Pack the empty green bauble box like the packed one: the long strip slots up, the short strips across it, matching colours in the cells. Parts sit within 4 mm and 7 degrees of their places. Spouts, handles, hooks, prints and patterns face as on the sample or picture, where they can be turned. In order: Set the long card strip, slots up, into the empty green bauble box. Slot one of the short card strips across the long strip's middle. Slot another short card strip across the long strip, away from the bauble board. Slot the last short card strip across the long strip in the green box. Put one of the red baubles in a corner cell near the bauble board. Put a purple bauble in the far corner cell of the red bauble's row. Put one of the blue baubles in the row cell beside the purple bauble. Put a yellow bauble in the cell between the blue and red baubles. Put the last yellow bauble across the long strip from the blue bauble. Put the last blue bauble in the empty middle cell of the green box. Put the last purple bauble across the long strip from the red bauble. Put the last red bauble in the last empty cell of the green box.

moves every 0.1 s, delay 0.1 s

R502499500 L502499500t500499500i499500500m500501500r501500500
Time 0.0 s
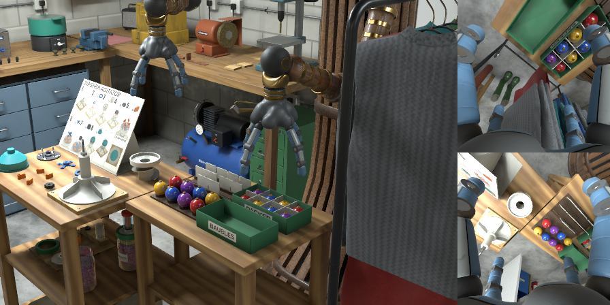C521 R440638775500600500565500424195t500390679i609500679m500609679r391500679e462575877 L532659654500600500434500575196t500610679i610500679m500390679r390500679e606622720

R506501500 L503502504500502500500t500494500i494500500m500506500r506500500
R512503499500499499500 L505506510500504500500t500488500i489500500m500512500r512500500
R521506499499498498500 L506509515500509500500t500489500i489500500m500511500r512500500
R529509499499497497500 L507510516500514500500t500492500i489500500m500511500r511500500
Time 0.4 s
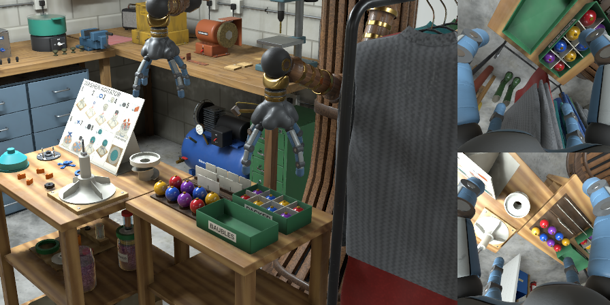C521 R443640775501600500566499425195t500390679i609500679m500609679r391500679e463576877 L533661657500600500438500579181t500600679i601500679m500400679r400500679e607623721

R536511498499496496500 L508510516500517500500t500495500i489500500m500511500r511500500
R543511496498496495500 L507510516500518501500t500495500i489500500m500511500r511500500
R547510495498496495500 L507510515500518500500t500494500i489500500m500511500r511500500
R549508494498495495500 L507510515500518500500t500493500i489500500m500511500r511500500
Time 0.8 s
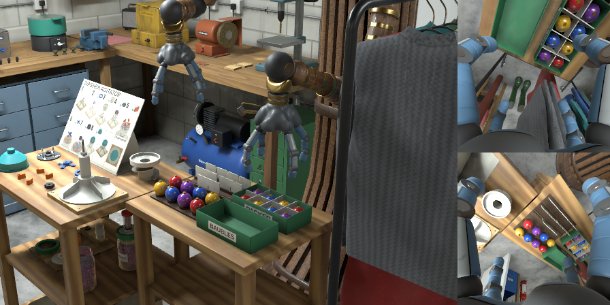C521 R460645774508600497570493429195t500390679i609500679m500609679r391500679e467582879 L536665664500600500461500592160t500592679i587500679m500413679r413500679e612626727

R548506494497495495500 L506510515501518500500t500492500i489500500m500511500r511500500
R547504493496496495500e509513498 L506510515501518500500t500491500i489500500m500511500r511500500
R547501493496496495500e509512497 L507510515500518500500t500491500i488500500m500512500r512500500
R547498493496495494500 L507509515500518500500t500491500i488500500m500512500r512500500
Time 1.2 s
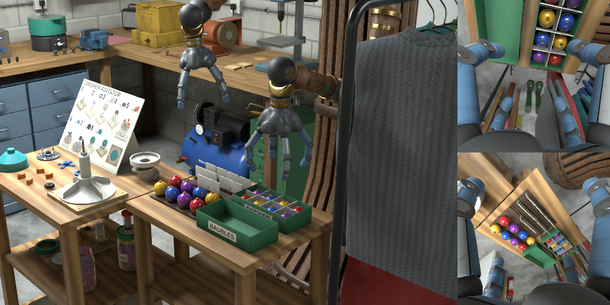C521 R481647771515599493574485435195t500390679i609500679m500609679r391500679e472589879 L538670671500600500488500599136t500582679i574500679m500426679r427500679e616629733

R545496492496495495500 L507509516500517500500t500491500i488500500m500512500r512500500
R545494492495496495500 L506510516500517500500t500491500i488500500m500512500r512500500
R544491492495496495500 L506510515500518500500t500490500i488500500m500512500r512500500
R543490492495496496500 L507509515500518500500t500488500i487500500m500512500r512500500
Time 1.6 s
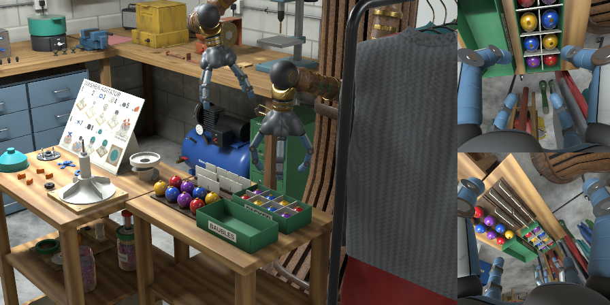C521 R501645767522597488577475441195t500390679i609500679m500609679r391500679e477595878 L541674678500600500516500599110t500570679i559500679m500441679r441500679e620630739

R541488491494497496500 L507510516500518500500t500488500i487500500m500513500r513500500
R540485491494497496500 L506510515500518500500t500488500i487500500m500513500r513500500
R539483492494497496500 L506510515500518500500t500487500i487500500m500513500r513500500
R539482492493497496500 L507510515500517500500t500487500i487500500m500513500r513500500
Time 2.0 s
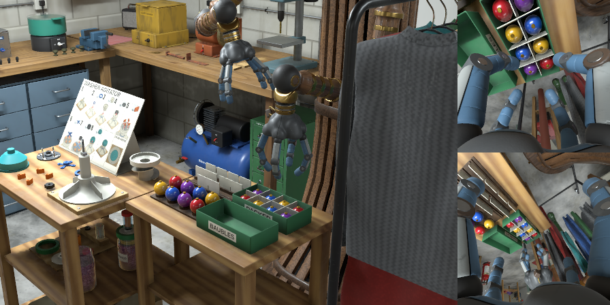C521 R519639763528594481578466448195t500390679i609500679m500609679r391500679e481600875 L543679684500600500543500590079t500555679i544500679m500456679r456500679e623632746

R534482493493497496500 L507509516500517500500t500487500i487500500m500513500r513500500
R528483494494498497500 L506509516500518500500t500487499i487500499m500513499r513500499
R522487495496498498500 L506510515500518500500t500487499i493500499m500507499r507500499
R516490497497499498500 L506510515501518500500t500487500i494500500m500506500r506500500
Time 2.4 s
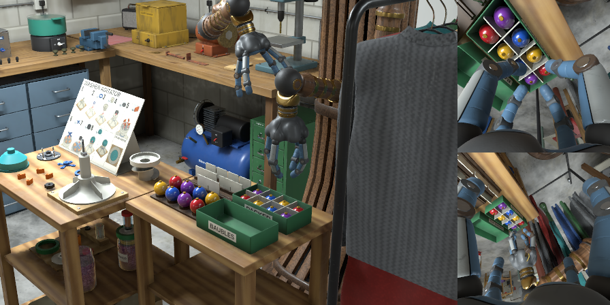C521 R534631759533590473578457455195t500390679i609500679m500609679r391500679e484604872 L546684692500600500569500572044t500536679i528500679m500472679r473500679e628633754

R509494498 L506510516500518500500t500489500i496500500m500504500r504500500
R504497500 L507510517500518500500t500498498i493500497m500507497r507500497
L507510517500514500500t500490494i481500490m500519490r519500490
L506509515500509500500t500499500i499500499m500501499r501500499
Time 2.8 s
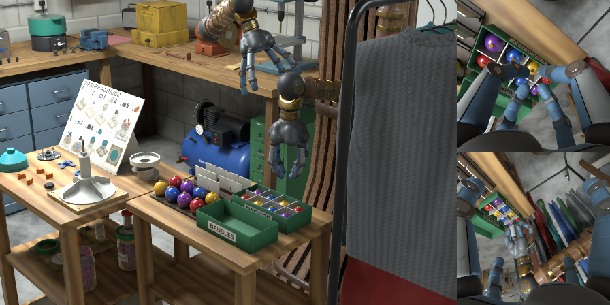C521 R536630759535589472578456455195t500390679i609500679m500609679r391500679e485605871 L548688698500600500584500554029t500527677i522500677m500478677r478500677e631633758

L504506511500505500500t500493498i493500497m500507497r507500497
L503502505t500489495i487500493m500513493r513500493
Lt500485492i480500488m500520488r520500488
Lt500491496i488500493m500512493r512500493
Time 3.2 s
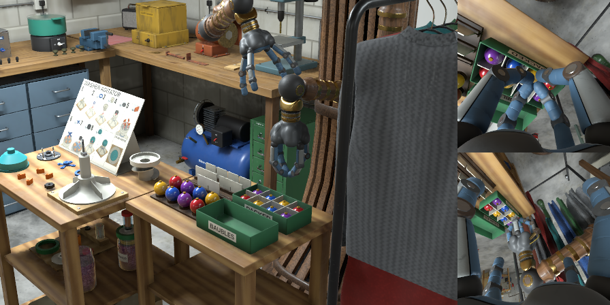C521 R536630759535589472578456455195t500390679i609500679m500609679r391500679e485604872 L549690702500600500588500548005t500515672i509501672m500490672r491501672e633633762

Lt500510506i512499506m500489506r488499506
Lt500510506i515499507m500486507r485499507
R502499500 Lt500508505
R503499500 L502499500r493499503
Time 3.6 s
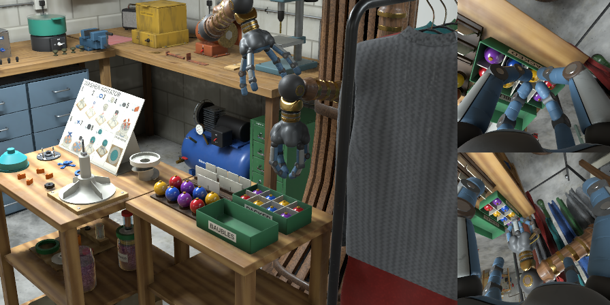C521 R536630759535589472578456455195t500390679i609500679m500609679r391500679e485605871 L549690702500600500587500548026t500523678i522501678m500479678r478501678e633633762

hold
hold
hold
B500500496
B500500485
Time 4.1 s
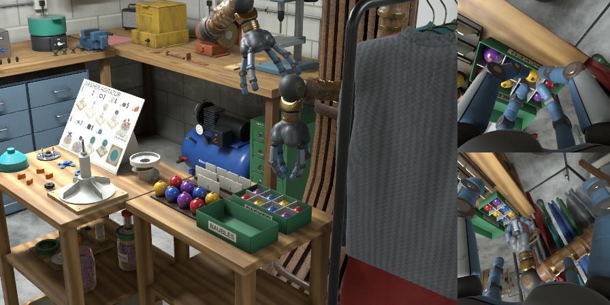C521 R536630759535589472578456455195t500390679i609500679m500609679r391500679e485605871 L549690702500600500587500548028t500524679i524501678m500476679r476500679e633633762

B500500471
R501499501499499500500 B500500457
B500500446
B500500437
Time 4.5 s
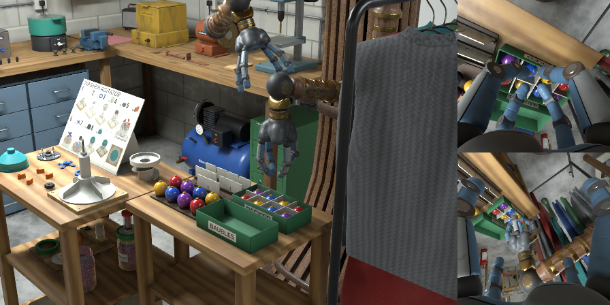C521 R531630766532589468573455448195t500390679i609500679m500609679r391500679e490605882 L538690709500600500592500539028t500524679i524501678m500476679r476500679e629633761

B500500432
B500500429
B500500429
R502500500 B500500433
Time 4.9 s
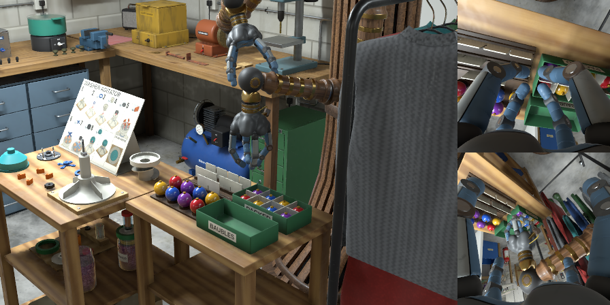C521 R522630785524589462560455434195t500390679i609500679m500609679r391500679e506604905 L516690727500600500598500519028t500524679i524501678m500476679r476500679e617633758

B500500440
B500500449
B500500461
L502500499 B500500475
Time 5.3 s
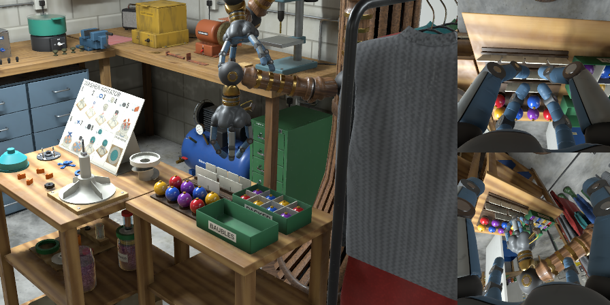C521 R518630801517589458548455425195t500390679i609500679m500609679r391500679e524605924 L502690745501600500600499501028t500524679i524501678m500476679r476500679e605633758

B500500489
hold
hold
L501506499
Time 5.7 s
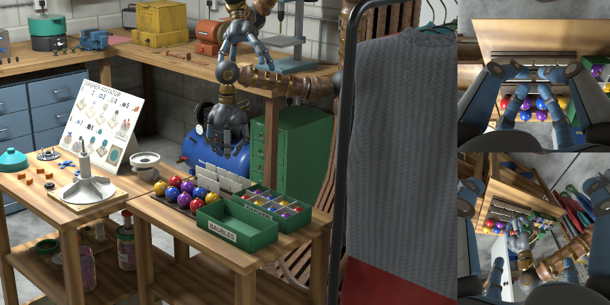C521 R517630804516589457546455423195t500390679i609500679m500609679r391500679e529605928 L500690748500600500600500498028t500524679i524501678m500476679r476500679e603633759

L501514500
L501524500
L501530499
L501528499
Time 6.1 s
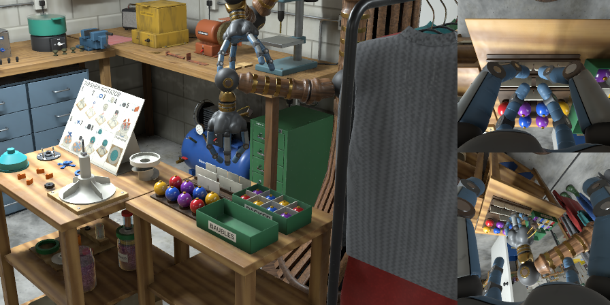C521 R517630804516589458546455423195t500390679i609500679m500609679r391500679e529604927 L500699748501600500600499498028t500524679i524501678m500476679r476500679e603633759

L501523499
L501517499500500501500
L501512499
L502506500
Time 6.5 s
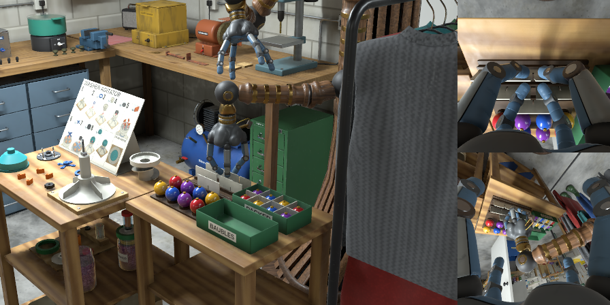C521 R517630804516589458546455423195t500390679i609500679m500609679r391500679e529604927 L500708748500600500600500498028t500524679i524501678m500476679r476500679e603633759

hold
L501500500
hold
Lt500497499i498499500m500502500r502500500
Lt500495499i493499500m500508500r508500500
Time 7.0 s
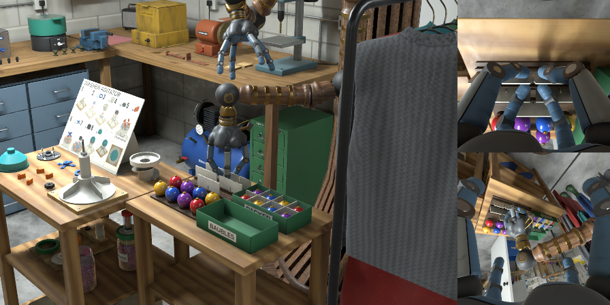C521 R517630804516589458546455423195t500390679i609500679m500609679r391500679e529604927 L500709748500600500600500498028t500524679i524501678m500476679r476500679e604633759

Lt500495500i490500500m500505500r507500500
Lt500496501i496500500m500505500
Lt500496501i495500500m500505500r504500500
Lt500497500i499500500m500502500r501500500
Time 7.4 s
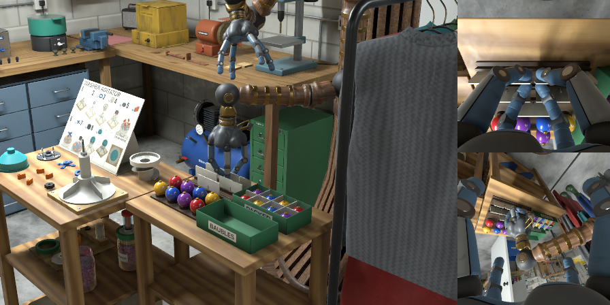C521 R517630804516589458546455423195t500390679i609500679m500609679r391500679e529604927 L500709748500600500600500498016t500518679i517500679m500482679r483500679e604633759

Lt500496498i494500498m500505497r506500498
Lt500498500i499500500m500502500r502500500
Lt500497499i496500498m500504498r504500498
Lt500497498i495500497m500506497r505500497
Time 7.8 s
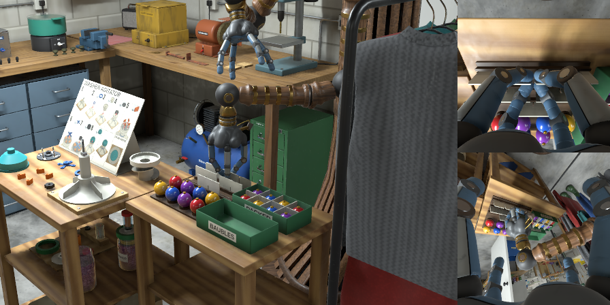C521 R517630804516589458546455423195t500390679i609500679m500609679r391500679e529604927 L500709748500600500600500498010t500515678i514500678m500486678r486500678e604633759

L501498500t500496498i494500497r506500497
L501493499m500505498r504500498
L501485499i495499498
L501475499r504501498
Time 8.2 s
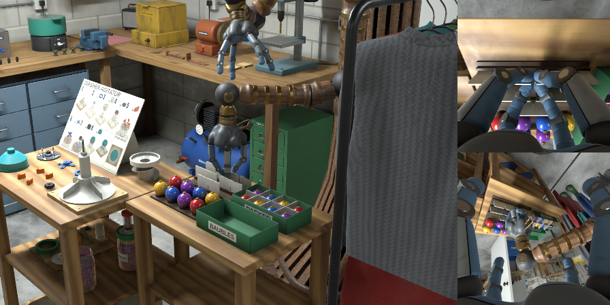C521 R517630804516589458546455423195t500390679i609500679m500609679r391500679e529604927 L500708748500600500600500498007t500514678i513501678m500487678r487500678e604633759

L502468495
L503467480
L504472464500499500500i497499498m501504498r503500498
L505484453500497500500t500498499
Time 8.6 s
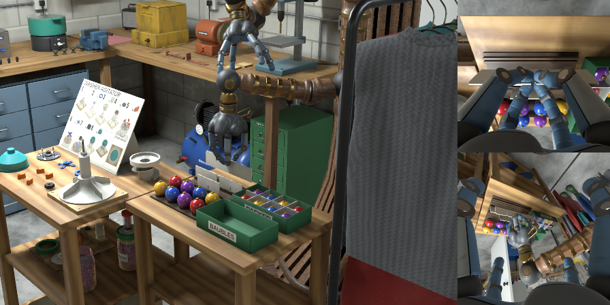C521 R517630804516589458546455423195t500390679i609500679m500609679r391500679e529604927 L501694742499600500600501498007t500513678i513501678m500487678r487500678e604633758

L505495447500497499500i497499499r503501499
L505499445500497499500
L505500445500497500500i496499498
L505500445500497500500
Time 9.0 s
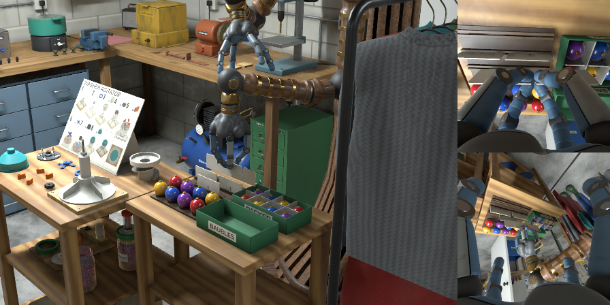C521 R517630804516589458546455423195t500390679i609500679m500609679r391500679e529604928 L503691722500600500600500502007t500514678i513501678m500487678r487500678e600633755

L505499445499497500500i498499499m501503499r502501499
L505499446499497500500t500499499
L506499446499496500500i499498499m501502499r501501499
L506499446499496500500
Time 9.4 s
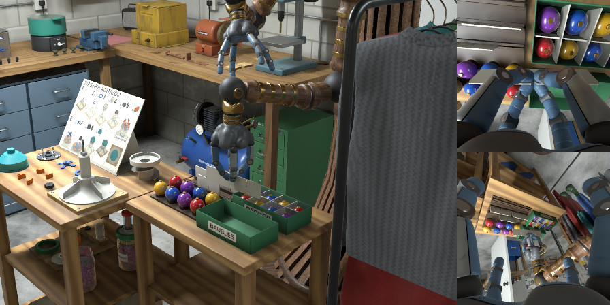C521 R517630804516589458546455423195t500390679i609500679m500609679r391500679e529604928 L504692697500600501600500507007t500514678i513501678m500487678r487500678e594633749

L505499446499497500500
L505500448499497500500t500497499i496499498m501504498r504501498
L505501454i495499498m501505497
L504504467500499500500m501506497r505501498
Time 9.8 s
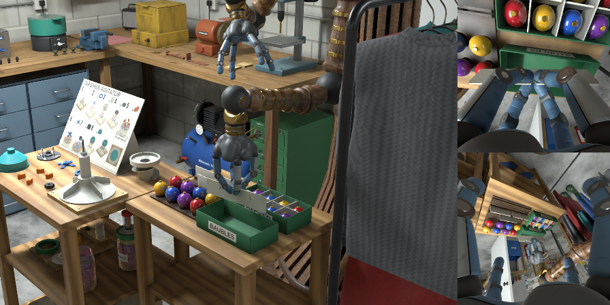C521 R517630804516589458546455423195t500390679i609500679m500609679r391500679e529604928 L506692673500600501599500512007t500514678i513500678m500487678r487500678e586631739

L503506480499499501500t500497498m501505497r504501498
L502504491i497498499m501504498r503501499
Lt500498499i498498499m501503498r502501499
hold
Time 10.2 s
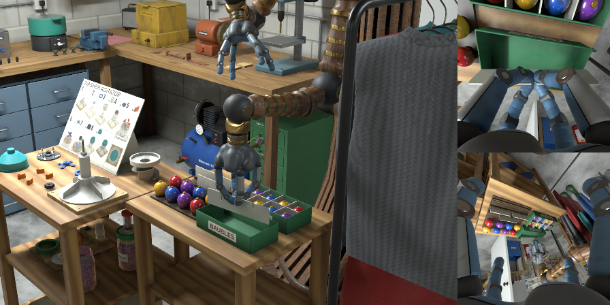C521 R517630803516589458546455423195t500390679i609500679m500609679r391500679e529605928 L507694663500600500599500513007t500514678i513501678m500487678r487500678e583630735

hold
L500499501500500500500
hold
L500502501t500499499i498498499m501503499r501501499
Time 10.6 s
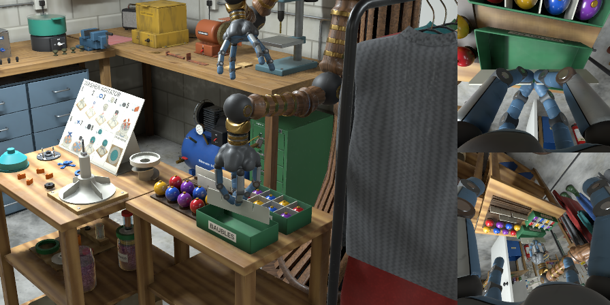C521 R517630804516589458546455423195t500390679i609500679m500609679r391500679e529604928 L507694663500600500599500513007t500514678i513500678m500487678r487500678e583630735

L501507502
L501512502500501500500
L501516501500504500500t500498499m501504498r503501499
L500519501500507500500t500497499i496498498m501505497r504501498
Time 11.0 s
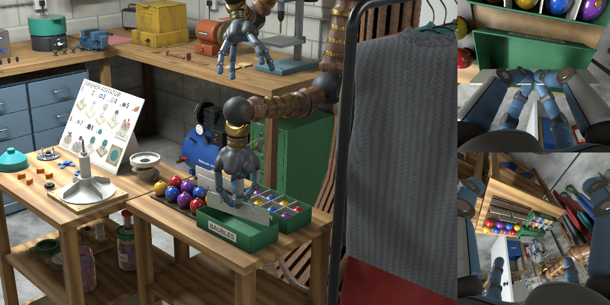C521 R517630803516589458546455423195t500390679i609500679m500609679r391500679e529604927 L507697663500600500599500513008t500514678i513500678m500487678r486500678e583630735

L501522501500509500500m501506497
L501521500500509500500
L501516500500507500500m501505498
L501511500t500498499i498499498m502503498r502500499
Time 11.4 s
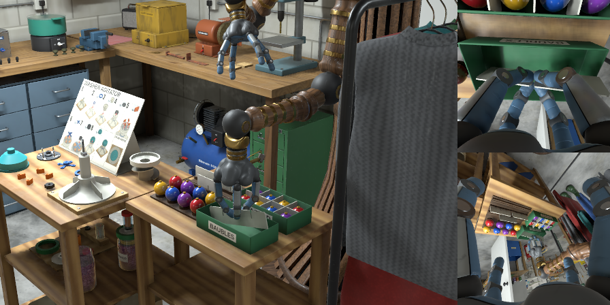C521 R517630804516589458546455423195t500390679i609500679m500609679r391500679e529604928 L507707663501600501600499500006t500513678i513500678m499488678r487500678e582630734

L501508500t500499499i498499499
L501505500i499499499m502502498
hold
Lt500497499i496499498m502505498r504501498
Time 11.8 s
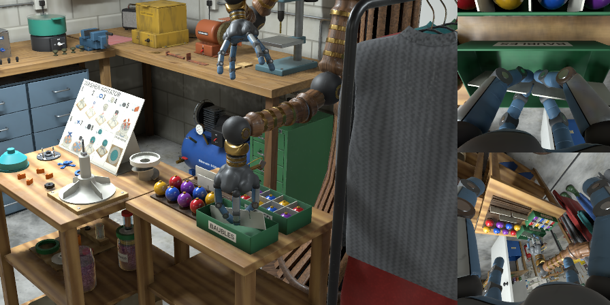C521 R517630803516589458546455423195t500390679i609500679m500609679r391500679e529604928 L507711663501600501600499498007t500514678i513500678m499487678r487500678e582629734

L501499501
hold
Li496498498m502505497
Li497498499m502504498
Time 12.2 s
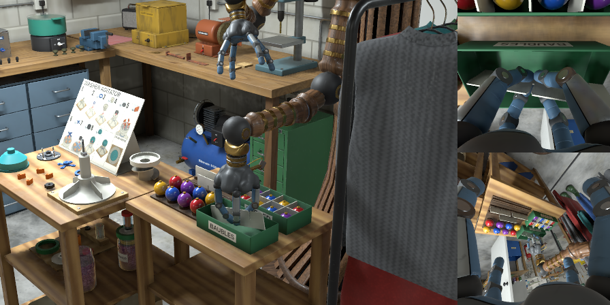C521 R517630803516589458546455423195t500390679i609500679m500609679r391500679e529604927 L507711663501600500600499498006t500513678i513500678m500488678r487500678e582629734

L500500501t500498499i498498499r503501499
L500500502t500499499m502503498r502501499
Li499498499m502502499
Lr501501499
Lt500498499i498498499r502501499
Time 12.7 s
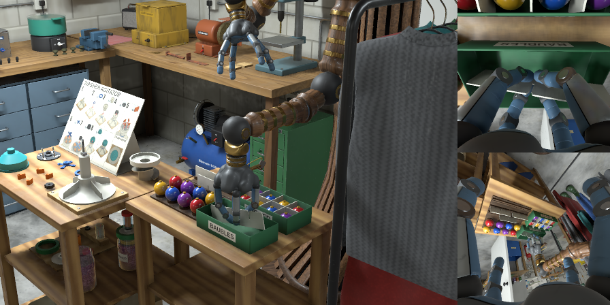C521 R517630803516589458546455423195t500390679i609500679m500609679r391500679e529604927 L507711664501600500600500498008t500514679i513501678m499487678r486500678e582629734

Li497499499m501503499r503501499
Lt500499500i499500500m500501500r501500500
Lt500501500i501500500m500499500r499500500
Lt500502500i502500500m500498500
Lt500502500i503499500m501498500r498500500
Lt500502500m501498500r498500500
Lr498500500
Lt500501500i501500500m500498500
Lt500501500i501500500m500498500r498500500
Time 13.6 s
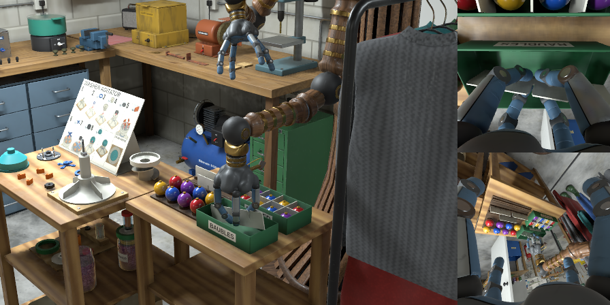C521 R517630803516589458546455423195t500390679i609500679m500609679r391500679e529605928 L507711664501600501600499498012t500516678i516500678m500485678r484500678e582630734

Li502500500
Lm500498501
Li501500501
Lt500501501
L501498500499500500500t500503500i502500500m500497500r497500500
L500494501497500498500i502500500r497500501
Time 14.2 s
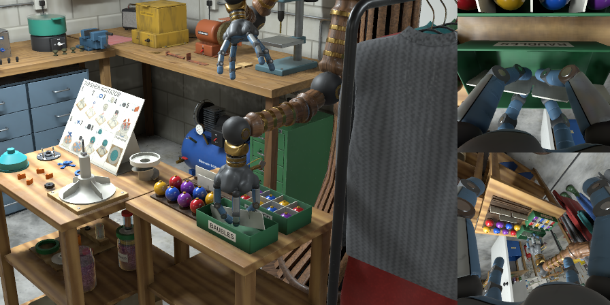C521 R517630803516589458546455423195t500390679i609500679m500609679r391500679e529604928 L507711664501600500600499498017t500518679i518500679m500482679r482500678e582630734

L499491503494500495500t500502500m500498500
L498489504492500492500
L497488504491501491500
L498489503492500492500
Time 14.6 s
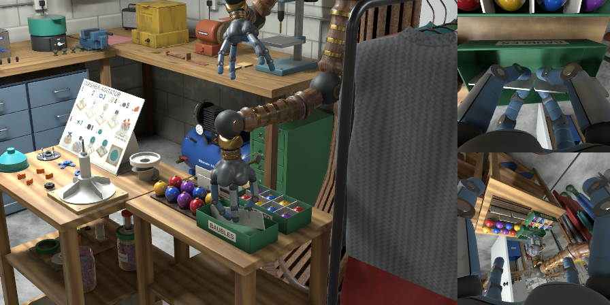C521 R517630803516589458546455423195t500390679i609500679m500609679r391500679e529604927 L506707664509599491600491498021t500520679i520500679m500480679r480500679e582630735

L499490503493500494500
L500494501496500497500
L500498501
hold
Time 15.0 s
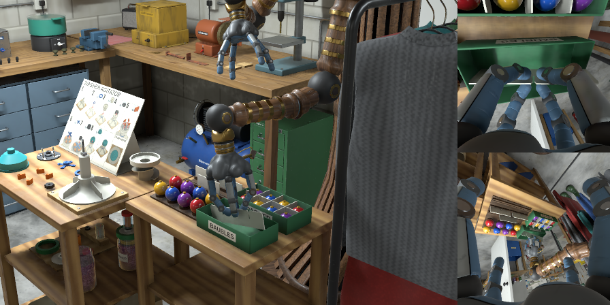C521 R517630804516589458546455423195t500390679i609500679m500609679r391500679e529604927 L506704665516597483599483499021t500520679i520500679m500480679r480500679e580629736

hold
L501499500t500497500i497500500m500503500r503500500
Lt500495500i495500500m500505500r506500500
Lt500495500i495500500m500505500
Lt500498499i497500498m500503498r504500498
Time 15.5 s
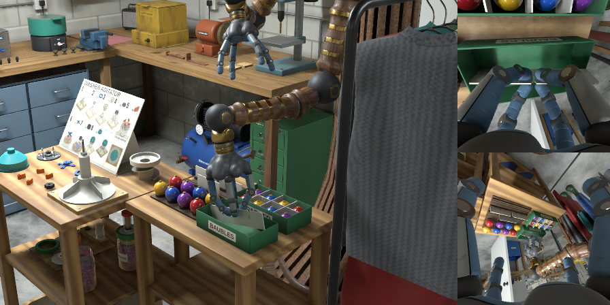C521 R517630804516589458546455423195t500390679i609500679m500609679r391500679e529604928 L506704665516597483599483499015t500517679i517500679m500483679r483500679e580629736

Lt500496498i493500497m500507497r507500497
Lt500499499i498500499m500502499r503500499
Lt500496499i495500498m500505498r505501498
hold
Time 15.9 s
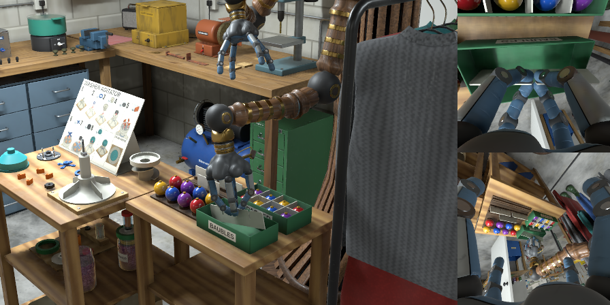C521 R517630804516589458546455423195t500390679i609500679m500609679r391500679e529604928 L506704665516597483599483499009t500515678i514500678m500486678r487499678e580629736

hold
hold
Lr505500497
L501497500i496499498
L502494500502500502500
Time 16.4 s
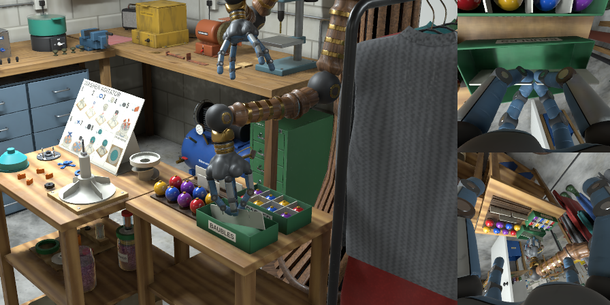C521 R517630804516589458546455423195t500390679i609500679m500609679r391500679e529604928 L506704665516597483599483499007t500514678i513500678m500487678r487499678e580629736

L502491499504500503500
L503490499504500504500
L503489498505496505500
L503489498505493505500
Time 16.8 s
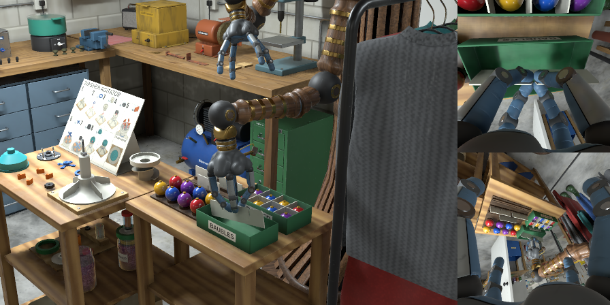C521 R517630804516589458546455423195t500390679i609500679m500609679r391500679e529604928 L506701664512598487599487498007t500513678i513500678m500487678r487499678e581630736

L502489498505492505500
L502490499505491506500
L502491500504492505500
L502493500503494504500
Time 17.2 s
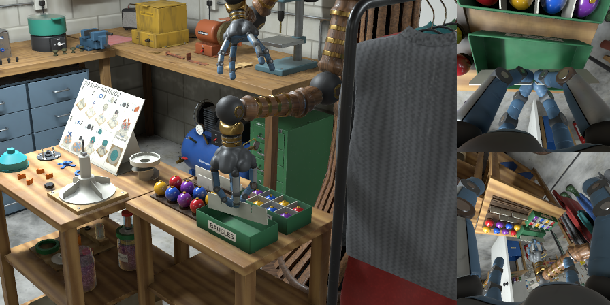C521 R517630803516589458546455423195t500390679i609500679m500609679r391500679e529604928 L506696664505600496599496510007t500513678i513500678m500487678r487499678e582630735

L502495500503496503500
L502497500502497502500
L501498500
hold
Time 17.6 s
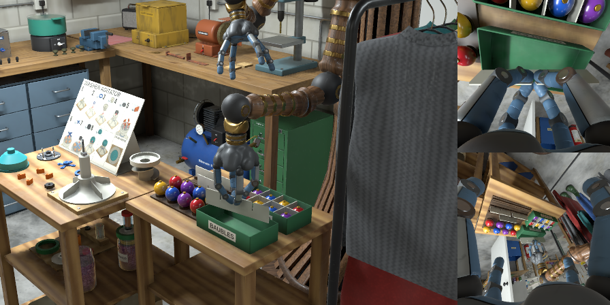C521 R517630803516589458546455423195t500390679i609500679m500609679r391500679e529604928 L507694664500600500599500517007t500513678i513500678m500487678r487499678e582630735

hold
hold
L501504500
L501509500500501500500
L501514501500503500500
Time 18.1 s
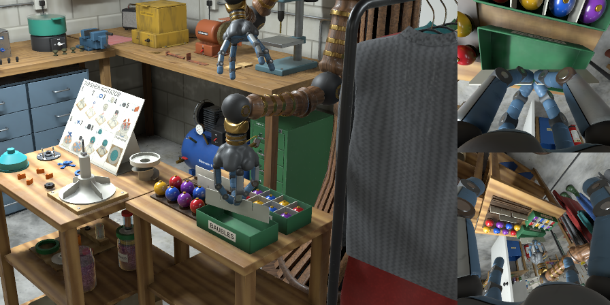C521 R517630804516589458546455423195t500390679i609500679m500609679r391500679e529604928 L507696664500600500599500517007t500513678i513500678m500487678r487499678e582630735

L501517501500507500500
L502521500500511500500
L502522500500513500500
L501519501500510501500
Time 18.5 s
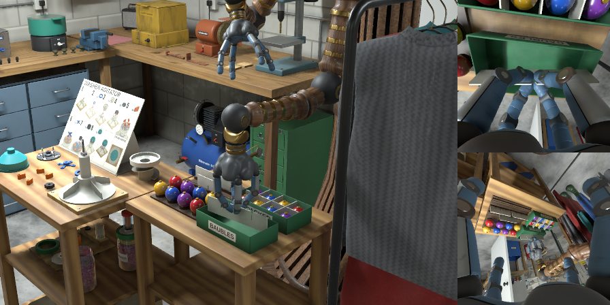C521 R517630803516589458546455423195t500390679i609500679m500609679r391500679e529604928 L507704664501600501600499504007t500513678i513500678m500487678r487499678e582630735

L500514501500506501500
L501509501
L501505501t500498498i496498498m501504498r504501498
L501502501
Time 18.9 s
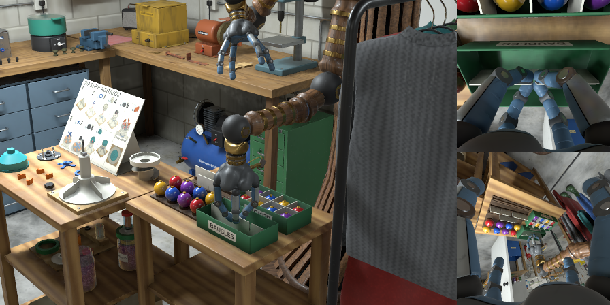C521 R517630803516589458546455423195t500390679i609500679m500609679r391500679e529604928 L507710664500600501600500496007t500513678i513500678m500487678r487499678e582630734

hold
hold
Lt500498499i497499498m500503498r503500498
Lt500499500i499500500m500501500r501500500
Lt500501500i501500500m500499500r499500500
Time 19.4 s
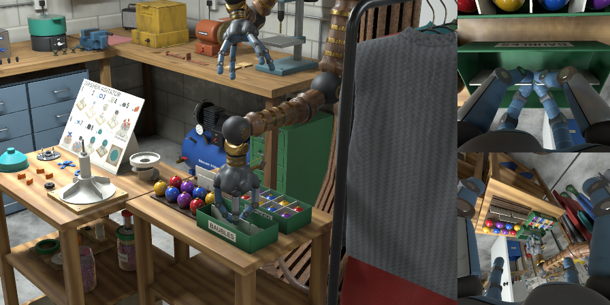C521 R517630803516589458546455423195t500390679i609500679m500609679r391500679e529604928 L507711664500600501600500496008t500514678i513500678m500487677r487499678e582630735

Li502500500m500498500r499500500
Lt500502500r498500500
hold
Lt500501500
Li501500500m500499500r498500500
Lt500501501i502500501m500498501
Lt500502501i503500501r498501501
Lr498501501
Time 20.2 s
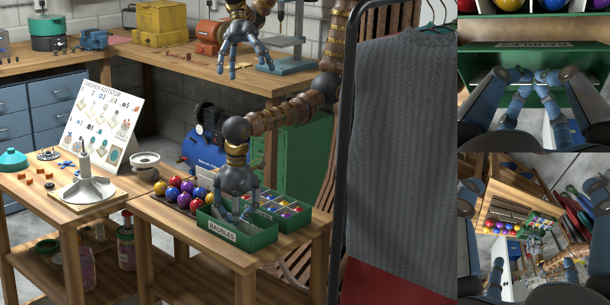C521 R517630803516589458546455423195t500390679i609500679m500609679r391500679e529604928 L507711664500600501600500496015t500518679i517500679m500483678r483500679e582630735

Lt500503500i504500500m500497500r496501500
Li503500500m500497500r497500500
hold
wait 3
L501492500t500504500i504500500m500496500r496500500
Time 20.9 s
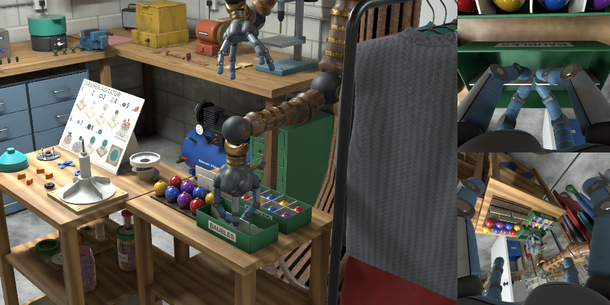C521 R517630803516589458546455423195t500390679i609500679m500609679r391500679e529604928 L507711664500600501600500496020t500520679i520500679m500480678r480500679e582630735

L501484500
L501476501
L500471503
L497466512
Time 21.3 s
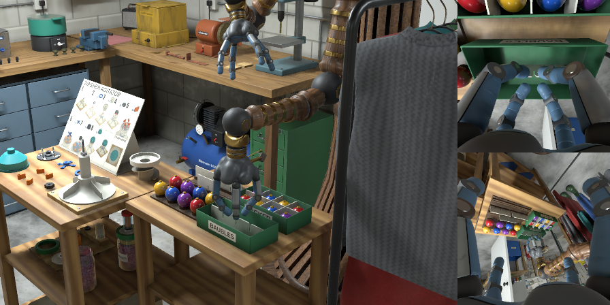C521 R517630803516589458546455423195t500390679i609500679m500609679r391500679e529604927 L507701664500600500600500496028t500524679i524500678m500477678r477500679e583630735

L493467525
L490479538
L487492547
L486498551
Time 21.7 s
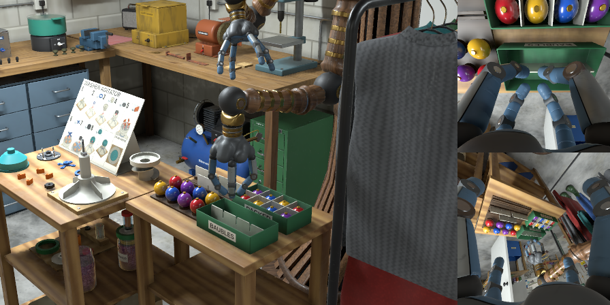C521 R517630803516589458546455423195t500390679i609500679m500609679r391500679e529605927 L502692680500600500600500496028t500524679i524500679m500476678r476500679e586631741

L486499551
L486500551500499500500
L486500551
L486500551
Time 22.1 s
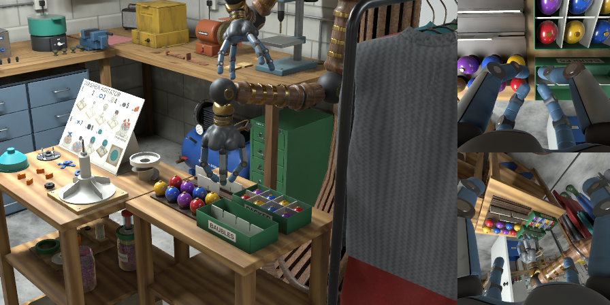C521 R517630804516589458546455423195t500390679i609500679m500609679r391500679e529604927 L496692702500600499600500497028t500524679i524500679m500476678r476500679e589632747

L486499550
L486500550
L486500550
L486500550501499500500
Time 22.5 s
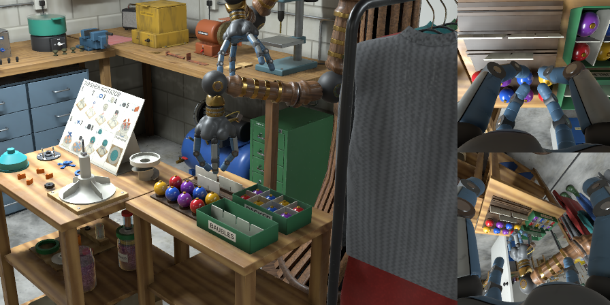C521 R517630804516589458546455423195t500390679i609500679m500609679r391500679e529604927 L490692722500600499600500497028t500524679i524500679m500476678r476500679e590632749

L487499549
L487499547
L488499543
L491499532
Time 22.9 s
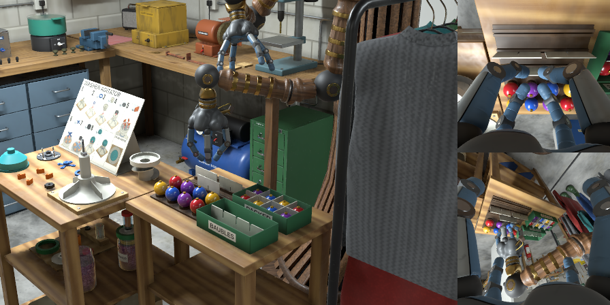C521 R517630804516589458546455423195t500390679i609500679m500609679r391500679e529604927 L483692746501600499600499498028t500524679i524500679m500476678r476500679e586632751

L495500520
L498500509
hold
hold
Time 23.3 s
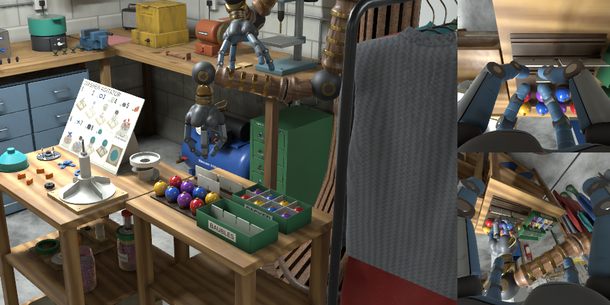C521 R517630804516589458546455423195t500390679i609500679m500609679r391500679e529604927 L481692752501600500600499498028t500524679i524500679m500476678r476500679e584632751

hold
hold
hold
L502499499
hold
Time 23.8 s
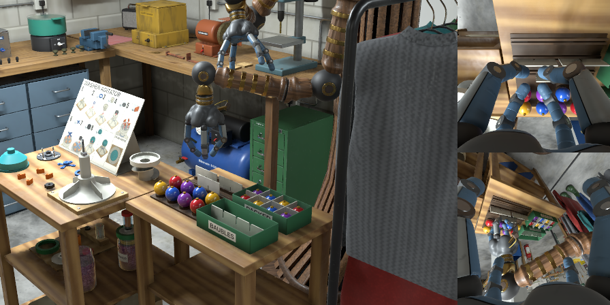C521 R517630804516589458546455423195t500390679i609500679m500609679r391500679e529604928 L481692751500600500600500498028t500524679i524500679m500476678r476500679e584632751

hold
hold
L501506499
L501513499
L501521500
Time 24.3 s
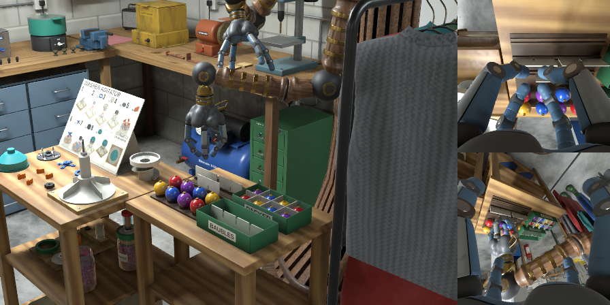C521 R517630804516589458546455423195t500390679i609500679m500609679r391500679e529604928 L481693751500600500600500498028t500524679i524500679m500476678r476500679e585632751

L501527500
L501526499
L501521499500500501500
L502516500
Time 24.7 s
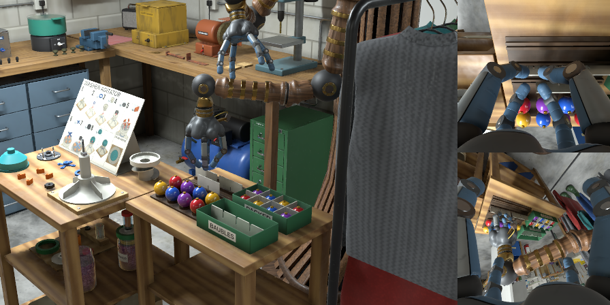C521 R517630804516589458546455423195t500390679i609500679m500609679r391500679e529604927 L481704751501600500600499498028t500524679i524500679m500476678r476500679e585632752

L502511500
L501506499
L501501499
hold
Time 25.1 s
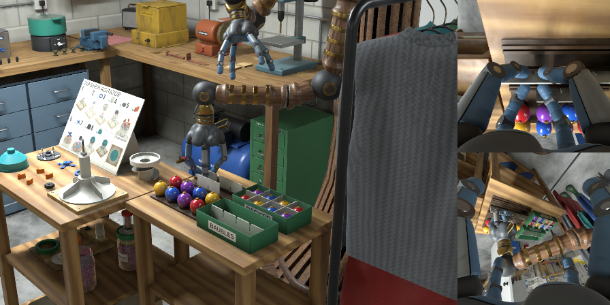C521 R517630804516589458546455423195t500390679i609500679m500609679r391500679e529604928 L481709751500600500600500498028t500524679i524500679m500476678r476500679e585632752

hold
Lt500498500i498500500m500502500r502500500
Lt500492500i492500500m500507500r508500500
Lt500499499i498500499m500501499r502500499
Lt500496498i494500497m500506497r506500497
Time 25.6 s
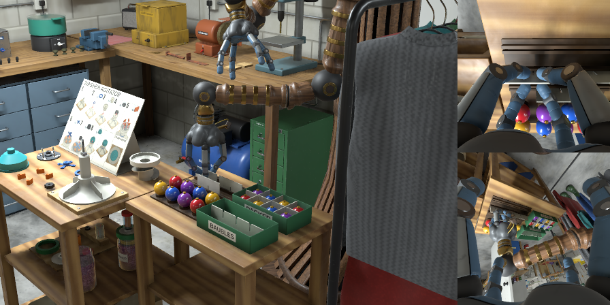C521 R517630804516589458546455423195t500390679i609500679m500609679r391500679e529604928 L481709751500600500600500498019t500519678i520500679m500480678r481500679e585632752

Lt500497500i497500500m500503500r504500500
Lt500498501m500502501r502500501
Lt500498502m500501502r502500502
Lt500497501i497500501m500503501r502500501
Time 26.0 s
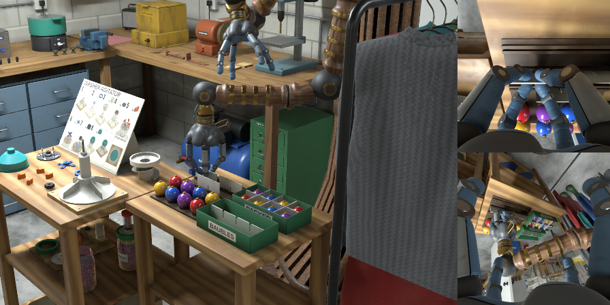C521 R517630804516589458546455423195t500390679i609500679m500609679r391500679e529604928 L481709751500600500600500498015t500517678i517500679m500482678r483500678e585632752

Lt500497498i496500498m500503498r504500498
Lt500498500i498500500m500502500r502500500
Li499500500m500501500r501500500
Lt500499499i498500499m500502499r503500498
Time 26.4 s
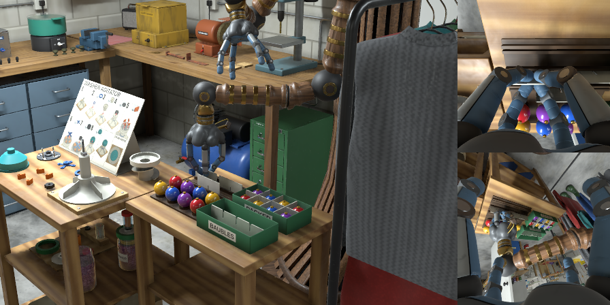C521 R517630804516589458546455423195t500390679i609500679m500609679r391500679e529604928 L481709751500600500600500498010t500515679i515500678m500485678r485500679e585632752

L501498500t500497497i495500497m500505497r506500496
L501493500t500498498i496500498m500503498r504500498
L501486500t500498499
L502475498500498500500m500503498r503501498
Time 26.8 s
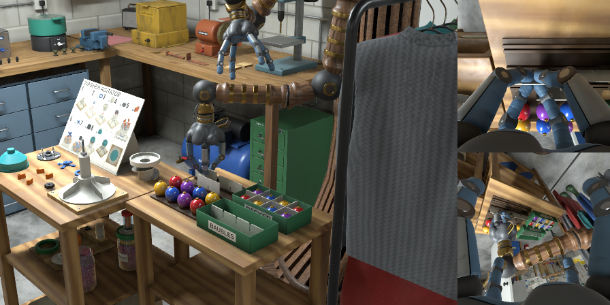C521 R517630804516589458546455423195t500390679i609500679m500609679r391500679e529604928 L481706751500600500600500498008t500514678i513501678m499486677r487500678e586632752

L502468495500496500500i497499498m501503499
L505467484500491500500
L509472472500485500500
L512484463500482499500
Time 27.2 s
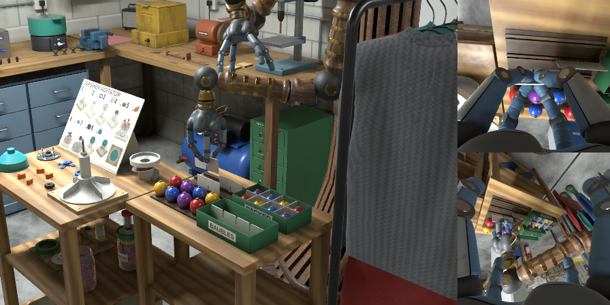C521 R517630804516589458546455423195t500390679i609500679m500609679r391500679e529604928 L482694746499600500600501509008t500514678i513501677m500487678r487500677e586632752

L513494458500481499500
L513499456500481500500
L514500456500481500500
L515500457500481500500
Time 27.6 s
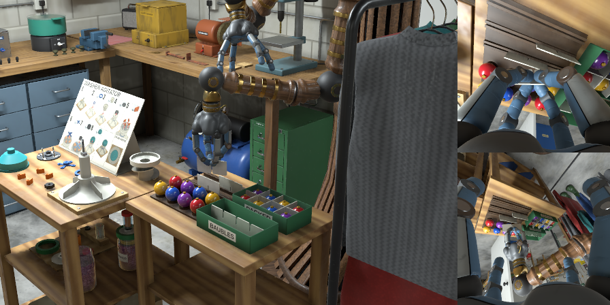C521 R517630804516589458546455423195t500390679i609500679m500609679r391500679e529605928 L489691726500600500592500540008t500514678i513501677m500487678r487500677e589632750

L514500457499481500500
L514500457499482499500
L514499457500482499500
L513499457500481500500
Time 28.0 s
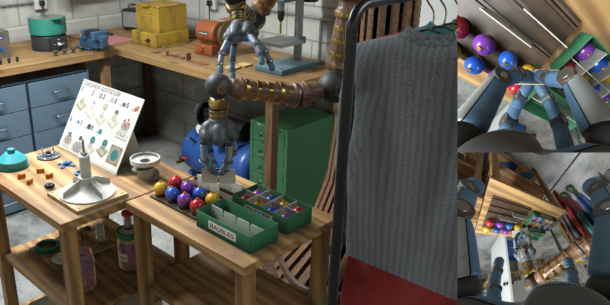C521 R517630804516589458546455423195t500390679i609500679m500609679r391500679e529605928 L494691709500600500579500562008t500514678i513501677m500487678r487500677e590632749

L513499457499481500500
L514499457499482500500
L514499457499482500500
L514500458499481500500i497500498m500503498r503501499e494498485
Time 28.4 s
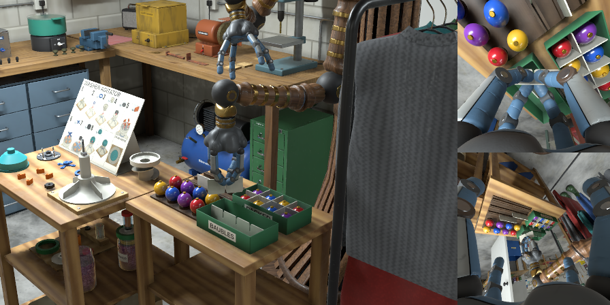C521 R517630804516589458546455423195t500390679i609500679m500609679r391500679e529604928 L500691687500600500555500584008t500514678i513501677m500487678r487500677e587632744

L513499458499482500500
L515500454500482500500
L513502459500485500500
L509505471499491500500
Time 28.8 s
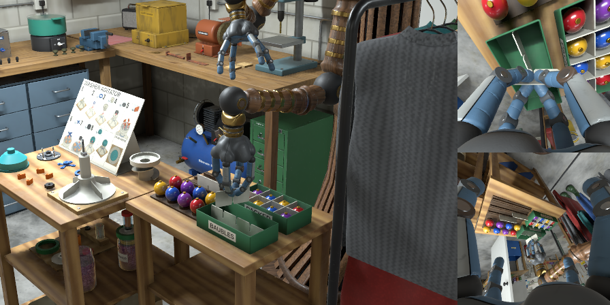C521 R517630803516589458546455423195t500390679i609500679m500609679r391500679e529605928 L506692668500600501531499595007t500514678i513501677m500487677r487500678e584630736

L507507482499496500500
L504504493
hold
L501499501
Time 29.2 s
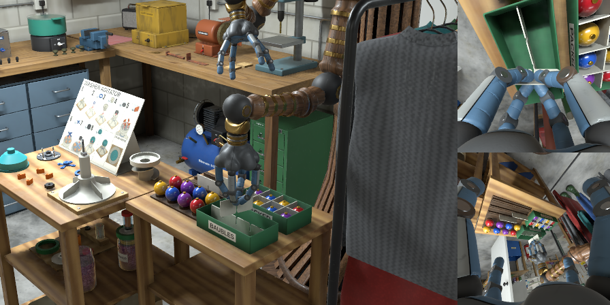C521 R517630803516589458546455423195t500390679i609500679m500609679r391500679e529605927 L507694663500600500528500596007t500514678i513501677m500487677r487500678e583630735

hold
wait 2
L500499501
hold
L500499501
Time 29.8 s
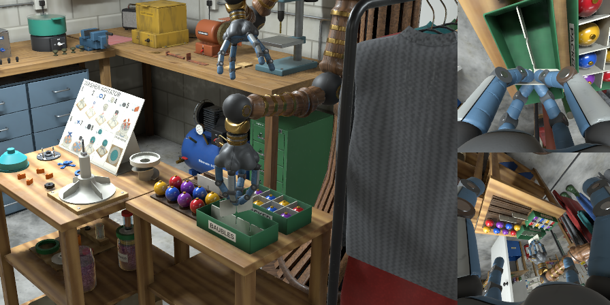C521 R517630803516589458546455423195t500390679i609500679m500609679r391500679e529605927 L507694664500600500528500596007t500514678i513501677m500487677r487500678e583630735

hold
hold
hold
L502504501
L502509501r503502499
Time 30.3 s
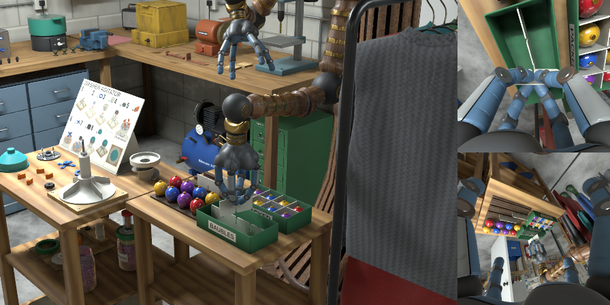C521 R517630803516589458546455423195t500390679i609500679m500609679r391500679e529605927 L507694664500600500528500596007t500514678i513501677m500487677r487500678e583630735

L502510501500498500500
L501509501500495500500
L501508501500490501500
L501507501500486501500
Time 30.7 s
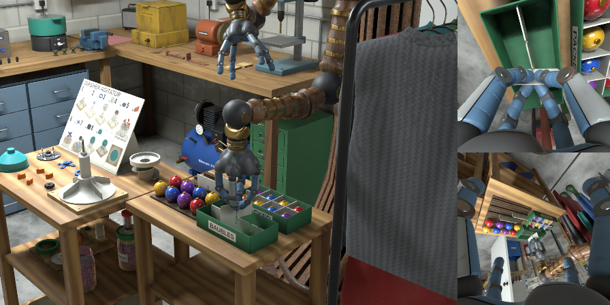C521 R517630803516589458546455423195t500390679i609500679m500609679r391500679e529605927 L507699664500600500522500598007t500514678i513501677m499487677r487500678e583630735

L501507501500487500500
L501509501500489500500
L501512501
L501514500500498500500
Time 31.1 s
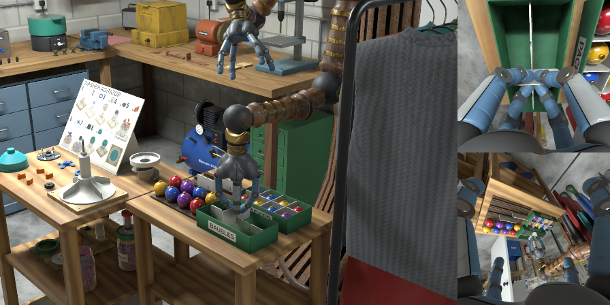C521 R517630804516589458546455423195t500390679i609500679m500609679r391500679e529605927 L507703664500600500504500600007t500514678i513501677m499487677r487500678e583630735

L501514500
L501514500
L502517502i499498500m502500500r504501497
L503520502i499497501m503500501r505499497
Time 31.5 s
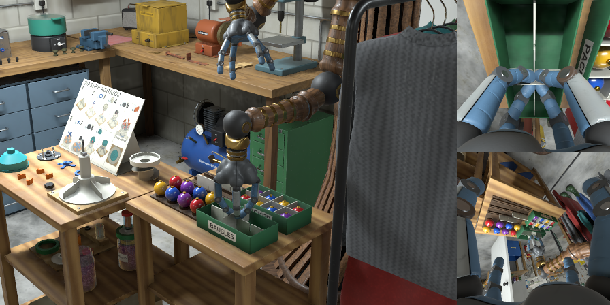C521 R518630804516589458546455423195t500390679i609500679m500609679r391500679e529604927 L507707664500600500503500600006t500514678i511503675m497490675r486502679e583630735

L503520502
L504520503
hold
hold
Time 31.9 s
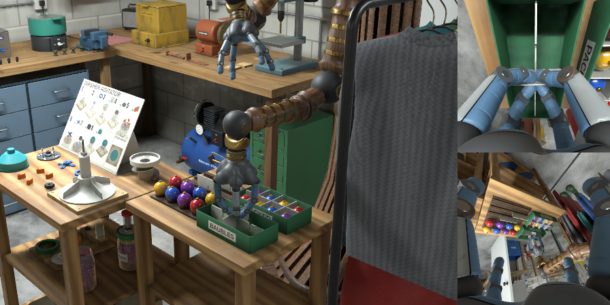C521 R518630804516589457546455423195t500390679i609500679m500609679r391500679e529604927 L506707663499600499503501600005t500515678i509504674m496490674r486502678e582629734

Li500497502m503500502r504499498
Lt500499500i500499501m501500501r501499500
Lt500501500i501500500m500499500r499500500
Lt500501500i502500500m500498500r499500500
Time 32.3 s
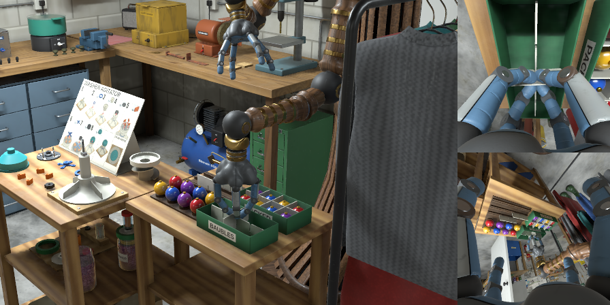C521 R518630804516589457546455423195t500390679i609500679m500609679r391500679e529605927 L506707663499600499503501600006t500515679i509504673m495490673r485502679e582630734

Lt500502500i503499501m501497501r498499500
Lt500503500i504500502m501495502r498499499
Lt500505501i505500503m501494503r497499499
Lt500506501i506500504m501493504
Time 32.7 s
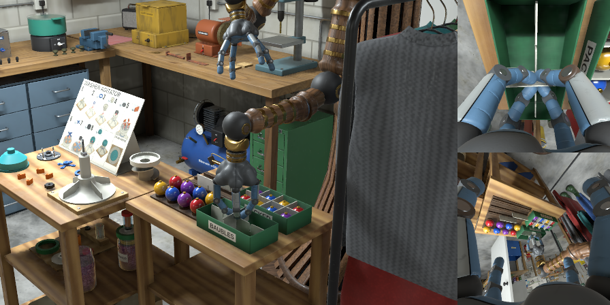C521 R517630804516589458546455423195t500390679i609500679m500609679r391500679e529605927 L506708663499600500503500600006t500516677i510504671m495490670r483503678e582630734

L505515502t500505502i507500506m502491506r498499500
L504508502i509499507m503490507
L505501502i518495511m507482511r499497501
L504496502t500496498i511496507m506489507r504498498
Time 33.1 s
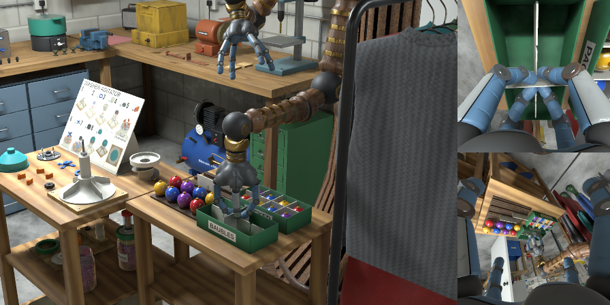C521 R517630804516589458546455423195t500390679i609500679m500609679r391500679e529605927 L507708664500600500503500600013t500522679i510504671m495490671r480502678e582630735

L503492501t500499500i513497508m504488508r498499501
L502494501t500501500
Lt500502501i502500502m500499502
Li499500500m500501500
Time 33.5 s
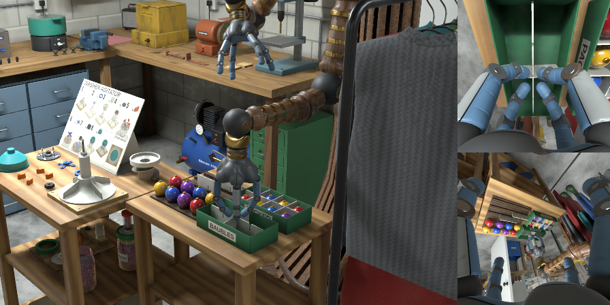C521 R517630803516589458546455423195t500390679i609500679m500609679r391500679e529605927 L507705664500600500503500600025t500521679i523499679m500477679r479500679e583630735

hold
Lt500497500i496500499m500504499r503500500
Lt500495500i494500500m500506500r505500500
Lt500495500r506500500
Lt500495500i494500500m500506500r506500500
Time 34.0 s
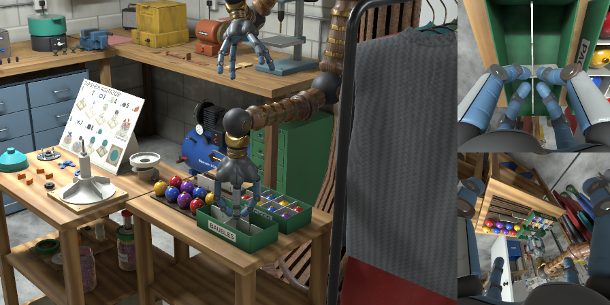C521 R517630803516589458546455423195t500390679i609500679m500609679r391500679e529605927 L507705664500600500503500600017t500518679i519500679m500481679r482500679e583630735

Lt500495500i494500499m500506499r506500499
Lt500495500i494500499m500506499r506500499
Lt500495500i494500500m500506500r506500500
Lt500495500i495500500m500505500r505500500
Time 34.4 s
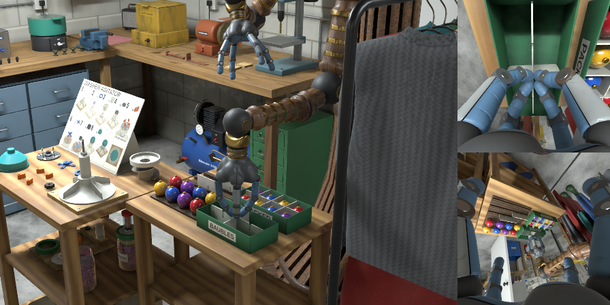C521 R517630803516589458546455423195t500390679i609500679m500609679r391500679e529605927 L507705664500600500503500600006t500513679i513500679m500487679r488500679e583630735

L501499500t500494499i493500499m500507499r507500499
L501495500t500495497i493500496m500507496r507500496
L501492500t500493496i491500495m500509495r509500495
L500492500i491500495m500509495r509500495
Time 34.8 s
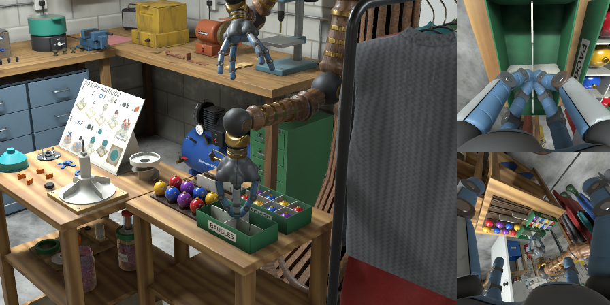C521 R517630803516589458546455423195t500390679i609500679m500609679r391500679e529605927 L507704664500600500503500600003t500511680i512500681m500488681r489500681e583630735

Lt500493497r509500496
L500502500m500509496
L500508500t500494497
L501510501
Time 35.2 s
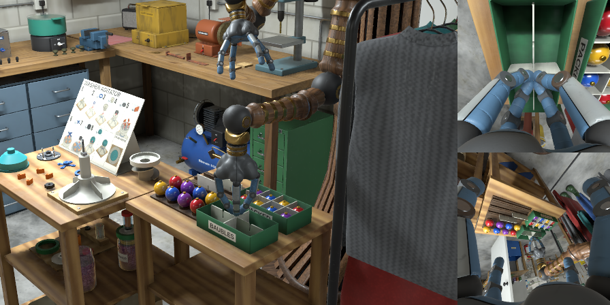C521 R517630804516589458546455423195t500390679i609500679m500609679r391500679e529605927 L507703664500600500503500600003t500511680i511500680m500489681r489500681e583630735

L501509501
Lr508499496
L501501501t500495497i493500496m501508495r508500495
hold
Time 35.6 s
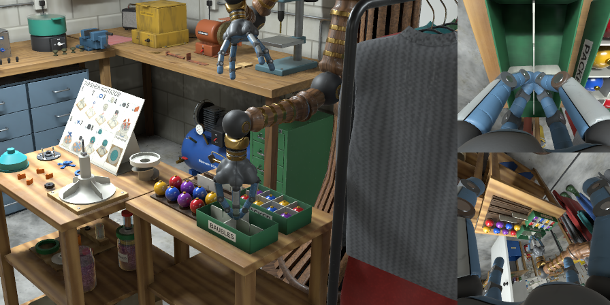C521 R517630804516589458546455423195t500390679i609500679m500609679r391500679e529605927 L507706664500600500503500600000t500508679i509500679m500491680r492500680e582630735

hold
L501497501t500495498m500508496r508500496
L501493501
L501490500i492500496
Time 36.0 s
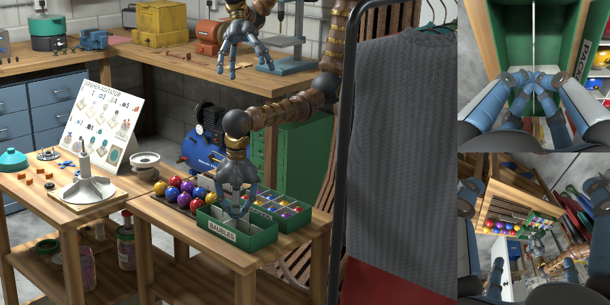C521 R517630803516589458546455423195t500390679i609500679m500609679r391500679e529605927 L507705664500600500503500600000t500509679i509500679m500491680r491500680e582630735

L501490500
L501493501
L501497501
hold
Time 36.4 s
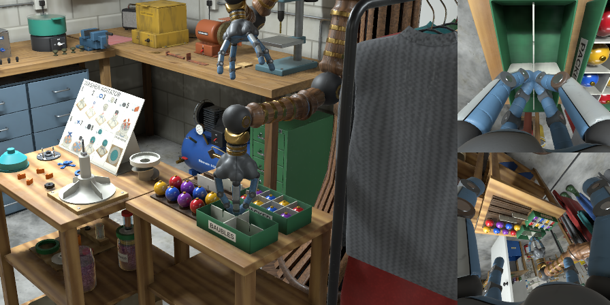C521 R517630804516589458546455423195t500390679i609500679m500609679r391500679e529605927 L507702664500600500503500600001t500510680i511500680m500489681r489500681e583630735

Lr511500494
L501498500
L501492500t500499497i496501496m500504496r505500496
L501486502t500510500i506501498m501494498r494500498
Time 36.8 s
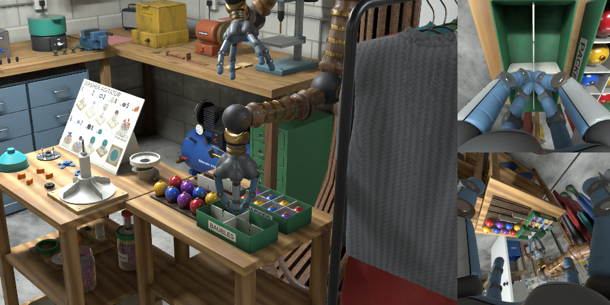C521 R517630803516589458546455423195t500390679i609500679m500609679r391500679e529605927 L507701664500600500503500600002t500511680i511500680m500489681r489500681e583630735

L500480507500502500500t500514500i512501499m501487499r486500499
L500478513500505500500t500513500i512500499m501488499r488500499
L500483519500510500500t500506499m500491500
L499490523500515500500t500501499i504500500r497500500
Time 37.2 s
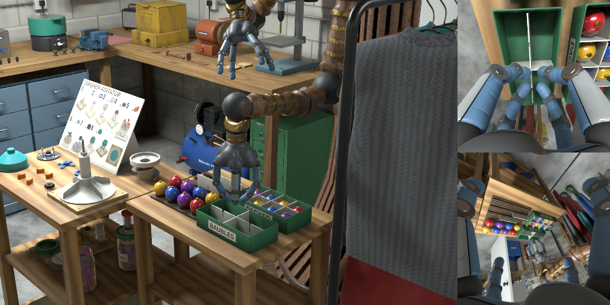C521 R517630803516589458546455423195t500390679i609500679m500609679r391500679e529605927 L507693667500600500509500600026t500524680i522500678m501478678r478500679e584630737

L499495524500517500500
L499498523500517500500
L499500524500518500500m499500500
L499500524500518500500
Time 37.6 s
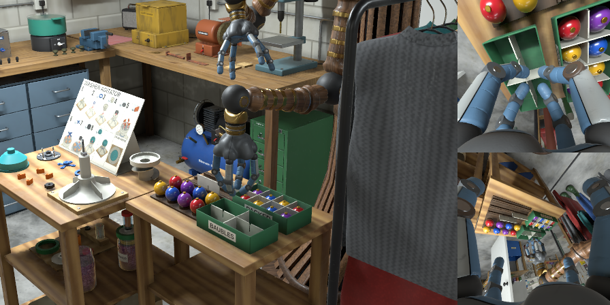C521 R517630804516589458546455423195t500390679i609500679m500609679r391500679e529605927 L506692679500600500538501593029t500524679i524500678m500476679r476500679e588632743

L499499524500517500500
L500500524501517500500
L500500523501517500500
L500500523500518500500
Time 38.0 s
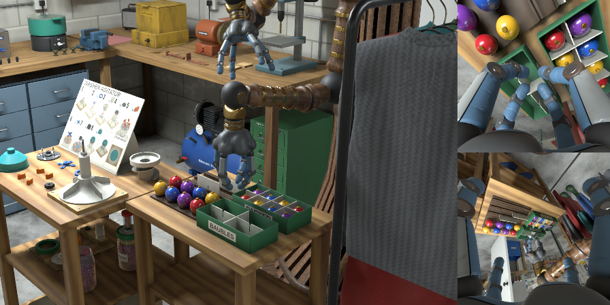C521 R517630804516589458546455423195t500390679i609500679m500609679r391500679e529605927 L505692688500600500558500581029t500524679i524500678m500476679r476500679e591632746

L499500523500518500500
L499499523500517500500
L500500524500517500500
L500499524500517500500
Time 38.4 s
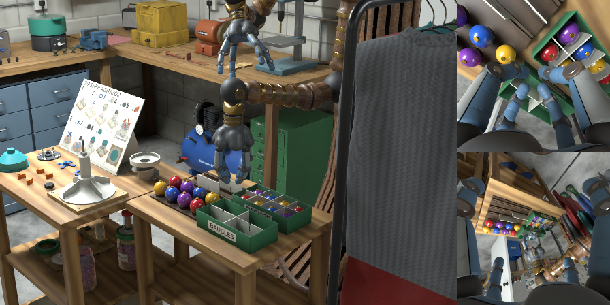C521 R517630804516589458546455423195t500390679i609500679m500609679r391500679e529605927 L505692700500600499580501560029t500524679i524500678m500476679r476500679e596633750

L499499523501517500500
L499500523501517500500
L499500523500517500500
L499499523500518500500
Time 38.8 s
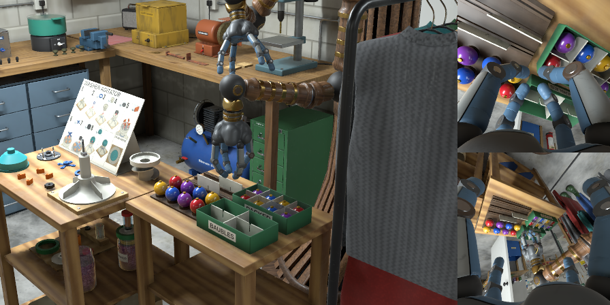C521 R517630804516589458546455423195t500390679i609500679m500609679r391500679e529605927 L504692711500600500593500536029t500524679i524500678m500476679r476500679e598633753

L500500523500518500500
L500500523500517500500
L499499524501517500500
L499499524501516500500
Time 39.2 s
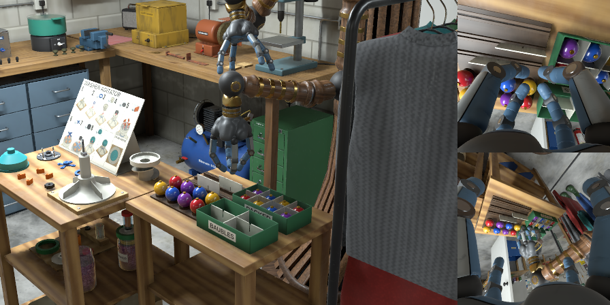C521 R517630804516589458546455423195t500390679i609500679m500609679r391500679e529605927 L503692720500600500599500513029t500524679i524500678m500476679r476500679e601633755

L500500522500511500500
L500500518500506501500
L500500510
hold
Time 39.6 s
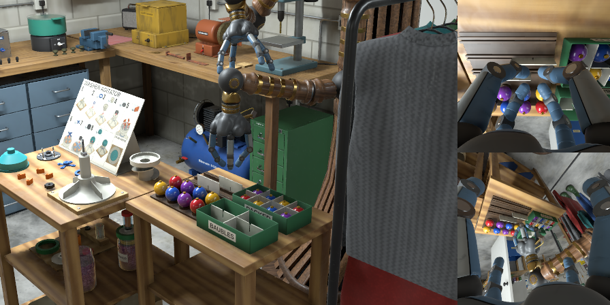C521 R517630804516589458546455423195t500390679i609500679m500609679r391500679e529605927 L503692729499600500600501498029t500524679i524500678m500476679r476500679e603633757

L501499500
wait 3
L502500499
hold
hold
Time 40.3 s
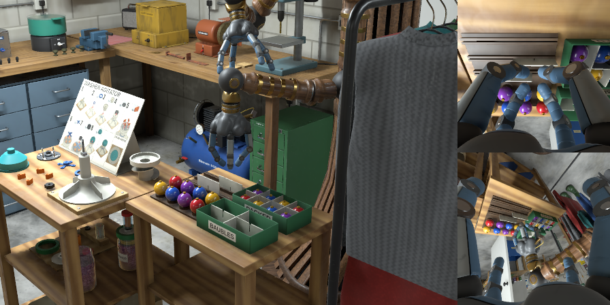C521 R517630804516589458546455423195t500390679i609500679m500609679r391500679e529605927 L503692729499600500600501498029t500524679i524500678m500476679r476500679e603633757

hold
L501505500
L501513500
L501522500
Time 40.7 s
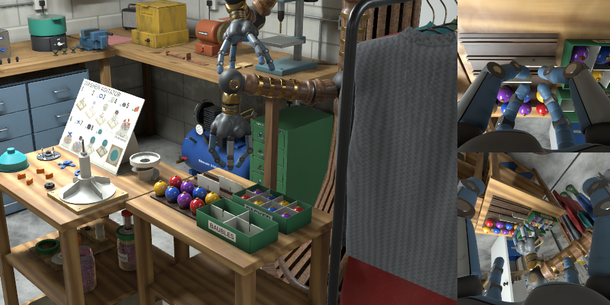C521 R517630804516589458546455423195t500390679i609500679m500609679r391500679e529605927 L503694729499600500600501498029t500524679i524500678m500476679r476500679e603633757

L501528500
L501526500500500500500
L501520499
L501515499
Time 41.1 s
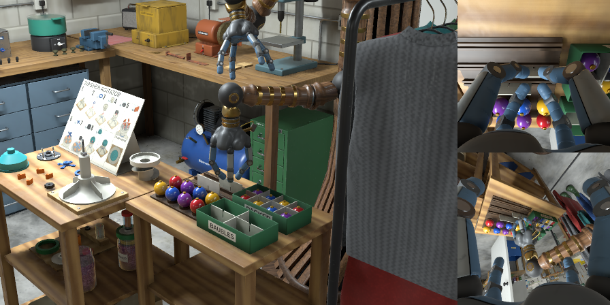C521 R517630804516589458546455423195t500390679i609500679m500609679r391500679e529605927 L503705729500600500600500498029t500524679i524500678m500476679r476500679e603633757

L501512500
L501506500
hold
hold
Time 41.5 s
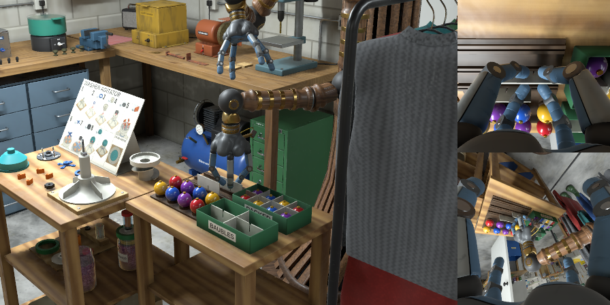C521 R517630804516589458546455423195t500390679i609500679m500609679r391500679e529605927 L503709729500600500600500498029t500524679i524500678m500476679r476500679e603633757

Lt500497500i499500501m500502500r503500500
Lt500495500i493500501m500508500r505500500
Lt500495500i490500500m500510500r505500500
Lt500495500i494500500m500505500r506500500
Lt500495500i495500499m500504500r506500500
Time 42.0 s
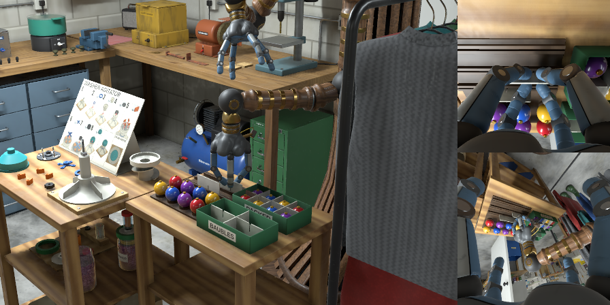C521 R517630804516589458546455423195t500390679i609500679m500609679r391500679e529605927 L503709729500600500600500498017t500519679i517500679m500483679r481500679e603633757

Lt500498499i496500498m500503498r503500498
Lt500496498i492500497m500508497r506500497
Lt500499499i499500499m500502499r502500499
Lt500496499i496499498m500505498r506500498
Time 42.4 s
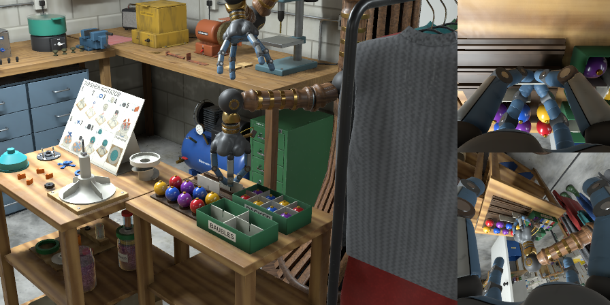C521 R517630804516589458546455423195t500390679i609500679m500609679r391500679e529605927 L503709729500600500600500498008t500515678i513501678m499487678r486500678e603633757

L501500500
hold
Li496499498
L501498500
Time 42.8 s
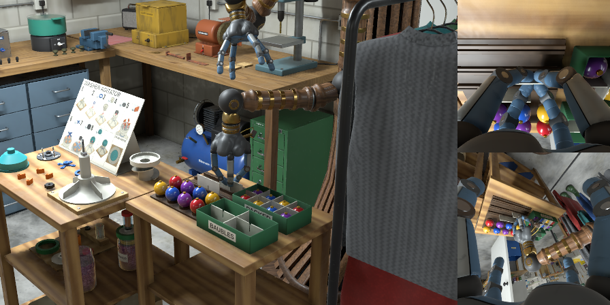C521 R517630804516589458546455423195t500390679i609500679m500609679r391500679e529605927 L503709729500600500600500498007t500514678i513501678m500487678r487500678e603633757

L501493500
L501486500
L501476499500499500500
L502469496500496500500
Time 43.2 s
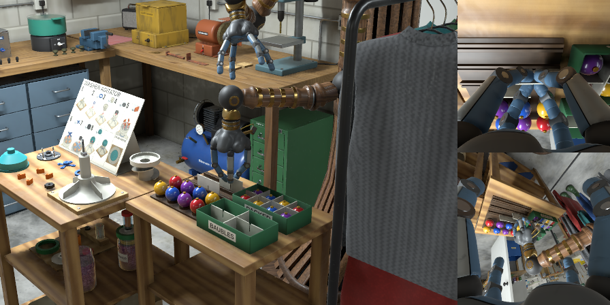C521 R517630804516589458546455423195t500390679i609500679m500609679r391500679e529605927 L503705729499600500600501499007t500514678i513501678m499487678r487500678e604633757

L503468488500490500500
L505472478500484499500
L506483470500482499500
L507493464500482500500
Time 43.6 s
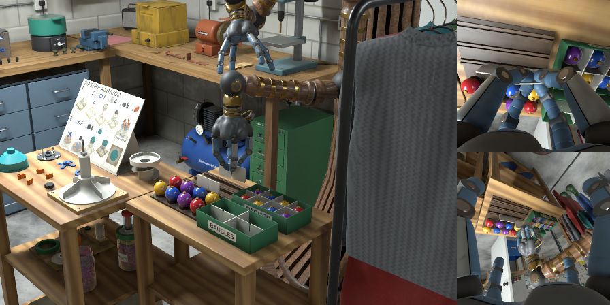C521 R517630804516589458546455423195t500390679i609500679m500609679r391500679e529605927 L504692720500600500598500520007t500514678i513501678m499487678r487500678e602633756

L508499462500482500500
L508500462500482500500
L508499463500482500500
L508499463500481500500
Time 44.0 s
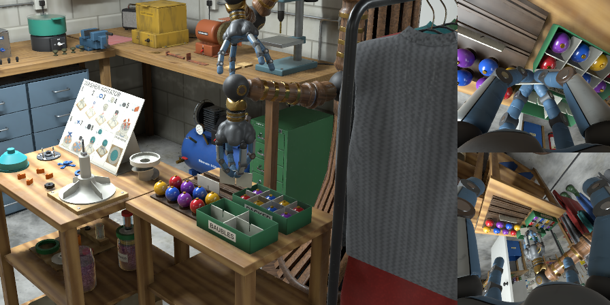C521 R517630804516589458546455423195t500390679i609500679m500609679r391500679e529605927 L507691705500600500590500543007t500514678i513501678m499487678r487500678e600633753

L508500463500481500500
L508499462499482500500m501504498
L508499463499482500500
L508499463500482500500
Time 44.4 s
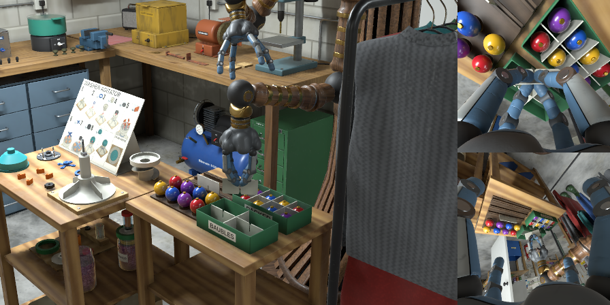C521 R517630804516589458546455423195t500390679i609500679m500609679r391500679e529605927 L510691689500600500574500567007t500514678i513501678m500487678r487500678e595633749

L508499463500482500500
L508499463499482500500
L509499463499482500500
L508499463499482500500
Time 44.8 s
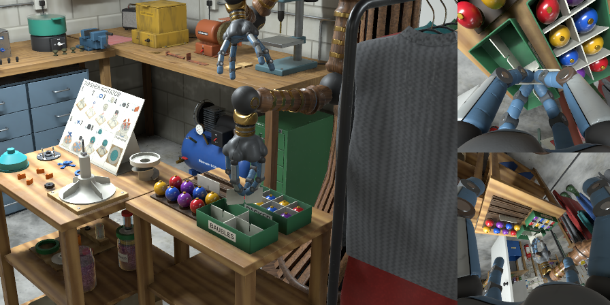C521 R517630804516589458546455423195t500390679i609500679m500609679r391500679e529605927 L514691672500600500552500585007t500514678i513501678m500487678r487500678e590632743

L508501463499482500500
L507502465500484500500
L506504473500490500500
L505507483499496500500e497497489
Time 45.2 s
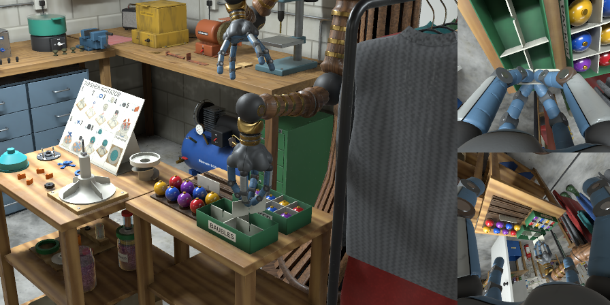C521 R517630803516589458546455423195t500390679i609500679m500609679r391500679e529605928 L516692656500600501529499596007t500514678i513501678m500487678r487500678e585630735

L503505493
hold
hold
hold
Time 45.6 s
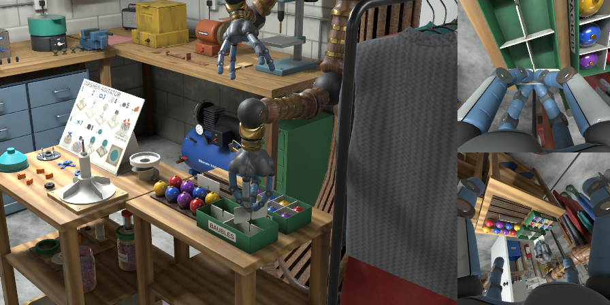C521 R517630803516589458546455423195t500390679i609500679m500609679r391500679e529604928 L517694653500600500528500596007t500514678i513501678m500487678r487500678e584629733

hold
hold
hold
L500499501
hold
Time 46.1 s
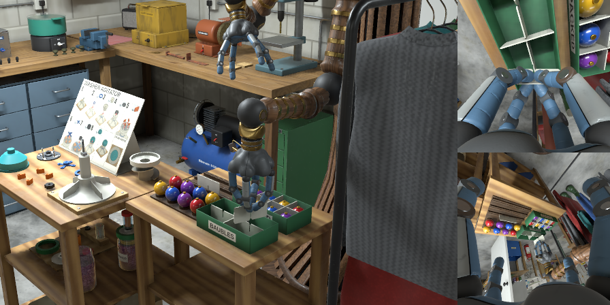C521 R517630803516589458546455423195t500390679i609500679m500609679r391500679e529604928 L517694653500600500528500596007t500514678i513501678m500487678r487500678e584630733

hold
hold
L501503501
L501508501
L501510501500498500500
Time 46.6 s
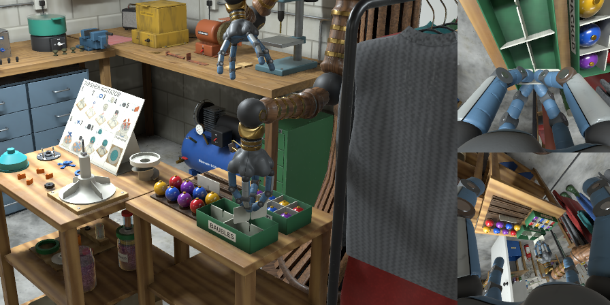C521 R517630803516589458546455423195t500390679i609500679m500609679r391500679e529604928 L517695653500600500528500596007t500514678i513501678m500487678r487500678e584630733

L501509500500495500500
L501507500500491500500
L501506501500487500500
L501507501500487500500
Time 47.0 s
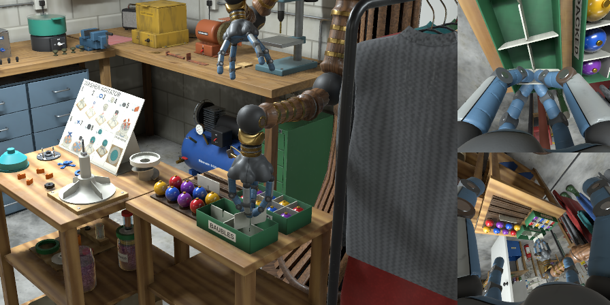C521 R517630803516589458546455423195t500390679i609500679m500609679r391500679e529604928 L517699653500600500520500598007t500514678i513501678m500487678r487500678e584629733

L501509501500489500500
L501512500
L501514500499498501500
L501515500
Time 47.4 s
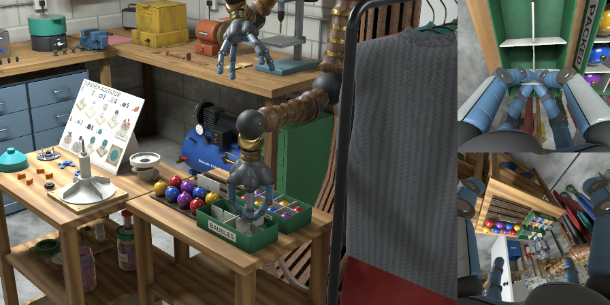C521 R517630804516589458546455423195t500390679i609500679m500609679r391500679e529604928 L517704653500600500505500600007t500513678i513501678m500487678r487499678e584629733

L501515501500500500500
L501513501
L502513501t501498499i498499499r504499498
L501509501
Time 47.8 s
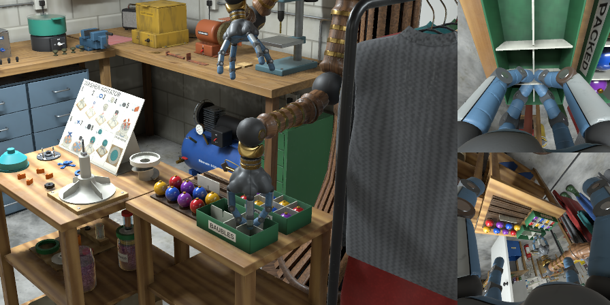C521 R517630804516589458546455423195t500390679i609500679m500609679r391500679e529604927 L517709653500600500504500600007t500513678i513500678m500487678r487500678e583629733

hold
hold
hold
Lt501498499r504499498
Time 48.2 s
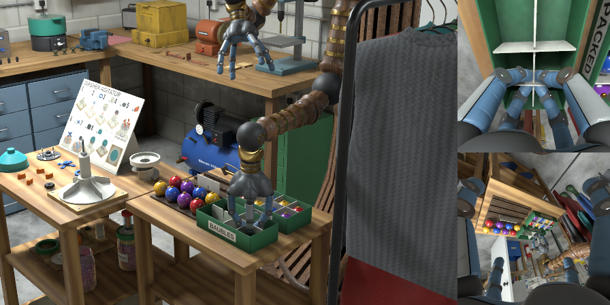C521 R517630803516589458546455423195t500390679i609500679m500609679r391500679e529604927 L517712653500600500504500600007t500513678i514500678m501487678r487500678e583629733

Lt500499499i499500499m500502499r502500499
Lt500501500i501500500m500499500r499500500
Lt500501500
Lt500502500i502500500m500498500r498500500
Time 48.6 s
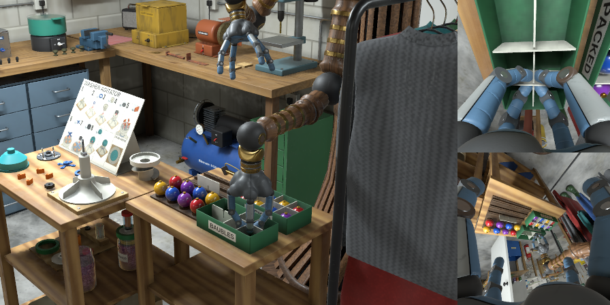C521 R517630804516589458546455423195t500390679i609500679m500609679r391500679e529604928 L517712653500600500504500600009t500514678i515500678m501486678r486500678e583629733

Lt500503500i503500500m500497500r497500500
Lt500504500i504500500m500496500r496500500
L501499500t500507500i507500500m500492500r492500500
Lt500506501i506500501m499493501r493500501
hold
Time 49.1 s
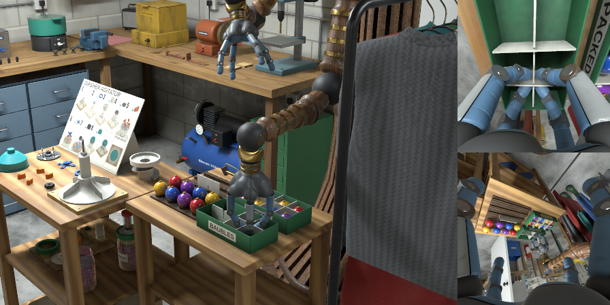C521 R517630803516589458546455423195t500390679i609500679m500609679r391500679e529604928 L517712653500600500504500600021t500521678i520500678m501480678r481500678e583629733

Lr497500501
L501494501t500501500i501500500
L501487501
L501479500500501500500
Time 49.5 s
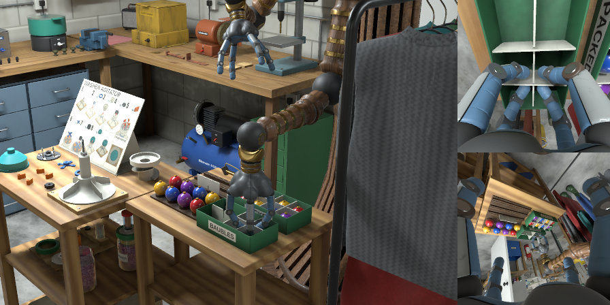C521 R517630803516589458546455423195t500390679i609500679m500609679r391500679e529604928 L517710653500600500504500600027t500523679i523500679m500477679r477500679e584630733

L500471501500502500500
L499467505500507500500
L497467510500513500500
L493474518500517500500
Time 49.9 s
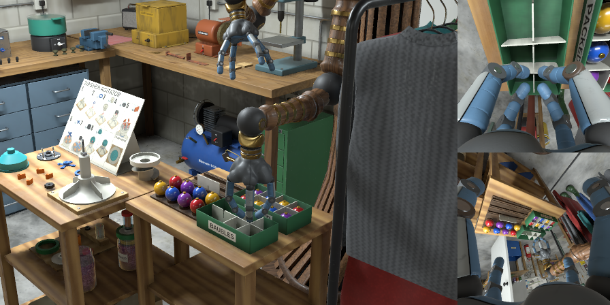C521 R517630803516589458546455423195t500390679i609500679m500609679r391500679e529604928 L517699654500600500509501600027t500524679i523500679m500477679r476500679e584630734

L489485527501518500500
L487494532501518499500
L487498533500518499500
L487499533500518500500
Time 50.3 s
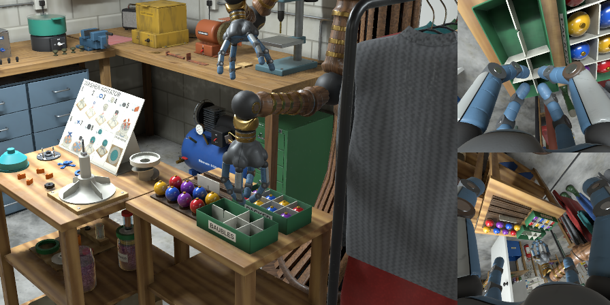C521 R517630803516589458546455423195t500390679i609500679m500609679r391500679e529604927 L511692666500600500538500592027t500524679i523500679m500477679r476500679e587631739

L488500533501518500500
L487500533501518500500
L487499532500518500500
L487499533500518501500
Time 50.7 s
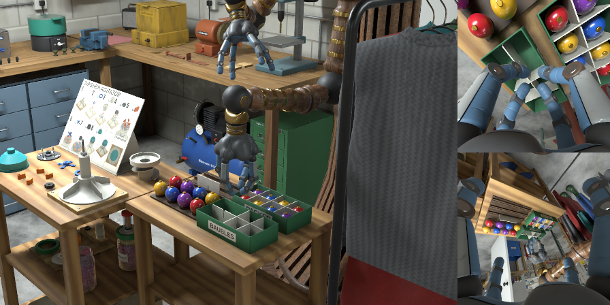C521 R517630804516589458546455423195t500390679i609500679m500609679r391500679e529604927 L505692681500600500563500578027t500524679i523500679m500477679r476500679e589632743

L488500533501518501500
L488500533501518500500
L487499532500518500500
L487499532500518500500
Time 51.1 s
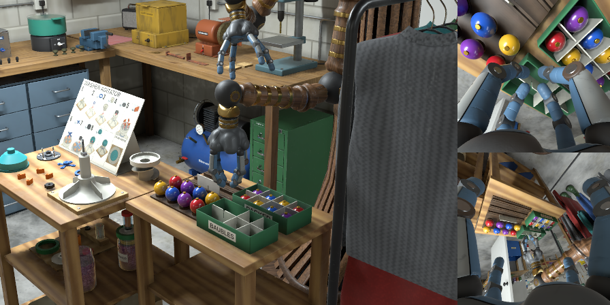C521 R517630804516589458546455423195t500390679i609500679m500609679r391500679e529604927 L500692693500600500580500560027t500524679i523500679m500477679r476500679e590632746

L488499532501518500500
L487500533501518500500
L487500532500517500500
L488499532500518501500
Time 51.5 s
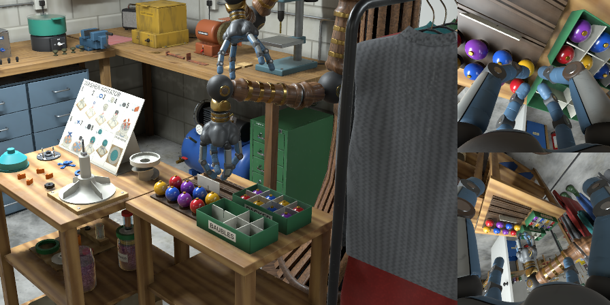C521 R517630804516589458546455423195t500390679i609500679m500609679r391500679e529604927 L494692708500600500593500536027t500524679i523500679m500477679r476500679e590632748

L488499532501518501500
L487500533501517500500
L487500533500516500500
L489499528500511500500
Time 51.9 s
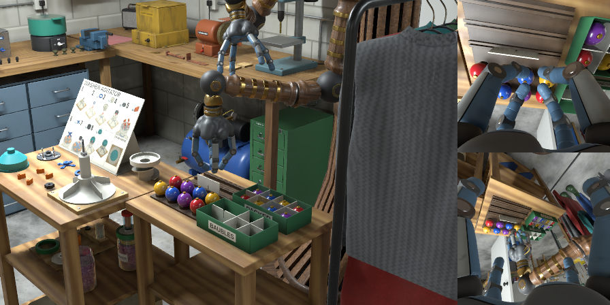C521 R517630804516589458546455423195t500390679i609500679m500609679r391500679e529604927 L487692724500600500600500506027t500524679i523500679m500477679r476500679e587632749

L492499521501505500500
L496499513501502501500
hold
hold
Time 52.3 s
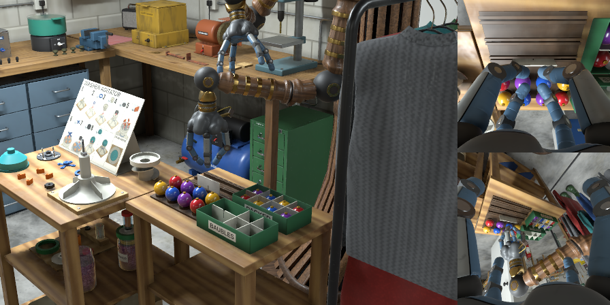C521 R517630804516589458546455423195t500390679i609500679m500609679r391500679e529604928 L484692733500600500600500498027t500524679i523500679m500477679r476500679e586632749

hold
hold
hold
hold
L501500499
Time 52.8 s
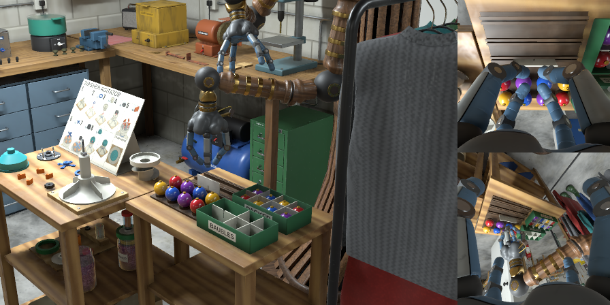C521 R517630804516589458546455423195t500390679i609500679m500609679r391500679e529604928 L484692732500600500600500498027t500524679i523500679m500477679r476500679e586632749

hold
hold
L501505499
L501513499
L501522500
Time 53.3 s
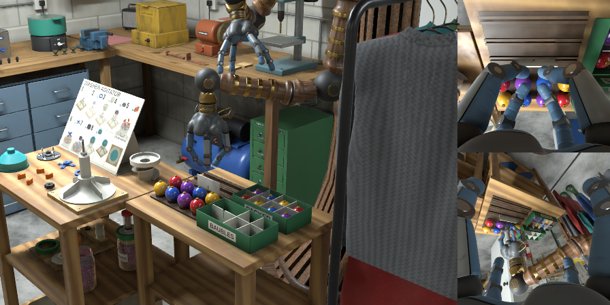C521 R517630804516589458546455423195t500390679i609500679m500609679r391500679e529604928 L484694732500600500600500498027t500524679i523500679m500477679r476500679e586632749

L501527500
L501526500
L501521500
L501515500
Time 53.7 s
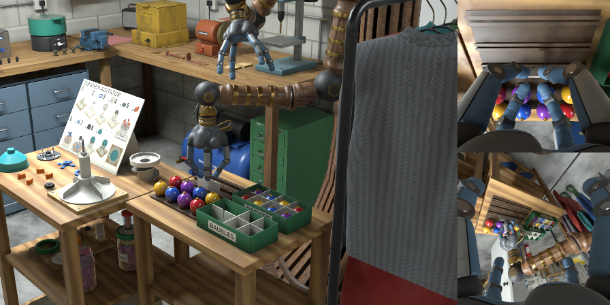C521 R517630804516589458546455423195t500390679i609500679m500609679r391500679e529604928 L484706732500600500600500498027t500524679i523500679m500477679r476500679e587632750

L501511499
L501506499
hold
L501499500
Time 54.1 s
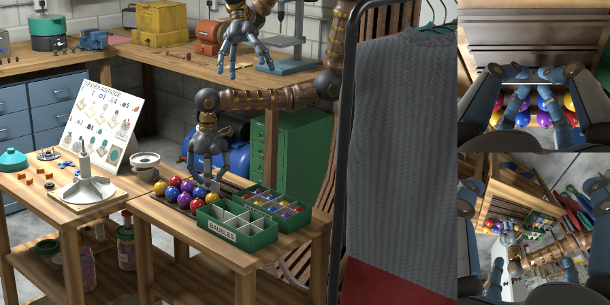C521 R517630804516589458546455423195t500390679i609500679m500609679r391500679e529604928 L484709732500600500600500498027t500524679i523500679m500477679r476500679e586632749

hold
Lt500497500i498500500m500503500r503500500
Lt500495500i495500500m500505500r505500500
Lt500495500m500505500
Lt500495500i495500500m500505500r505500500
Lt500495500i495500500m500505500r505500500
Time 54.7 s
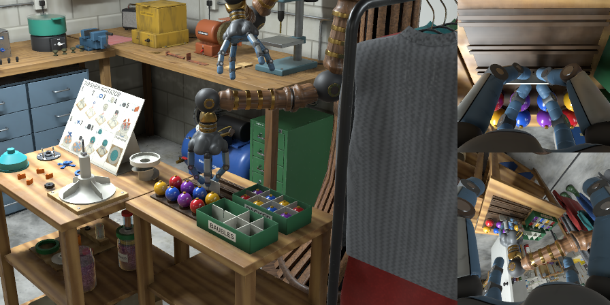C521 R517630804516589458546455423195t500390679i609500679m500609679r391500679e529604928 L484709732500600500600500498018t500519679i519500679m500481679r481500679e587632750

Lt500499499i498500499m500502499r502500499
Lt500496498i494500497m500507497r506500497
Lt500499500i498500500m500502500r502500500
Lt500498500i497500499m500503499r503500499
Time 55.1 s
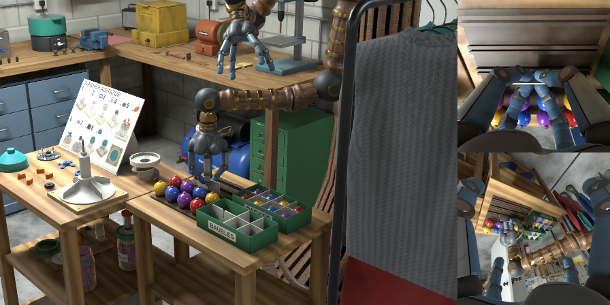C521 R517630804516589458546455423195t500390679i609500679m500609679r391500679e529604928 L484709732500600500600500498011t500515678i515500678m500485678r485500678e587632750

Lt500498499i496500498m500504498r504500498
Lm500505497
Lt500497498i496499498
L501498500
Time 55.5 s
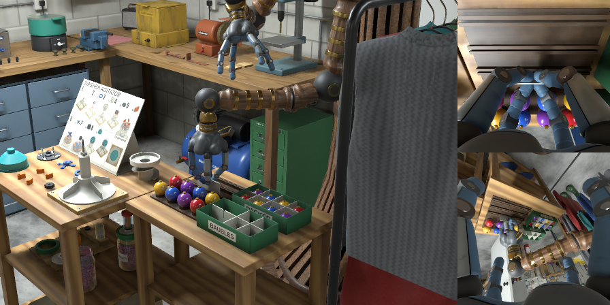C521 R517630804516589458546455423195t500390679i609500679m500609679r391500679e529604928 L484709732500600500600500498008t500514678i513501677m500487678r487500677e587632750

L501493500t500497499m501504498
L501487500
L502478499500498499500
L502471498500495499500m501505498
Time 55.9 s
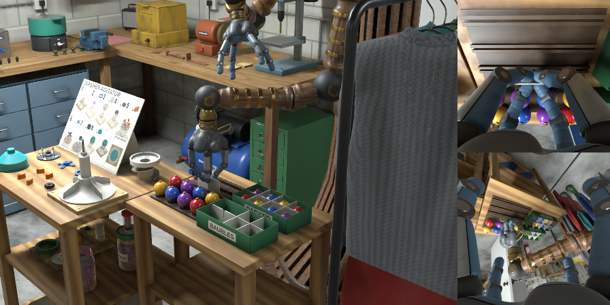C521 R517630804516589458546455423195t500390679i609500679m500609679r391500679e529604928 L484705732500600500600500498007t500513678i513500677m500487678r487499677e587632750

L502470493500490500500r503501499
L504474487500485500500
L506482480500482500500
L507489475500482499500
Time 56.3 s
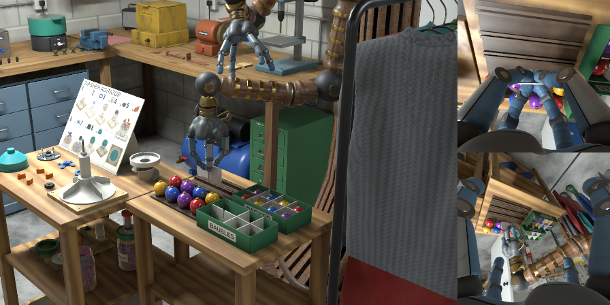C521 R517630804516589458546455423195t500390679i609500679m500609679r391500679e529604928 L484694729500600500599500513006t500513678i513500677m500487678r487500678e587632749

L507495472500482499500
L507498471500482500500
L508500471500482500500
L508500472500483500500
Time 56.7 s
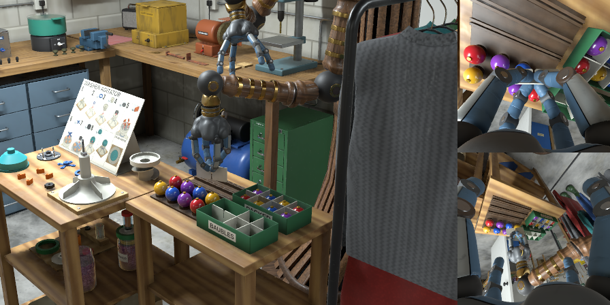C521 R517630804516589458546455423195t500390679i609500679m500609679r391500679e529604928 L487691717500600500592500540006t500513678i513500677m500487678r487500678e586632748

L508499471499483500500
L508499471499482500500
L508499472500482500500
L507499472500483500500
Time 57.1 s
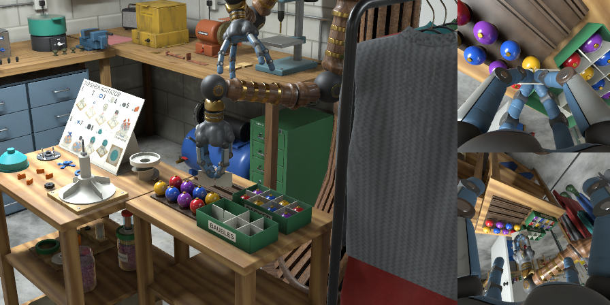C521 R517630804516589458546455423195t500390679i609500679m500609679r391500679e529604928 L491691703500600500575500566006t500513678i513500677m500487678r487500678e585631745

L507499471500483500500
L508500471500482500500
L508500471499482500500
L508499472499482500500
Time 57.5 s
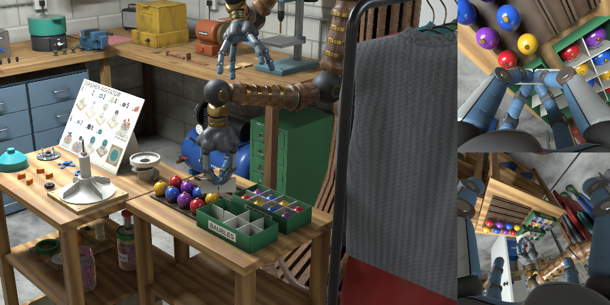C521 R517630804516589458546455423195t500390679i609500679m500609679r391500679e529604928 L494692690500600501554499584006t500513678i513500677m500487678r487500678e583631742

L508500472500483500500
L508502472500484500500
L506505478499489500500
L504507486499495500500e498499492
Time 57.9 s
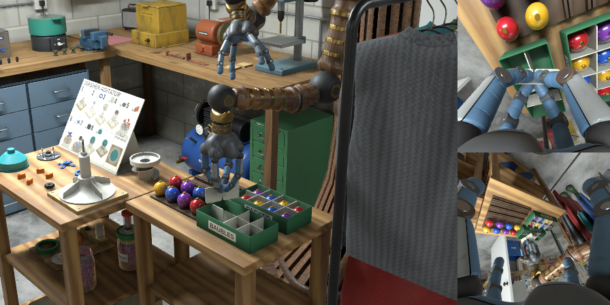C521 R517630804516589458546455423195t500390679i609500679m500609679r391500679e529604928 L497692679500600501533499594006t500513678i513500677m500487678r487500678e581630739

L503505493500498500500
hold
L501499501
hold
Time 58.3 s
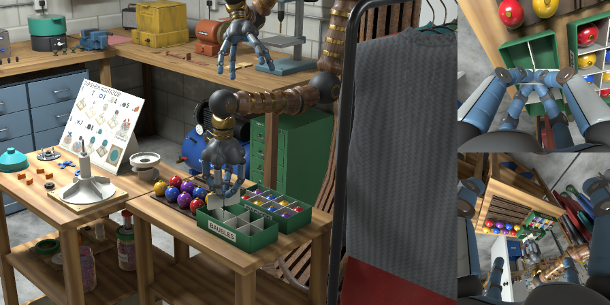C521 R517630803516589458546455423195t500390679i609500679m500609679r391500679e529605927 L497694674500600501528499596006t500513678i513500677m500487678r487500678e581630736

hold
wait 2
L500499501
Lt500497498i496498498r502500499
hold
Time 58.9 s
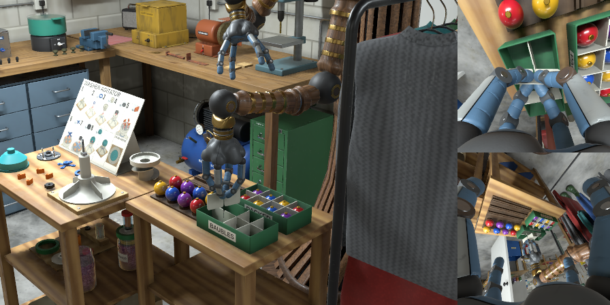C521 R517630803516589458546455423195t500390679i609500679m500609679r391500679e529605927 L497694675500600500529500596006t500513678i513500677m500487678r487500678e581630737

hold
L501503499
L501507499
L501509499500498500500
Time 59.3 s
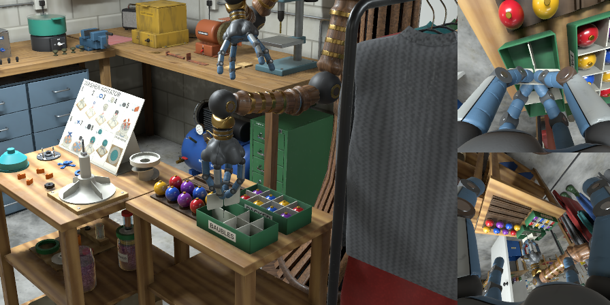C521 R517630804516589458546455423195t500390679i609500679m500609679r391500679e529605927 L497695675500600500529500596006t500513678i513500677m500487678r487499678e581630736

L501509500499495501500
L501508501499489501500
L501507501500484500500
L501507501500485500500
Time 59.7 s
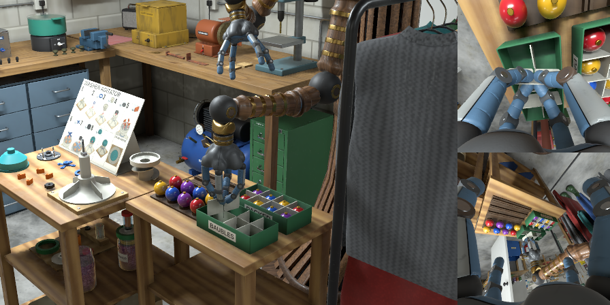C521 R517630803516589458546455423195t500390679i609500679m500609679r391500679e529605927 L497699674500600500520500598006t500513678i513500677m500487678r487499678e581630737

L501509501500488500500
L502512501
L502514501500498500500m501506497r502501499
L501515501
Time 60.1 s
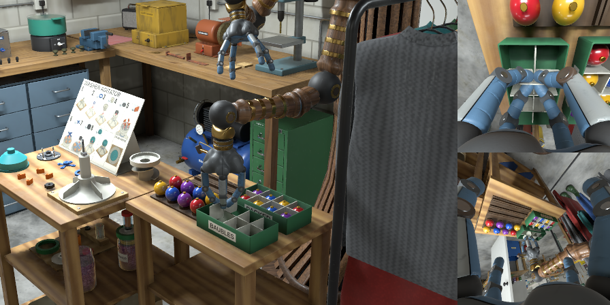C521 R517630804516589458546455423195t500390679i609500679m500609679r391500679e529605927 L497703675500600500502500600006t500513677i513500677m500487678r487499678e580630737

L501515500
L501513500
L501513500
L501511500
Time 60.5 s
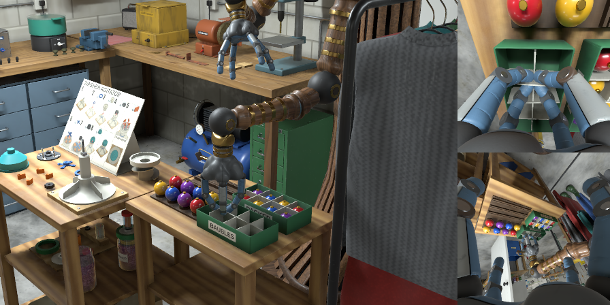C521 R518630804516589458546455423195t500390679i609500679m500609679r391500679e529605927 L497709675500600500502500600006t500513677i513500677m500488678r487500678e580630737

hold
hold
hold
hold
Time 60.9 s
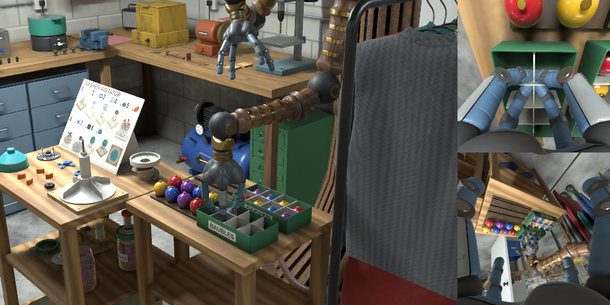C521 R517630804516589458546455423195t500390679i609500679m500609679r391500679e529605927 L497711675500600500502500600006t500513677i513500677m500488678r486500678e580630737

Lt500499499i498499499m500503498r501500499
Lt500499500i499500500m500501500r501500500
Lt500501500i501500500m500499500r499500500
Lt500502500i502500500m500498500r498500500
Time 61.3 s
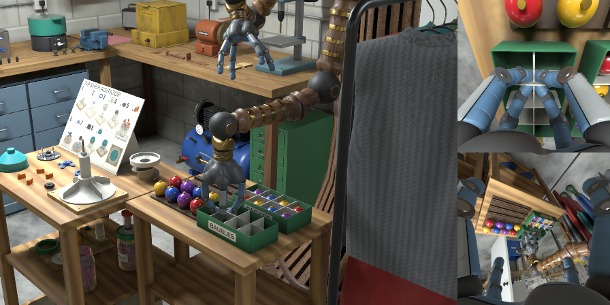C521 R517630804516589458546455423195t500390679i609500679m500609679r391500679e529605927 L497711675500600500502500600007t500513677i513500678m500487678r486500678e580630737

Lt500503500i503500500m500497500r497500500
Lt500503500i503500500m500497500r497500500
Lt500505500i506500500m500493500r495500500
Lt500505501i505500501
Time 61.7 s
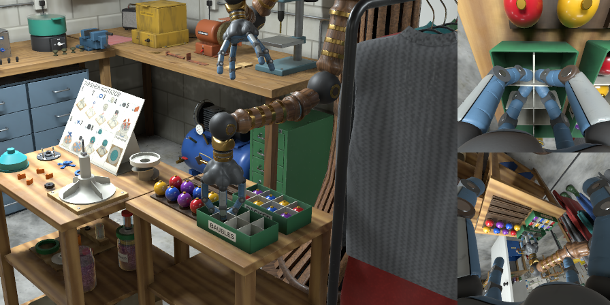C521 R517630803516589458546455423195t500390679i609500679m500609679r391500679e529605927 L497712675500600500502500600013t500516678i516500678m500484678r483500678e580630737

Lm500495501r496500501
Lm500498501
L501495500
L501489500
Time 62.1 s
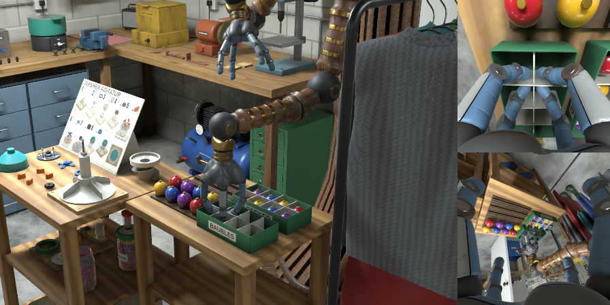C521 R517630804516589458546455423195t500390679i609500679m500609679r391500679e529605927 L497712675500600500502500600023t500521678i521500678m500478679r479500679e580630737

L501484500500499500500
L501480501500496500500
L500479501501491499500
L499481501501487497500
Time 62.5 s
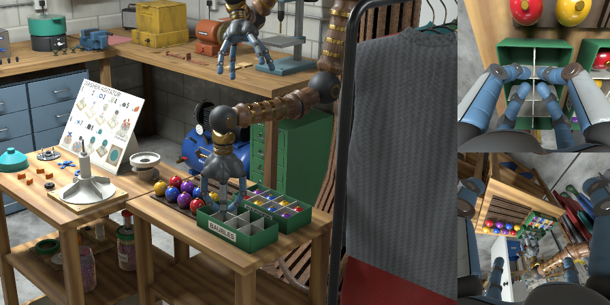C521 R517630804516589458546455423195t500390679i609500679m500609679r391500679e529605927 L497704675500600500497500600024t500521679i521500678m500478679r479500679e580630737

L497484502501484497500
L495486504501483497500
L494487506502483497500
L493489507502483497500
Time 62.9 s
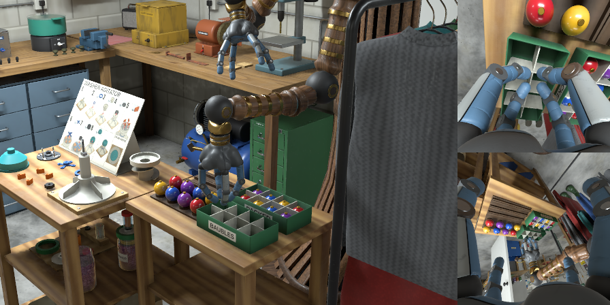C521 R517630803516589458546455423195t500390679i609500679m500609679r391500679e529605927 L496698675504600502476499597024t500521679i521500678m500478679r479500679e577629736

L491491508501483497500
L489493509501483497500
L489495510501483497500
L489496510501483497500
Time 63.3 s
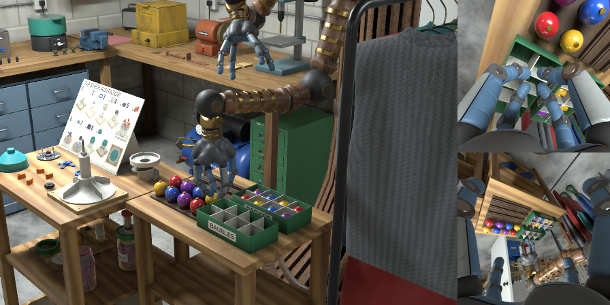C521 R517630804516589458546455423195t500390679i609500679m500609679r391500679e529605927 L492694679507600505451499587024t500521679i521500678m500478679r479500679e573627734

L489497510502485497500
L490498510501489498500
L493498507500493499500
hold
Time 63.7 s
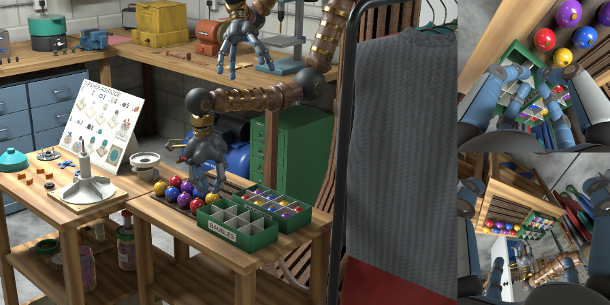C521 R517630804516589458546455423195t500390679i609500679m500609679r391500679e529605927 L486693683510599509433500574024t500521679i521500678m500478679r479500679e567625733

L500499501
hold
hold
Lt500505502i507500503m500495502r493500503
Lt500526508i538500510m500474507r462500509
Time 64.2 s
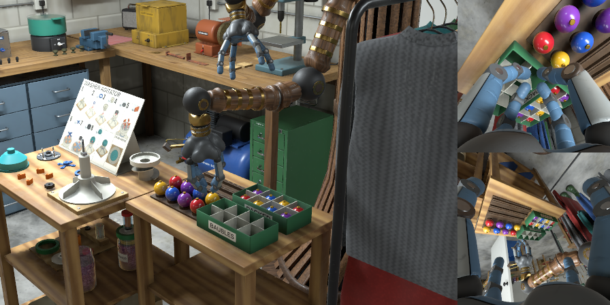C521 R517630804516589458546455423195t500390679i609500679m500609679r391500679e529605928 L485693684510599509431501572024t500521679i521500678m500478679r478500679e567625733

Lt500554508i572500506m500443507r428500506
Lt500571500i606500481m500426500r394500481
Lt500558493i586500472m500437493r415500473
Lt500534492r450500474
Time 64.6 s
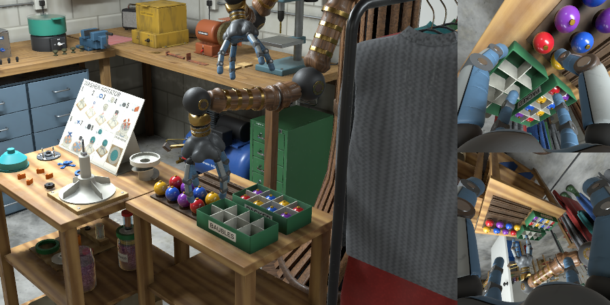C521 R517630804516589458546455423195t500390679i609500679m500609679r391500679e529605928 L485693684510599509431501572152t500587686i610500680m500415686r389500680e567625733

Lt500515495i520500486r481500486
Li509500493r490500492
Li505500496
L500499501t500486500m500504500
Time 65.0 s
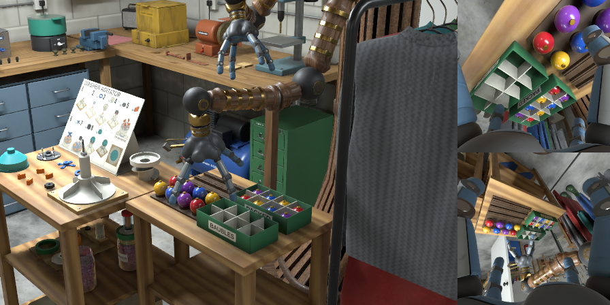C521 R517630804516589458546455423195t500390679i609500679m500609679r391500679e529605928 L485693684510599509431501572196t500609679i643500660m500391679r357500660e567625733

L498499502t500485500m500510500
L497500504m500511500
L497500504t500495499m500510499
L497499504t500496500m500510499
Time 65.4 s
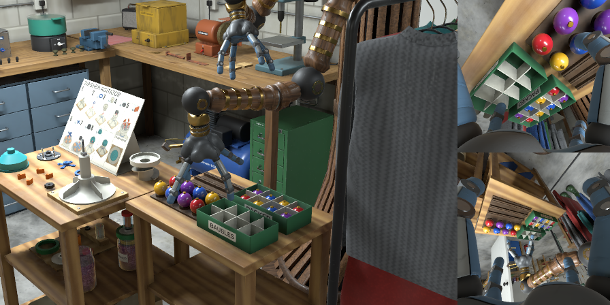C521 R517630804516589458546455423195t500390679i609500679m500609679r391500679e529605927 L484693685510599509431501573174t500595679i645500658m500402679r354500657e566625733

L496499504t500496500m500511499
L496500504t500495500m500512500
L496500503t500493500m500513500
L496499503t500493500m500513500
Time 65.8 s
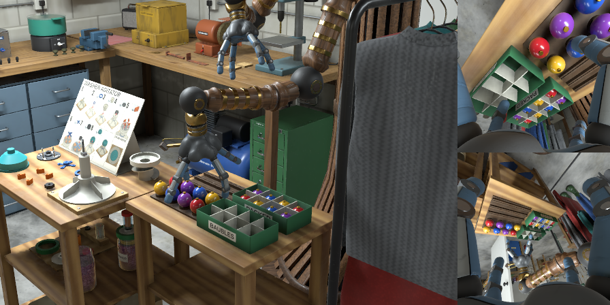C521 R517630804516589458546455423195t500390679i609500679m500609679r391500679e529605927 L482693687510599509431501572154t500589679i645500658m500415679r354500657e565625733

L497500504t500492500m500512500
L497501505t500493500m500513500
L497501504t500492500m500512500
L497500504t500492500m500512500
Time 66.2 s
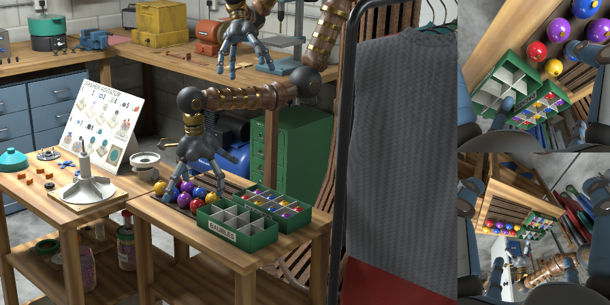C521 R517630804516589458546455423195t500390679i609500679m500609679r391500679e529605927 L480694688510599509431501572132t500580679i645500658m500429679r354500657e564624734

L497501504501499500500t500492500m500512500
L497502503t500491500m500512500
L497502503500500501500t500488500m500512500
L497502503t500488500m500512499
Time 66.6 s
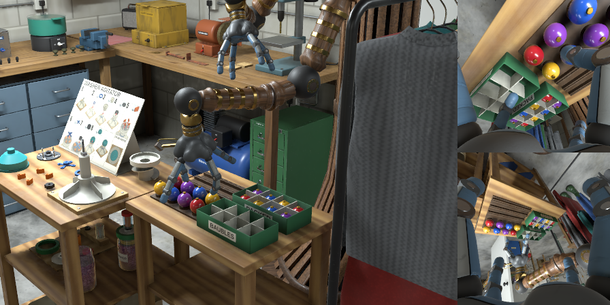C521 R517630804516589458546455423195t500390679i609500679m500609679r391500679e529605928 L479695690510599510430500572107t500570679i645500658m500443679r354500657e563624733

L498502503t500488500m500512494
L498503503t500488500m500511490
L498504503t500488500m500511487
L498504503t500488495m500512490
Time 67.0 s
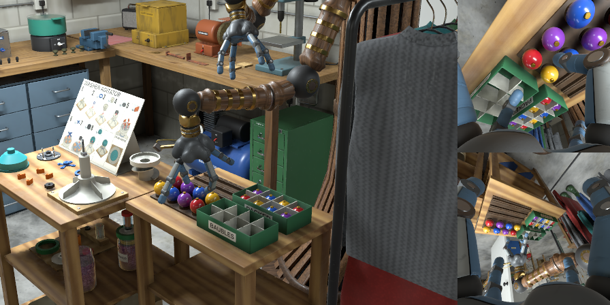C521 R517630804516589458546455423195t500390679i609500679m500609679r391500679e529605928 L477696691510599510431500572076t500554679i645500658m500459673r354500657e562624734

L499504502t500488490m500511494
L500504501t500490488m500510498
L500504501t500488489m500511499
L500504501t500489494m500505500
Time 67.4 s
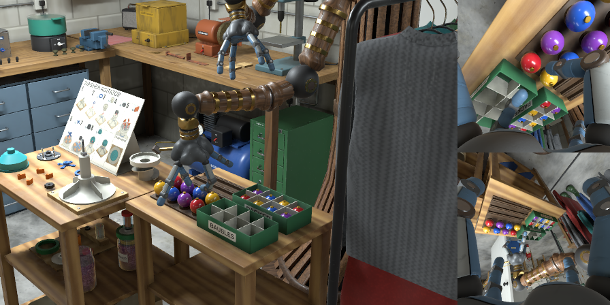C521 R517630804516589458546455423195t500390679i609500679m500609679r391500679e529605928 L476698692510599510431500572047t500538669i645500658m500472663r354500657e562623734

Lt500492497m500506500
Lt500495499m500504500
Lt500496500
Lt500496500
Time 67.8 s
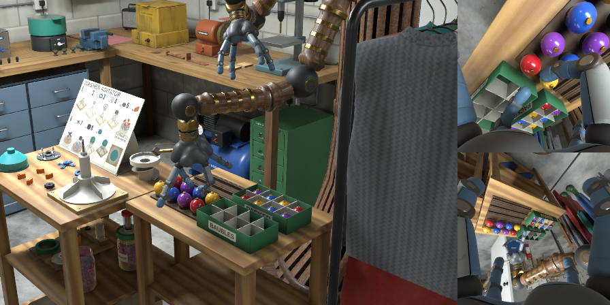C521 R517630804516589458546455423195t500390679i609500679m500609679r391500679e529605928 L476700692510599510431500572026t500527663i645500658m500481663r354500657e561623734

Lt500494500
L501504500t500494500m500501500
L501510500t500497500
L501515500t500499499i498500502m500504498r502500502
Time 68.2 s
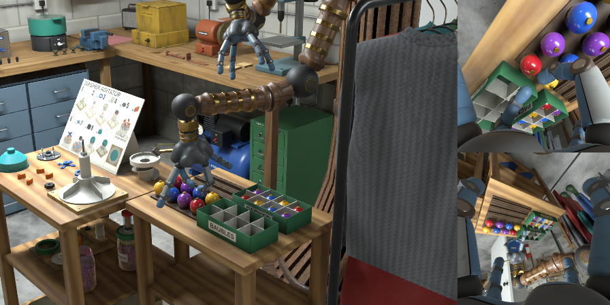C521 R517630804516589458546455423195t500390679i609500679m500609679r391500679e529605928 L476700692510599510431500572019t500521663i645500658m500482663r354500657e561623734

L501518500t500498500i501500500m500500499r501500500
L501516500m500499500
L501510500r498500498
L501504500r497500497
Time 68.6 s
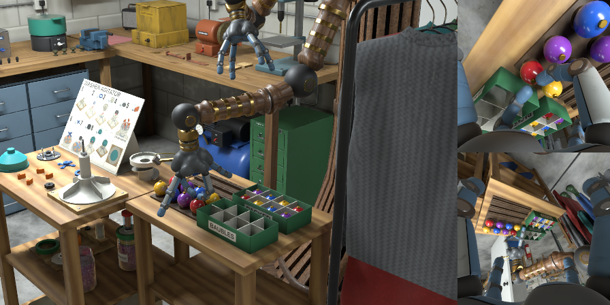C521 R517630804516589458546455423195t500390679i609500679m500609679r391500679e529605928 L476708692510599510431500572016t500518663i646500658m500483662r358500661e560623733

Lr497500497
Lr495500496
Lr495500496
Lt500497500m500502501
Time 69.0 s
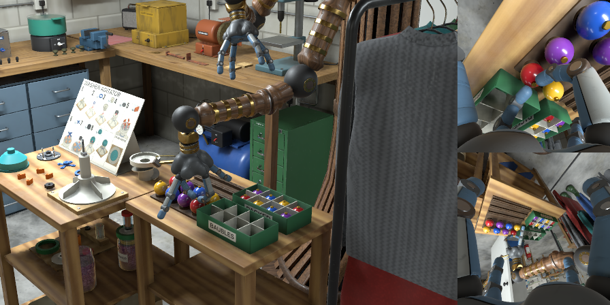C521 R517630804516589458546455423195t500390679i609500679m500609679r391500679e529605928 L476709692510599510431500572016t500518663i645500658m500482663r359500662e560623733

Lt500495500m500505501
Lt500495500m500505500
Lt500495500m500506499
Lt500495500m500506500
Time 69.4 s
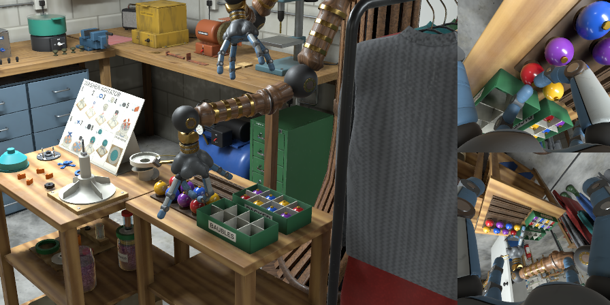C521 R517630804516589458546455423195t500390679i609500679m500609679r391500679e529605928 L476709692510599510431500572007t500512663i645500658m500486663r354500658e560623733

Lt500501500m500502500
Lt500499498i499500500m500503497r502500502
Li497500503r505500504
Li496500503r506500505
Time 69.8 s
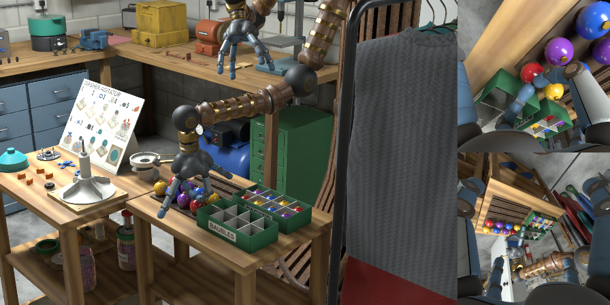C521 R517630804516589458546455423195t500390679i609500679m500609679r391500679e529605928 L476709692510599510431500572004t500512663i644500659m500488663r354500658e560623733

Li497500502r505500504
Lr507500505
L501496500i494500504m500502499r507500505
L501490500i493500505r506500504
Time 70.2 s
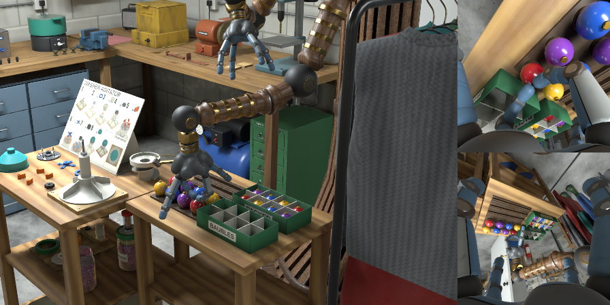C521 R517630804516589458546455423195t500390679i609500679m500609679r391500679e529605927 L476709692510599510431500572004t500512662i639500663m500488662r361500663e560623733

L502481499r504500503
L503474497
L509471488
L515471477500501499500
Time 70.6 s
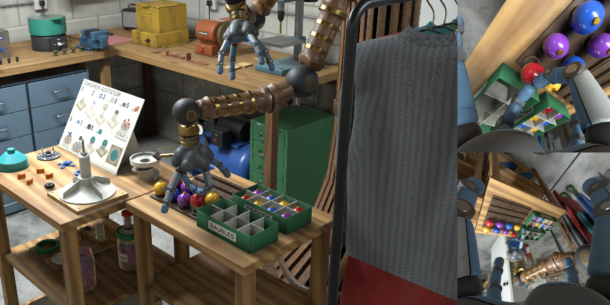C521 R517630804516589458546455423195t500390679i609500679m500609679r391500679e529605928 L477700691509599509431500572004t500511662i632500668m500488663r368500668e562624734

L520482470e503498487
L521495468
L517503474
L511505484
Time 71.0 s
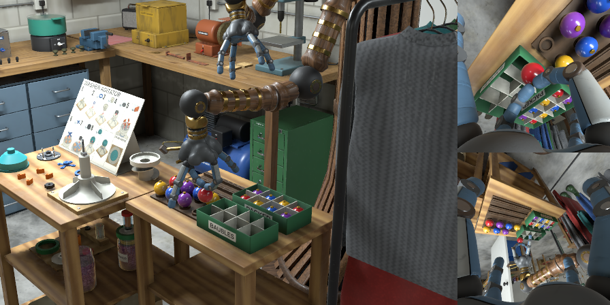C521 R517630804516589458546455423195t500390679i609500679m500609679r391500679e529605928 L485694678510599510431500573004t500511662i632500668m500488663r368500668e564623729

L506503493
L502500499
hold
hold
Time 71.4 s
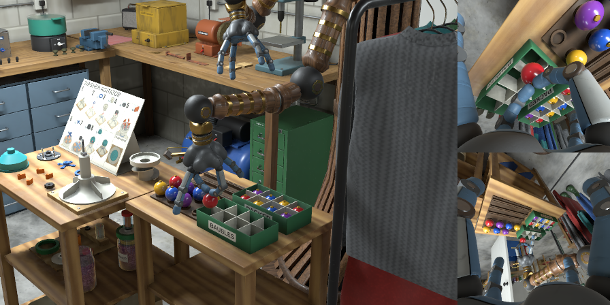C521 R517630803516589458546455423195t500390679i609500679m500609679r391500679e529605928 L487696675510599510431500573004t500511662i632500668m500488663r368500668e565623729

L500505500
L500511500
L501517500
L501521500
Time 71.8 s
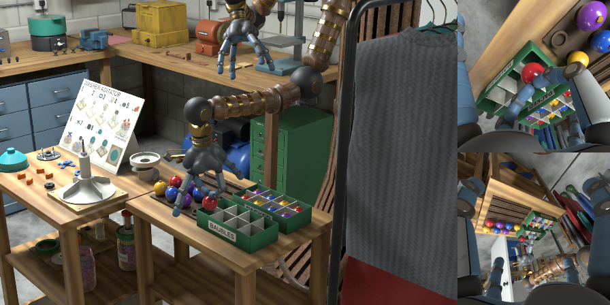C521 R517630804516589458546455423195t500390679i609500679m500609679r391500679e529605928 L487698675511599510431500573004t500511662i632500668m500488663r368500668e564623728

L501520501
L501516501
L501512500
L501508500
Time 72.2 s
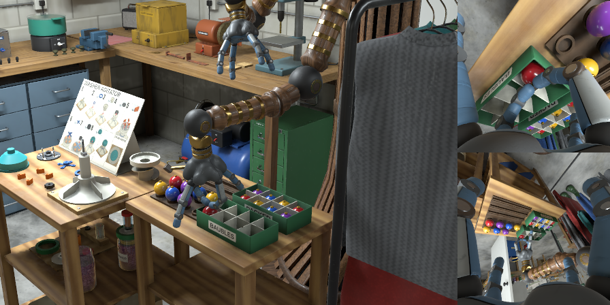C521 R517630803516589458546455423195t500390679i609500679m500609679r391500679e529605928 L487707675511599510431500573004t500511662i632500668m500488663r368500668e563623728

hold
hold
hold
hold
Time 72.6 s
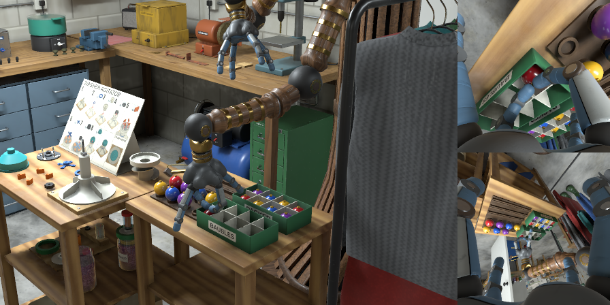C521 R517630803516589458546455423195t500390679i609500679m500609679r391500679e529605928 L487709674510599510431500573004t500511662i632500668m500488663r368500668e563623728

L501499501m500501499
Lt500501500m500501500
Lm500499500
Lt500502500m500498500
Lt500504500i504500497m500496500r496500497
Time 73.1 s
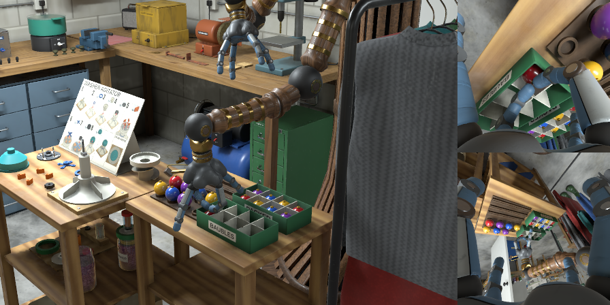C521 R517630803516589458546455423195t500390679i609500679m500609679r391500679e529605928 L487709675510599509431500573005t500512662i632500668m500488663r368500668e563623728

Li509500494r491500494
Li511500492r489500492
Li508500493r491500493
L501496500i504500496r495500496
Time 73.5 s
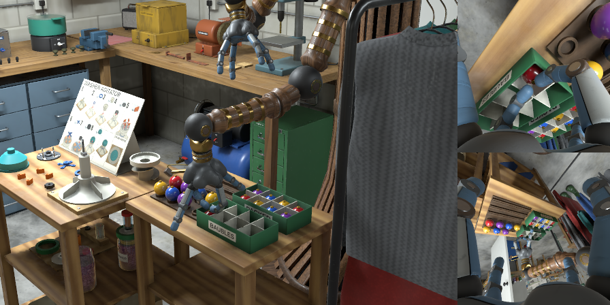C521 R517630803516589458546455423195t500390679i609500679m500609679r391500679e529605928 L487709675510599509431500573012t500516662i642500661m500485663r358500661e563623728

L501491500i504500497r497500497
L499484503i505500496
L495478509r498500498
L488479518i502500498r496500496
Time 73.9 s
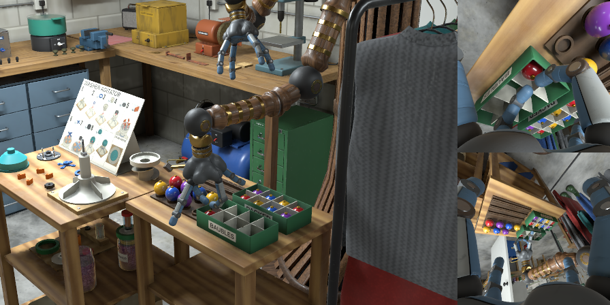C521 R517630803516589458546455423195t500390679i609500679m500609679r391500679e529605928 L486704675510599509431500573012t500516662i645500659m500484663r357500660e564623728

L479486528
L473493535
L473498538
L475499536r497500497
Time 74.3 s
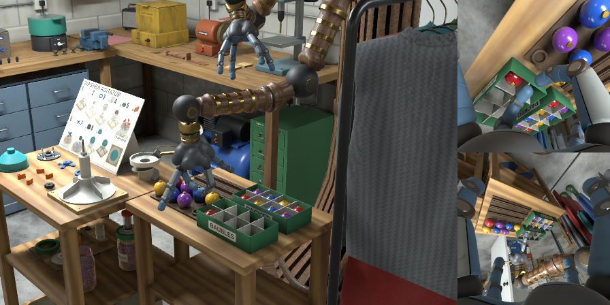C521 R517630804516589458546455423195t500390679i609500679m500609679r391500679e529605927 L475700690511599509431501573012t500516662i646500658m500484663r357500660e559622732

L477499533
L481499527501499501500
L487499519
L494499510r497500497
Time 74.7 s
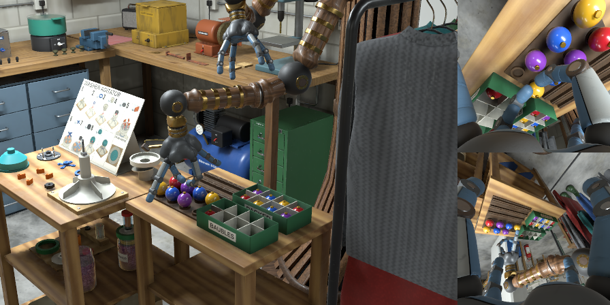C521 R517630804516589458546455423195t500390679i609500679m500609679r391500679e529605928 L466699702510599510431500572012t500516662i646500657m500484663r358500661e556621735

L499499503
hold
Lr497500497
hold
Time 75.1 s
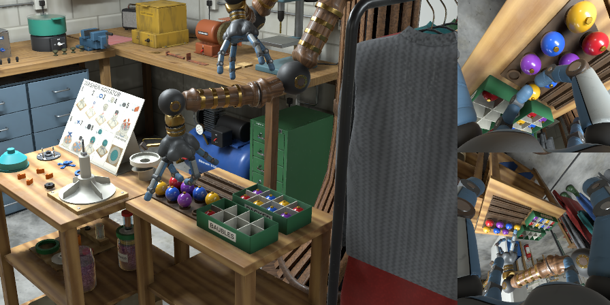C521 R517630804516589458546455423195t500390679i609500679m500609679r391500679e529605928 L465699703510599510431500572012t500516662i646500657m500484663r360500662e555621735

Lr497500497
L501500500t500502500m500498500r497500497
L501505500r497500497
L501511500r497500497
L501516500r496500497
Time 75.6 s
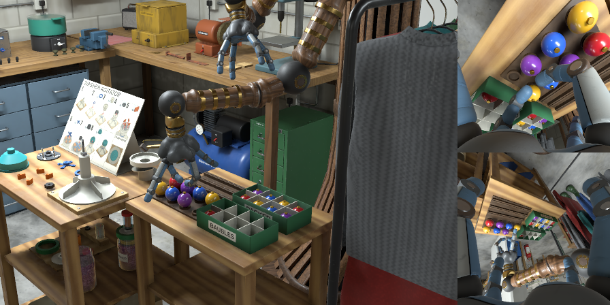C521 R517630804516589458546455423195t500390679i609500679m500609679r391500679e529605928 L465702703510599510431500572015t500518662i646500657m500483663r362500665e554620735

L501518500
L501515501
L501510501r495500496
Lr495500496
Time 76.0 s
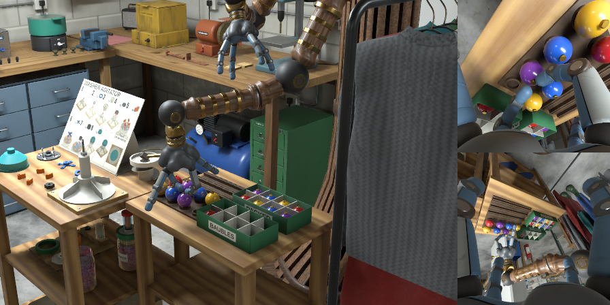C521 R517630804516589458546455423195t500390679i609500679m500609679r391500679e529605928 L465709703510599510431500572016t500518662i646500657m500483663r359500662e553620735

L501500500r496500496
hold
Lr497500497
Lt500498500m500503500r497500497
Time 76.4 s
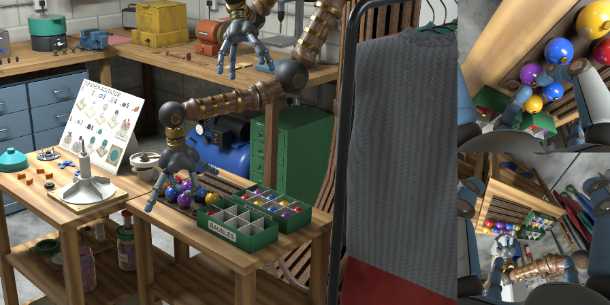C521 R517630804516589458546455423195t500390679i609500679m500609679r391500679e529605928 L465709703510599510431500572016t500518662i646500657m500483663r358500661e553620735

Lt500496500m500505500
Lt500496500
Lt500496500m500505500
Lt500496500m500505500
Lt500496500
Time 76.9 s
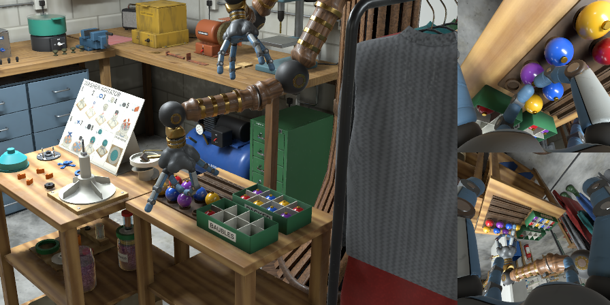C521 R517630804516589458546455423195t500390679i609500679m500609679r391500679e529605928 L465709703510599510431500572006t500513662i646500657m500488662r358500661e553620735

Lt500500499i499500501m500501499
Lt500499498i494500505m500502497r499500499
Li493500506r501500501
Lt500499499i492500506r502500501
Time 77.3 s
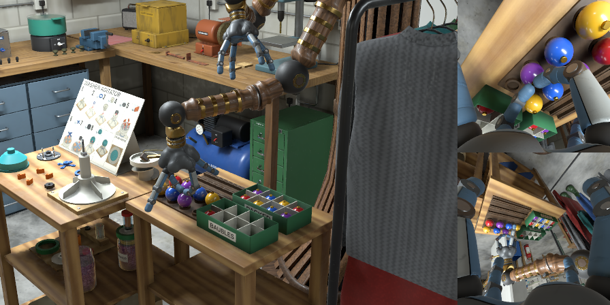C521 R517630804516589458546455423195t500390679i609500679m500609679r391500679e529605928 L465709703510599510431500572004t500512662i644500659m500489662r359500662e553620735

L501499500i493500505m500502499r501500501
L501495500i494500505r501500501
L502488500i495500503r504500503
L503479499r502500501
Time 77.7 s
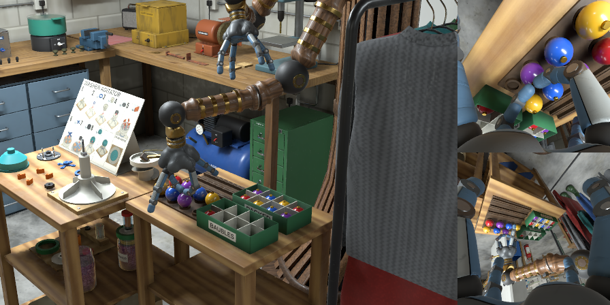C521 R517630804516589458546455423195t500390679i609500679m500609679r391500679e529605928 L465709703510599510431500572004t500512662i636500666m500489662r360500663e553620735

L505472495i498500501
L514470485r502500501
L523474474r505500503
L529484466
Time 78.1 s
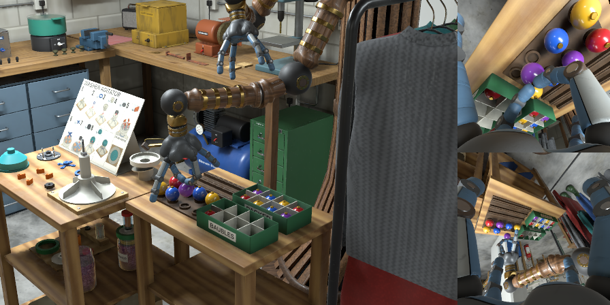C521 R517630804516589458546455423195t500390679i609500679m500609679r391500679e529605928 L468698700509599510431500572004t500512662i632500668m500489662r363500665e557622735

L533494462r503500502
L535500461500501499500e513503488
L534500461
L534500461
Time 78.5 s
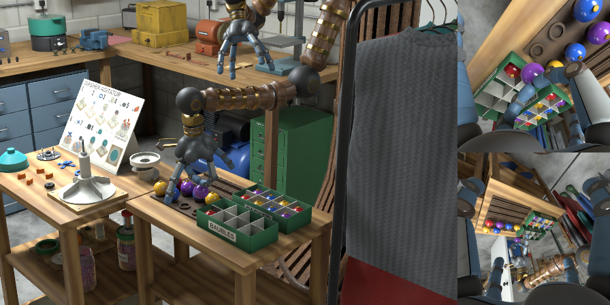C521 R517630804516589458546455423195t500390679i609500679m500609679r391500679e529605928 L481694684509599510431499573004t500512662i632500668m500489662r368500668e564624732

L534500462
L534499462
L534499462
L534499462
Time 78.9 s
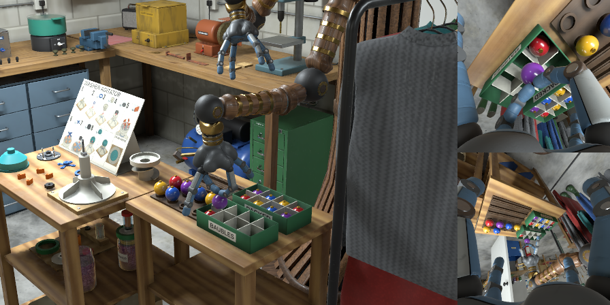C521 R517630803516589458546455423195t500390679i609500679m500609679r391500679e529605928 L496694667510599510431499573004t500512662i632500668m500489662r368500668e569625728

L533499463
L531500465499500500500
L529501468
L521503477
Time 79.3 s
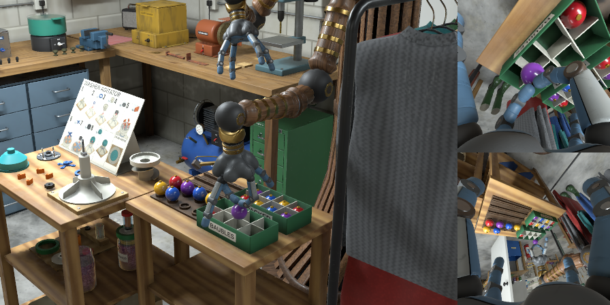C521 R517630803516589458546455423195t500390679i609500679m500609679r391500679e529605928 L510694650510599510431499573004t500512662i632500668m500489662r368500668e571624723

L513504487
L506503495
hold
hold
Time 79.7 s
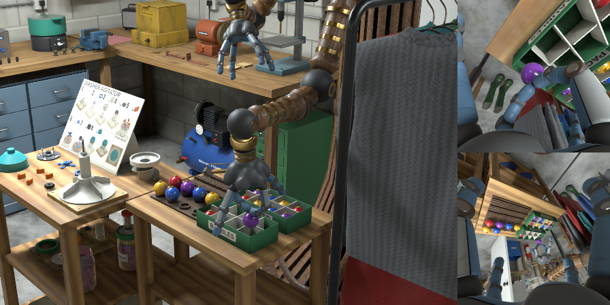C521 R517630803516589458546455423195t500390679i609500679m500609679r391500679e529605927 L517696643510599510431499573004t500512662i632500668m500489662r368500668e572623720

hold
hold
hold
L501504500
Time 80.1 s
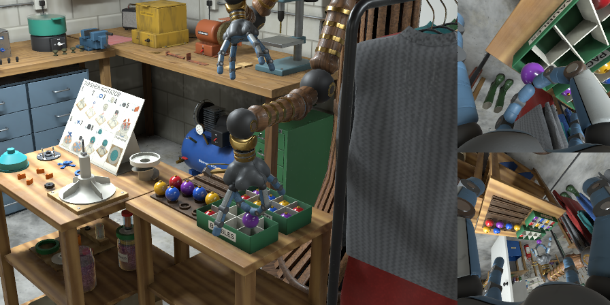C521 R517630803516589458546455423195t500390679i609500679m500609679r391500679e529605927 L517696643510599510431500573004t500512662i632500668m500489662r368500668e572623720

L501510500
L501517500
L501521500
L501520501
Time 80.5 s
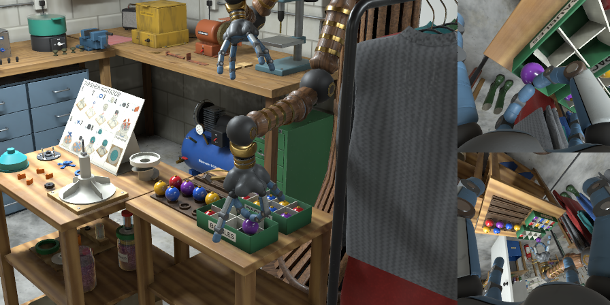C521 R517630803516589458546455423195t500390679i609500679m500609679r391500679e529605927 L517702643510599510431500573004t500512662i632500668m500489662r368500668e572623720

L501516501
L501511501
L501507501
L501503501
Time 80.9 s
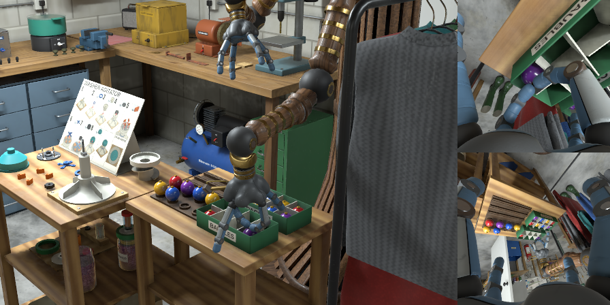C521 R517630803516589458546455423195t500390679i609500679m500609679r391500679e529605927 L517709643510599510431500573004t500512662i632500668m500489662r368500668e571623719

hold
hold
hold
L501499501
Lm500501500
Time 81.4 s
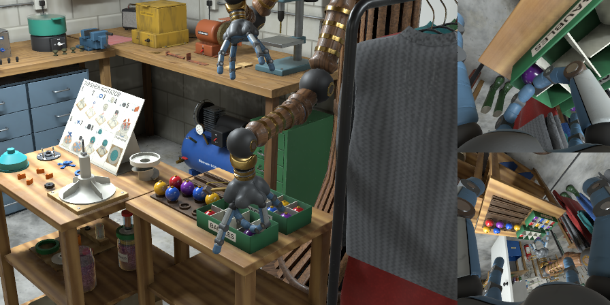C521 R517630803516589458546455423195t500390679i609500679m500609679r391500679e529605927 L517709643510599509431500573004t500512662i632500668m500489662r368500668e571623719

Lt500501500m500499500
Lt500502500m500498500
Lt500503500m500497500
Li507500495m500496500r493500495
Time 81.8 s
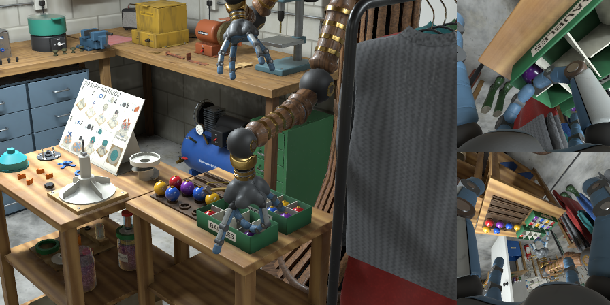C521 R517630803516589458546455423195t500390679i609500679m500609679r391500679e529605927 L517709643510599509431500573007t500514662i632500668m500487662r368500668e571623719

L501498501t500501501i510500493m500497501r490500493
L501492501t500501501i510500492r489500492
L499484503i507500494r492500494
L492478511
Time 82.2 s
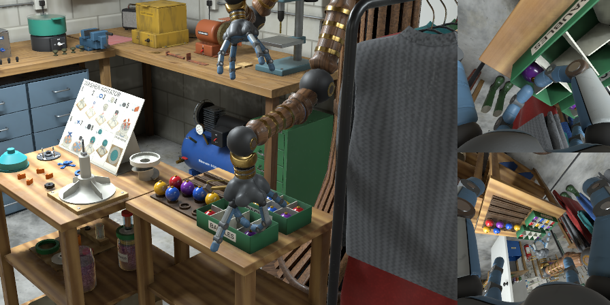C521 R517630803516589458546455423195t500390679i609500679m500609679r391500679e529605927 L517707643510599509431500573011t500516663i642500661m500485663r358500661e571623719

L483476521i503500497r498500498
L473483531
L467494539r499500499
L465499542r497500497
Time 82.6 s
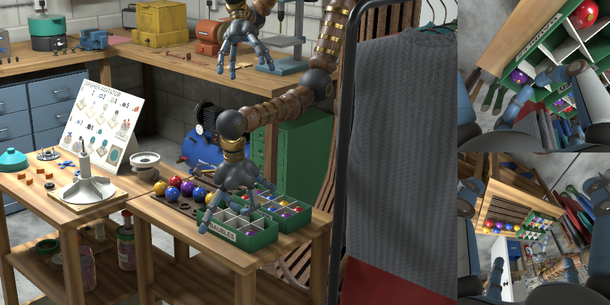C521 R517630803516589458546455423195t500390679i609500679m500609679r391500679e529605927 L506699655510599509431500573012t500516663i645500658m500485663r357500660e570624725

L465499542
L465499542e491498507
L465499542
L465499541
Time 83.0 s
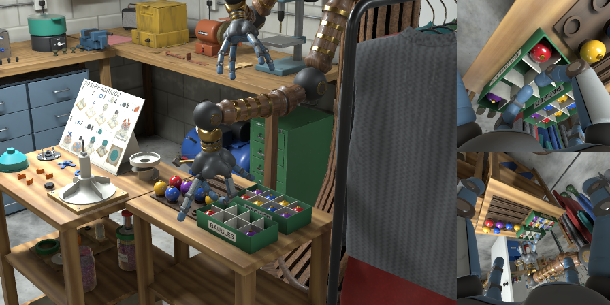C521 R517630803516589458546455423195t500390679i609500679m500609679r391500679e529604928 L490699674510599509431501573012t500516663i645500657m500485663r357500660e566624729

L465499541
L465499542
L465499542
L465499541500499500500
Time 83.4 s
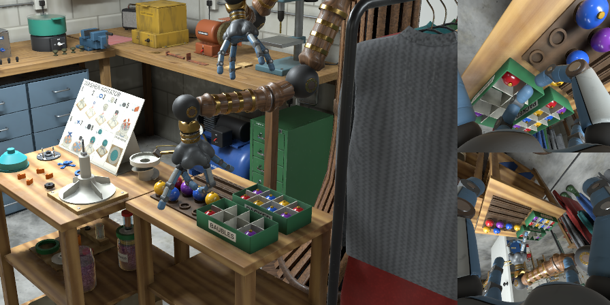C521 R517630804516589458546455423195t500390679i609500679m500609679r391500679e529604928 L475700690510599509431501573012t500516663i645500657m500485663r357500660e561623732

L466499541
L467498539
L470499536501500501500
L477499527
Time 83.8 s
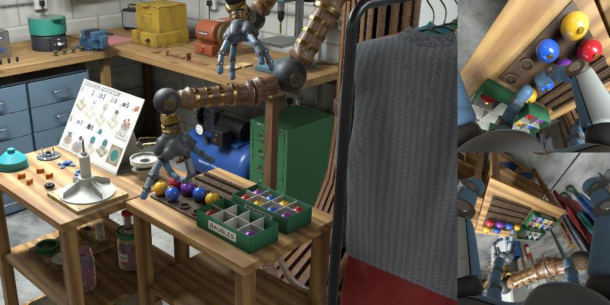C521 R517630804516589458546455423195t500390679i609500679m500609679r391500679e529604928 L458700710511599509431501572012t500516663i645500657m500485663r357500660e549618736

L485498518
L494499508
L500499502
hold
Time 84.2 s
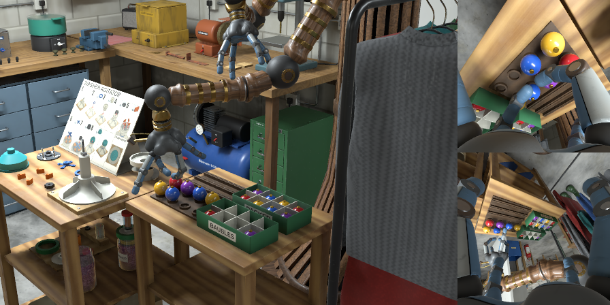C521 R517630804516589458546455423195t500390679i609500679m500609679r391500679e529604928 L454700715511599509431501572012t500516663i645500657m500485663r357500660e546616738

hold
hold
hold
L501505500t500502500m500498500
L501511500
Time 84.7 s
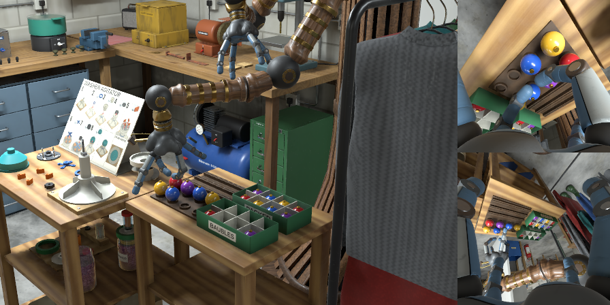C521 R517630804516589458546455423195t500390679i609500679m500609679r391500679e529604928 L454700715510599509431500572012t500516663i645500657m500485663r357500660e547617738

L501516500m500498500
L501518499
L501515500
L501509500
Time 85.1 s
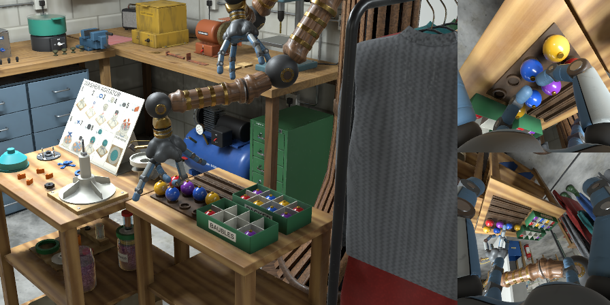C521 R517630804516589458546455423195t500390679i609500679m500609679r391500679e529604928 L454706715511599510431500572016t500518663i645500657m500483663r357500660e545615737

L501504500
hold
hold
hold
Lt500497500m500503500r497500497
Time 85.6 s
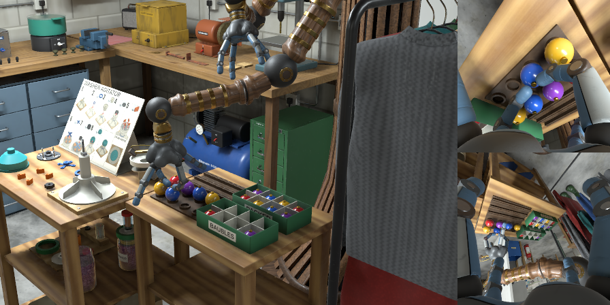C521 R517630804516589458546455423195t500390679i609500679m500609679r391500679e529604928 L454709715510599509431500572016t500518663i645500657m500482663r357500660e544615737

Lt500495500m500505500
Lt500495500m500505500
Lt500495500m500505500r497500497
Lt500495500m500505500
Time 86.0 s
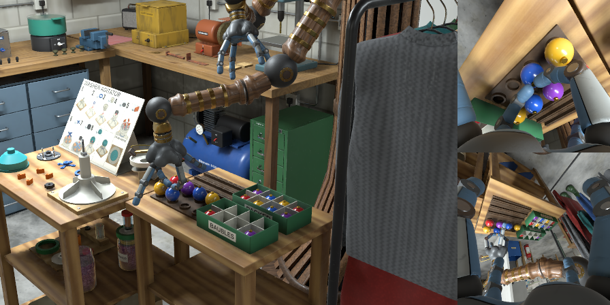C521 R517630804516589458546455423195t500390679i609500679m500609679r391500679e529604928 L454709715510599509431500572005t500512663i645500657m500488663r357500661e544615737

Lt500498500m499500500
Lt500499498i499500502m500503497r498500498
Li497500503r501500500
Li494500505r502500501
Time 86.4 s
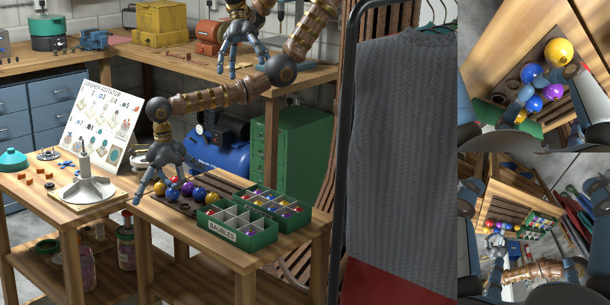C521 R517630804516589458546455423195t500390679i609500679m500609679r391500679e529604928 L454709715510599509431500572004t500511663i646500658m500488663r359500662e544615737

Li492500506r501500501
L502499500i492500506
L502494500
L501488500i495500504m500502499r499500499
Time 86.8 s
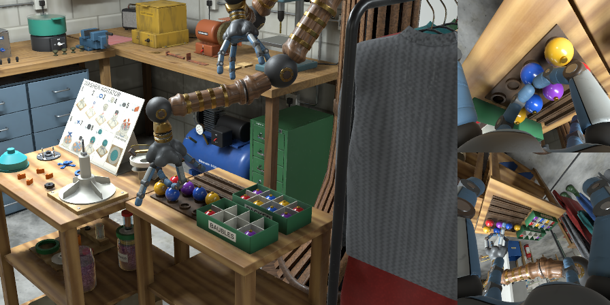C521 R517630804516589458546455423195t500390679i609500679m500609679r391500679e529604928 L454709715510599509431500572004t500512662i637500665m500488662r362500665e545615737

L502479498
L506472495
L515470484i498500501r502500501
L524474473
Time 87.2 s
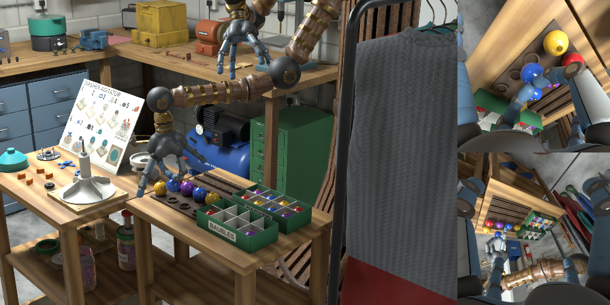C521 R517630804516589458546455423195t500390679i609500679m500609679r391500679e529604928 L456699713510599509431500572004t500512662i633500668m500488662r362500664e547617738

L530485466r504500502
L533494462r505500503e518507488
L535499460e517506487
L535500460
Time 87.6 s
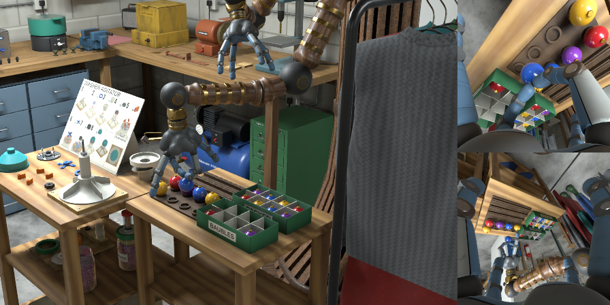C521 R517630804516589458546455423195t500390679i609500679m500609679r391500679e529605928 L471694695510599510431500572004t500512662i632500668m500488662r368500668e559622733

L534499461500501500500
L535500462
L535500462
L535499462
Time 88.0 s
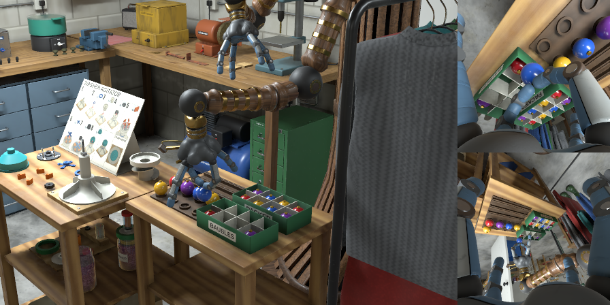C521 R517630804516589458546455423195t500390679i609500679m500609679r391500679e529605928 L484694680509599510431499573004t500512662i632500668m500488662r369500668e564624731

L534499461
L533500462
L532500464
L530501468
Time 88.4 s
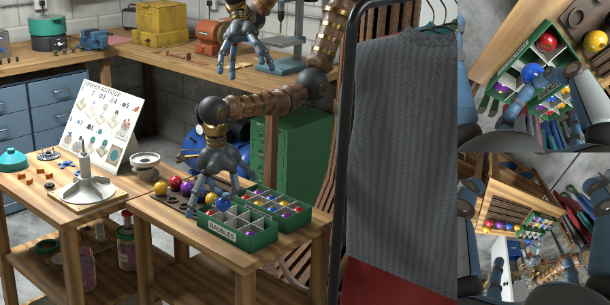C521 R517630803516589458546455423195t500390679i609500679m500609679r391500679e529605928 L499694663509599510431499573004t500512662i632500668m500488662r369500668e568624727

L522503477
L513505486
L506503494
hold
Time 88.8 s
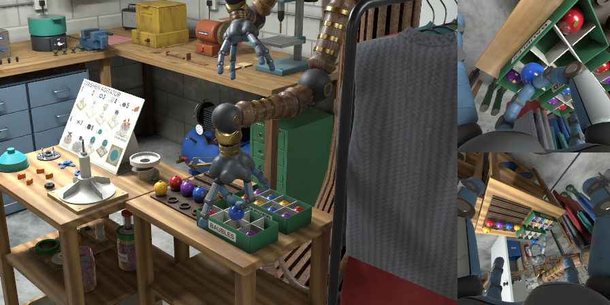C521 R517630803516589458546455423195t500390679i609500679m500609679r391500679e529605928 L507696653510599510431499573004t500512662i632500668m500488662r369500668e570624723

hold
hold
hold
L501504501
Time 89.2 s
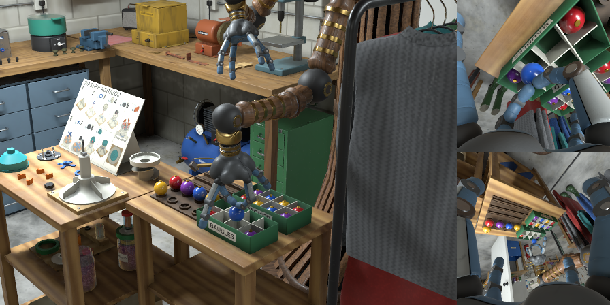C521 R517630803516589458546455423195t500390679i609500679m500609679r391500679e529605927 L507696653510599510431500573004t500512662i632500668m500488662r369500668e570624724

L500511501
L500518501
L500521501
L501520501
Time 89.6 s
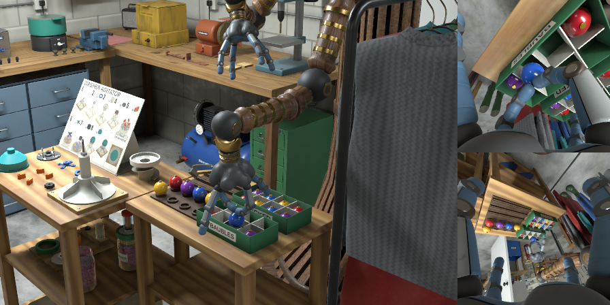C521 R517630803516589458546455423195t500390679i609500679m500609679r391500679e529605927 L507702654510599510431500573004t500512662i632500668m500488662r369500668e570624723

L501516500
L501511500
L501507501
L501503501
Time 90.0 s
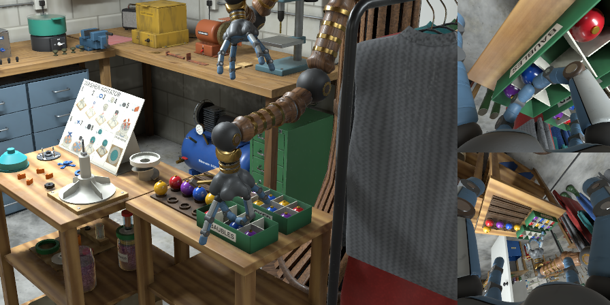C521 R517630803516589458546455423195t500390679i609500679m500609679r391500679e529605928 L507709653510599510431500573004t500512662i632500668m500488662r369500668e569623723

hold
hold
hold
L501499500500501500500t500499500m500501500
Lt500501500m500499500
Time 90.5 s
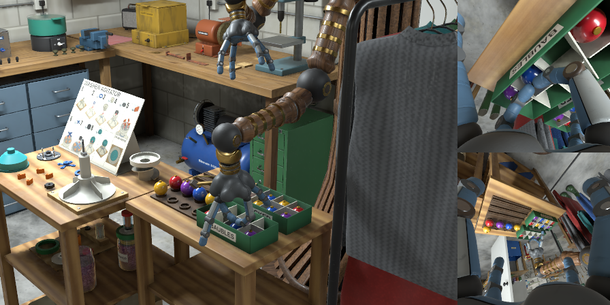C521 R517630803516589458546455423195t500390679i609500679m500609679r391500679e529605927 L507710654510599510431500573004t500512662i632500668m500488662r369500668e569624723

Lt500502500m500498500
L500499501t500503500m500497500
Lt500503500i507500495m500497500r493500495
Li510500493r489500493
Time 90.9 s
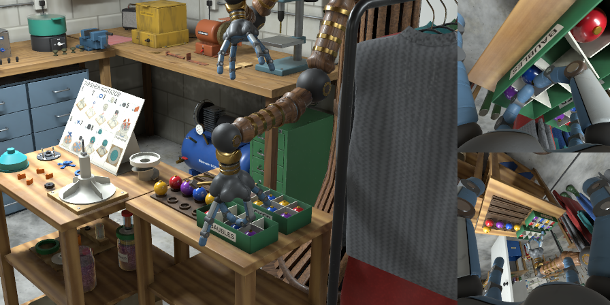C521 R517630803516589458546455423195t500390679i609500679m500609679r391500679e529605927 L507710653510599510432500573008t500514662i632500668m500486662r369500668e569623723

Li510500492m500498500r489500492
L501498501t500501500i508500494r492500494
L501492501i505500496
L500486502r497500498
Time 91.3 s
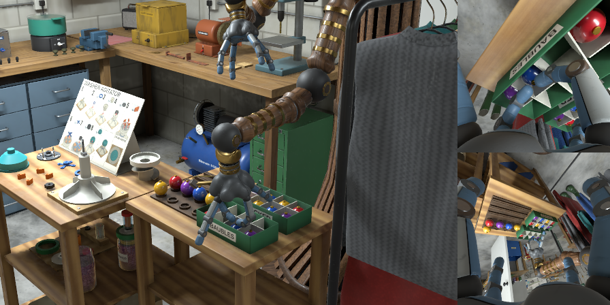C521 R517630803516589458546455423195t500390679i609500679m500609679r391500679e529605927 L507709654510599510432500573012t500516662i644500659m500484662r356500659e569623723

L495479507i501500499
L489475515
L480482526r499500499
L471492535
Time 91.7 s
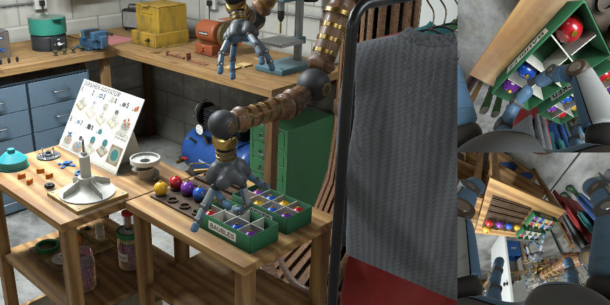C521 R518630803516589458546455423195t500390679i609500679m500609679r391500679e529605927 L501700660510599509432500573012t500516662i646500658m500484662r355500659e569624726

L468498538
L467499538500499500500r498500498
L468499539
L468499538
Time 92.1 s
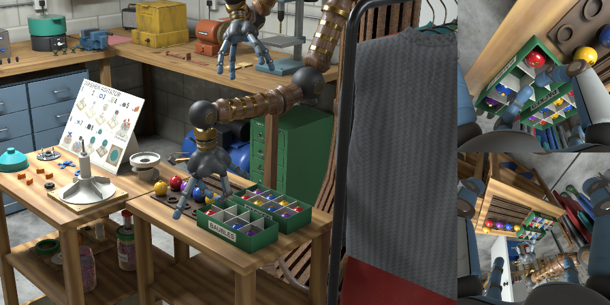C521 R517630803516589458546455423195t500390679i609500679m500609679r391500679e529605927 L488699675510599509431501573012t500516662i646500658m500484662r356500659e566624729

L468499538e486495503
L468499538r497500497
L468499537
L468499538
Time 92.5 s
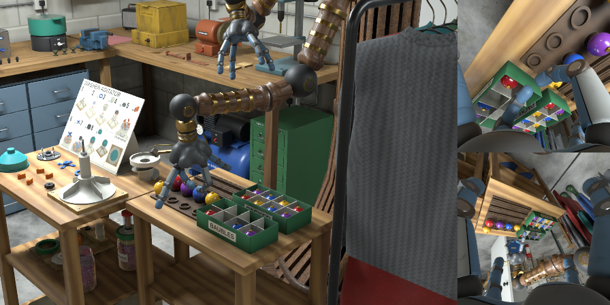C521 R517630804516589458546455423195t500390679i609500679m500609679r391500679e529605927 L473700691511599509431501573012t500516662i646500658m500484662r356500660e560622732

L468498538
L468499538
L468499538
L469499537
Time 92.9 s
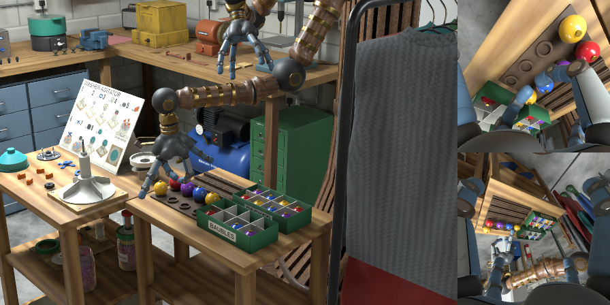C521 R517630804516589458546455423195t500390679i609500679m500609679r391500679e529605927 L459700708511599509431501573012t500516662i646500658m500484662r356500660e551619735

L470498535
L473498531501499501500
L480498524
L488499515
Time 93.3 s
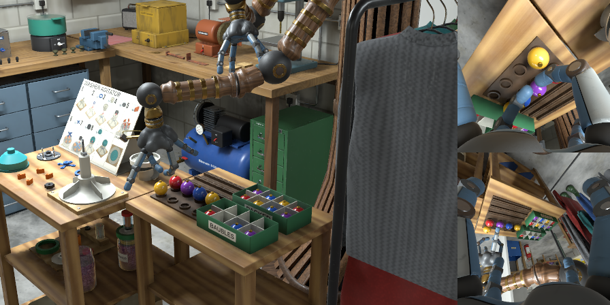C521 R517630804516589458546455423195t500390679i609500679m500609679r391500679e529605928 L445700723511599510431501572012t500516662i646500658m500484662r356500660e540613739

L495499507
hold
hold
hold
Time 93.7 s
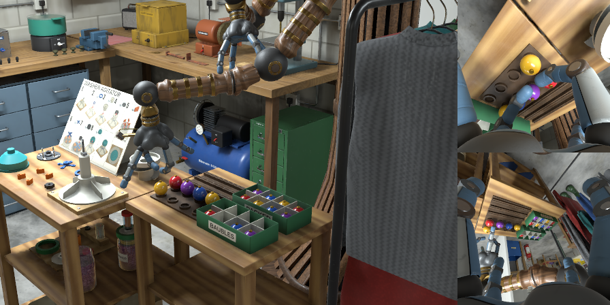C521 R517630804516589458546455423195t500390679i609500679m500609679r391500679e529605928 L443699726510599510431500572012t500516662i646500658m500484662r356500660e537611740

hold
hold
L502505500t500502500m500498500
L502511500
L501516500
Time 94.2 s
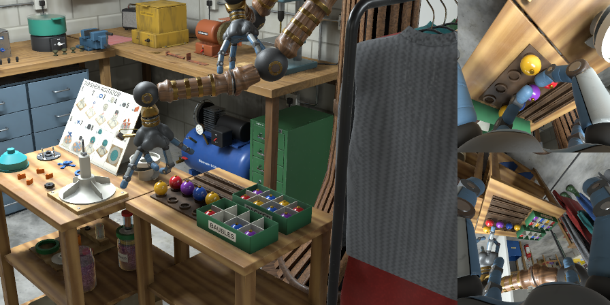C521 R517630804516589458546455423195t500390679i609500679m500609679r391500679e529605928 L443700726510599510431500572013t500516662i646500658m500484662r356500660e537611740

L501518499
L502515500
L501509500
L501504500
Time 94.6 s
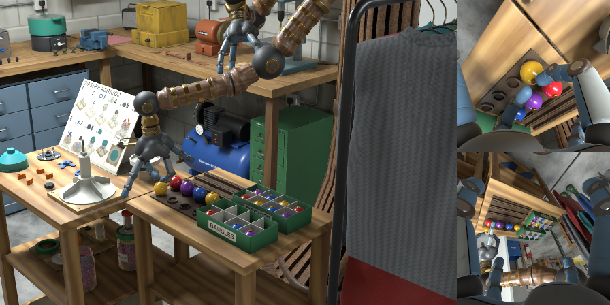C521 R517630804516589458546455423195t500390679i609500679m500609679r391500679e529605928 L443708726510599510431500572016t500518663i646500658m500482663r356500660e534609740

hold
hold
hold
hold
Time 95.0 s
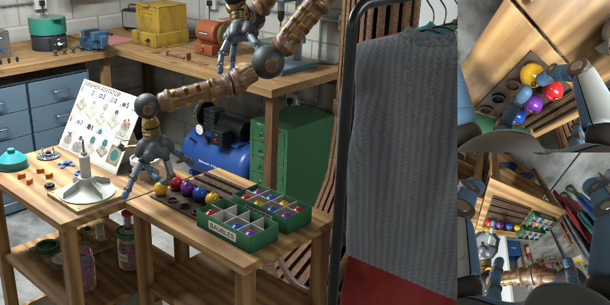C521 R517630804516589458546455423195t500390679i609500679m500609679r391500679e529605928 L443709726510599510431500572016t500518663i646500658m500482663r356500660e534609740

Lt500498500m500502500r498500498
Lt500495500m500505500
hold
Lt500495500m500505500
Lt500495500m500505500
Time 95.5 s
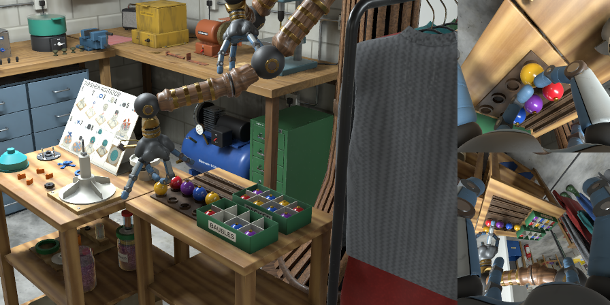C521 R517630804516589458546455423195t500390679i609500679m500609679r391500679e529605928 L443709726510599510431500572007t500513663i646500658m500486663r357500661e534609740

Lm500505500
Lt500500499i499500501m500502499
Lt500499498i494500505m500502497r500501500
Li493500506m500502497r502500502
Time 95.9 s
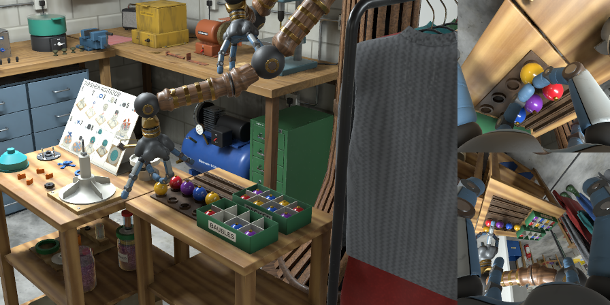C521 R517630804516589458546455423195t500390679i609500679m500609679r391500679e529605928 L443709726510599510431500572004t500512663i644500659m500488663r358500661e534609739

Lt500499499i492500506r503500502
L501498500i493500505r502500502
L501494500i494500504r502500501
L502488499i496500503r504500503
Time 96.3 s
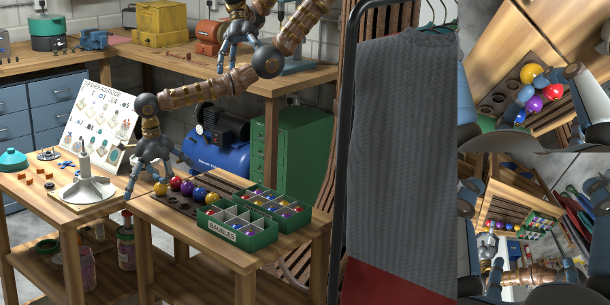C521 R517630804516589458546455423195t500390679i609500679m500609679r391500679e529605928 L443708726510599510431500572004t500511662i635500666m500488662r361500664e534609740

L503479498
L506471495i498500502r505500503
L516470484
L525474472r503500502
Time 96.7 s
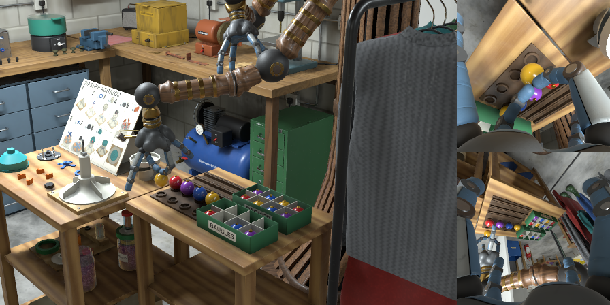C521 R517630804516589458546455423195t500390679i609500679m500609679r391500679e529605928 L444699724509599510431499572004t500511662i633500668m500488662r366500667e538612740

L532485465
L534495461500500499500i501500499
L535500460
L535501460500501499500e519507487
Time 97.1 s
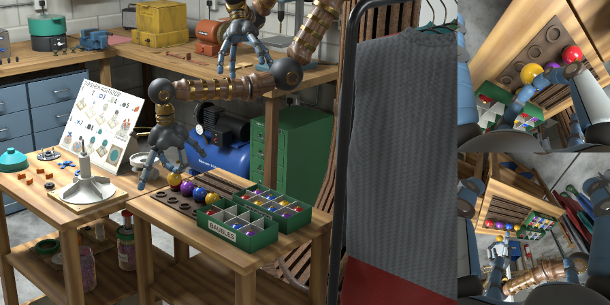C521 R517630804516589458546455423195t500390679i609500679m500609679r391500679e529605928 L458693709509599510431499572004t500511662i632500668m500488662r368500668e549618737

L536500461i499500500
L536500461
L535500462
L535499461
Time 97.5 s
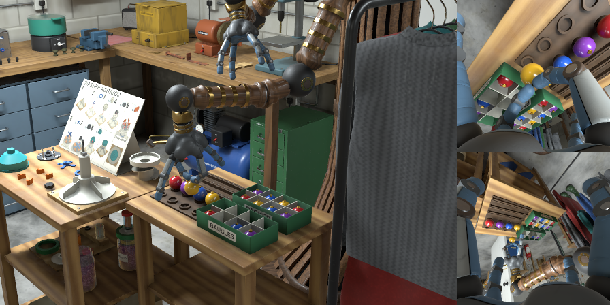C521 R517630804516589458546455423195t500390679i609500679m500609679r391500679e529605928 L474694691510599510431499573004t500511662i631500668m500488662r368500668e559622733

L535499461
L534500462
L533501464
L530501467
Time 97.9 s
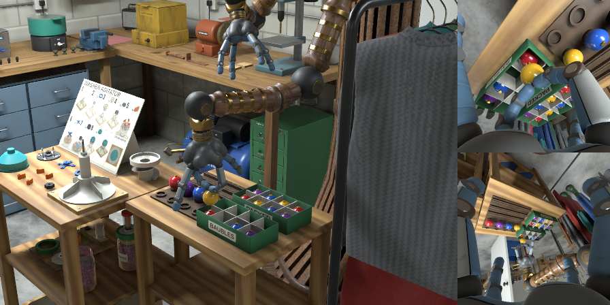C521 R517630804516589458546455423195t500390679i609500679m500609679r391500679e529605928 L489694674510599510431499573004t500511662i631500668m500488662r368500668e565624729

L522503476499501500500
L513505486
L506503495
L502500499
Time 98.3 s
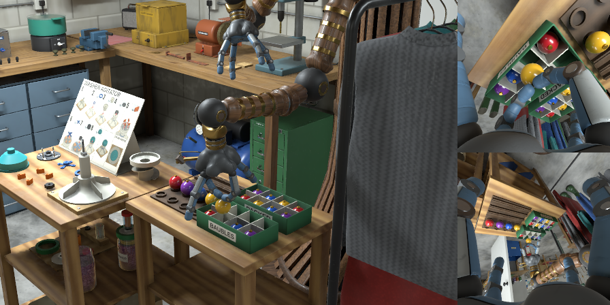C521 R517630803516589458546455423195t500390679i609500679m500609679r391500679e529605928 L497696664510599510432500573004t500511662i631500668m500488662r368500668e568624727

hold
hold
L500504501
L499511501
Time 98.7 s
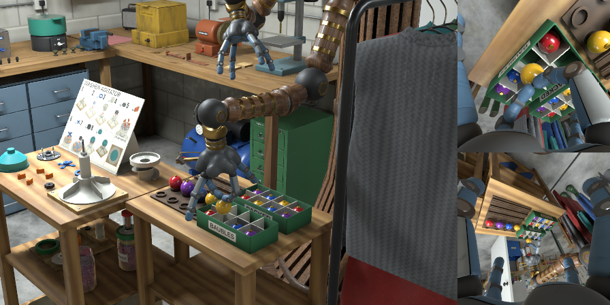C521 R517630803516589458546455423195t500390679i609500679m500609679r391500679e529605928 L497696664510599509432500573004t500511662i631500668m500488662r368500668e568624727

L500518500
L501521500m500502499
L501520501
L500516501
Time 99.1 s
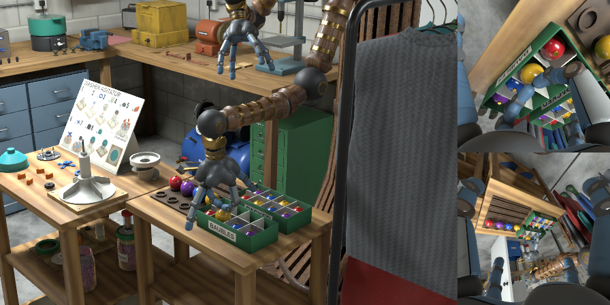C521 R517630803516589458546455423195t500390679i609500679m500609679r391500679e529605928 L496706664510599509432500573004t500511662i631500668m500488662r368500668e567624726

L501512501
L501508501
hold
L501500500500500500500
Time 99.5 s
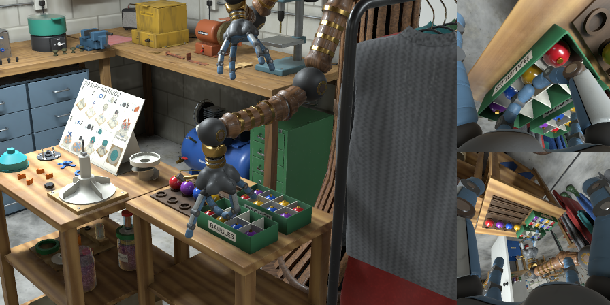C521 R517630803516589458546455423195t500390679i609500679m500609679r391500679e529605928 L496710664510599509432500573004t500511662i631500668m500488662r368500668e567623726

L501499500
hold
hold
hold
Lm500501500
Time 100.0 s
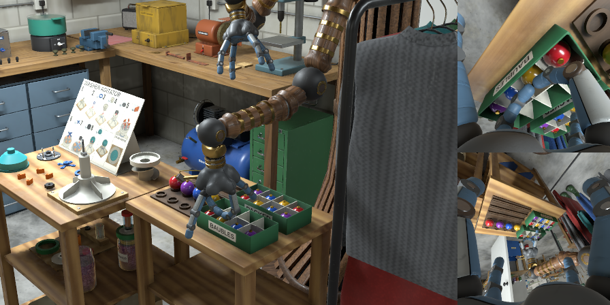C521 R517630803516589458546455423195t500390679i609500679m500609679r391500679e529605928 L496710664510599509432500573004t500511662i631500668m500488662r368500668e567623726

Lt500500499m500501500
Lt500501500m500499500
Lt500502500m500498499
Lt500503501i501500499m500497500r499500499
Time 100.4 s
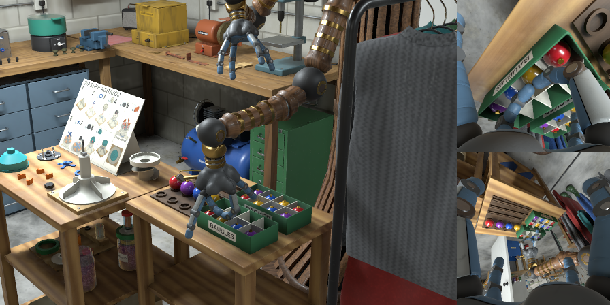C521 R517630803516589458546455423195t500390679i609500679m500609679r391500679e529605928 L496710664510599509432500573004t500512662i631500668m500488662r368500668e567623726

Lt500503500i507500495m500497500r493500495
Li510500493r490500492
Lt500501500i509500494r490500492
L501496501i507500494m500499501r492500494
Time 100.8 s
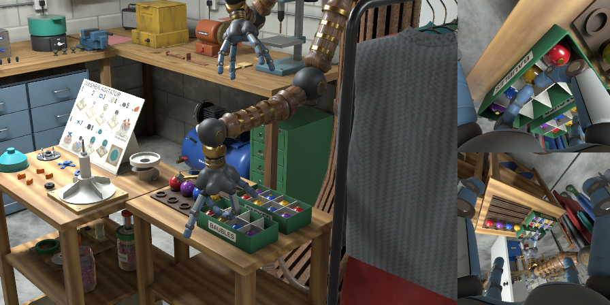C521 R517630803516589458546455423195t500390679i609500679m500609679r391500679e529605928 L496710664510599509432500573011t500515662i639500663m500485662r361500663e567623726

L501489501i505500496
L500482505r498500498
L498476513
L495478526500499500500r499500499
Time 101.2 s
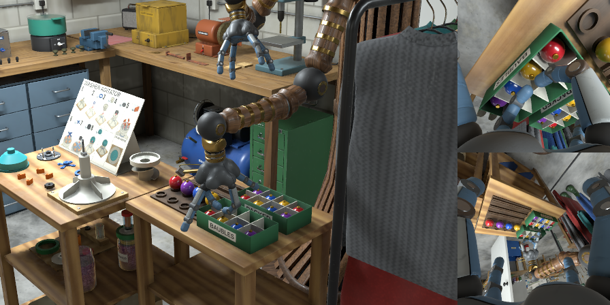C521 R517630803516589458546455423195t500390679i609500679m500609679r391500679e529605928 L496703667510599509432500573011t500515662i646500658m500484663r355500658e568624728

L492487540
L491495548
L491499550
L491500548501499500500
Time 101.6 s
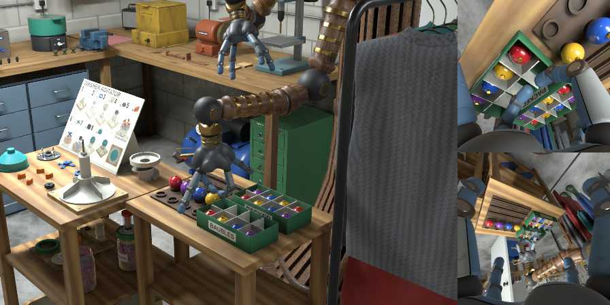C521 R517630804516589458546455423195t500390679i609500679m500609679r391500679e529605927 L492699686510599509431501573011t500515662i646500658m500484663r354500657e573628736

L491500544
L493500536
L495500525
L498500515
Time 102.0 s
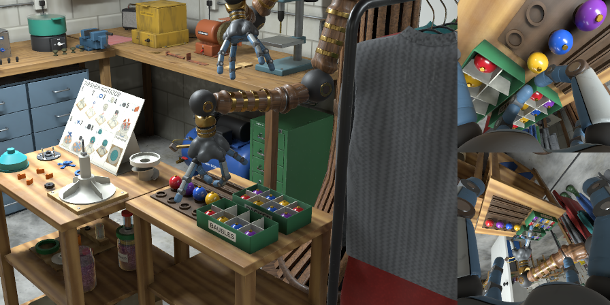C521 R517630804516589458546455423195t500390679i609500679m500609679r391500679e529605927 L488699701510599509431500572011t500515662i646500658m500484663r354500657e575629741

L499499506
hold
hold
hold
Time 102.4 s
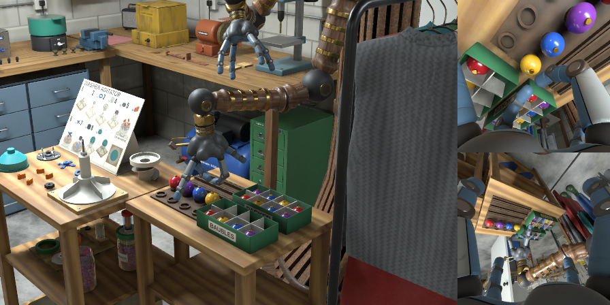C521 R517630804516589458546455423195t500390679i609500679m500609679r391500679e529605927 L488699704510599509431500572011t500515662i646500658m500484663r354500657e575629742

L501505500t500502501m500498500
L502511500
L502516500t500502500
L501519500
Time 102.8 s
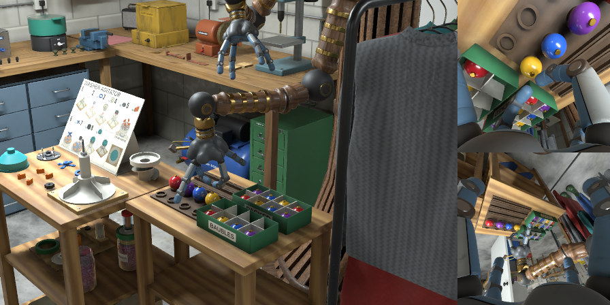C521 R517630804516589458546455423195t500390679i609500679m500609679r391500679e529605928 L488703703510599510431500572015t500517663i646500658m500483663r354500657e575629742

L501515500
L501510500
L501505500
hold
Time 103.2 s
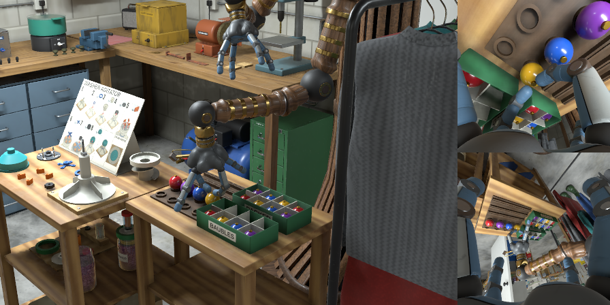C521 R517630804516589458546455423195t500390679i609500679m500609679r391500679e529605928 L488709703510599510431500572016t500518663i646500658m500483663r354500657e575629741

hold
Lt500497500m500503500
Lt500495500m500505500
Lm500505500
Lt500495500m500505500
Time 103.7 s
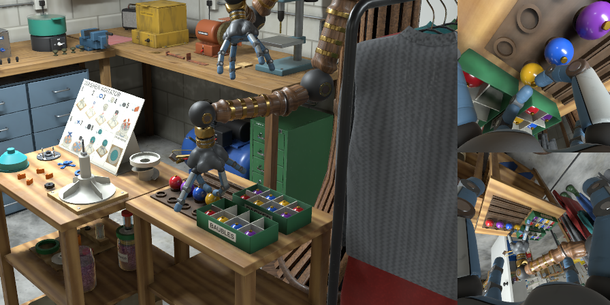C521 R517630804516589458546455423195t500390679i609500679m500609679r391500679e529605928 L488709703510599510431500572011t500515663i646500658m500485663r354500657e575629741

Lt500495500m500505500
Lt500501500m500501500
Lt500499498i497500502m500503497r503500503
Li494500505r506500506
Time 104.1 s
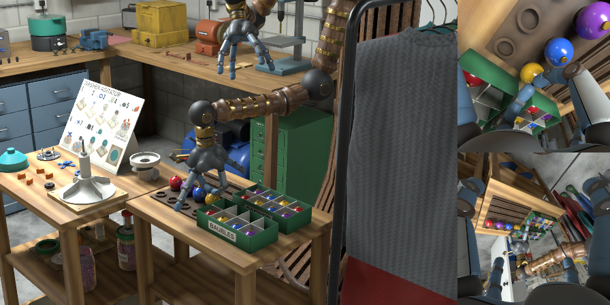C521 R517630804516589458546455423195t500390679i609500679m500609679r391500679e529604928 L488709703510599510431500572004t500511663i646500658m500488664r354500657e575629741

Lt500497498i492500506m500503498r507500506
Lt500497499i493500505
L502499500i493500505r504500503
L502494500t500498499i495500504r504500503
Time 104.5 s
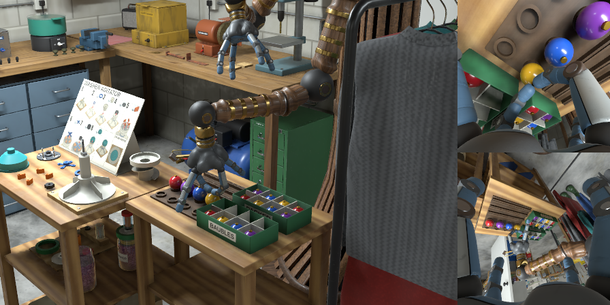C521 R517630804516589458546455423195t500390679i609500679m500609679r391500679e529605928 L488709703510599510431500572004t500512663i637500665m500489663r361500663e575629741

L501488500
L502478498i498500502r504500503
L506470493
L515470481
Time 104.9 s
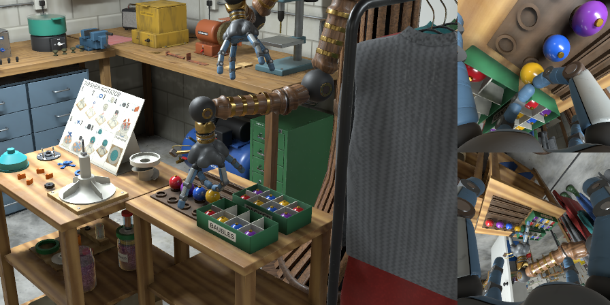C521 R517630804516589458546455423195t500390679i609500679m500609679r391500679e529605928 L488704703509599510431500572003t500511663i633500668m500489663r364500666e575629742

L524475469
L530486460
L532496458500501499500
L533500457
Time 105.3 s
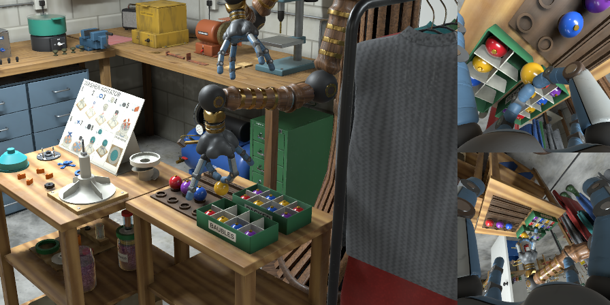C521 R517630804516589458546455423195t500390679i609500679m500609679r391500679e529605928 L497693691509599510431499572003t500511663i632500668m500489663r366500667e578630740

L533500457
L531500460
L529501464
L522504473
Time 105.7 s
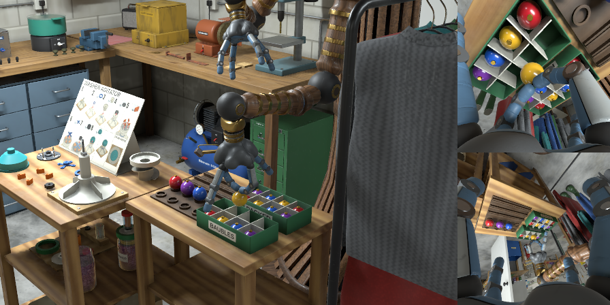C521 R517630803516589458546455423195t500390679i609500679m500609679r391500679e529605928 L513694670510599510431499573003t500511663i632500668m500489663r366500667e580629736

L513505483
L505502493
L502500499
hold
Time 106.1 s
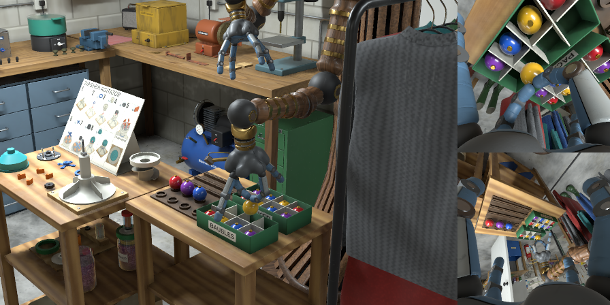C521 R517630803516589458546455423195t500390679i609500679m500609679r391500679e529605928 L518695663510599510431500573003t500511663i632500668m500489663r366500667e580629734

hold
L501505501
L501511501e501500496
L501518500
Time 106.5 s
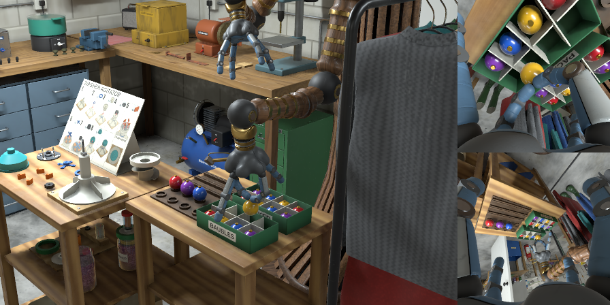C521 R517630804516589458546455423195t500390679i609500679m500609679r391500679e529605927 L518697664510599510431500573003t500511663i632500668m500489663r366500667e581629734

L500522500
L500520501
L501516501
L501512501
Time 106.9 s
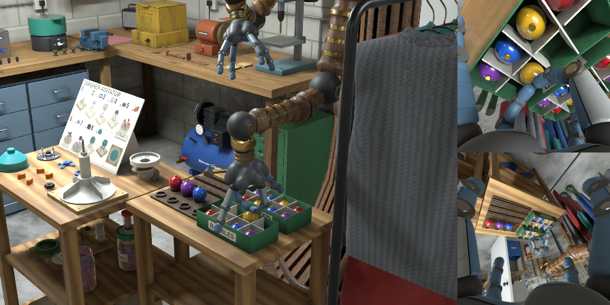C521 R517630803516589458546455423195t500390679i609500679m500609679r391500679e529605927 L518706664511599510431500573003t500511663i632500668m500489663r366500667e581629733

L501508501
hold
hold
hold
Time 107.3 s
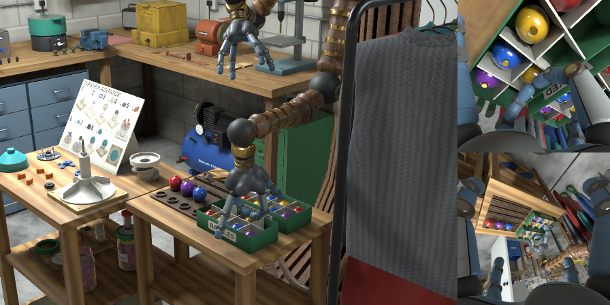C521 R517630803516589458546455423195t500390679i609500679m500609679r391500679e529605927 L518710664510599509431500573003t500511663i632500668m500489663r366500667e581629733

L501499500500501500500t500499499m500502499
Lt500499500m500501500
Lt500501500m500499500
Lt500502500m500498500
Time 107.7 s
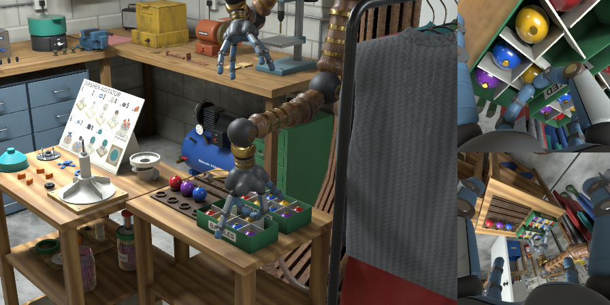C521 R517630803516589458546455423195t500390679i609500679m500609679r391500679e529605927 L518710664510599509432500573003t500511663i632500668m500489663r366500667e581629733

Lt500503500m500497500
Lt500504500i506500496m500496500r495500496
Li510500493r492500493
Li510500492r491500492
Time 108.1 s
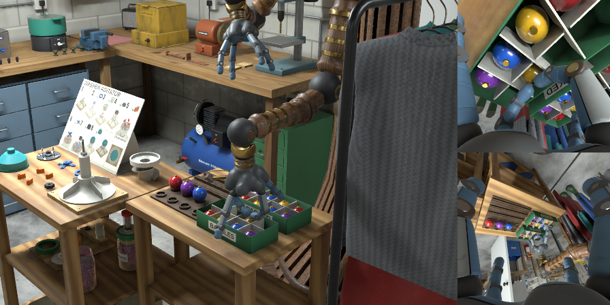C521 R517630803516589458546455423195t500390679i609500679m500609679r391500679e529605927 L518710663510599509432500573010t500515663i636500666m500485663r364500666e581629733

L500496501r493500494
L500489501i505500496r495500496
L498482505i505500496
L492476513
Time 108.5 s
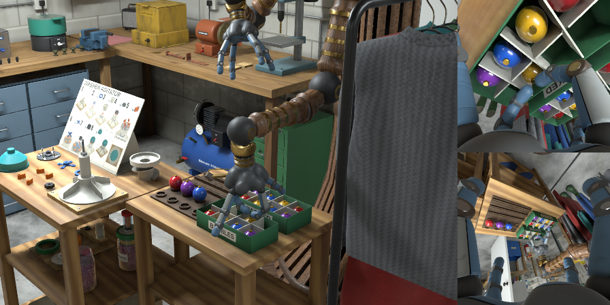C521 R517630803516589458546455423195t500390679i609500679m500609679r391500679e529605927 L517707664510599509432500573013t500516663i642500661m500484663r356500659e581629733

L483478523
L475488533500499500500i502500498
L470496539
L469499541
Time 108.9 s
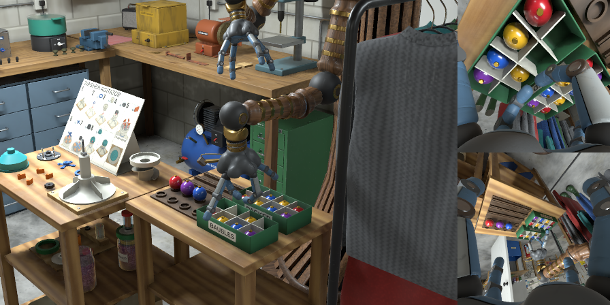C521 R518630803516589458546455423195t500390679i609500679m500609679r391500679e529605927 L510700673510599509431500573013t500516663i644500659m500484663r354500658e581630736

L468499541
L469499541
L469499540
L469499540
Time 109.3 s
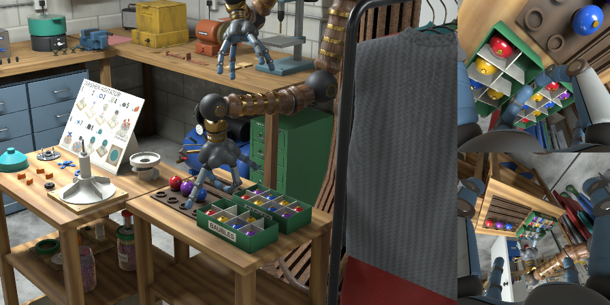C521 R517630804516589458546455423195t500390679i609500679m500609679r391500679e529605927 L496699691510599509431501573013t500516663i644500659m500484663r354500658e577629739

L470499539501499501500
L472500537
L477500530
L484498521
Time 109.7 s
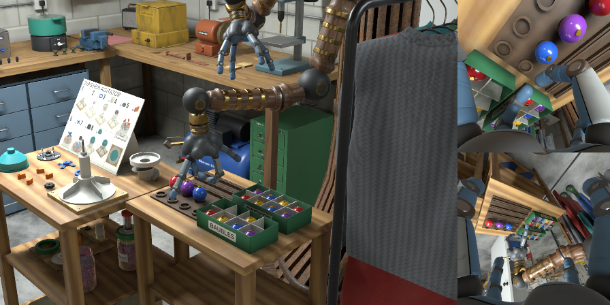C521 R517630804516589458546455423195t500390679i609500679m500609679r391500679e529605927 L480700710510599509431500572013t500516663i644500660m500484663r354500658e570628741

L492499512
L497499504i503500497
hold
L501499499500500500500
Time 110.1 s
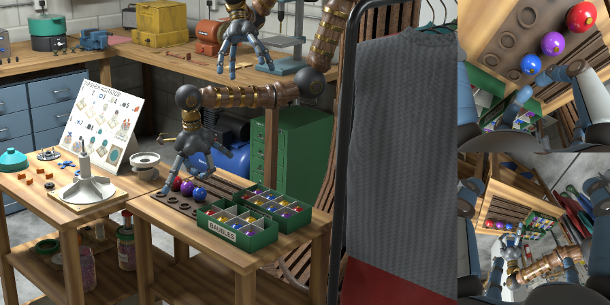C521 R517630804516589458546455423195t500390679i609500679m500609679r391500679e529605927 L477699715510599509431500572013t500516663i644500659m500484663r354500658e569627742

hold
hold
L501505500t500502500m500498500
L501512500
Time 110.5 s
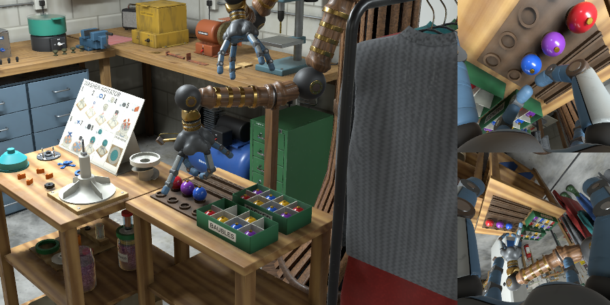C521 R517630804516589458546455423195t500390679i609500679m500609679r391500679e529605928 L477699715510599509431500572013t500516663i644500660m500484663r354500658e569627742

L502517500t500501500
L501518500
L501515500
L501510500
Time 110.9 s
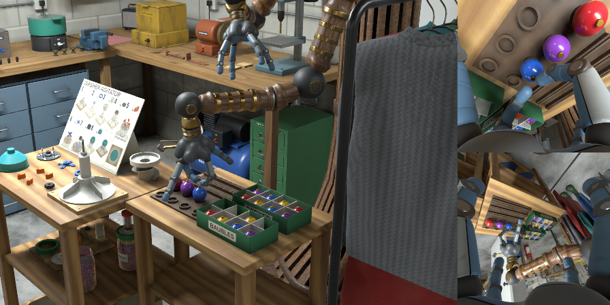C521 R517630804516589458546455423195t500390679i609500679m500609679r391500679e529605928 L477706715510599509431500572016t500518663i644500660m500482663r354500658e568627742

hold
hold
hold
hold
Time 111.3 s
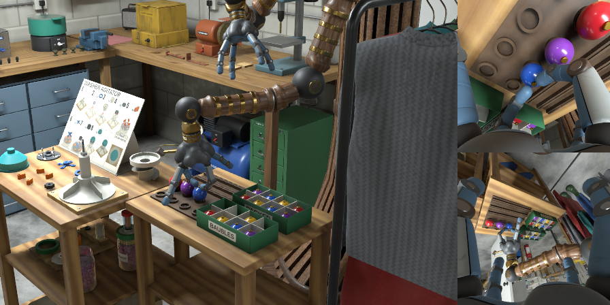C521 R517630804516589458546455423195t500390679i609500679m500609679r391500679e529605928 L477709715510599509431500572016t500518663i644500660m500482663r354500658e568627742

L501500500t500497500i502500498m500503500
Lt500495500m500505500
Lt500495500m500505500
Lt500495500m500505500
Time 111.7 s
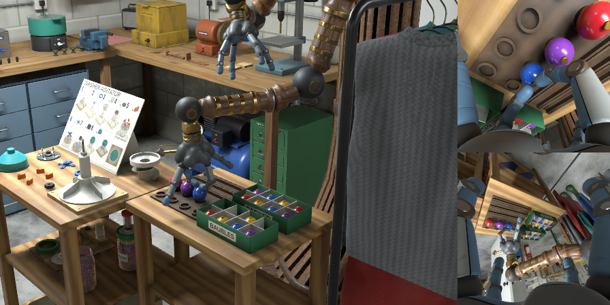C521 R517630804516589458546455423195t500390679i609500679m500609679r391500679e529605928 L477709715510599509431500572010t500514663i643500661m500485663r354500658e568627742

Lt500495500m500505500
Lt500501500m500502500
Lt500499498i502500498m500503497r502500502
Li499500500r506500505
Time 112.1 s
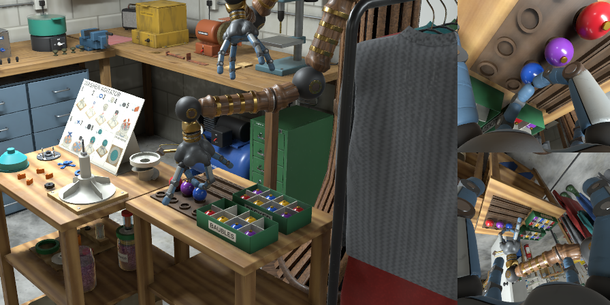C521 R517630804516589458546455423195t500390679i609500679m500609679r391500679e529605928 L477709715510599509431500572004t500512663i643500661m500488663r355500658e568627742

Lt500497498i498500502m500503498r507500506
Lt500497499i498500501r508500506
L501499500r508500506
L501494500i501500499
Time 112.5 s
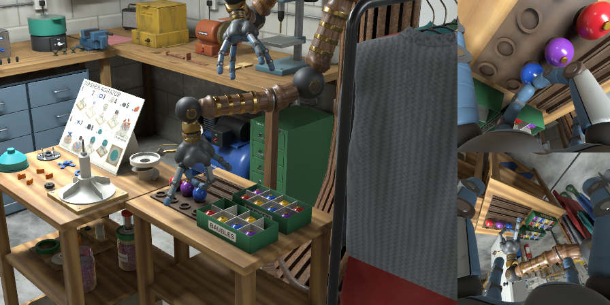C521 R517630804516589458546455423195t500390679i609500679m500609679r391500679e529605927 L477709715510599509431500572004t500511663i637500666m500488663r363500664e568627742

L502488499
L503477497
L506469493i504500497r502500501
L515470481
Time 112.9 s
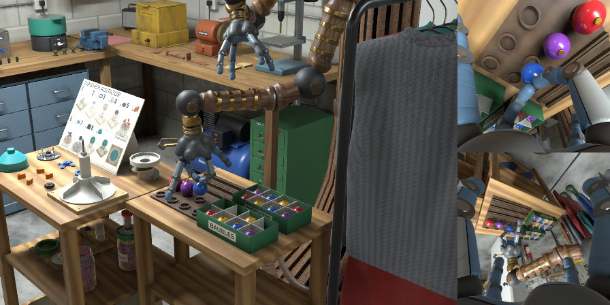C521 R517630804516589458546455423195t500390679i609500679m500609679r391500679e529605927 L477702714510599509431500572003t500511663i635500667m500488663r367500668e569627742

L525477468
L532487460
L534496457
L534500456500501499500
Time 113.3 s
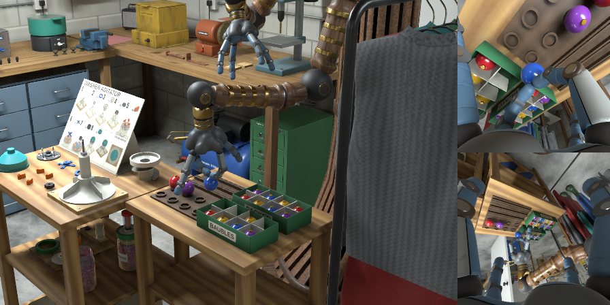C521 R517630804516589458546455423195t500390679i609500679m500609679r391500679e529605928 L490693697509599509431500572003t500511663i638500665m500488663r369500668e575629740

L533500457
L531500459500501500500
L529501463
L522503473
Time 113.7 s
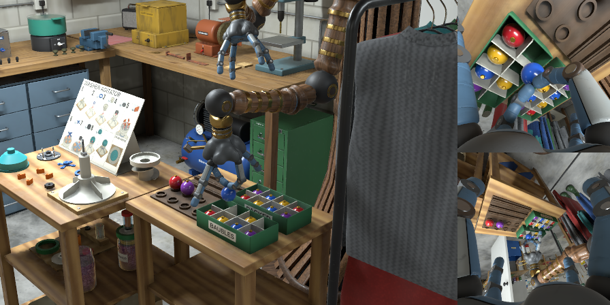C521 R517630804516589458546455423195t500390679i609500679m500609679r391500679e529605928 L502694681510599510432499573003t500511663i638500665m500488663r369500668e578629738

L514505484
L506503493
L502501498
hold
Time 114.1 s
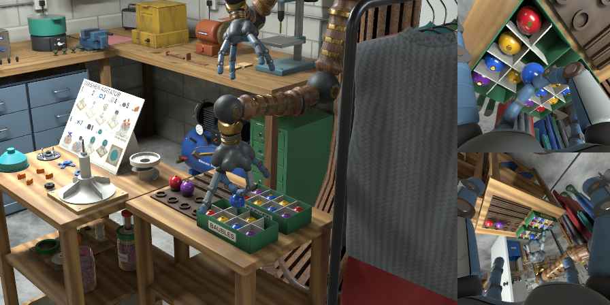C521 R517630803516589458546455423195t500390679i609500679m500609679r391500679e529605927 L507696674510599510432499573003t500511663i638500665m500488663r369500668e579629736

L501499501
L501500501
L501505500
L501510500
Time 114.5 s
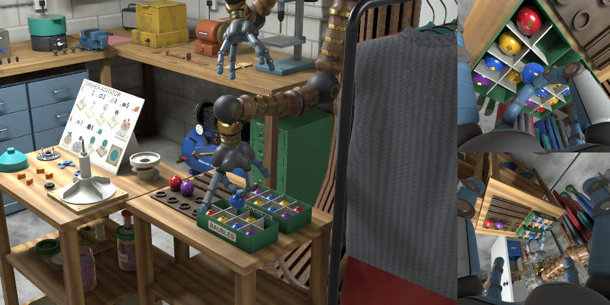C521 R517630804516589458546455423195t500390679i609500679m500609679r391500679e529605927 L507697674510599510432500573003t500511663i638500665m500488663r369500668e579629736

L500517500
L500522500
L501521500
L501516500
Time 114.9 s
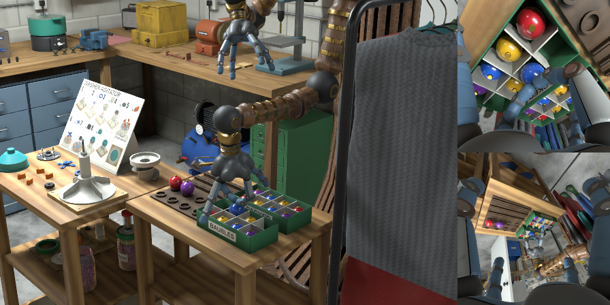C521 R517630803516589458546455423195t500390679i609500679m500609679r391500679e529605927 L507705674510599510432500573003t500511663i638500665m500488663r369500668e578629736

L501511501
L501508501
hold
L501500500
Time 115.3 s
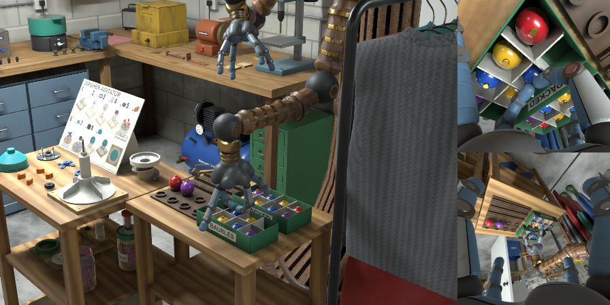C521 R517630803516589458546455423195t500390679i609500679m500609679r391500679e529605927 L507710674510599510432500573003t500511663i638500665m500488663r369500668e578629736

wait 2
Lt500499500m500502499
Lt500501500m500501500
Lm500499500
Lt500502500m500498500
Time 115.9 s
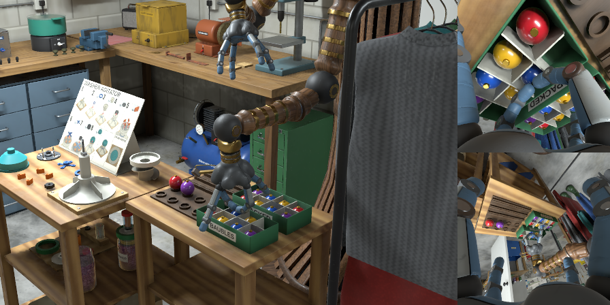C521 R517630803516589458546455423195t500390679i609500679m500609679r391500679e529605927 L507710674510599510432500573004t500511663i638500665m500488663r369500668e578629736

Lt500504500i502500498m500495500r497500498
Li505500496m500496500r491500494
Lr489500492
Lt500501500r490500493
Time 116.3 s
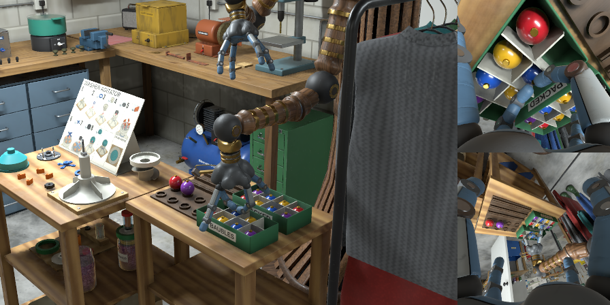C521 R517630804516589458546455423195t500390679i609500679m500609679r391500679e529605927 L507710674510599510432500573011t500515663i638500665m500485663r365500666e578629736

L501496501i505500495r494500495
L501489501i504500496r496500497
L497481505i504500496
L491475512r499500499
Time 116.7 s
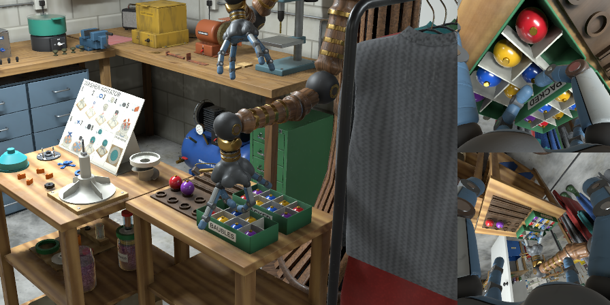C521 R517630803516589458546455423195t500390679i609500679m500609679r391500679e529605927 L507708674510599510432500573012t500516663i641500662m500484663r355500659e579629736

L483478523
L474489534
L469496540
L468499542500499500500e489497501
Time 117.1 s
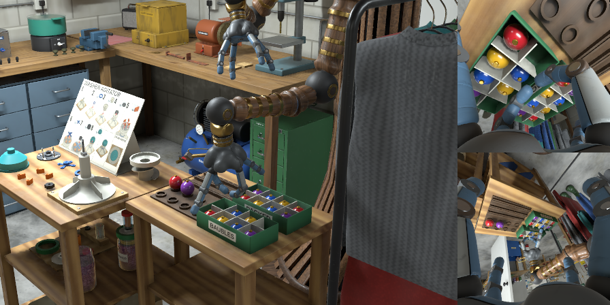C521 R518630803516589458546455423195t500390679i609500679m500609679r391500679e529605927 L500700684510599509432500573013t500516663i642500661m500484663r355500658e577629738

L468499542
L469499540
L469500541501500500500
L468499541
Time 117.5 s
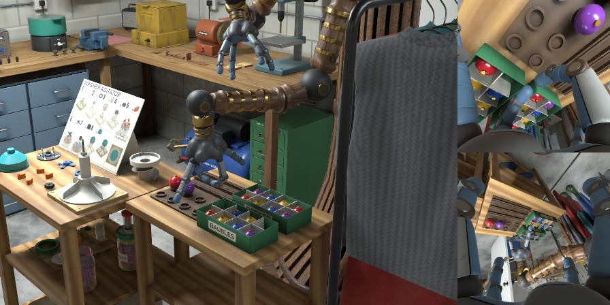C521 R517630804516589458546455423195t500390679i609500679m500609679r391500679e529604928 L483699704510599509431501572013t500516663i642500661m500484663r354500658e570627740

L470499540
L471499537500499501500
L477499531
L484498521
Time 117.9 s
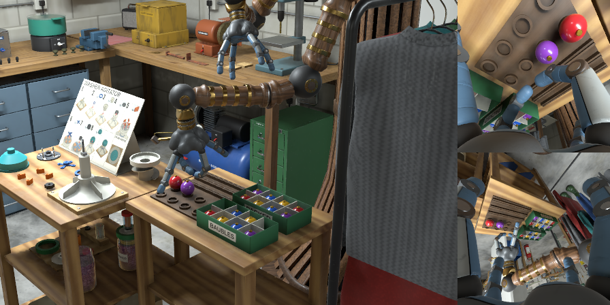C521 R517630804516589458546455423195t500390679i609500679m500609679r391500679e529604927 L471700720511599509430501572013t500516663i642500661m500484663r354500658e564625742

L492499512501500501500
L497499505
hold
hold
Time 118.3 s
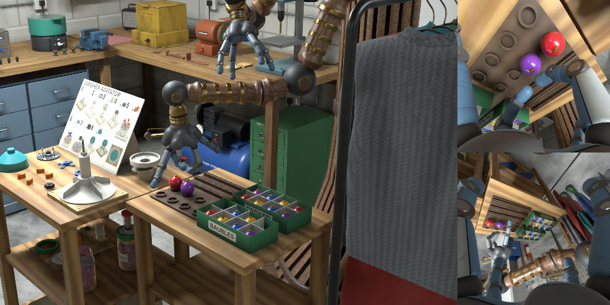C521 R517630804516589458546455423195t500390679i609500679m500609679r391500679e529604928 L466699726510599509430500572013t500516663i642500661m500484663r354500658e561624743

hold
hold
L501505499t500502500m500498500
L501511499
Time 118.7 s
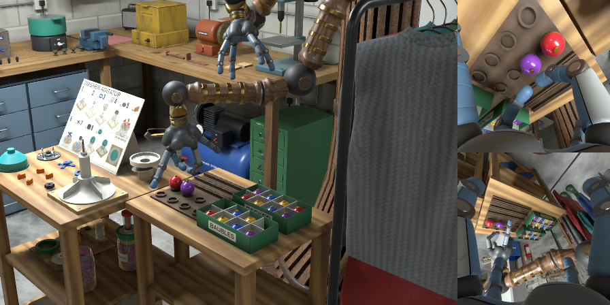C521 R517630804516589458546455423195t500390679i609500679m500609679r391500679e529604928 L466699726510599510430500572013t500516663i642500661m500484663r354500658e561624743

L501516500m500499500
L501518500
L501516500
L501510500
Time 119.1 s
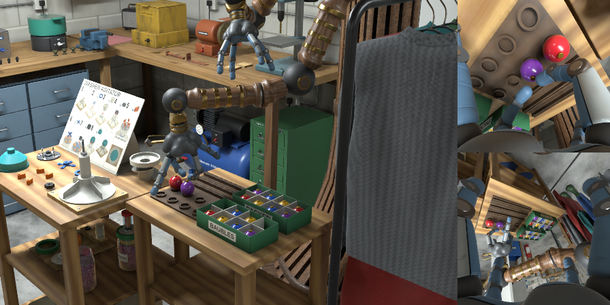C521 R517630804516589458546455423195t500390679i609500679m500609679r391500679e529604928 L466707726510599510430500572016t500518663i642500661m500482663r354500658e560624742

L501504500
L502501500
hold
hold
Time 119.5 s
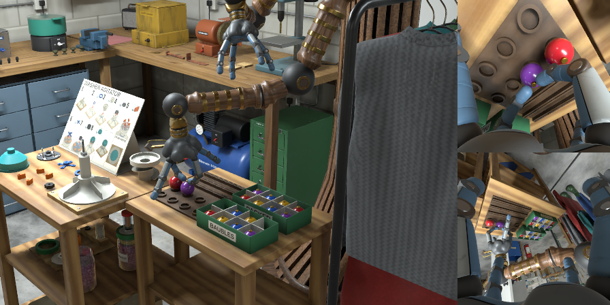C521 R517630804516589458546455423195t500390679i609500679m500609679r391500679e529604928 L466709726510599510430500572016t500518663i642500661m500482663r354500658e560624742

Lt500497500m500503500
Lt500495500m500505500
Lt500495500m500505500
Lt500495500m500505500
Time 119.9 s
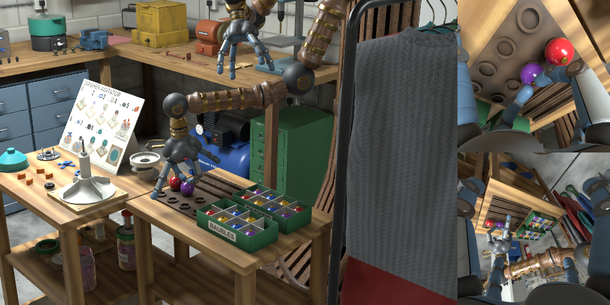C521 R517630804516589458546455423195t500390679i609500679m500609679r391500679e529604928 L466709726510599510430500572009t500514663i642500661m500485663r354500658e560624742

Lt500495500m500505500
Lt500500499m500501500
Lt500499498i503500498m500503497r503500502
Li500499500r507500506
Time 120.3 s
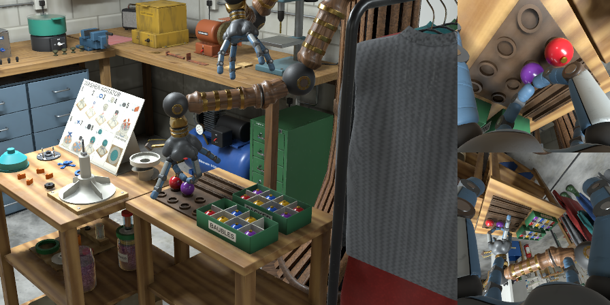C521 R517630804516589458546455423195t500390679i609500679m500609679r391500679e529604928 L466709726510599509430500572004t500511663i642500661m500488663r355500658e560624742

Li498500502r508500506
Li496500503r507500505
L501499500r507500505
L501494500
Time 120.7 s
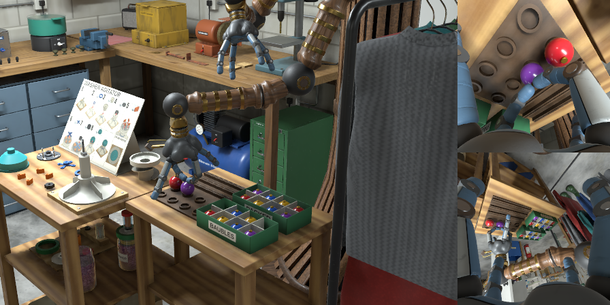C521 R517630804516589458546455423195t500390679i609500679m500609679r391500679e529604928 L466709726510599510430500572004t500512662i637500666m500488662r364500665e560624742

L502487499
L504476497i503500498m500502499r502500502
L507468492
L516470480
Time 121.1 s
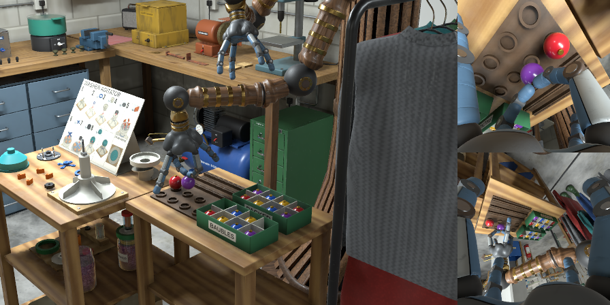C521 R517630804516589458546455423195t500390679i609500679m500609679r391500679e529604928 L467700724509599509430500572004t500512662i636500666m500488662r367500668e562625743

L525477467500501499500
L532488459
L534496456
L535500456
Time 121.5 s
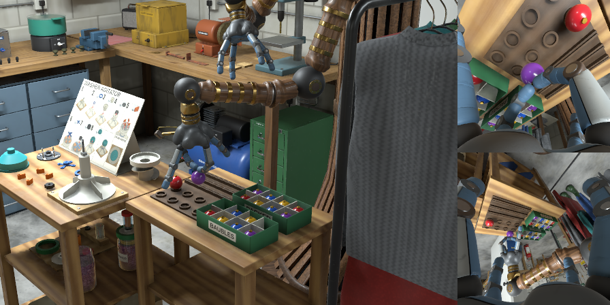C521 R517630804516589458546455423195t500390679i609500679m500609679r391500679e529604928 L480693708510599510431500572004t500512662i637500665m500488662r368500668e570627741

L534500456500501500500
L533501458
L529501462
L522503472
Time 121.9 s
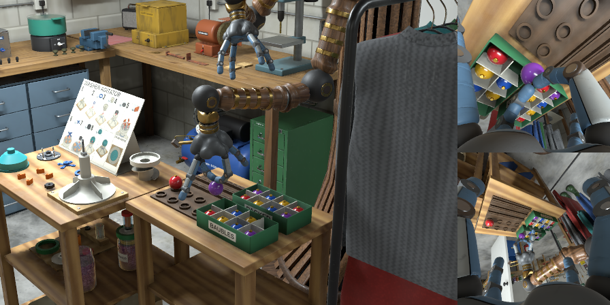C521 R517630804516589458546455423195t500390679i609500679m500609679r391500679e529604928 L492694692509599510432499573004t500512662i637500665m500488662r368500669e575628739

L515505483
L507504493
hold
hold
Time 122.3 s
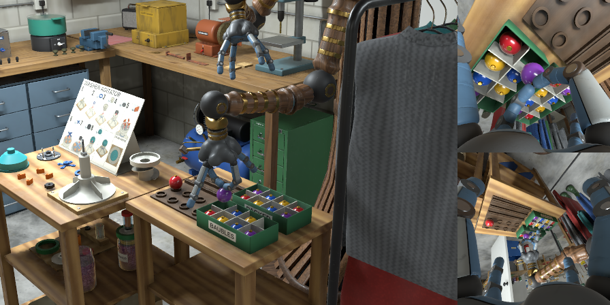C521 R517630803516589458546455423195t500390679i609500679m500609679r391500679e529604928 L497696685510599510432499573004t500512662i637500665m500488662r368500669e576629737

hold
L501504500
L501511499
L501518499
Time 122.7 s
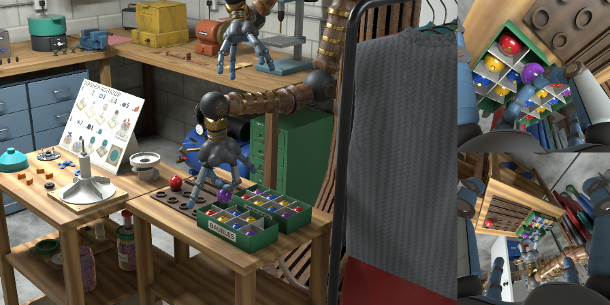C521 R517630804516589458546455423195t500390679i609500679m500609679r391500679e529604928 L497698685510599510432500573004t500512662i637500665m500488662r368500669e576629737

L501521500
L501520501
L501516501
L501511500
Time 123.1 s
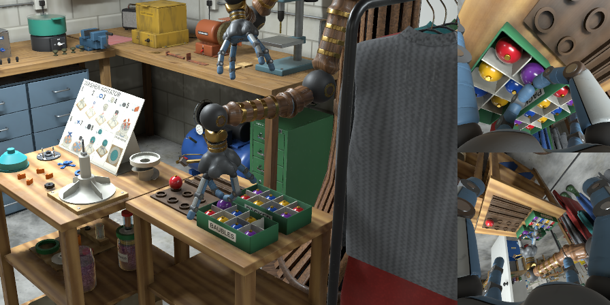C521 R517630804516589458546455423195t500390679i609500679m500609679r391500679e529604928 L497707685510599510431500573004t500512662i637500665m500488662r368500669e576628737

L501508500
hold
hold
hold
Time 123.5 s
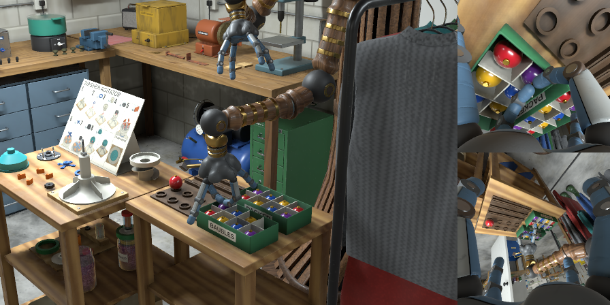C521 R517630804516589458546455423195t500390679i609500679m500609679r391500679e529604928 L497709685510599510431500573004t500512662i637500665m500488662r368500669e576628737

Lm500501499
Lt500500499m500501500
Lt500501500m500499500
Lt500502500m500498500
Lt500504501i501500499m500496500r498500499
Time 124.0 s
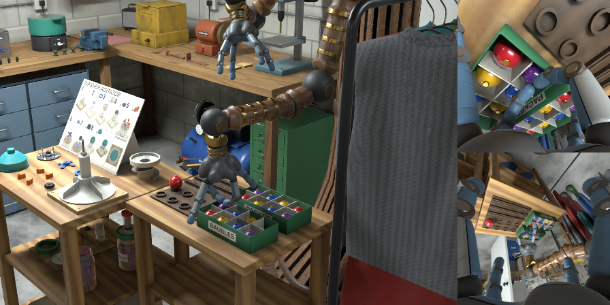C521 R517630804516589458546455423195t500390679i609500679m500609679r391500679e529604928 L497709685510599509432500573004t500512662i637500665m500488662r368500669e576628737

Li505500496r493500494
Li506500495r490500492
Li505500496r490500492
L501496500i505500495r493500494
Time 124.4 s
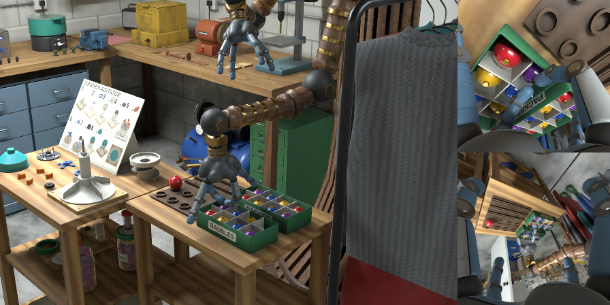C521 R517630804516589458546455423195t500390679i609500679m500609679r391500679e529604928 L497709685510599509432500573012t500516663i640500663m500485663r360500663e576628737

L501489500i505500496r496500497
L497482505i505500496
L490476514
L481479525
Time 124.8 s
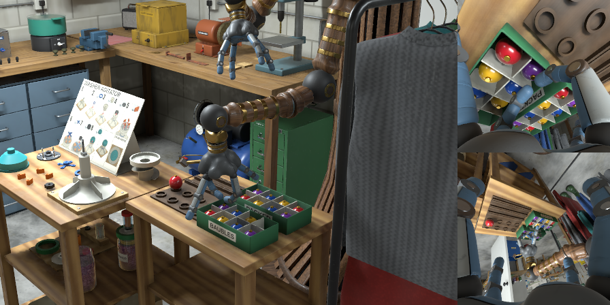C521 R517630803516589458546455423195t500390679i609500679m500609679r391500679e529604928 L496704686510599509431500573012t500516663i644500660m500485663r354500658e576629738

L473489535
L469496540
L467499541
L467499541500499500500e481494500
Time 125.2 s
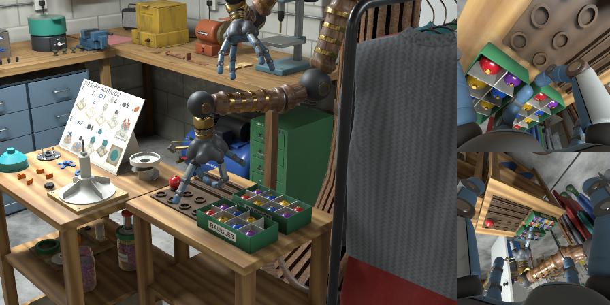C521 R517630804516589458546455423195t500390679i609500679m500609679r391500679e529604928 L486699699510599509431500573012t500516663i646500658m500484663r354500658e572628740

L468499542
L469499541
L468499541
L468499539501500501500
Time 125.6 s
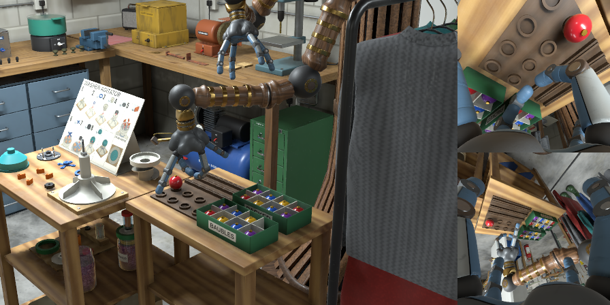C521 R517630804516589458546455423195t500390679i609500679m500609679r391500679e529604928 L469700720511599509431501572012t500516663i646500658m500485663r354500658e561624741

L470499538
L476499532
L484498522
L492498512
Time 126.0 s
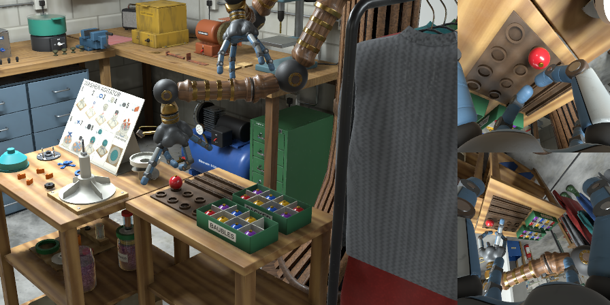C521 R517630804516589458546455423195t500390679i609500679m500609679r391500679e529604928 L457700734511599509431501572012t500516663i646500658m500485663r354500658e553621744

hold
hold
L501500499
hold
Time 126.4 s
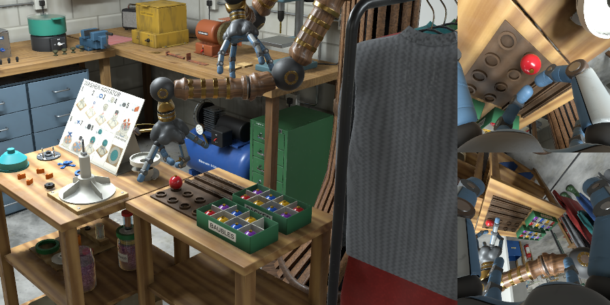C521 R517630804516589458546455423195t500390679i609500679m500609679r391500679e529604928 L455699738510599509431500572012t500516663i646500658m500485663r354500658e551620744

L501502499t500502500m500498500
L501508499
L501514500
L501517500
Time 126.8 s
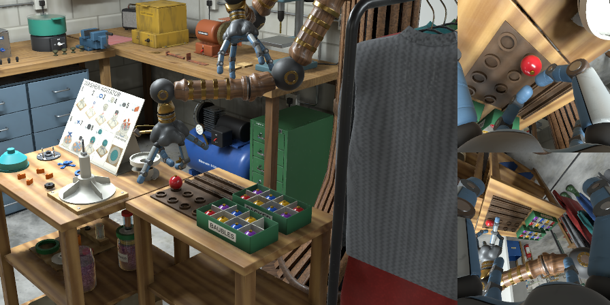C521 R517630804516589458546455423195t500390679i609500679m500609679r391500679e529604928 L455701737510599510431500572014t500517663i646500658m500483663r354500658e551620744

L501516500
L502513500
L502507500
L501502499
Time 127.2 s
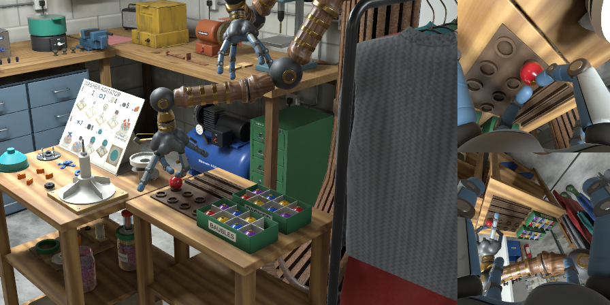C521 R517630804516589458546455423195t500390679i609500679m500609679r391500679e529604928 L455709737511599510431500572016t500518663i646500658m500483663r354500658e549619744

hold
L502499500500499500500
hold
hold
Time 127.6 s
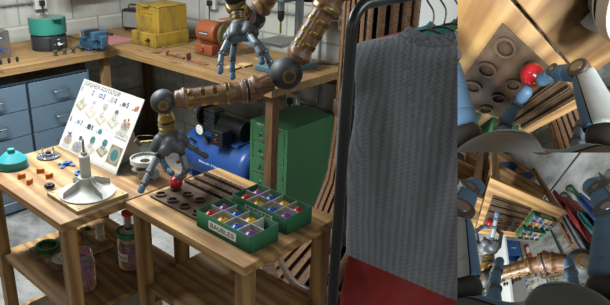C521 R517630804516589458546455423195t500390679i609500679m500609679r391500679e529604928 L455709737510599510430500572016t500518663i646500658m500483663r354500658e550619744

Lt500495500m500505500
hold
Lt500495500m500505500
Lt500495500m500505500
Lt500495500m500505500
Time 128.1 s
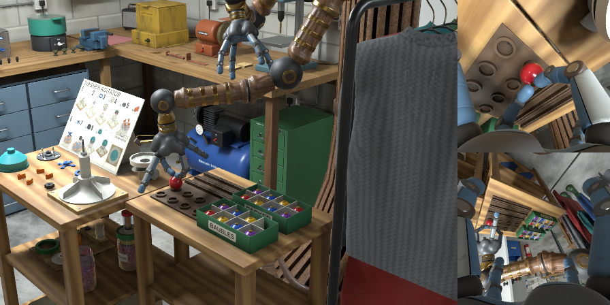C521 R517630804516589458546455423195t500390679i609500679m500609679r391500679e529604928 L455709737510599510430500572006t500513663i646500658m500487663r354500658e550619744

Lt500500499m500501499
Lt500499498i496500503m500503497r503500502
Li494500505r505500504
Lt500497499i493500506m500504498r507500505
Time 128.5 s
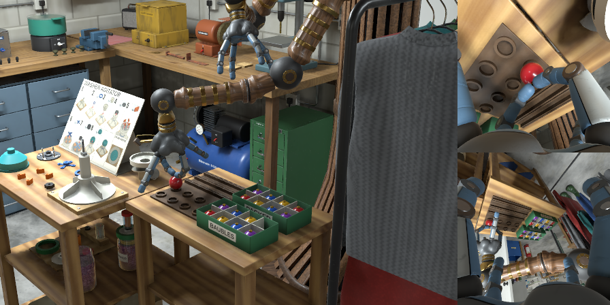C521 R517630804516589458546455423195t500390679i609500679m500609679r391500679e529604928 L455709737510599510430500572004t500511663i643500660m500488663r357500660e550619744

Li492500506r508500506
L501497499
L501492499i495500503r505500504
L502483498i497500502r504500503
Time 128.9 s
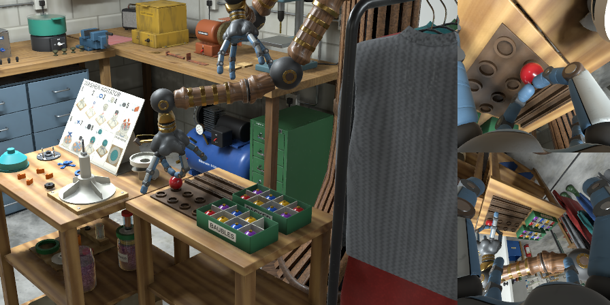C521 R517630804516589458546455423195t500390679i609500679m500609679r391500679e529604928 L455709737510599510430500572003t500511663i635500666m500488663r364500665e550619744

L504472496
L512468488
L523472475
L532483465
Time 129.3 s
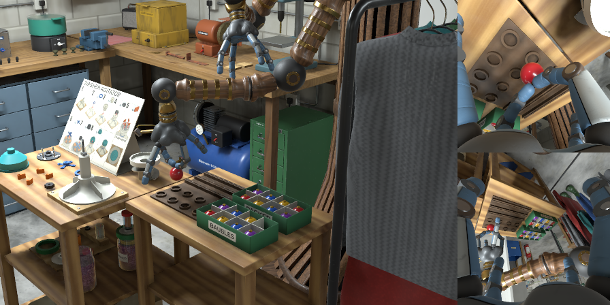C521 R517630804516589458546455423195t500390679i609500679m500609679r391500679e529604928 L457698735510599509430500572003t500511663i633500668m500488663r367500668e554621744

L535493460
L536499457500501499500
L536500457
L537500459
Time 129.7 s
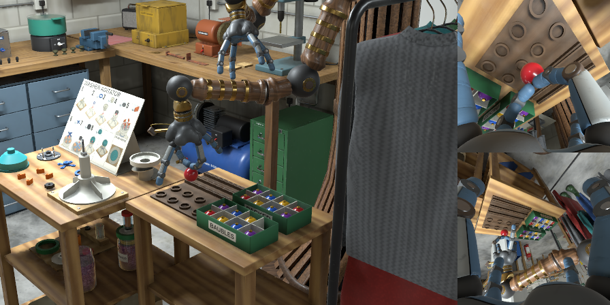C521 R517630804516589458546455423195t500390679i609500679m500609679r391500679e529604928 L473694716510599510431500572003t500511663i632500668m500488663r368500668e567626741

L536500459
L536500459
L537500459
L536499459500500500500
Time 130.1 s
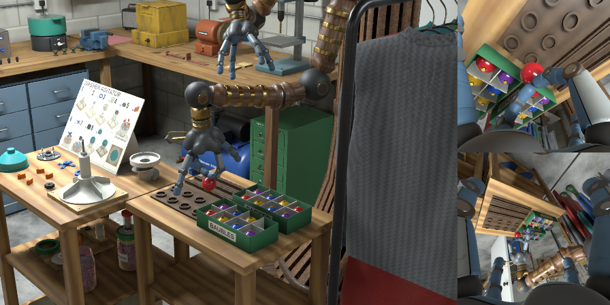C521 R517630804516589458546455423195t500390679i609500679m500609679r391500679e529604928 L487694700510599510431500572003t500511663i632500668m500488663r368500668e573628740

L536499459
L536500459
L536500459
L536499460
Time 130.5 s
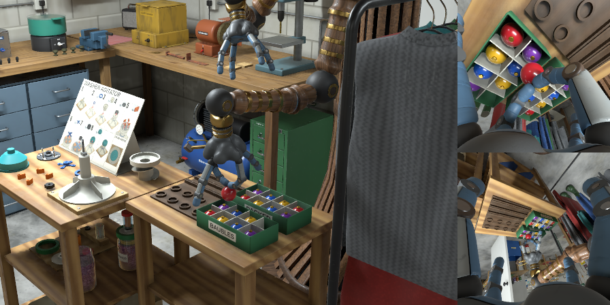C521 R517630804516589458546455423195t500390679i609500679m500609679r391500679e529604928 L505694679509599510431499572003t500511663i632500668m500488663r368500668e580629737

L536499460499501499500
L535500461
L533500463
L527502469
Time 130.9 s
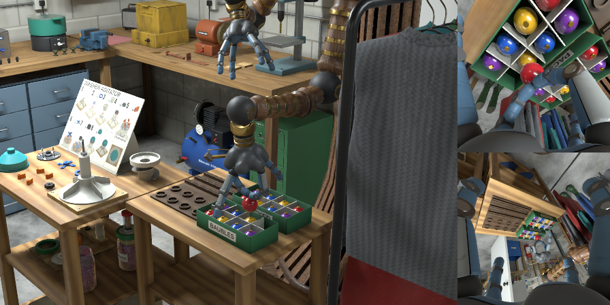C521 R517630803516589458546455423195t500390679i609500679m500609679r391500679e529604928 L519694663510599510432500573003t500511663i632500668m500488663r368500668e581629734

L518504479
L511504489
hold
L501500501
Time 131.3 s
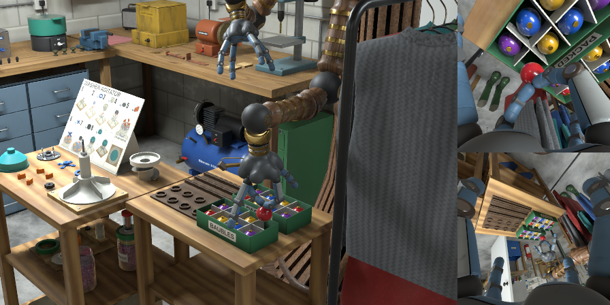C521 R517630803516589458546455423195t500390679i609500679m500609679r391500679e529604928 L527696653510599510432500573003t500511663i632500668m500488663r368500668e581628731

hold
hold
L501504501
L501511501
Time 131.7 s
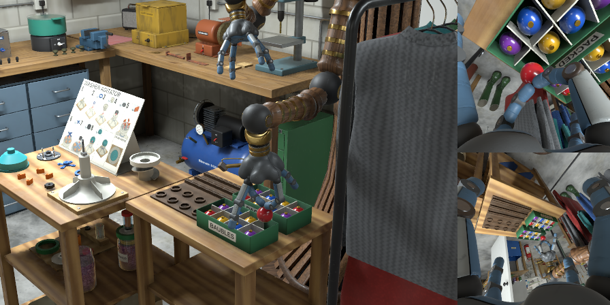C521 R517630803516589458546455423195t500390679i609500679m500609679r391500679e529604928 L527696653510599509432500573003t500511663i632500668m500488663r368500668e581628731

L501518501
L501521500
L501519500e502500496
L500515501
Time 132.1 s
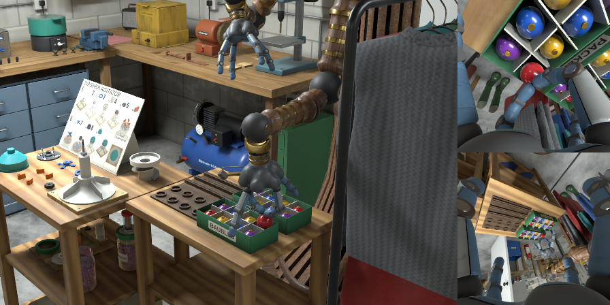C521 R517630803516589458546455423195t500390679i609500679m500609679r391500679e529604928 L528704653511599510432500573003t500511663i632500668m500488663r368500668e581628730

L501511501500500501500
L500508501
hold
L501500501
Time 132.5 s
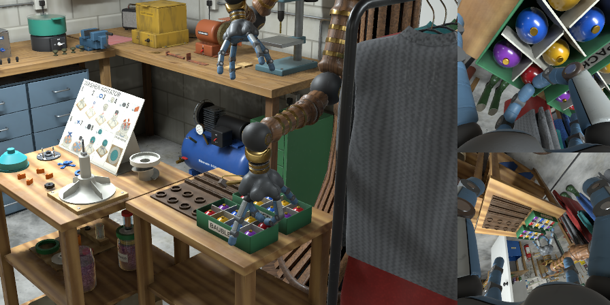C521 R517630803516589458546455423195t500390679i609500679m500609679r391500679e529604928 L527709653510599510432500573003t500511663i632500668m500488663r368500668e581628730

hold
hold
Lt500498499i499500501m500503498
Lt500499499i499500500m500501499
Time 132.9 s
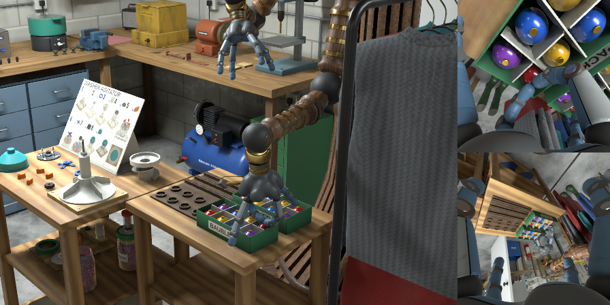C521 R517630803516589458546455423195t500390679i609500679m500609679r391500679e529604927 L528709653510599510432500573003t500511664i632500668m500488663r368500668e581628730

Lt500501500i500500499m500499500
Lt500502500i501500499m500498500
Lt500503500m500497500
Lt500505500i506500496m500496500r494500496
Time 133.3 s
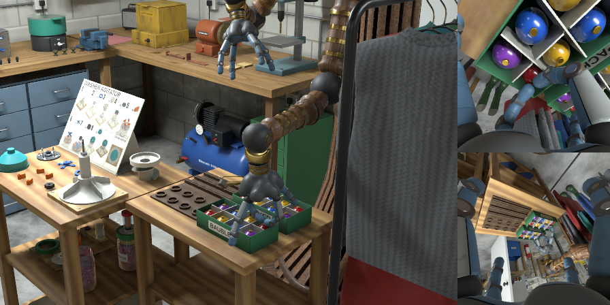C521 R517630803516589458546455423195t500390679i609500679m500609679r391500679e529604927 L528709653510599510432500573007t500513663i633500667m500487663r368500668e581628730

Li508500494r490500493
Lt500502500i509500494r490500492
L501498501i507500495r493500494
L501492501i505500496r496500497
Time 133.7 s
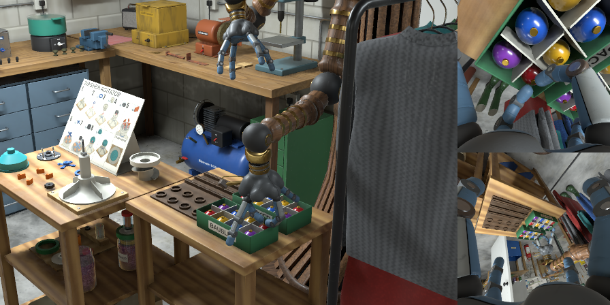C521 R517630803516589458546455423195t500390679i609500679m500609679r391500679e529604927 L528709653510599510432500573013t500516663i643500660m500484663r359500662e582628730

L500486500r497500497
L500483500i504500496r496500496
L501483501
L501489501i505500496
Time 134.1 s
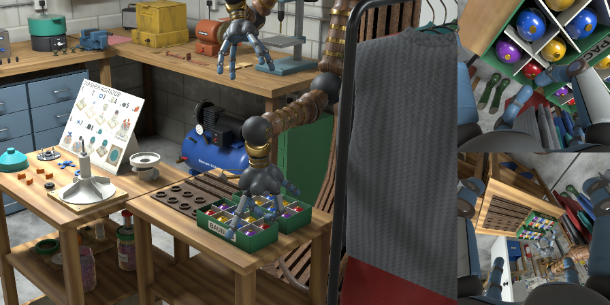C521 R517630803516589458546455423195t500390679i609500679m500609679r391500679e529604927 L527704653510599510432500573013t500516663i643500661m500484663r355500659e582629730

hold
Li503500497
hold
L501498501t500502499m500498499
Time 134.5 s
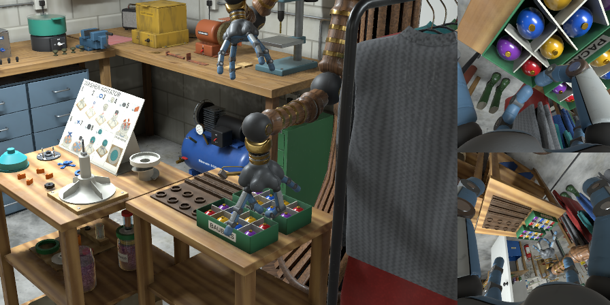C521 R517630803516589458546455423195t500390679i609500679m500609679r391500679e529605927 L527702653510599510432500573013t500516663i646500657m500484663r354500657e582629730

L501491501t500508499m500492499
L501483501t500513500m500487500
L498472502499500501500t500515501m500483502
L495462504498500502500t500514507m500483509
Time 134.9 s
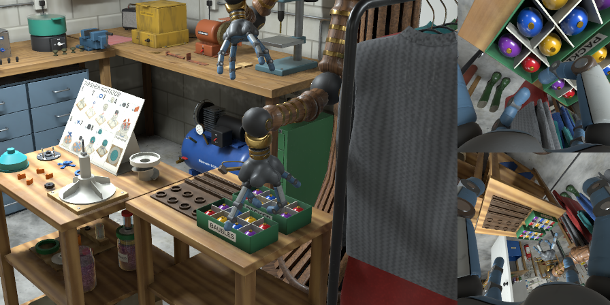C521 R517630803516589458546455423195t500390679i609500679m500609679r391500679e529604927 L527695653509599509432500573038t500529663i646500657m500472663r354500657e582629731

L489456506498500502500t500512509
L484454508498500502500t500508507
L478456510498500502500t500503502
L475461511498500502500t500503502
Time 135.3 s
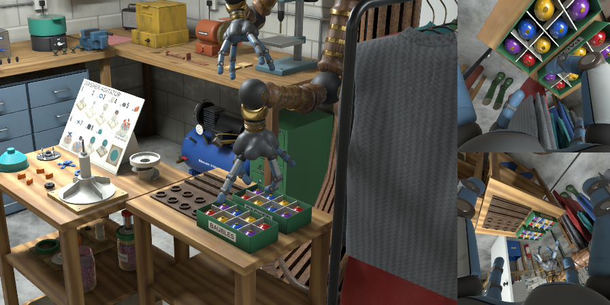C521 R517630803516589458546455423195t500390679i609500679m500609679r391500679e529604927 L521678656506600505432500573060t500541672i646500657m500461671r354500657e581629731

L482473505498500502500t500500499e484496499
L491486501t500498499e481496505
L496494501e481497509
L498497504t500499500e482497512
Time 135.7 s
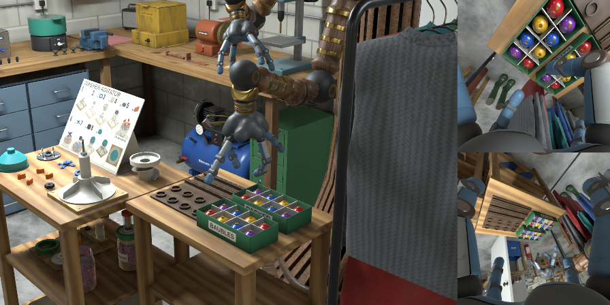C521 R517630803516589458546455423195t500390679i609500679m500609679r391500679e529604927 L514668657504600503432500573060t500540671i646500657m500461671r354500657e575627732

L498498505e484498512
L498497503e486497509
L498495502e487497507
L497495502e487497507
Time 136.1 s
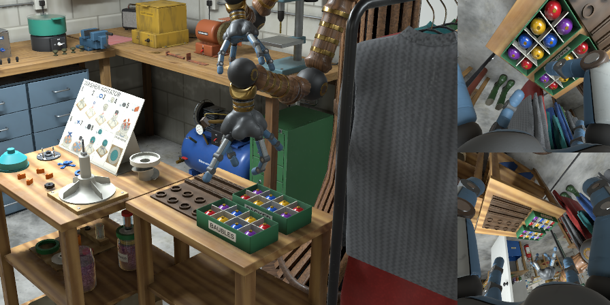C521 R517630804516589458546455423195t500390679i609500679m500609679r391500679e529605927 L513667659504600503432500573059t500540671i646500657m500461671r354500657e569627737

L498496502e487497507
L498496502500500501500e489497507
L497495502e491497506
L498494502499500500500e491497504
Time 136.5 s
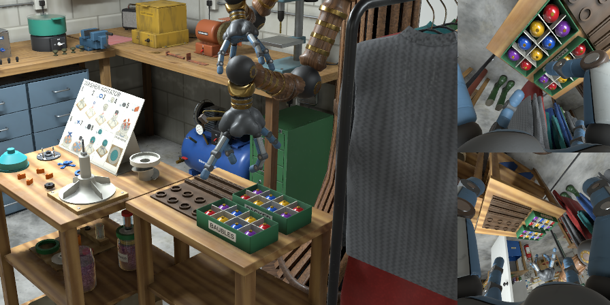C521 R517630803516589458546455423195t500390679i609500679m500609679r391500679e529605927 L511665659502600503432499573059t500540671i646500657m500461671r354500657e564626740

L498495502e491497504
L497496503e491497504
L498496502e491497504
L498495502e492497504
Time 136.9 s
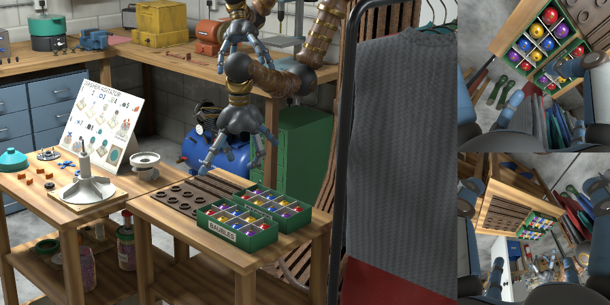C521 R517630804516589458546455423195t500390679i609500679m500609679r391500679e529605928 L510663660503600502432500573059t500540671i646500657m500461671r354500657e561625742

L498495502e492497503
L498495502500500501500e493497504
L493490504499500501500e485494508
L483479508498500502500e470487516
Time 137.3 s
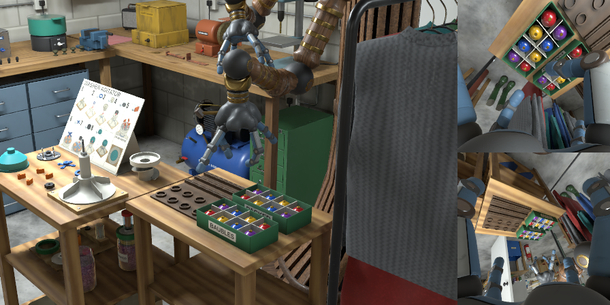C521 R517630803516589458546455423195t500390679i609500679m500609679r391500679e529605928 L508661661502600502432500573059t500540671i646500657m500461671r354500657e558624744

L479474510e464483518
L483478509e470484513
L490487505499500500500e481489508
L497494502
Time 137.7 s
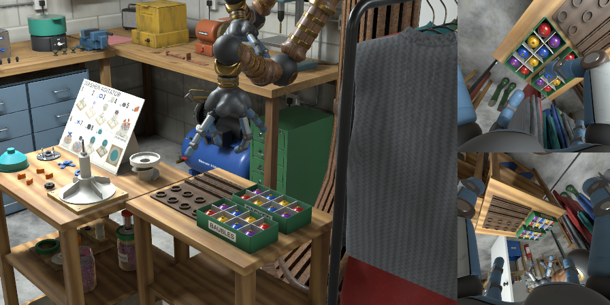C521 R517630804516589458546455423195t500390679i609500679m500609679r391500679e529604928 L500652664500600500432500573059t500540671i646500657m500461671r354500657e545617751

hold
hold
hold
hold
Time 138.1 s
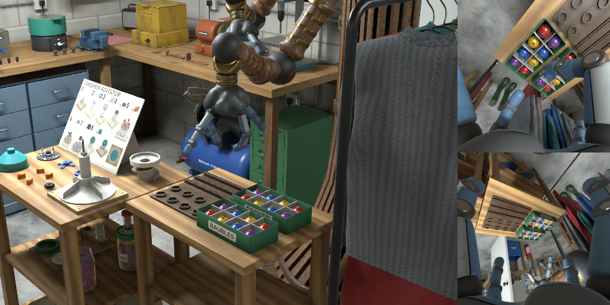C521 R518630804516589458546455423195t500390679i609500679m500609679r391500679e529604928 L500651664500600500432500573059t500540671i646500657m500461671r354500657e545617751

hold
hold
hold
hold
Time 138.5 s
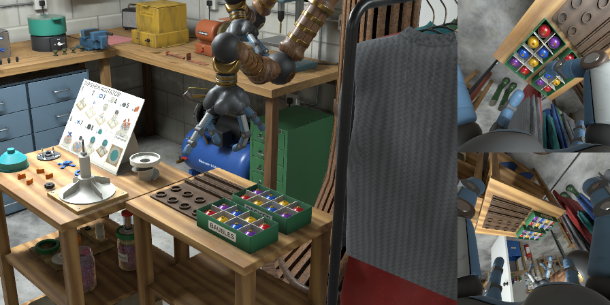C521 R517630804516589458546455423195t500390679i609500679m500609679r391500679e529604928 L500652664500600500432500573059t500540671i646500657m500461671r354500657e545617751

hold
hold
hold
hold
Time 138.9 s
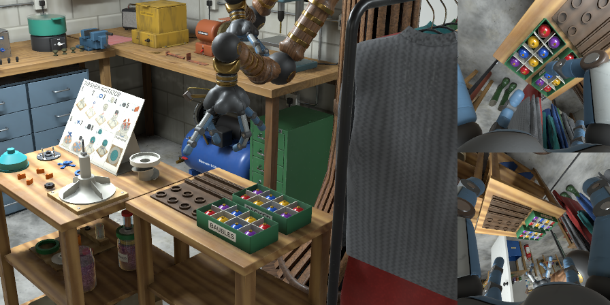C521 R517630804516589458546455423195t500390679i609500679m500609679r391500679e529604928 L500651664500600500432500573059t500540671i646500657m500461671r354500657e545617751

hold
hold
hold
hold
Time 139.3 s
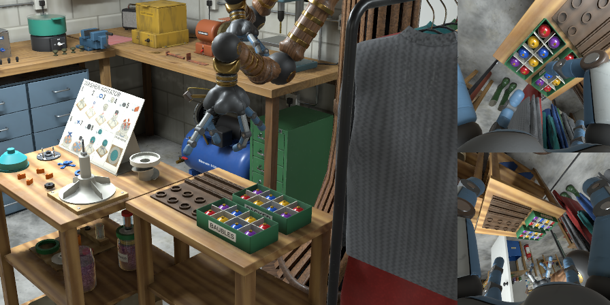C521 R517630804516589458546455423195t500390679i609500679m500609679r391500679e529604928 L500652664500600500432500573059t500540671i646500657m500461671r354500657e545617751

done
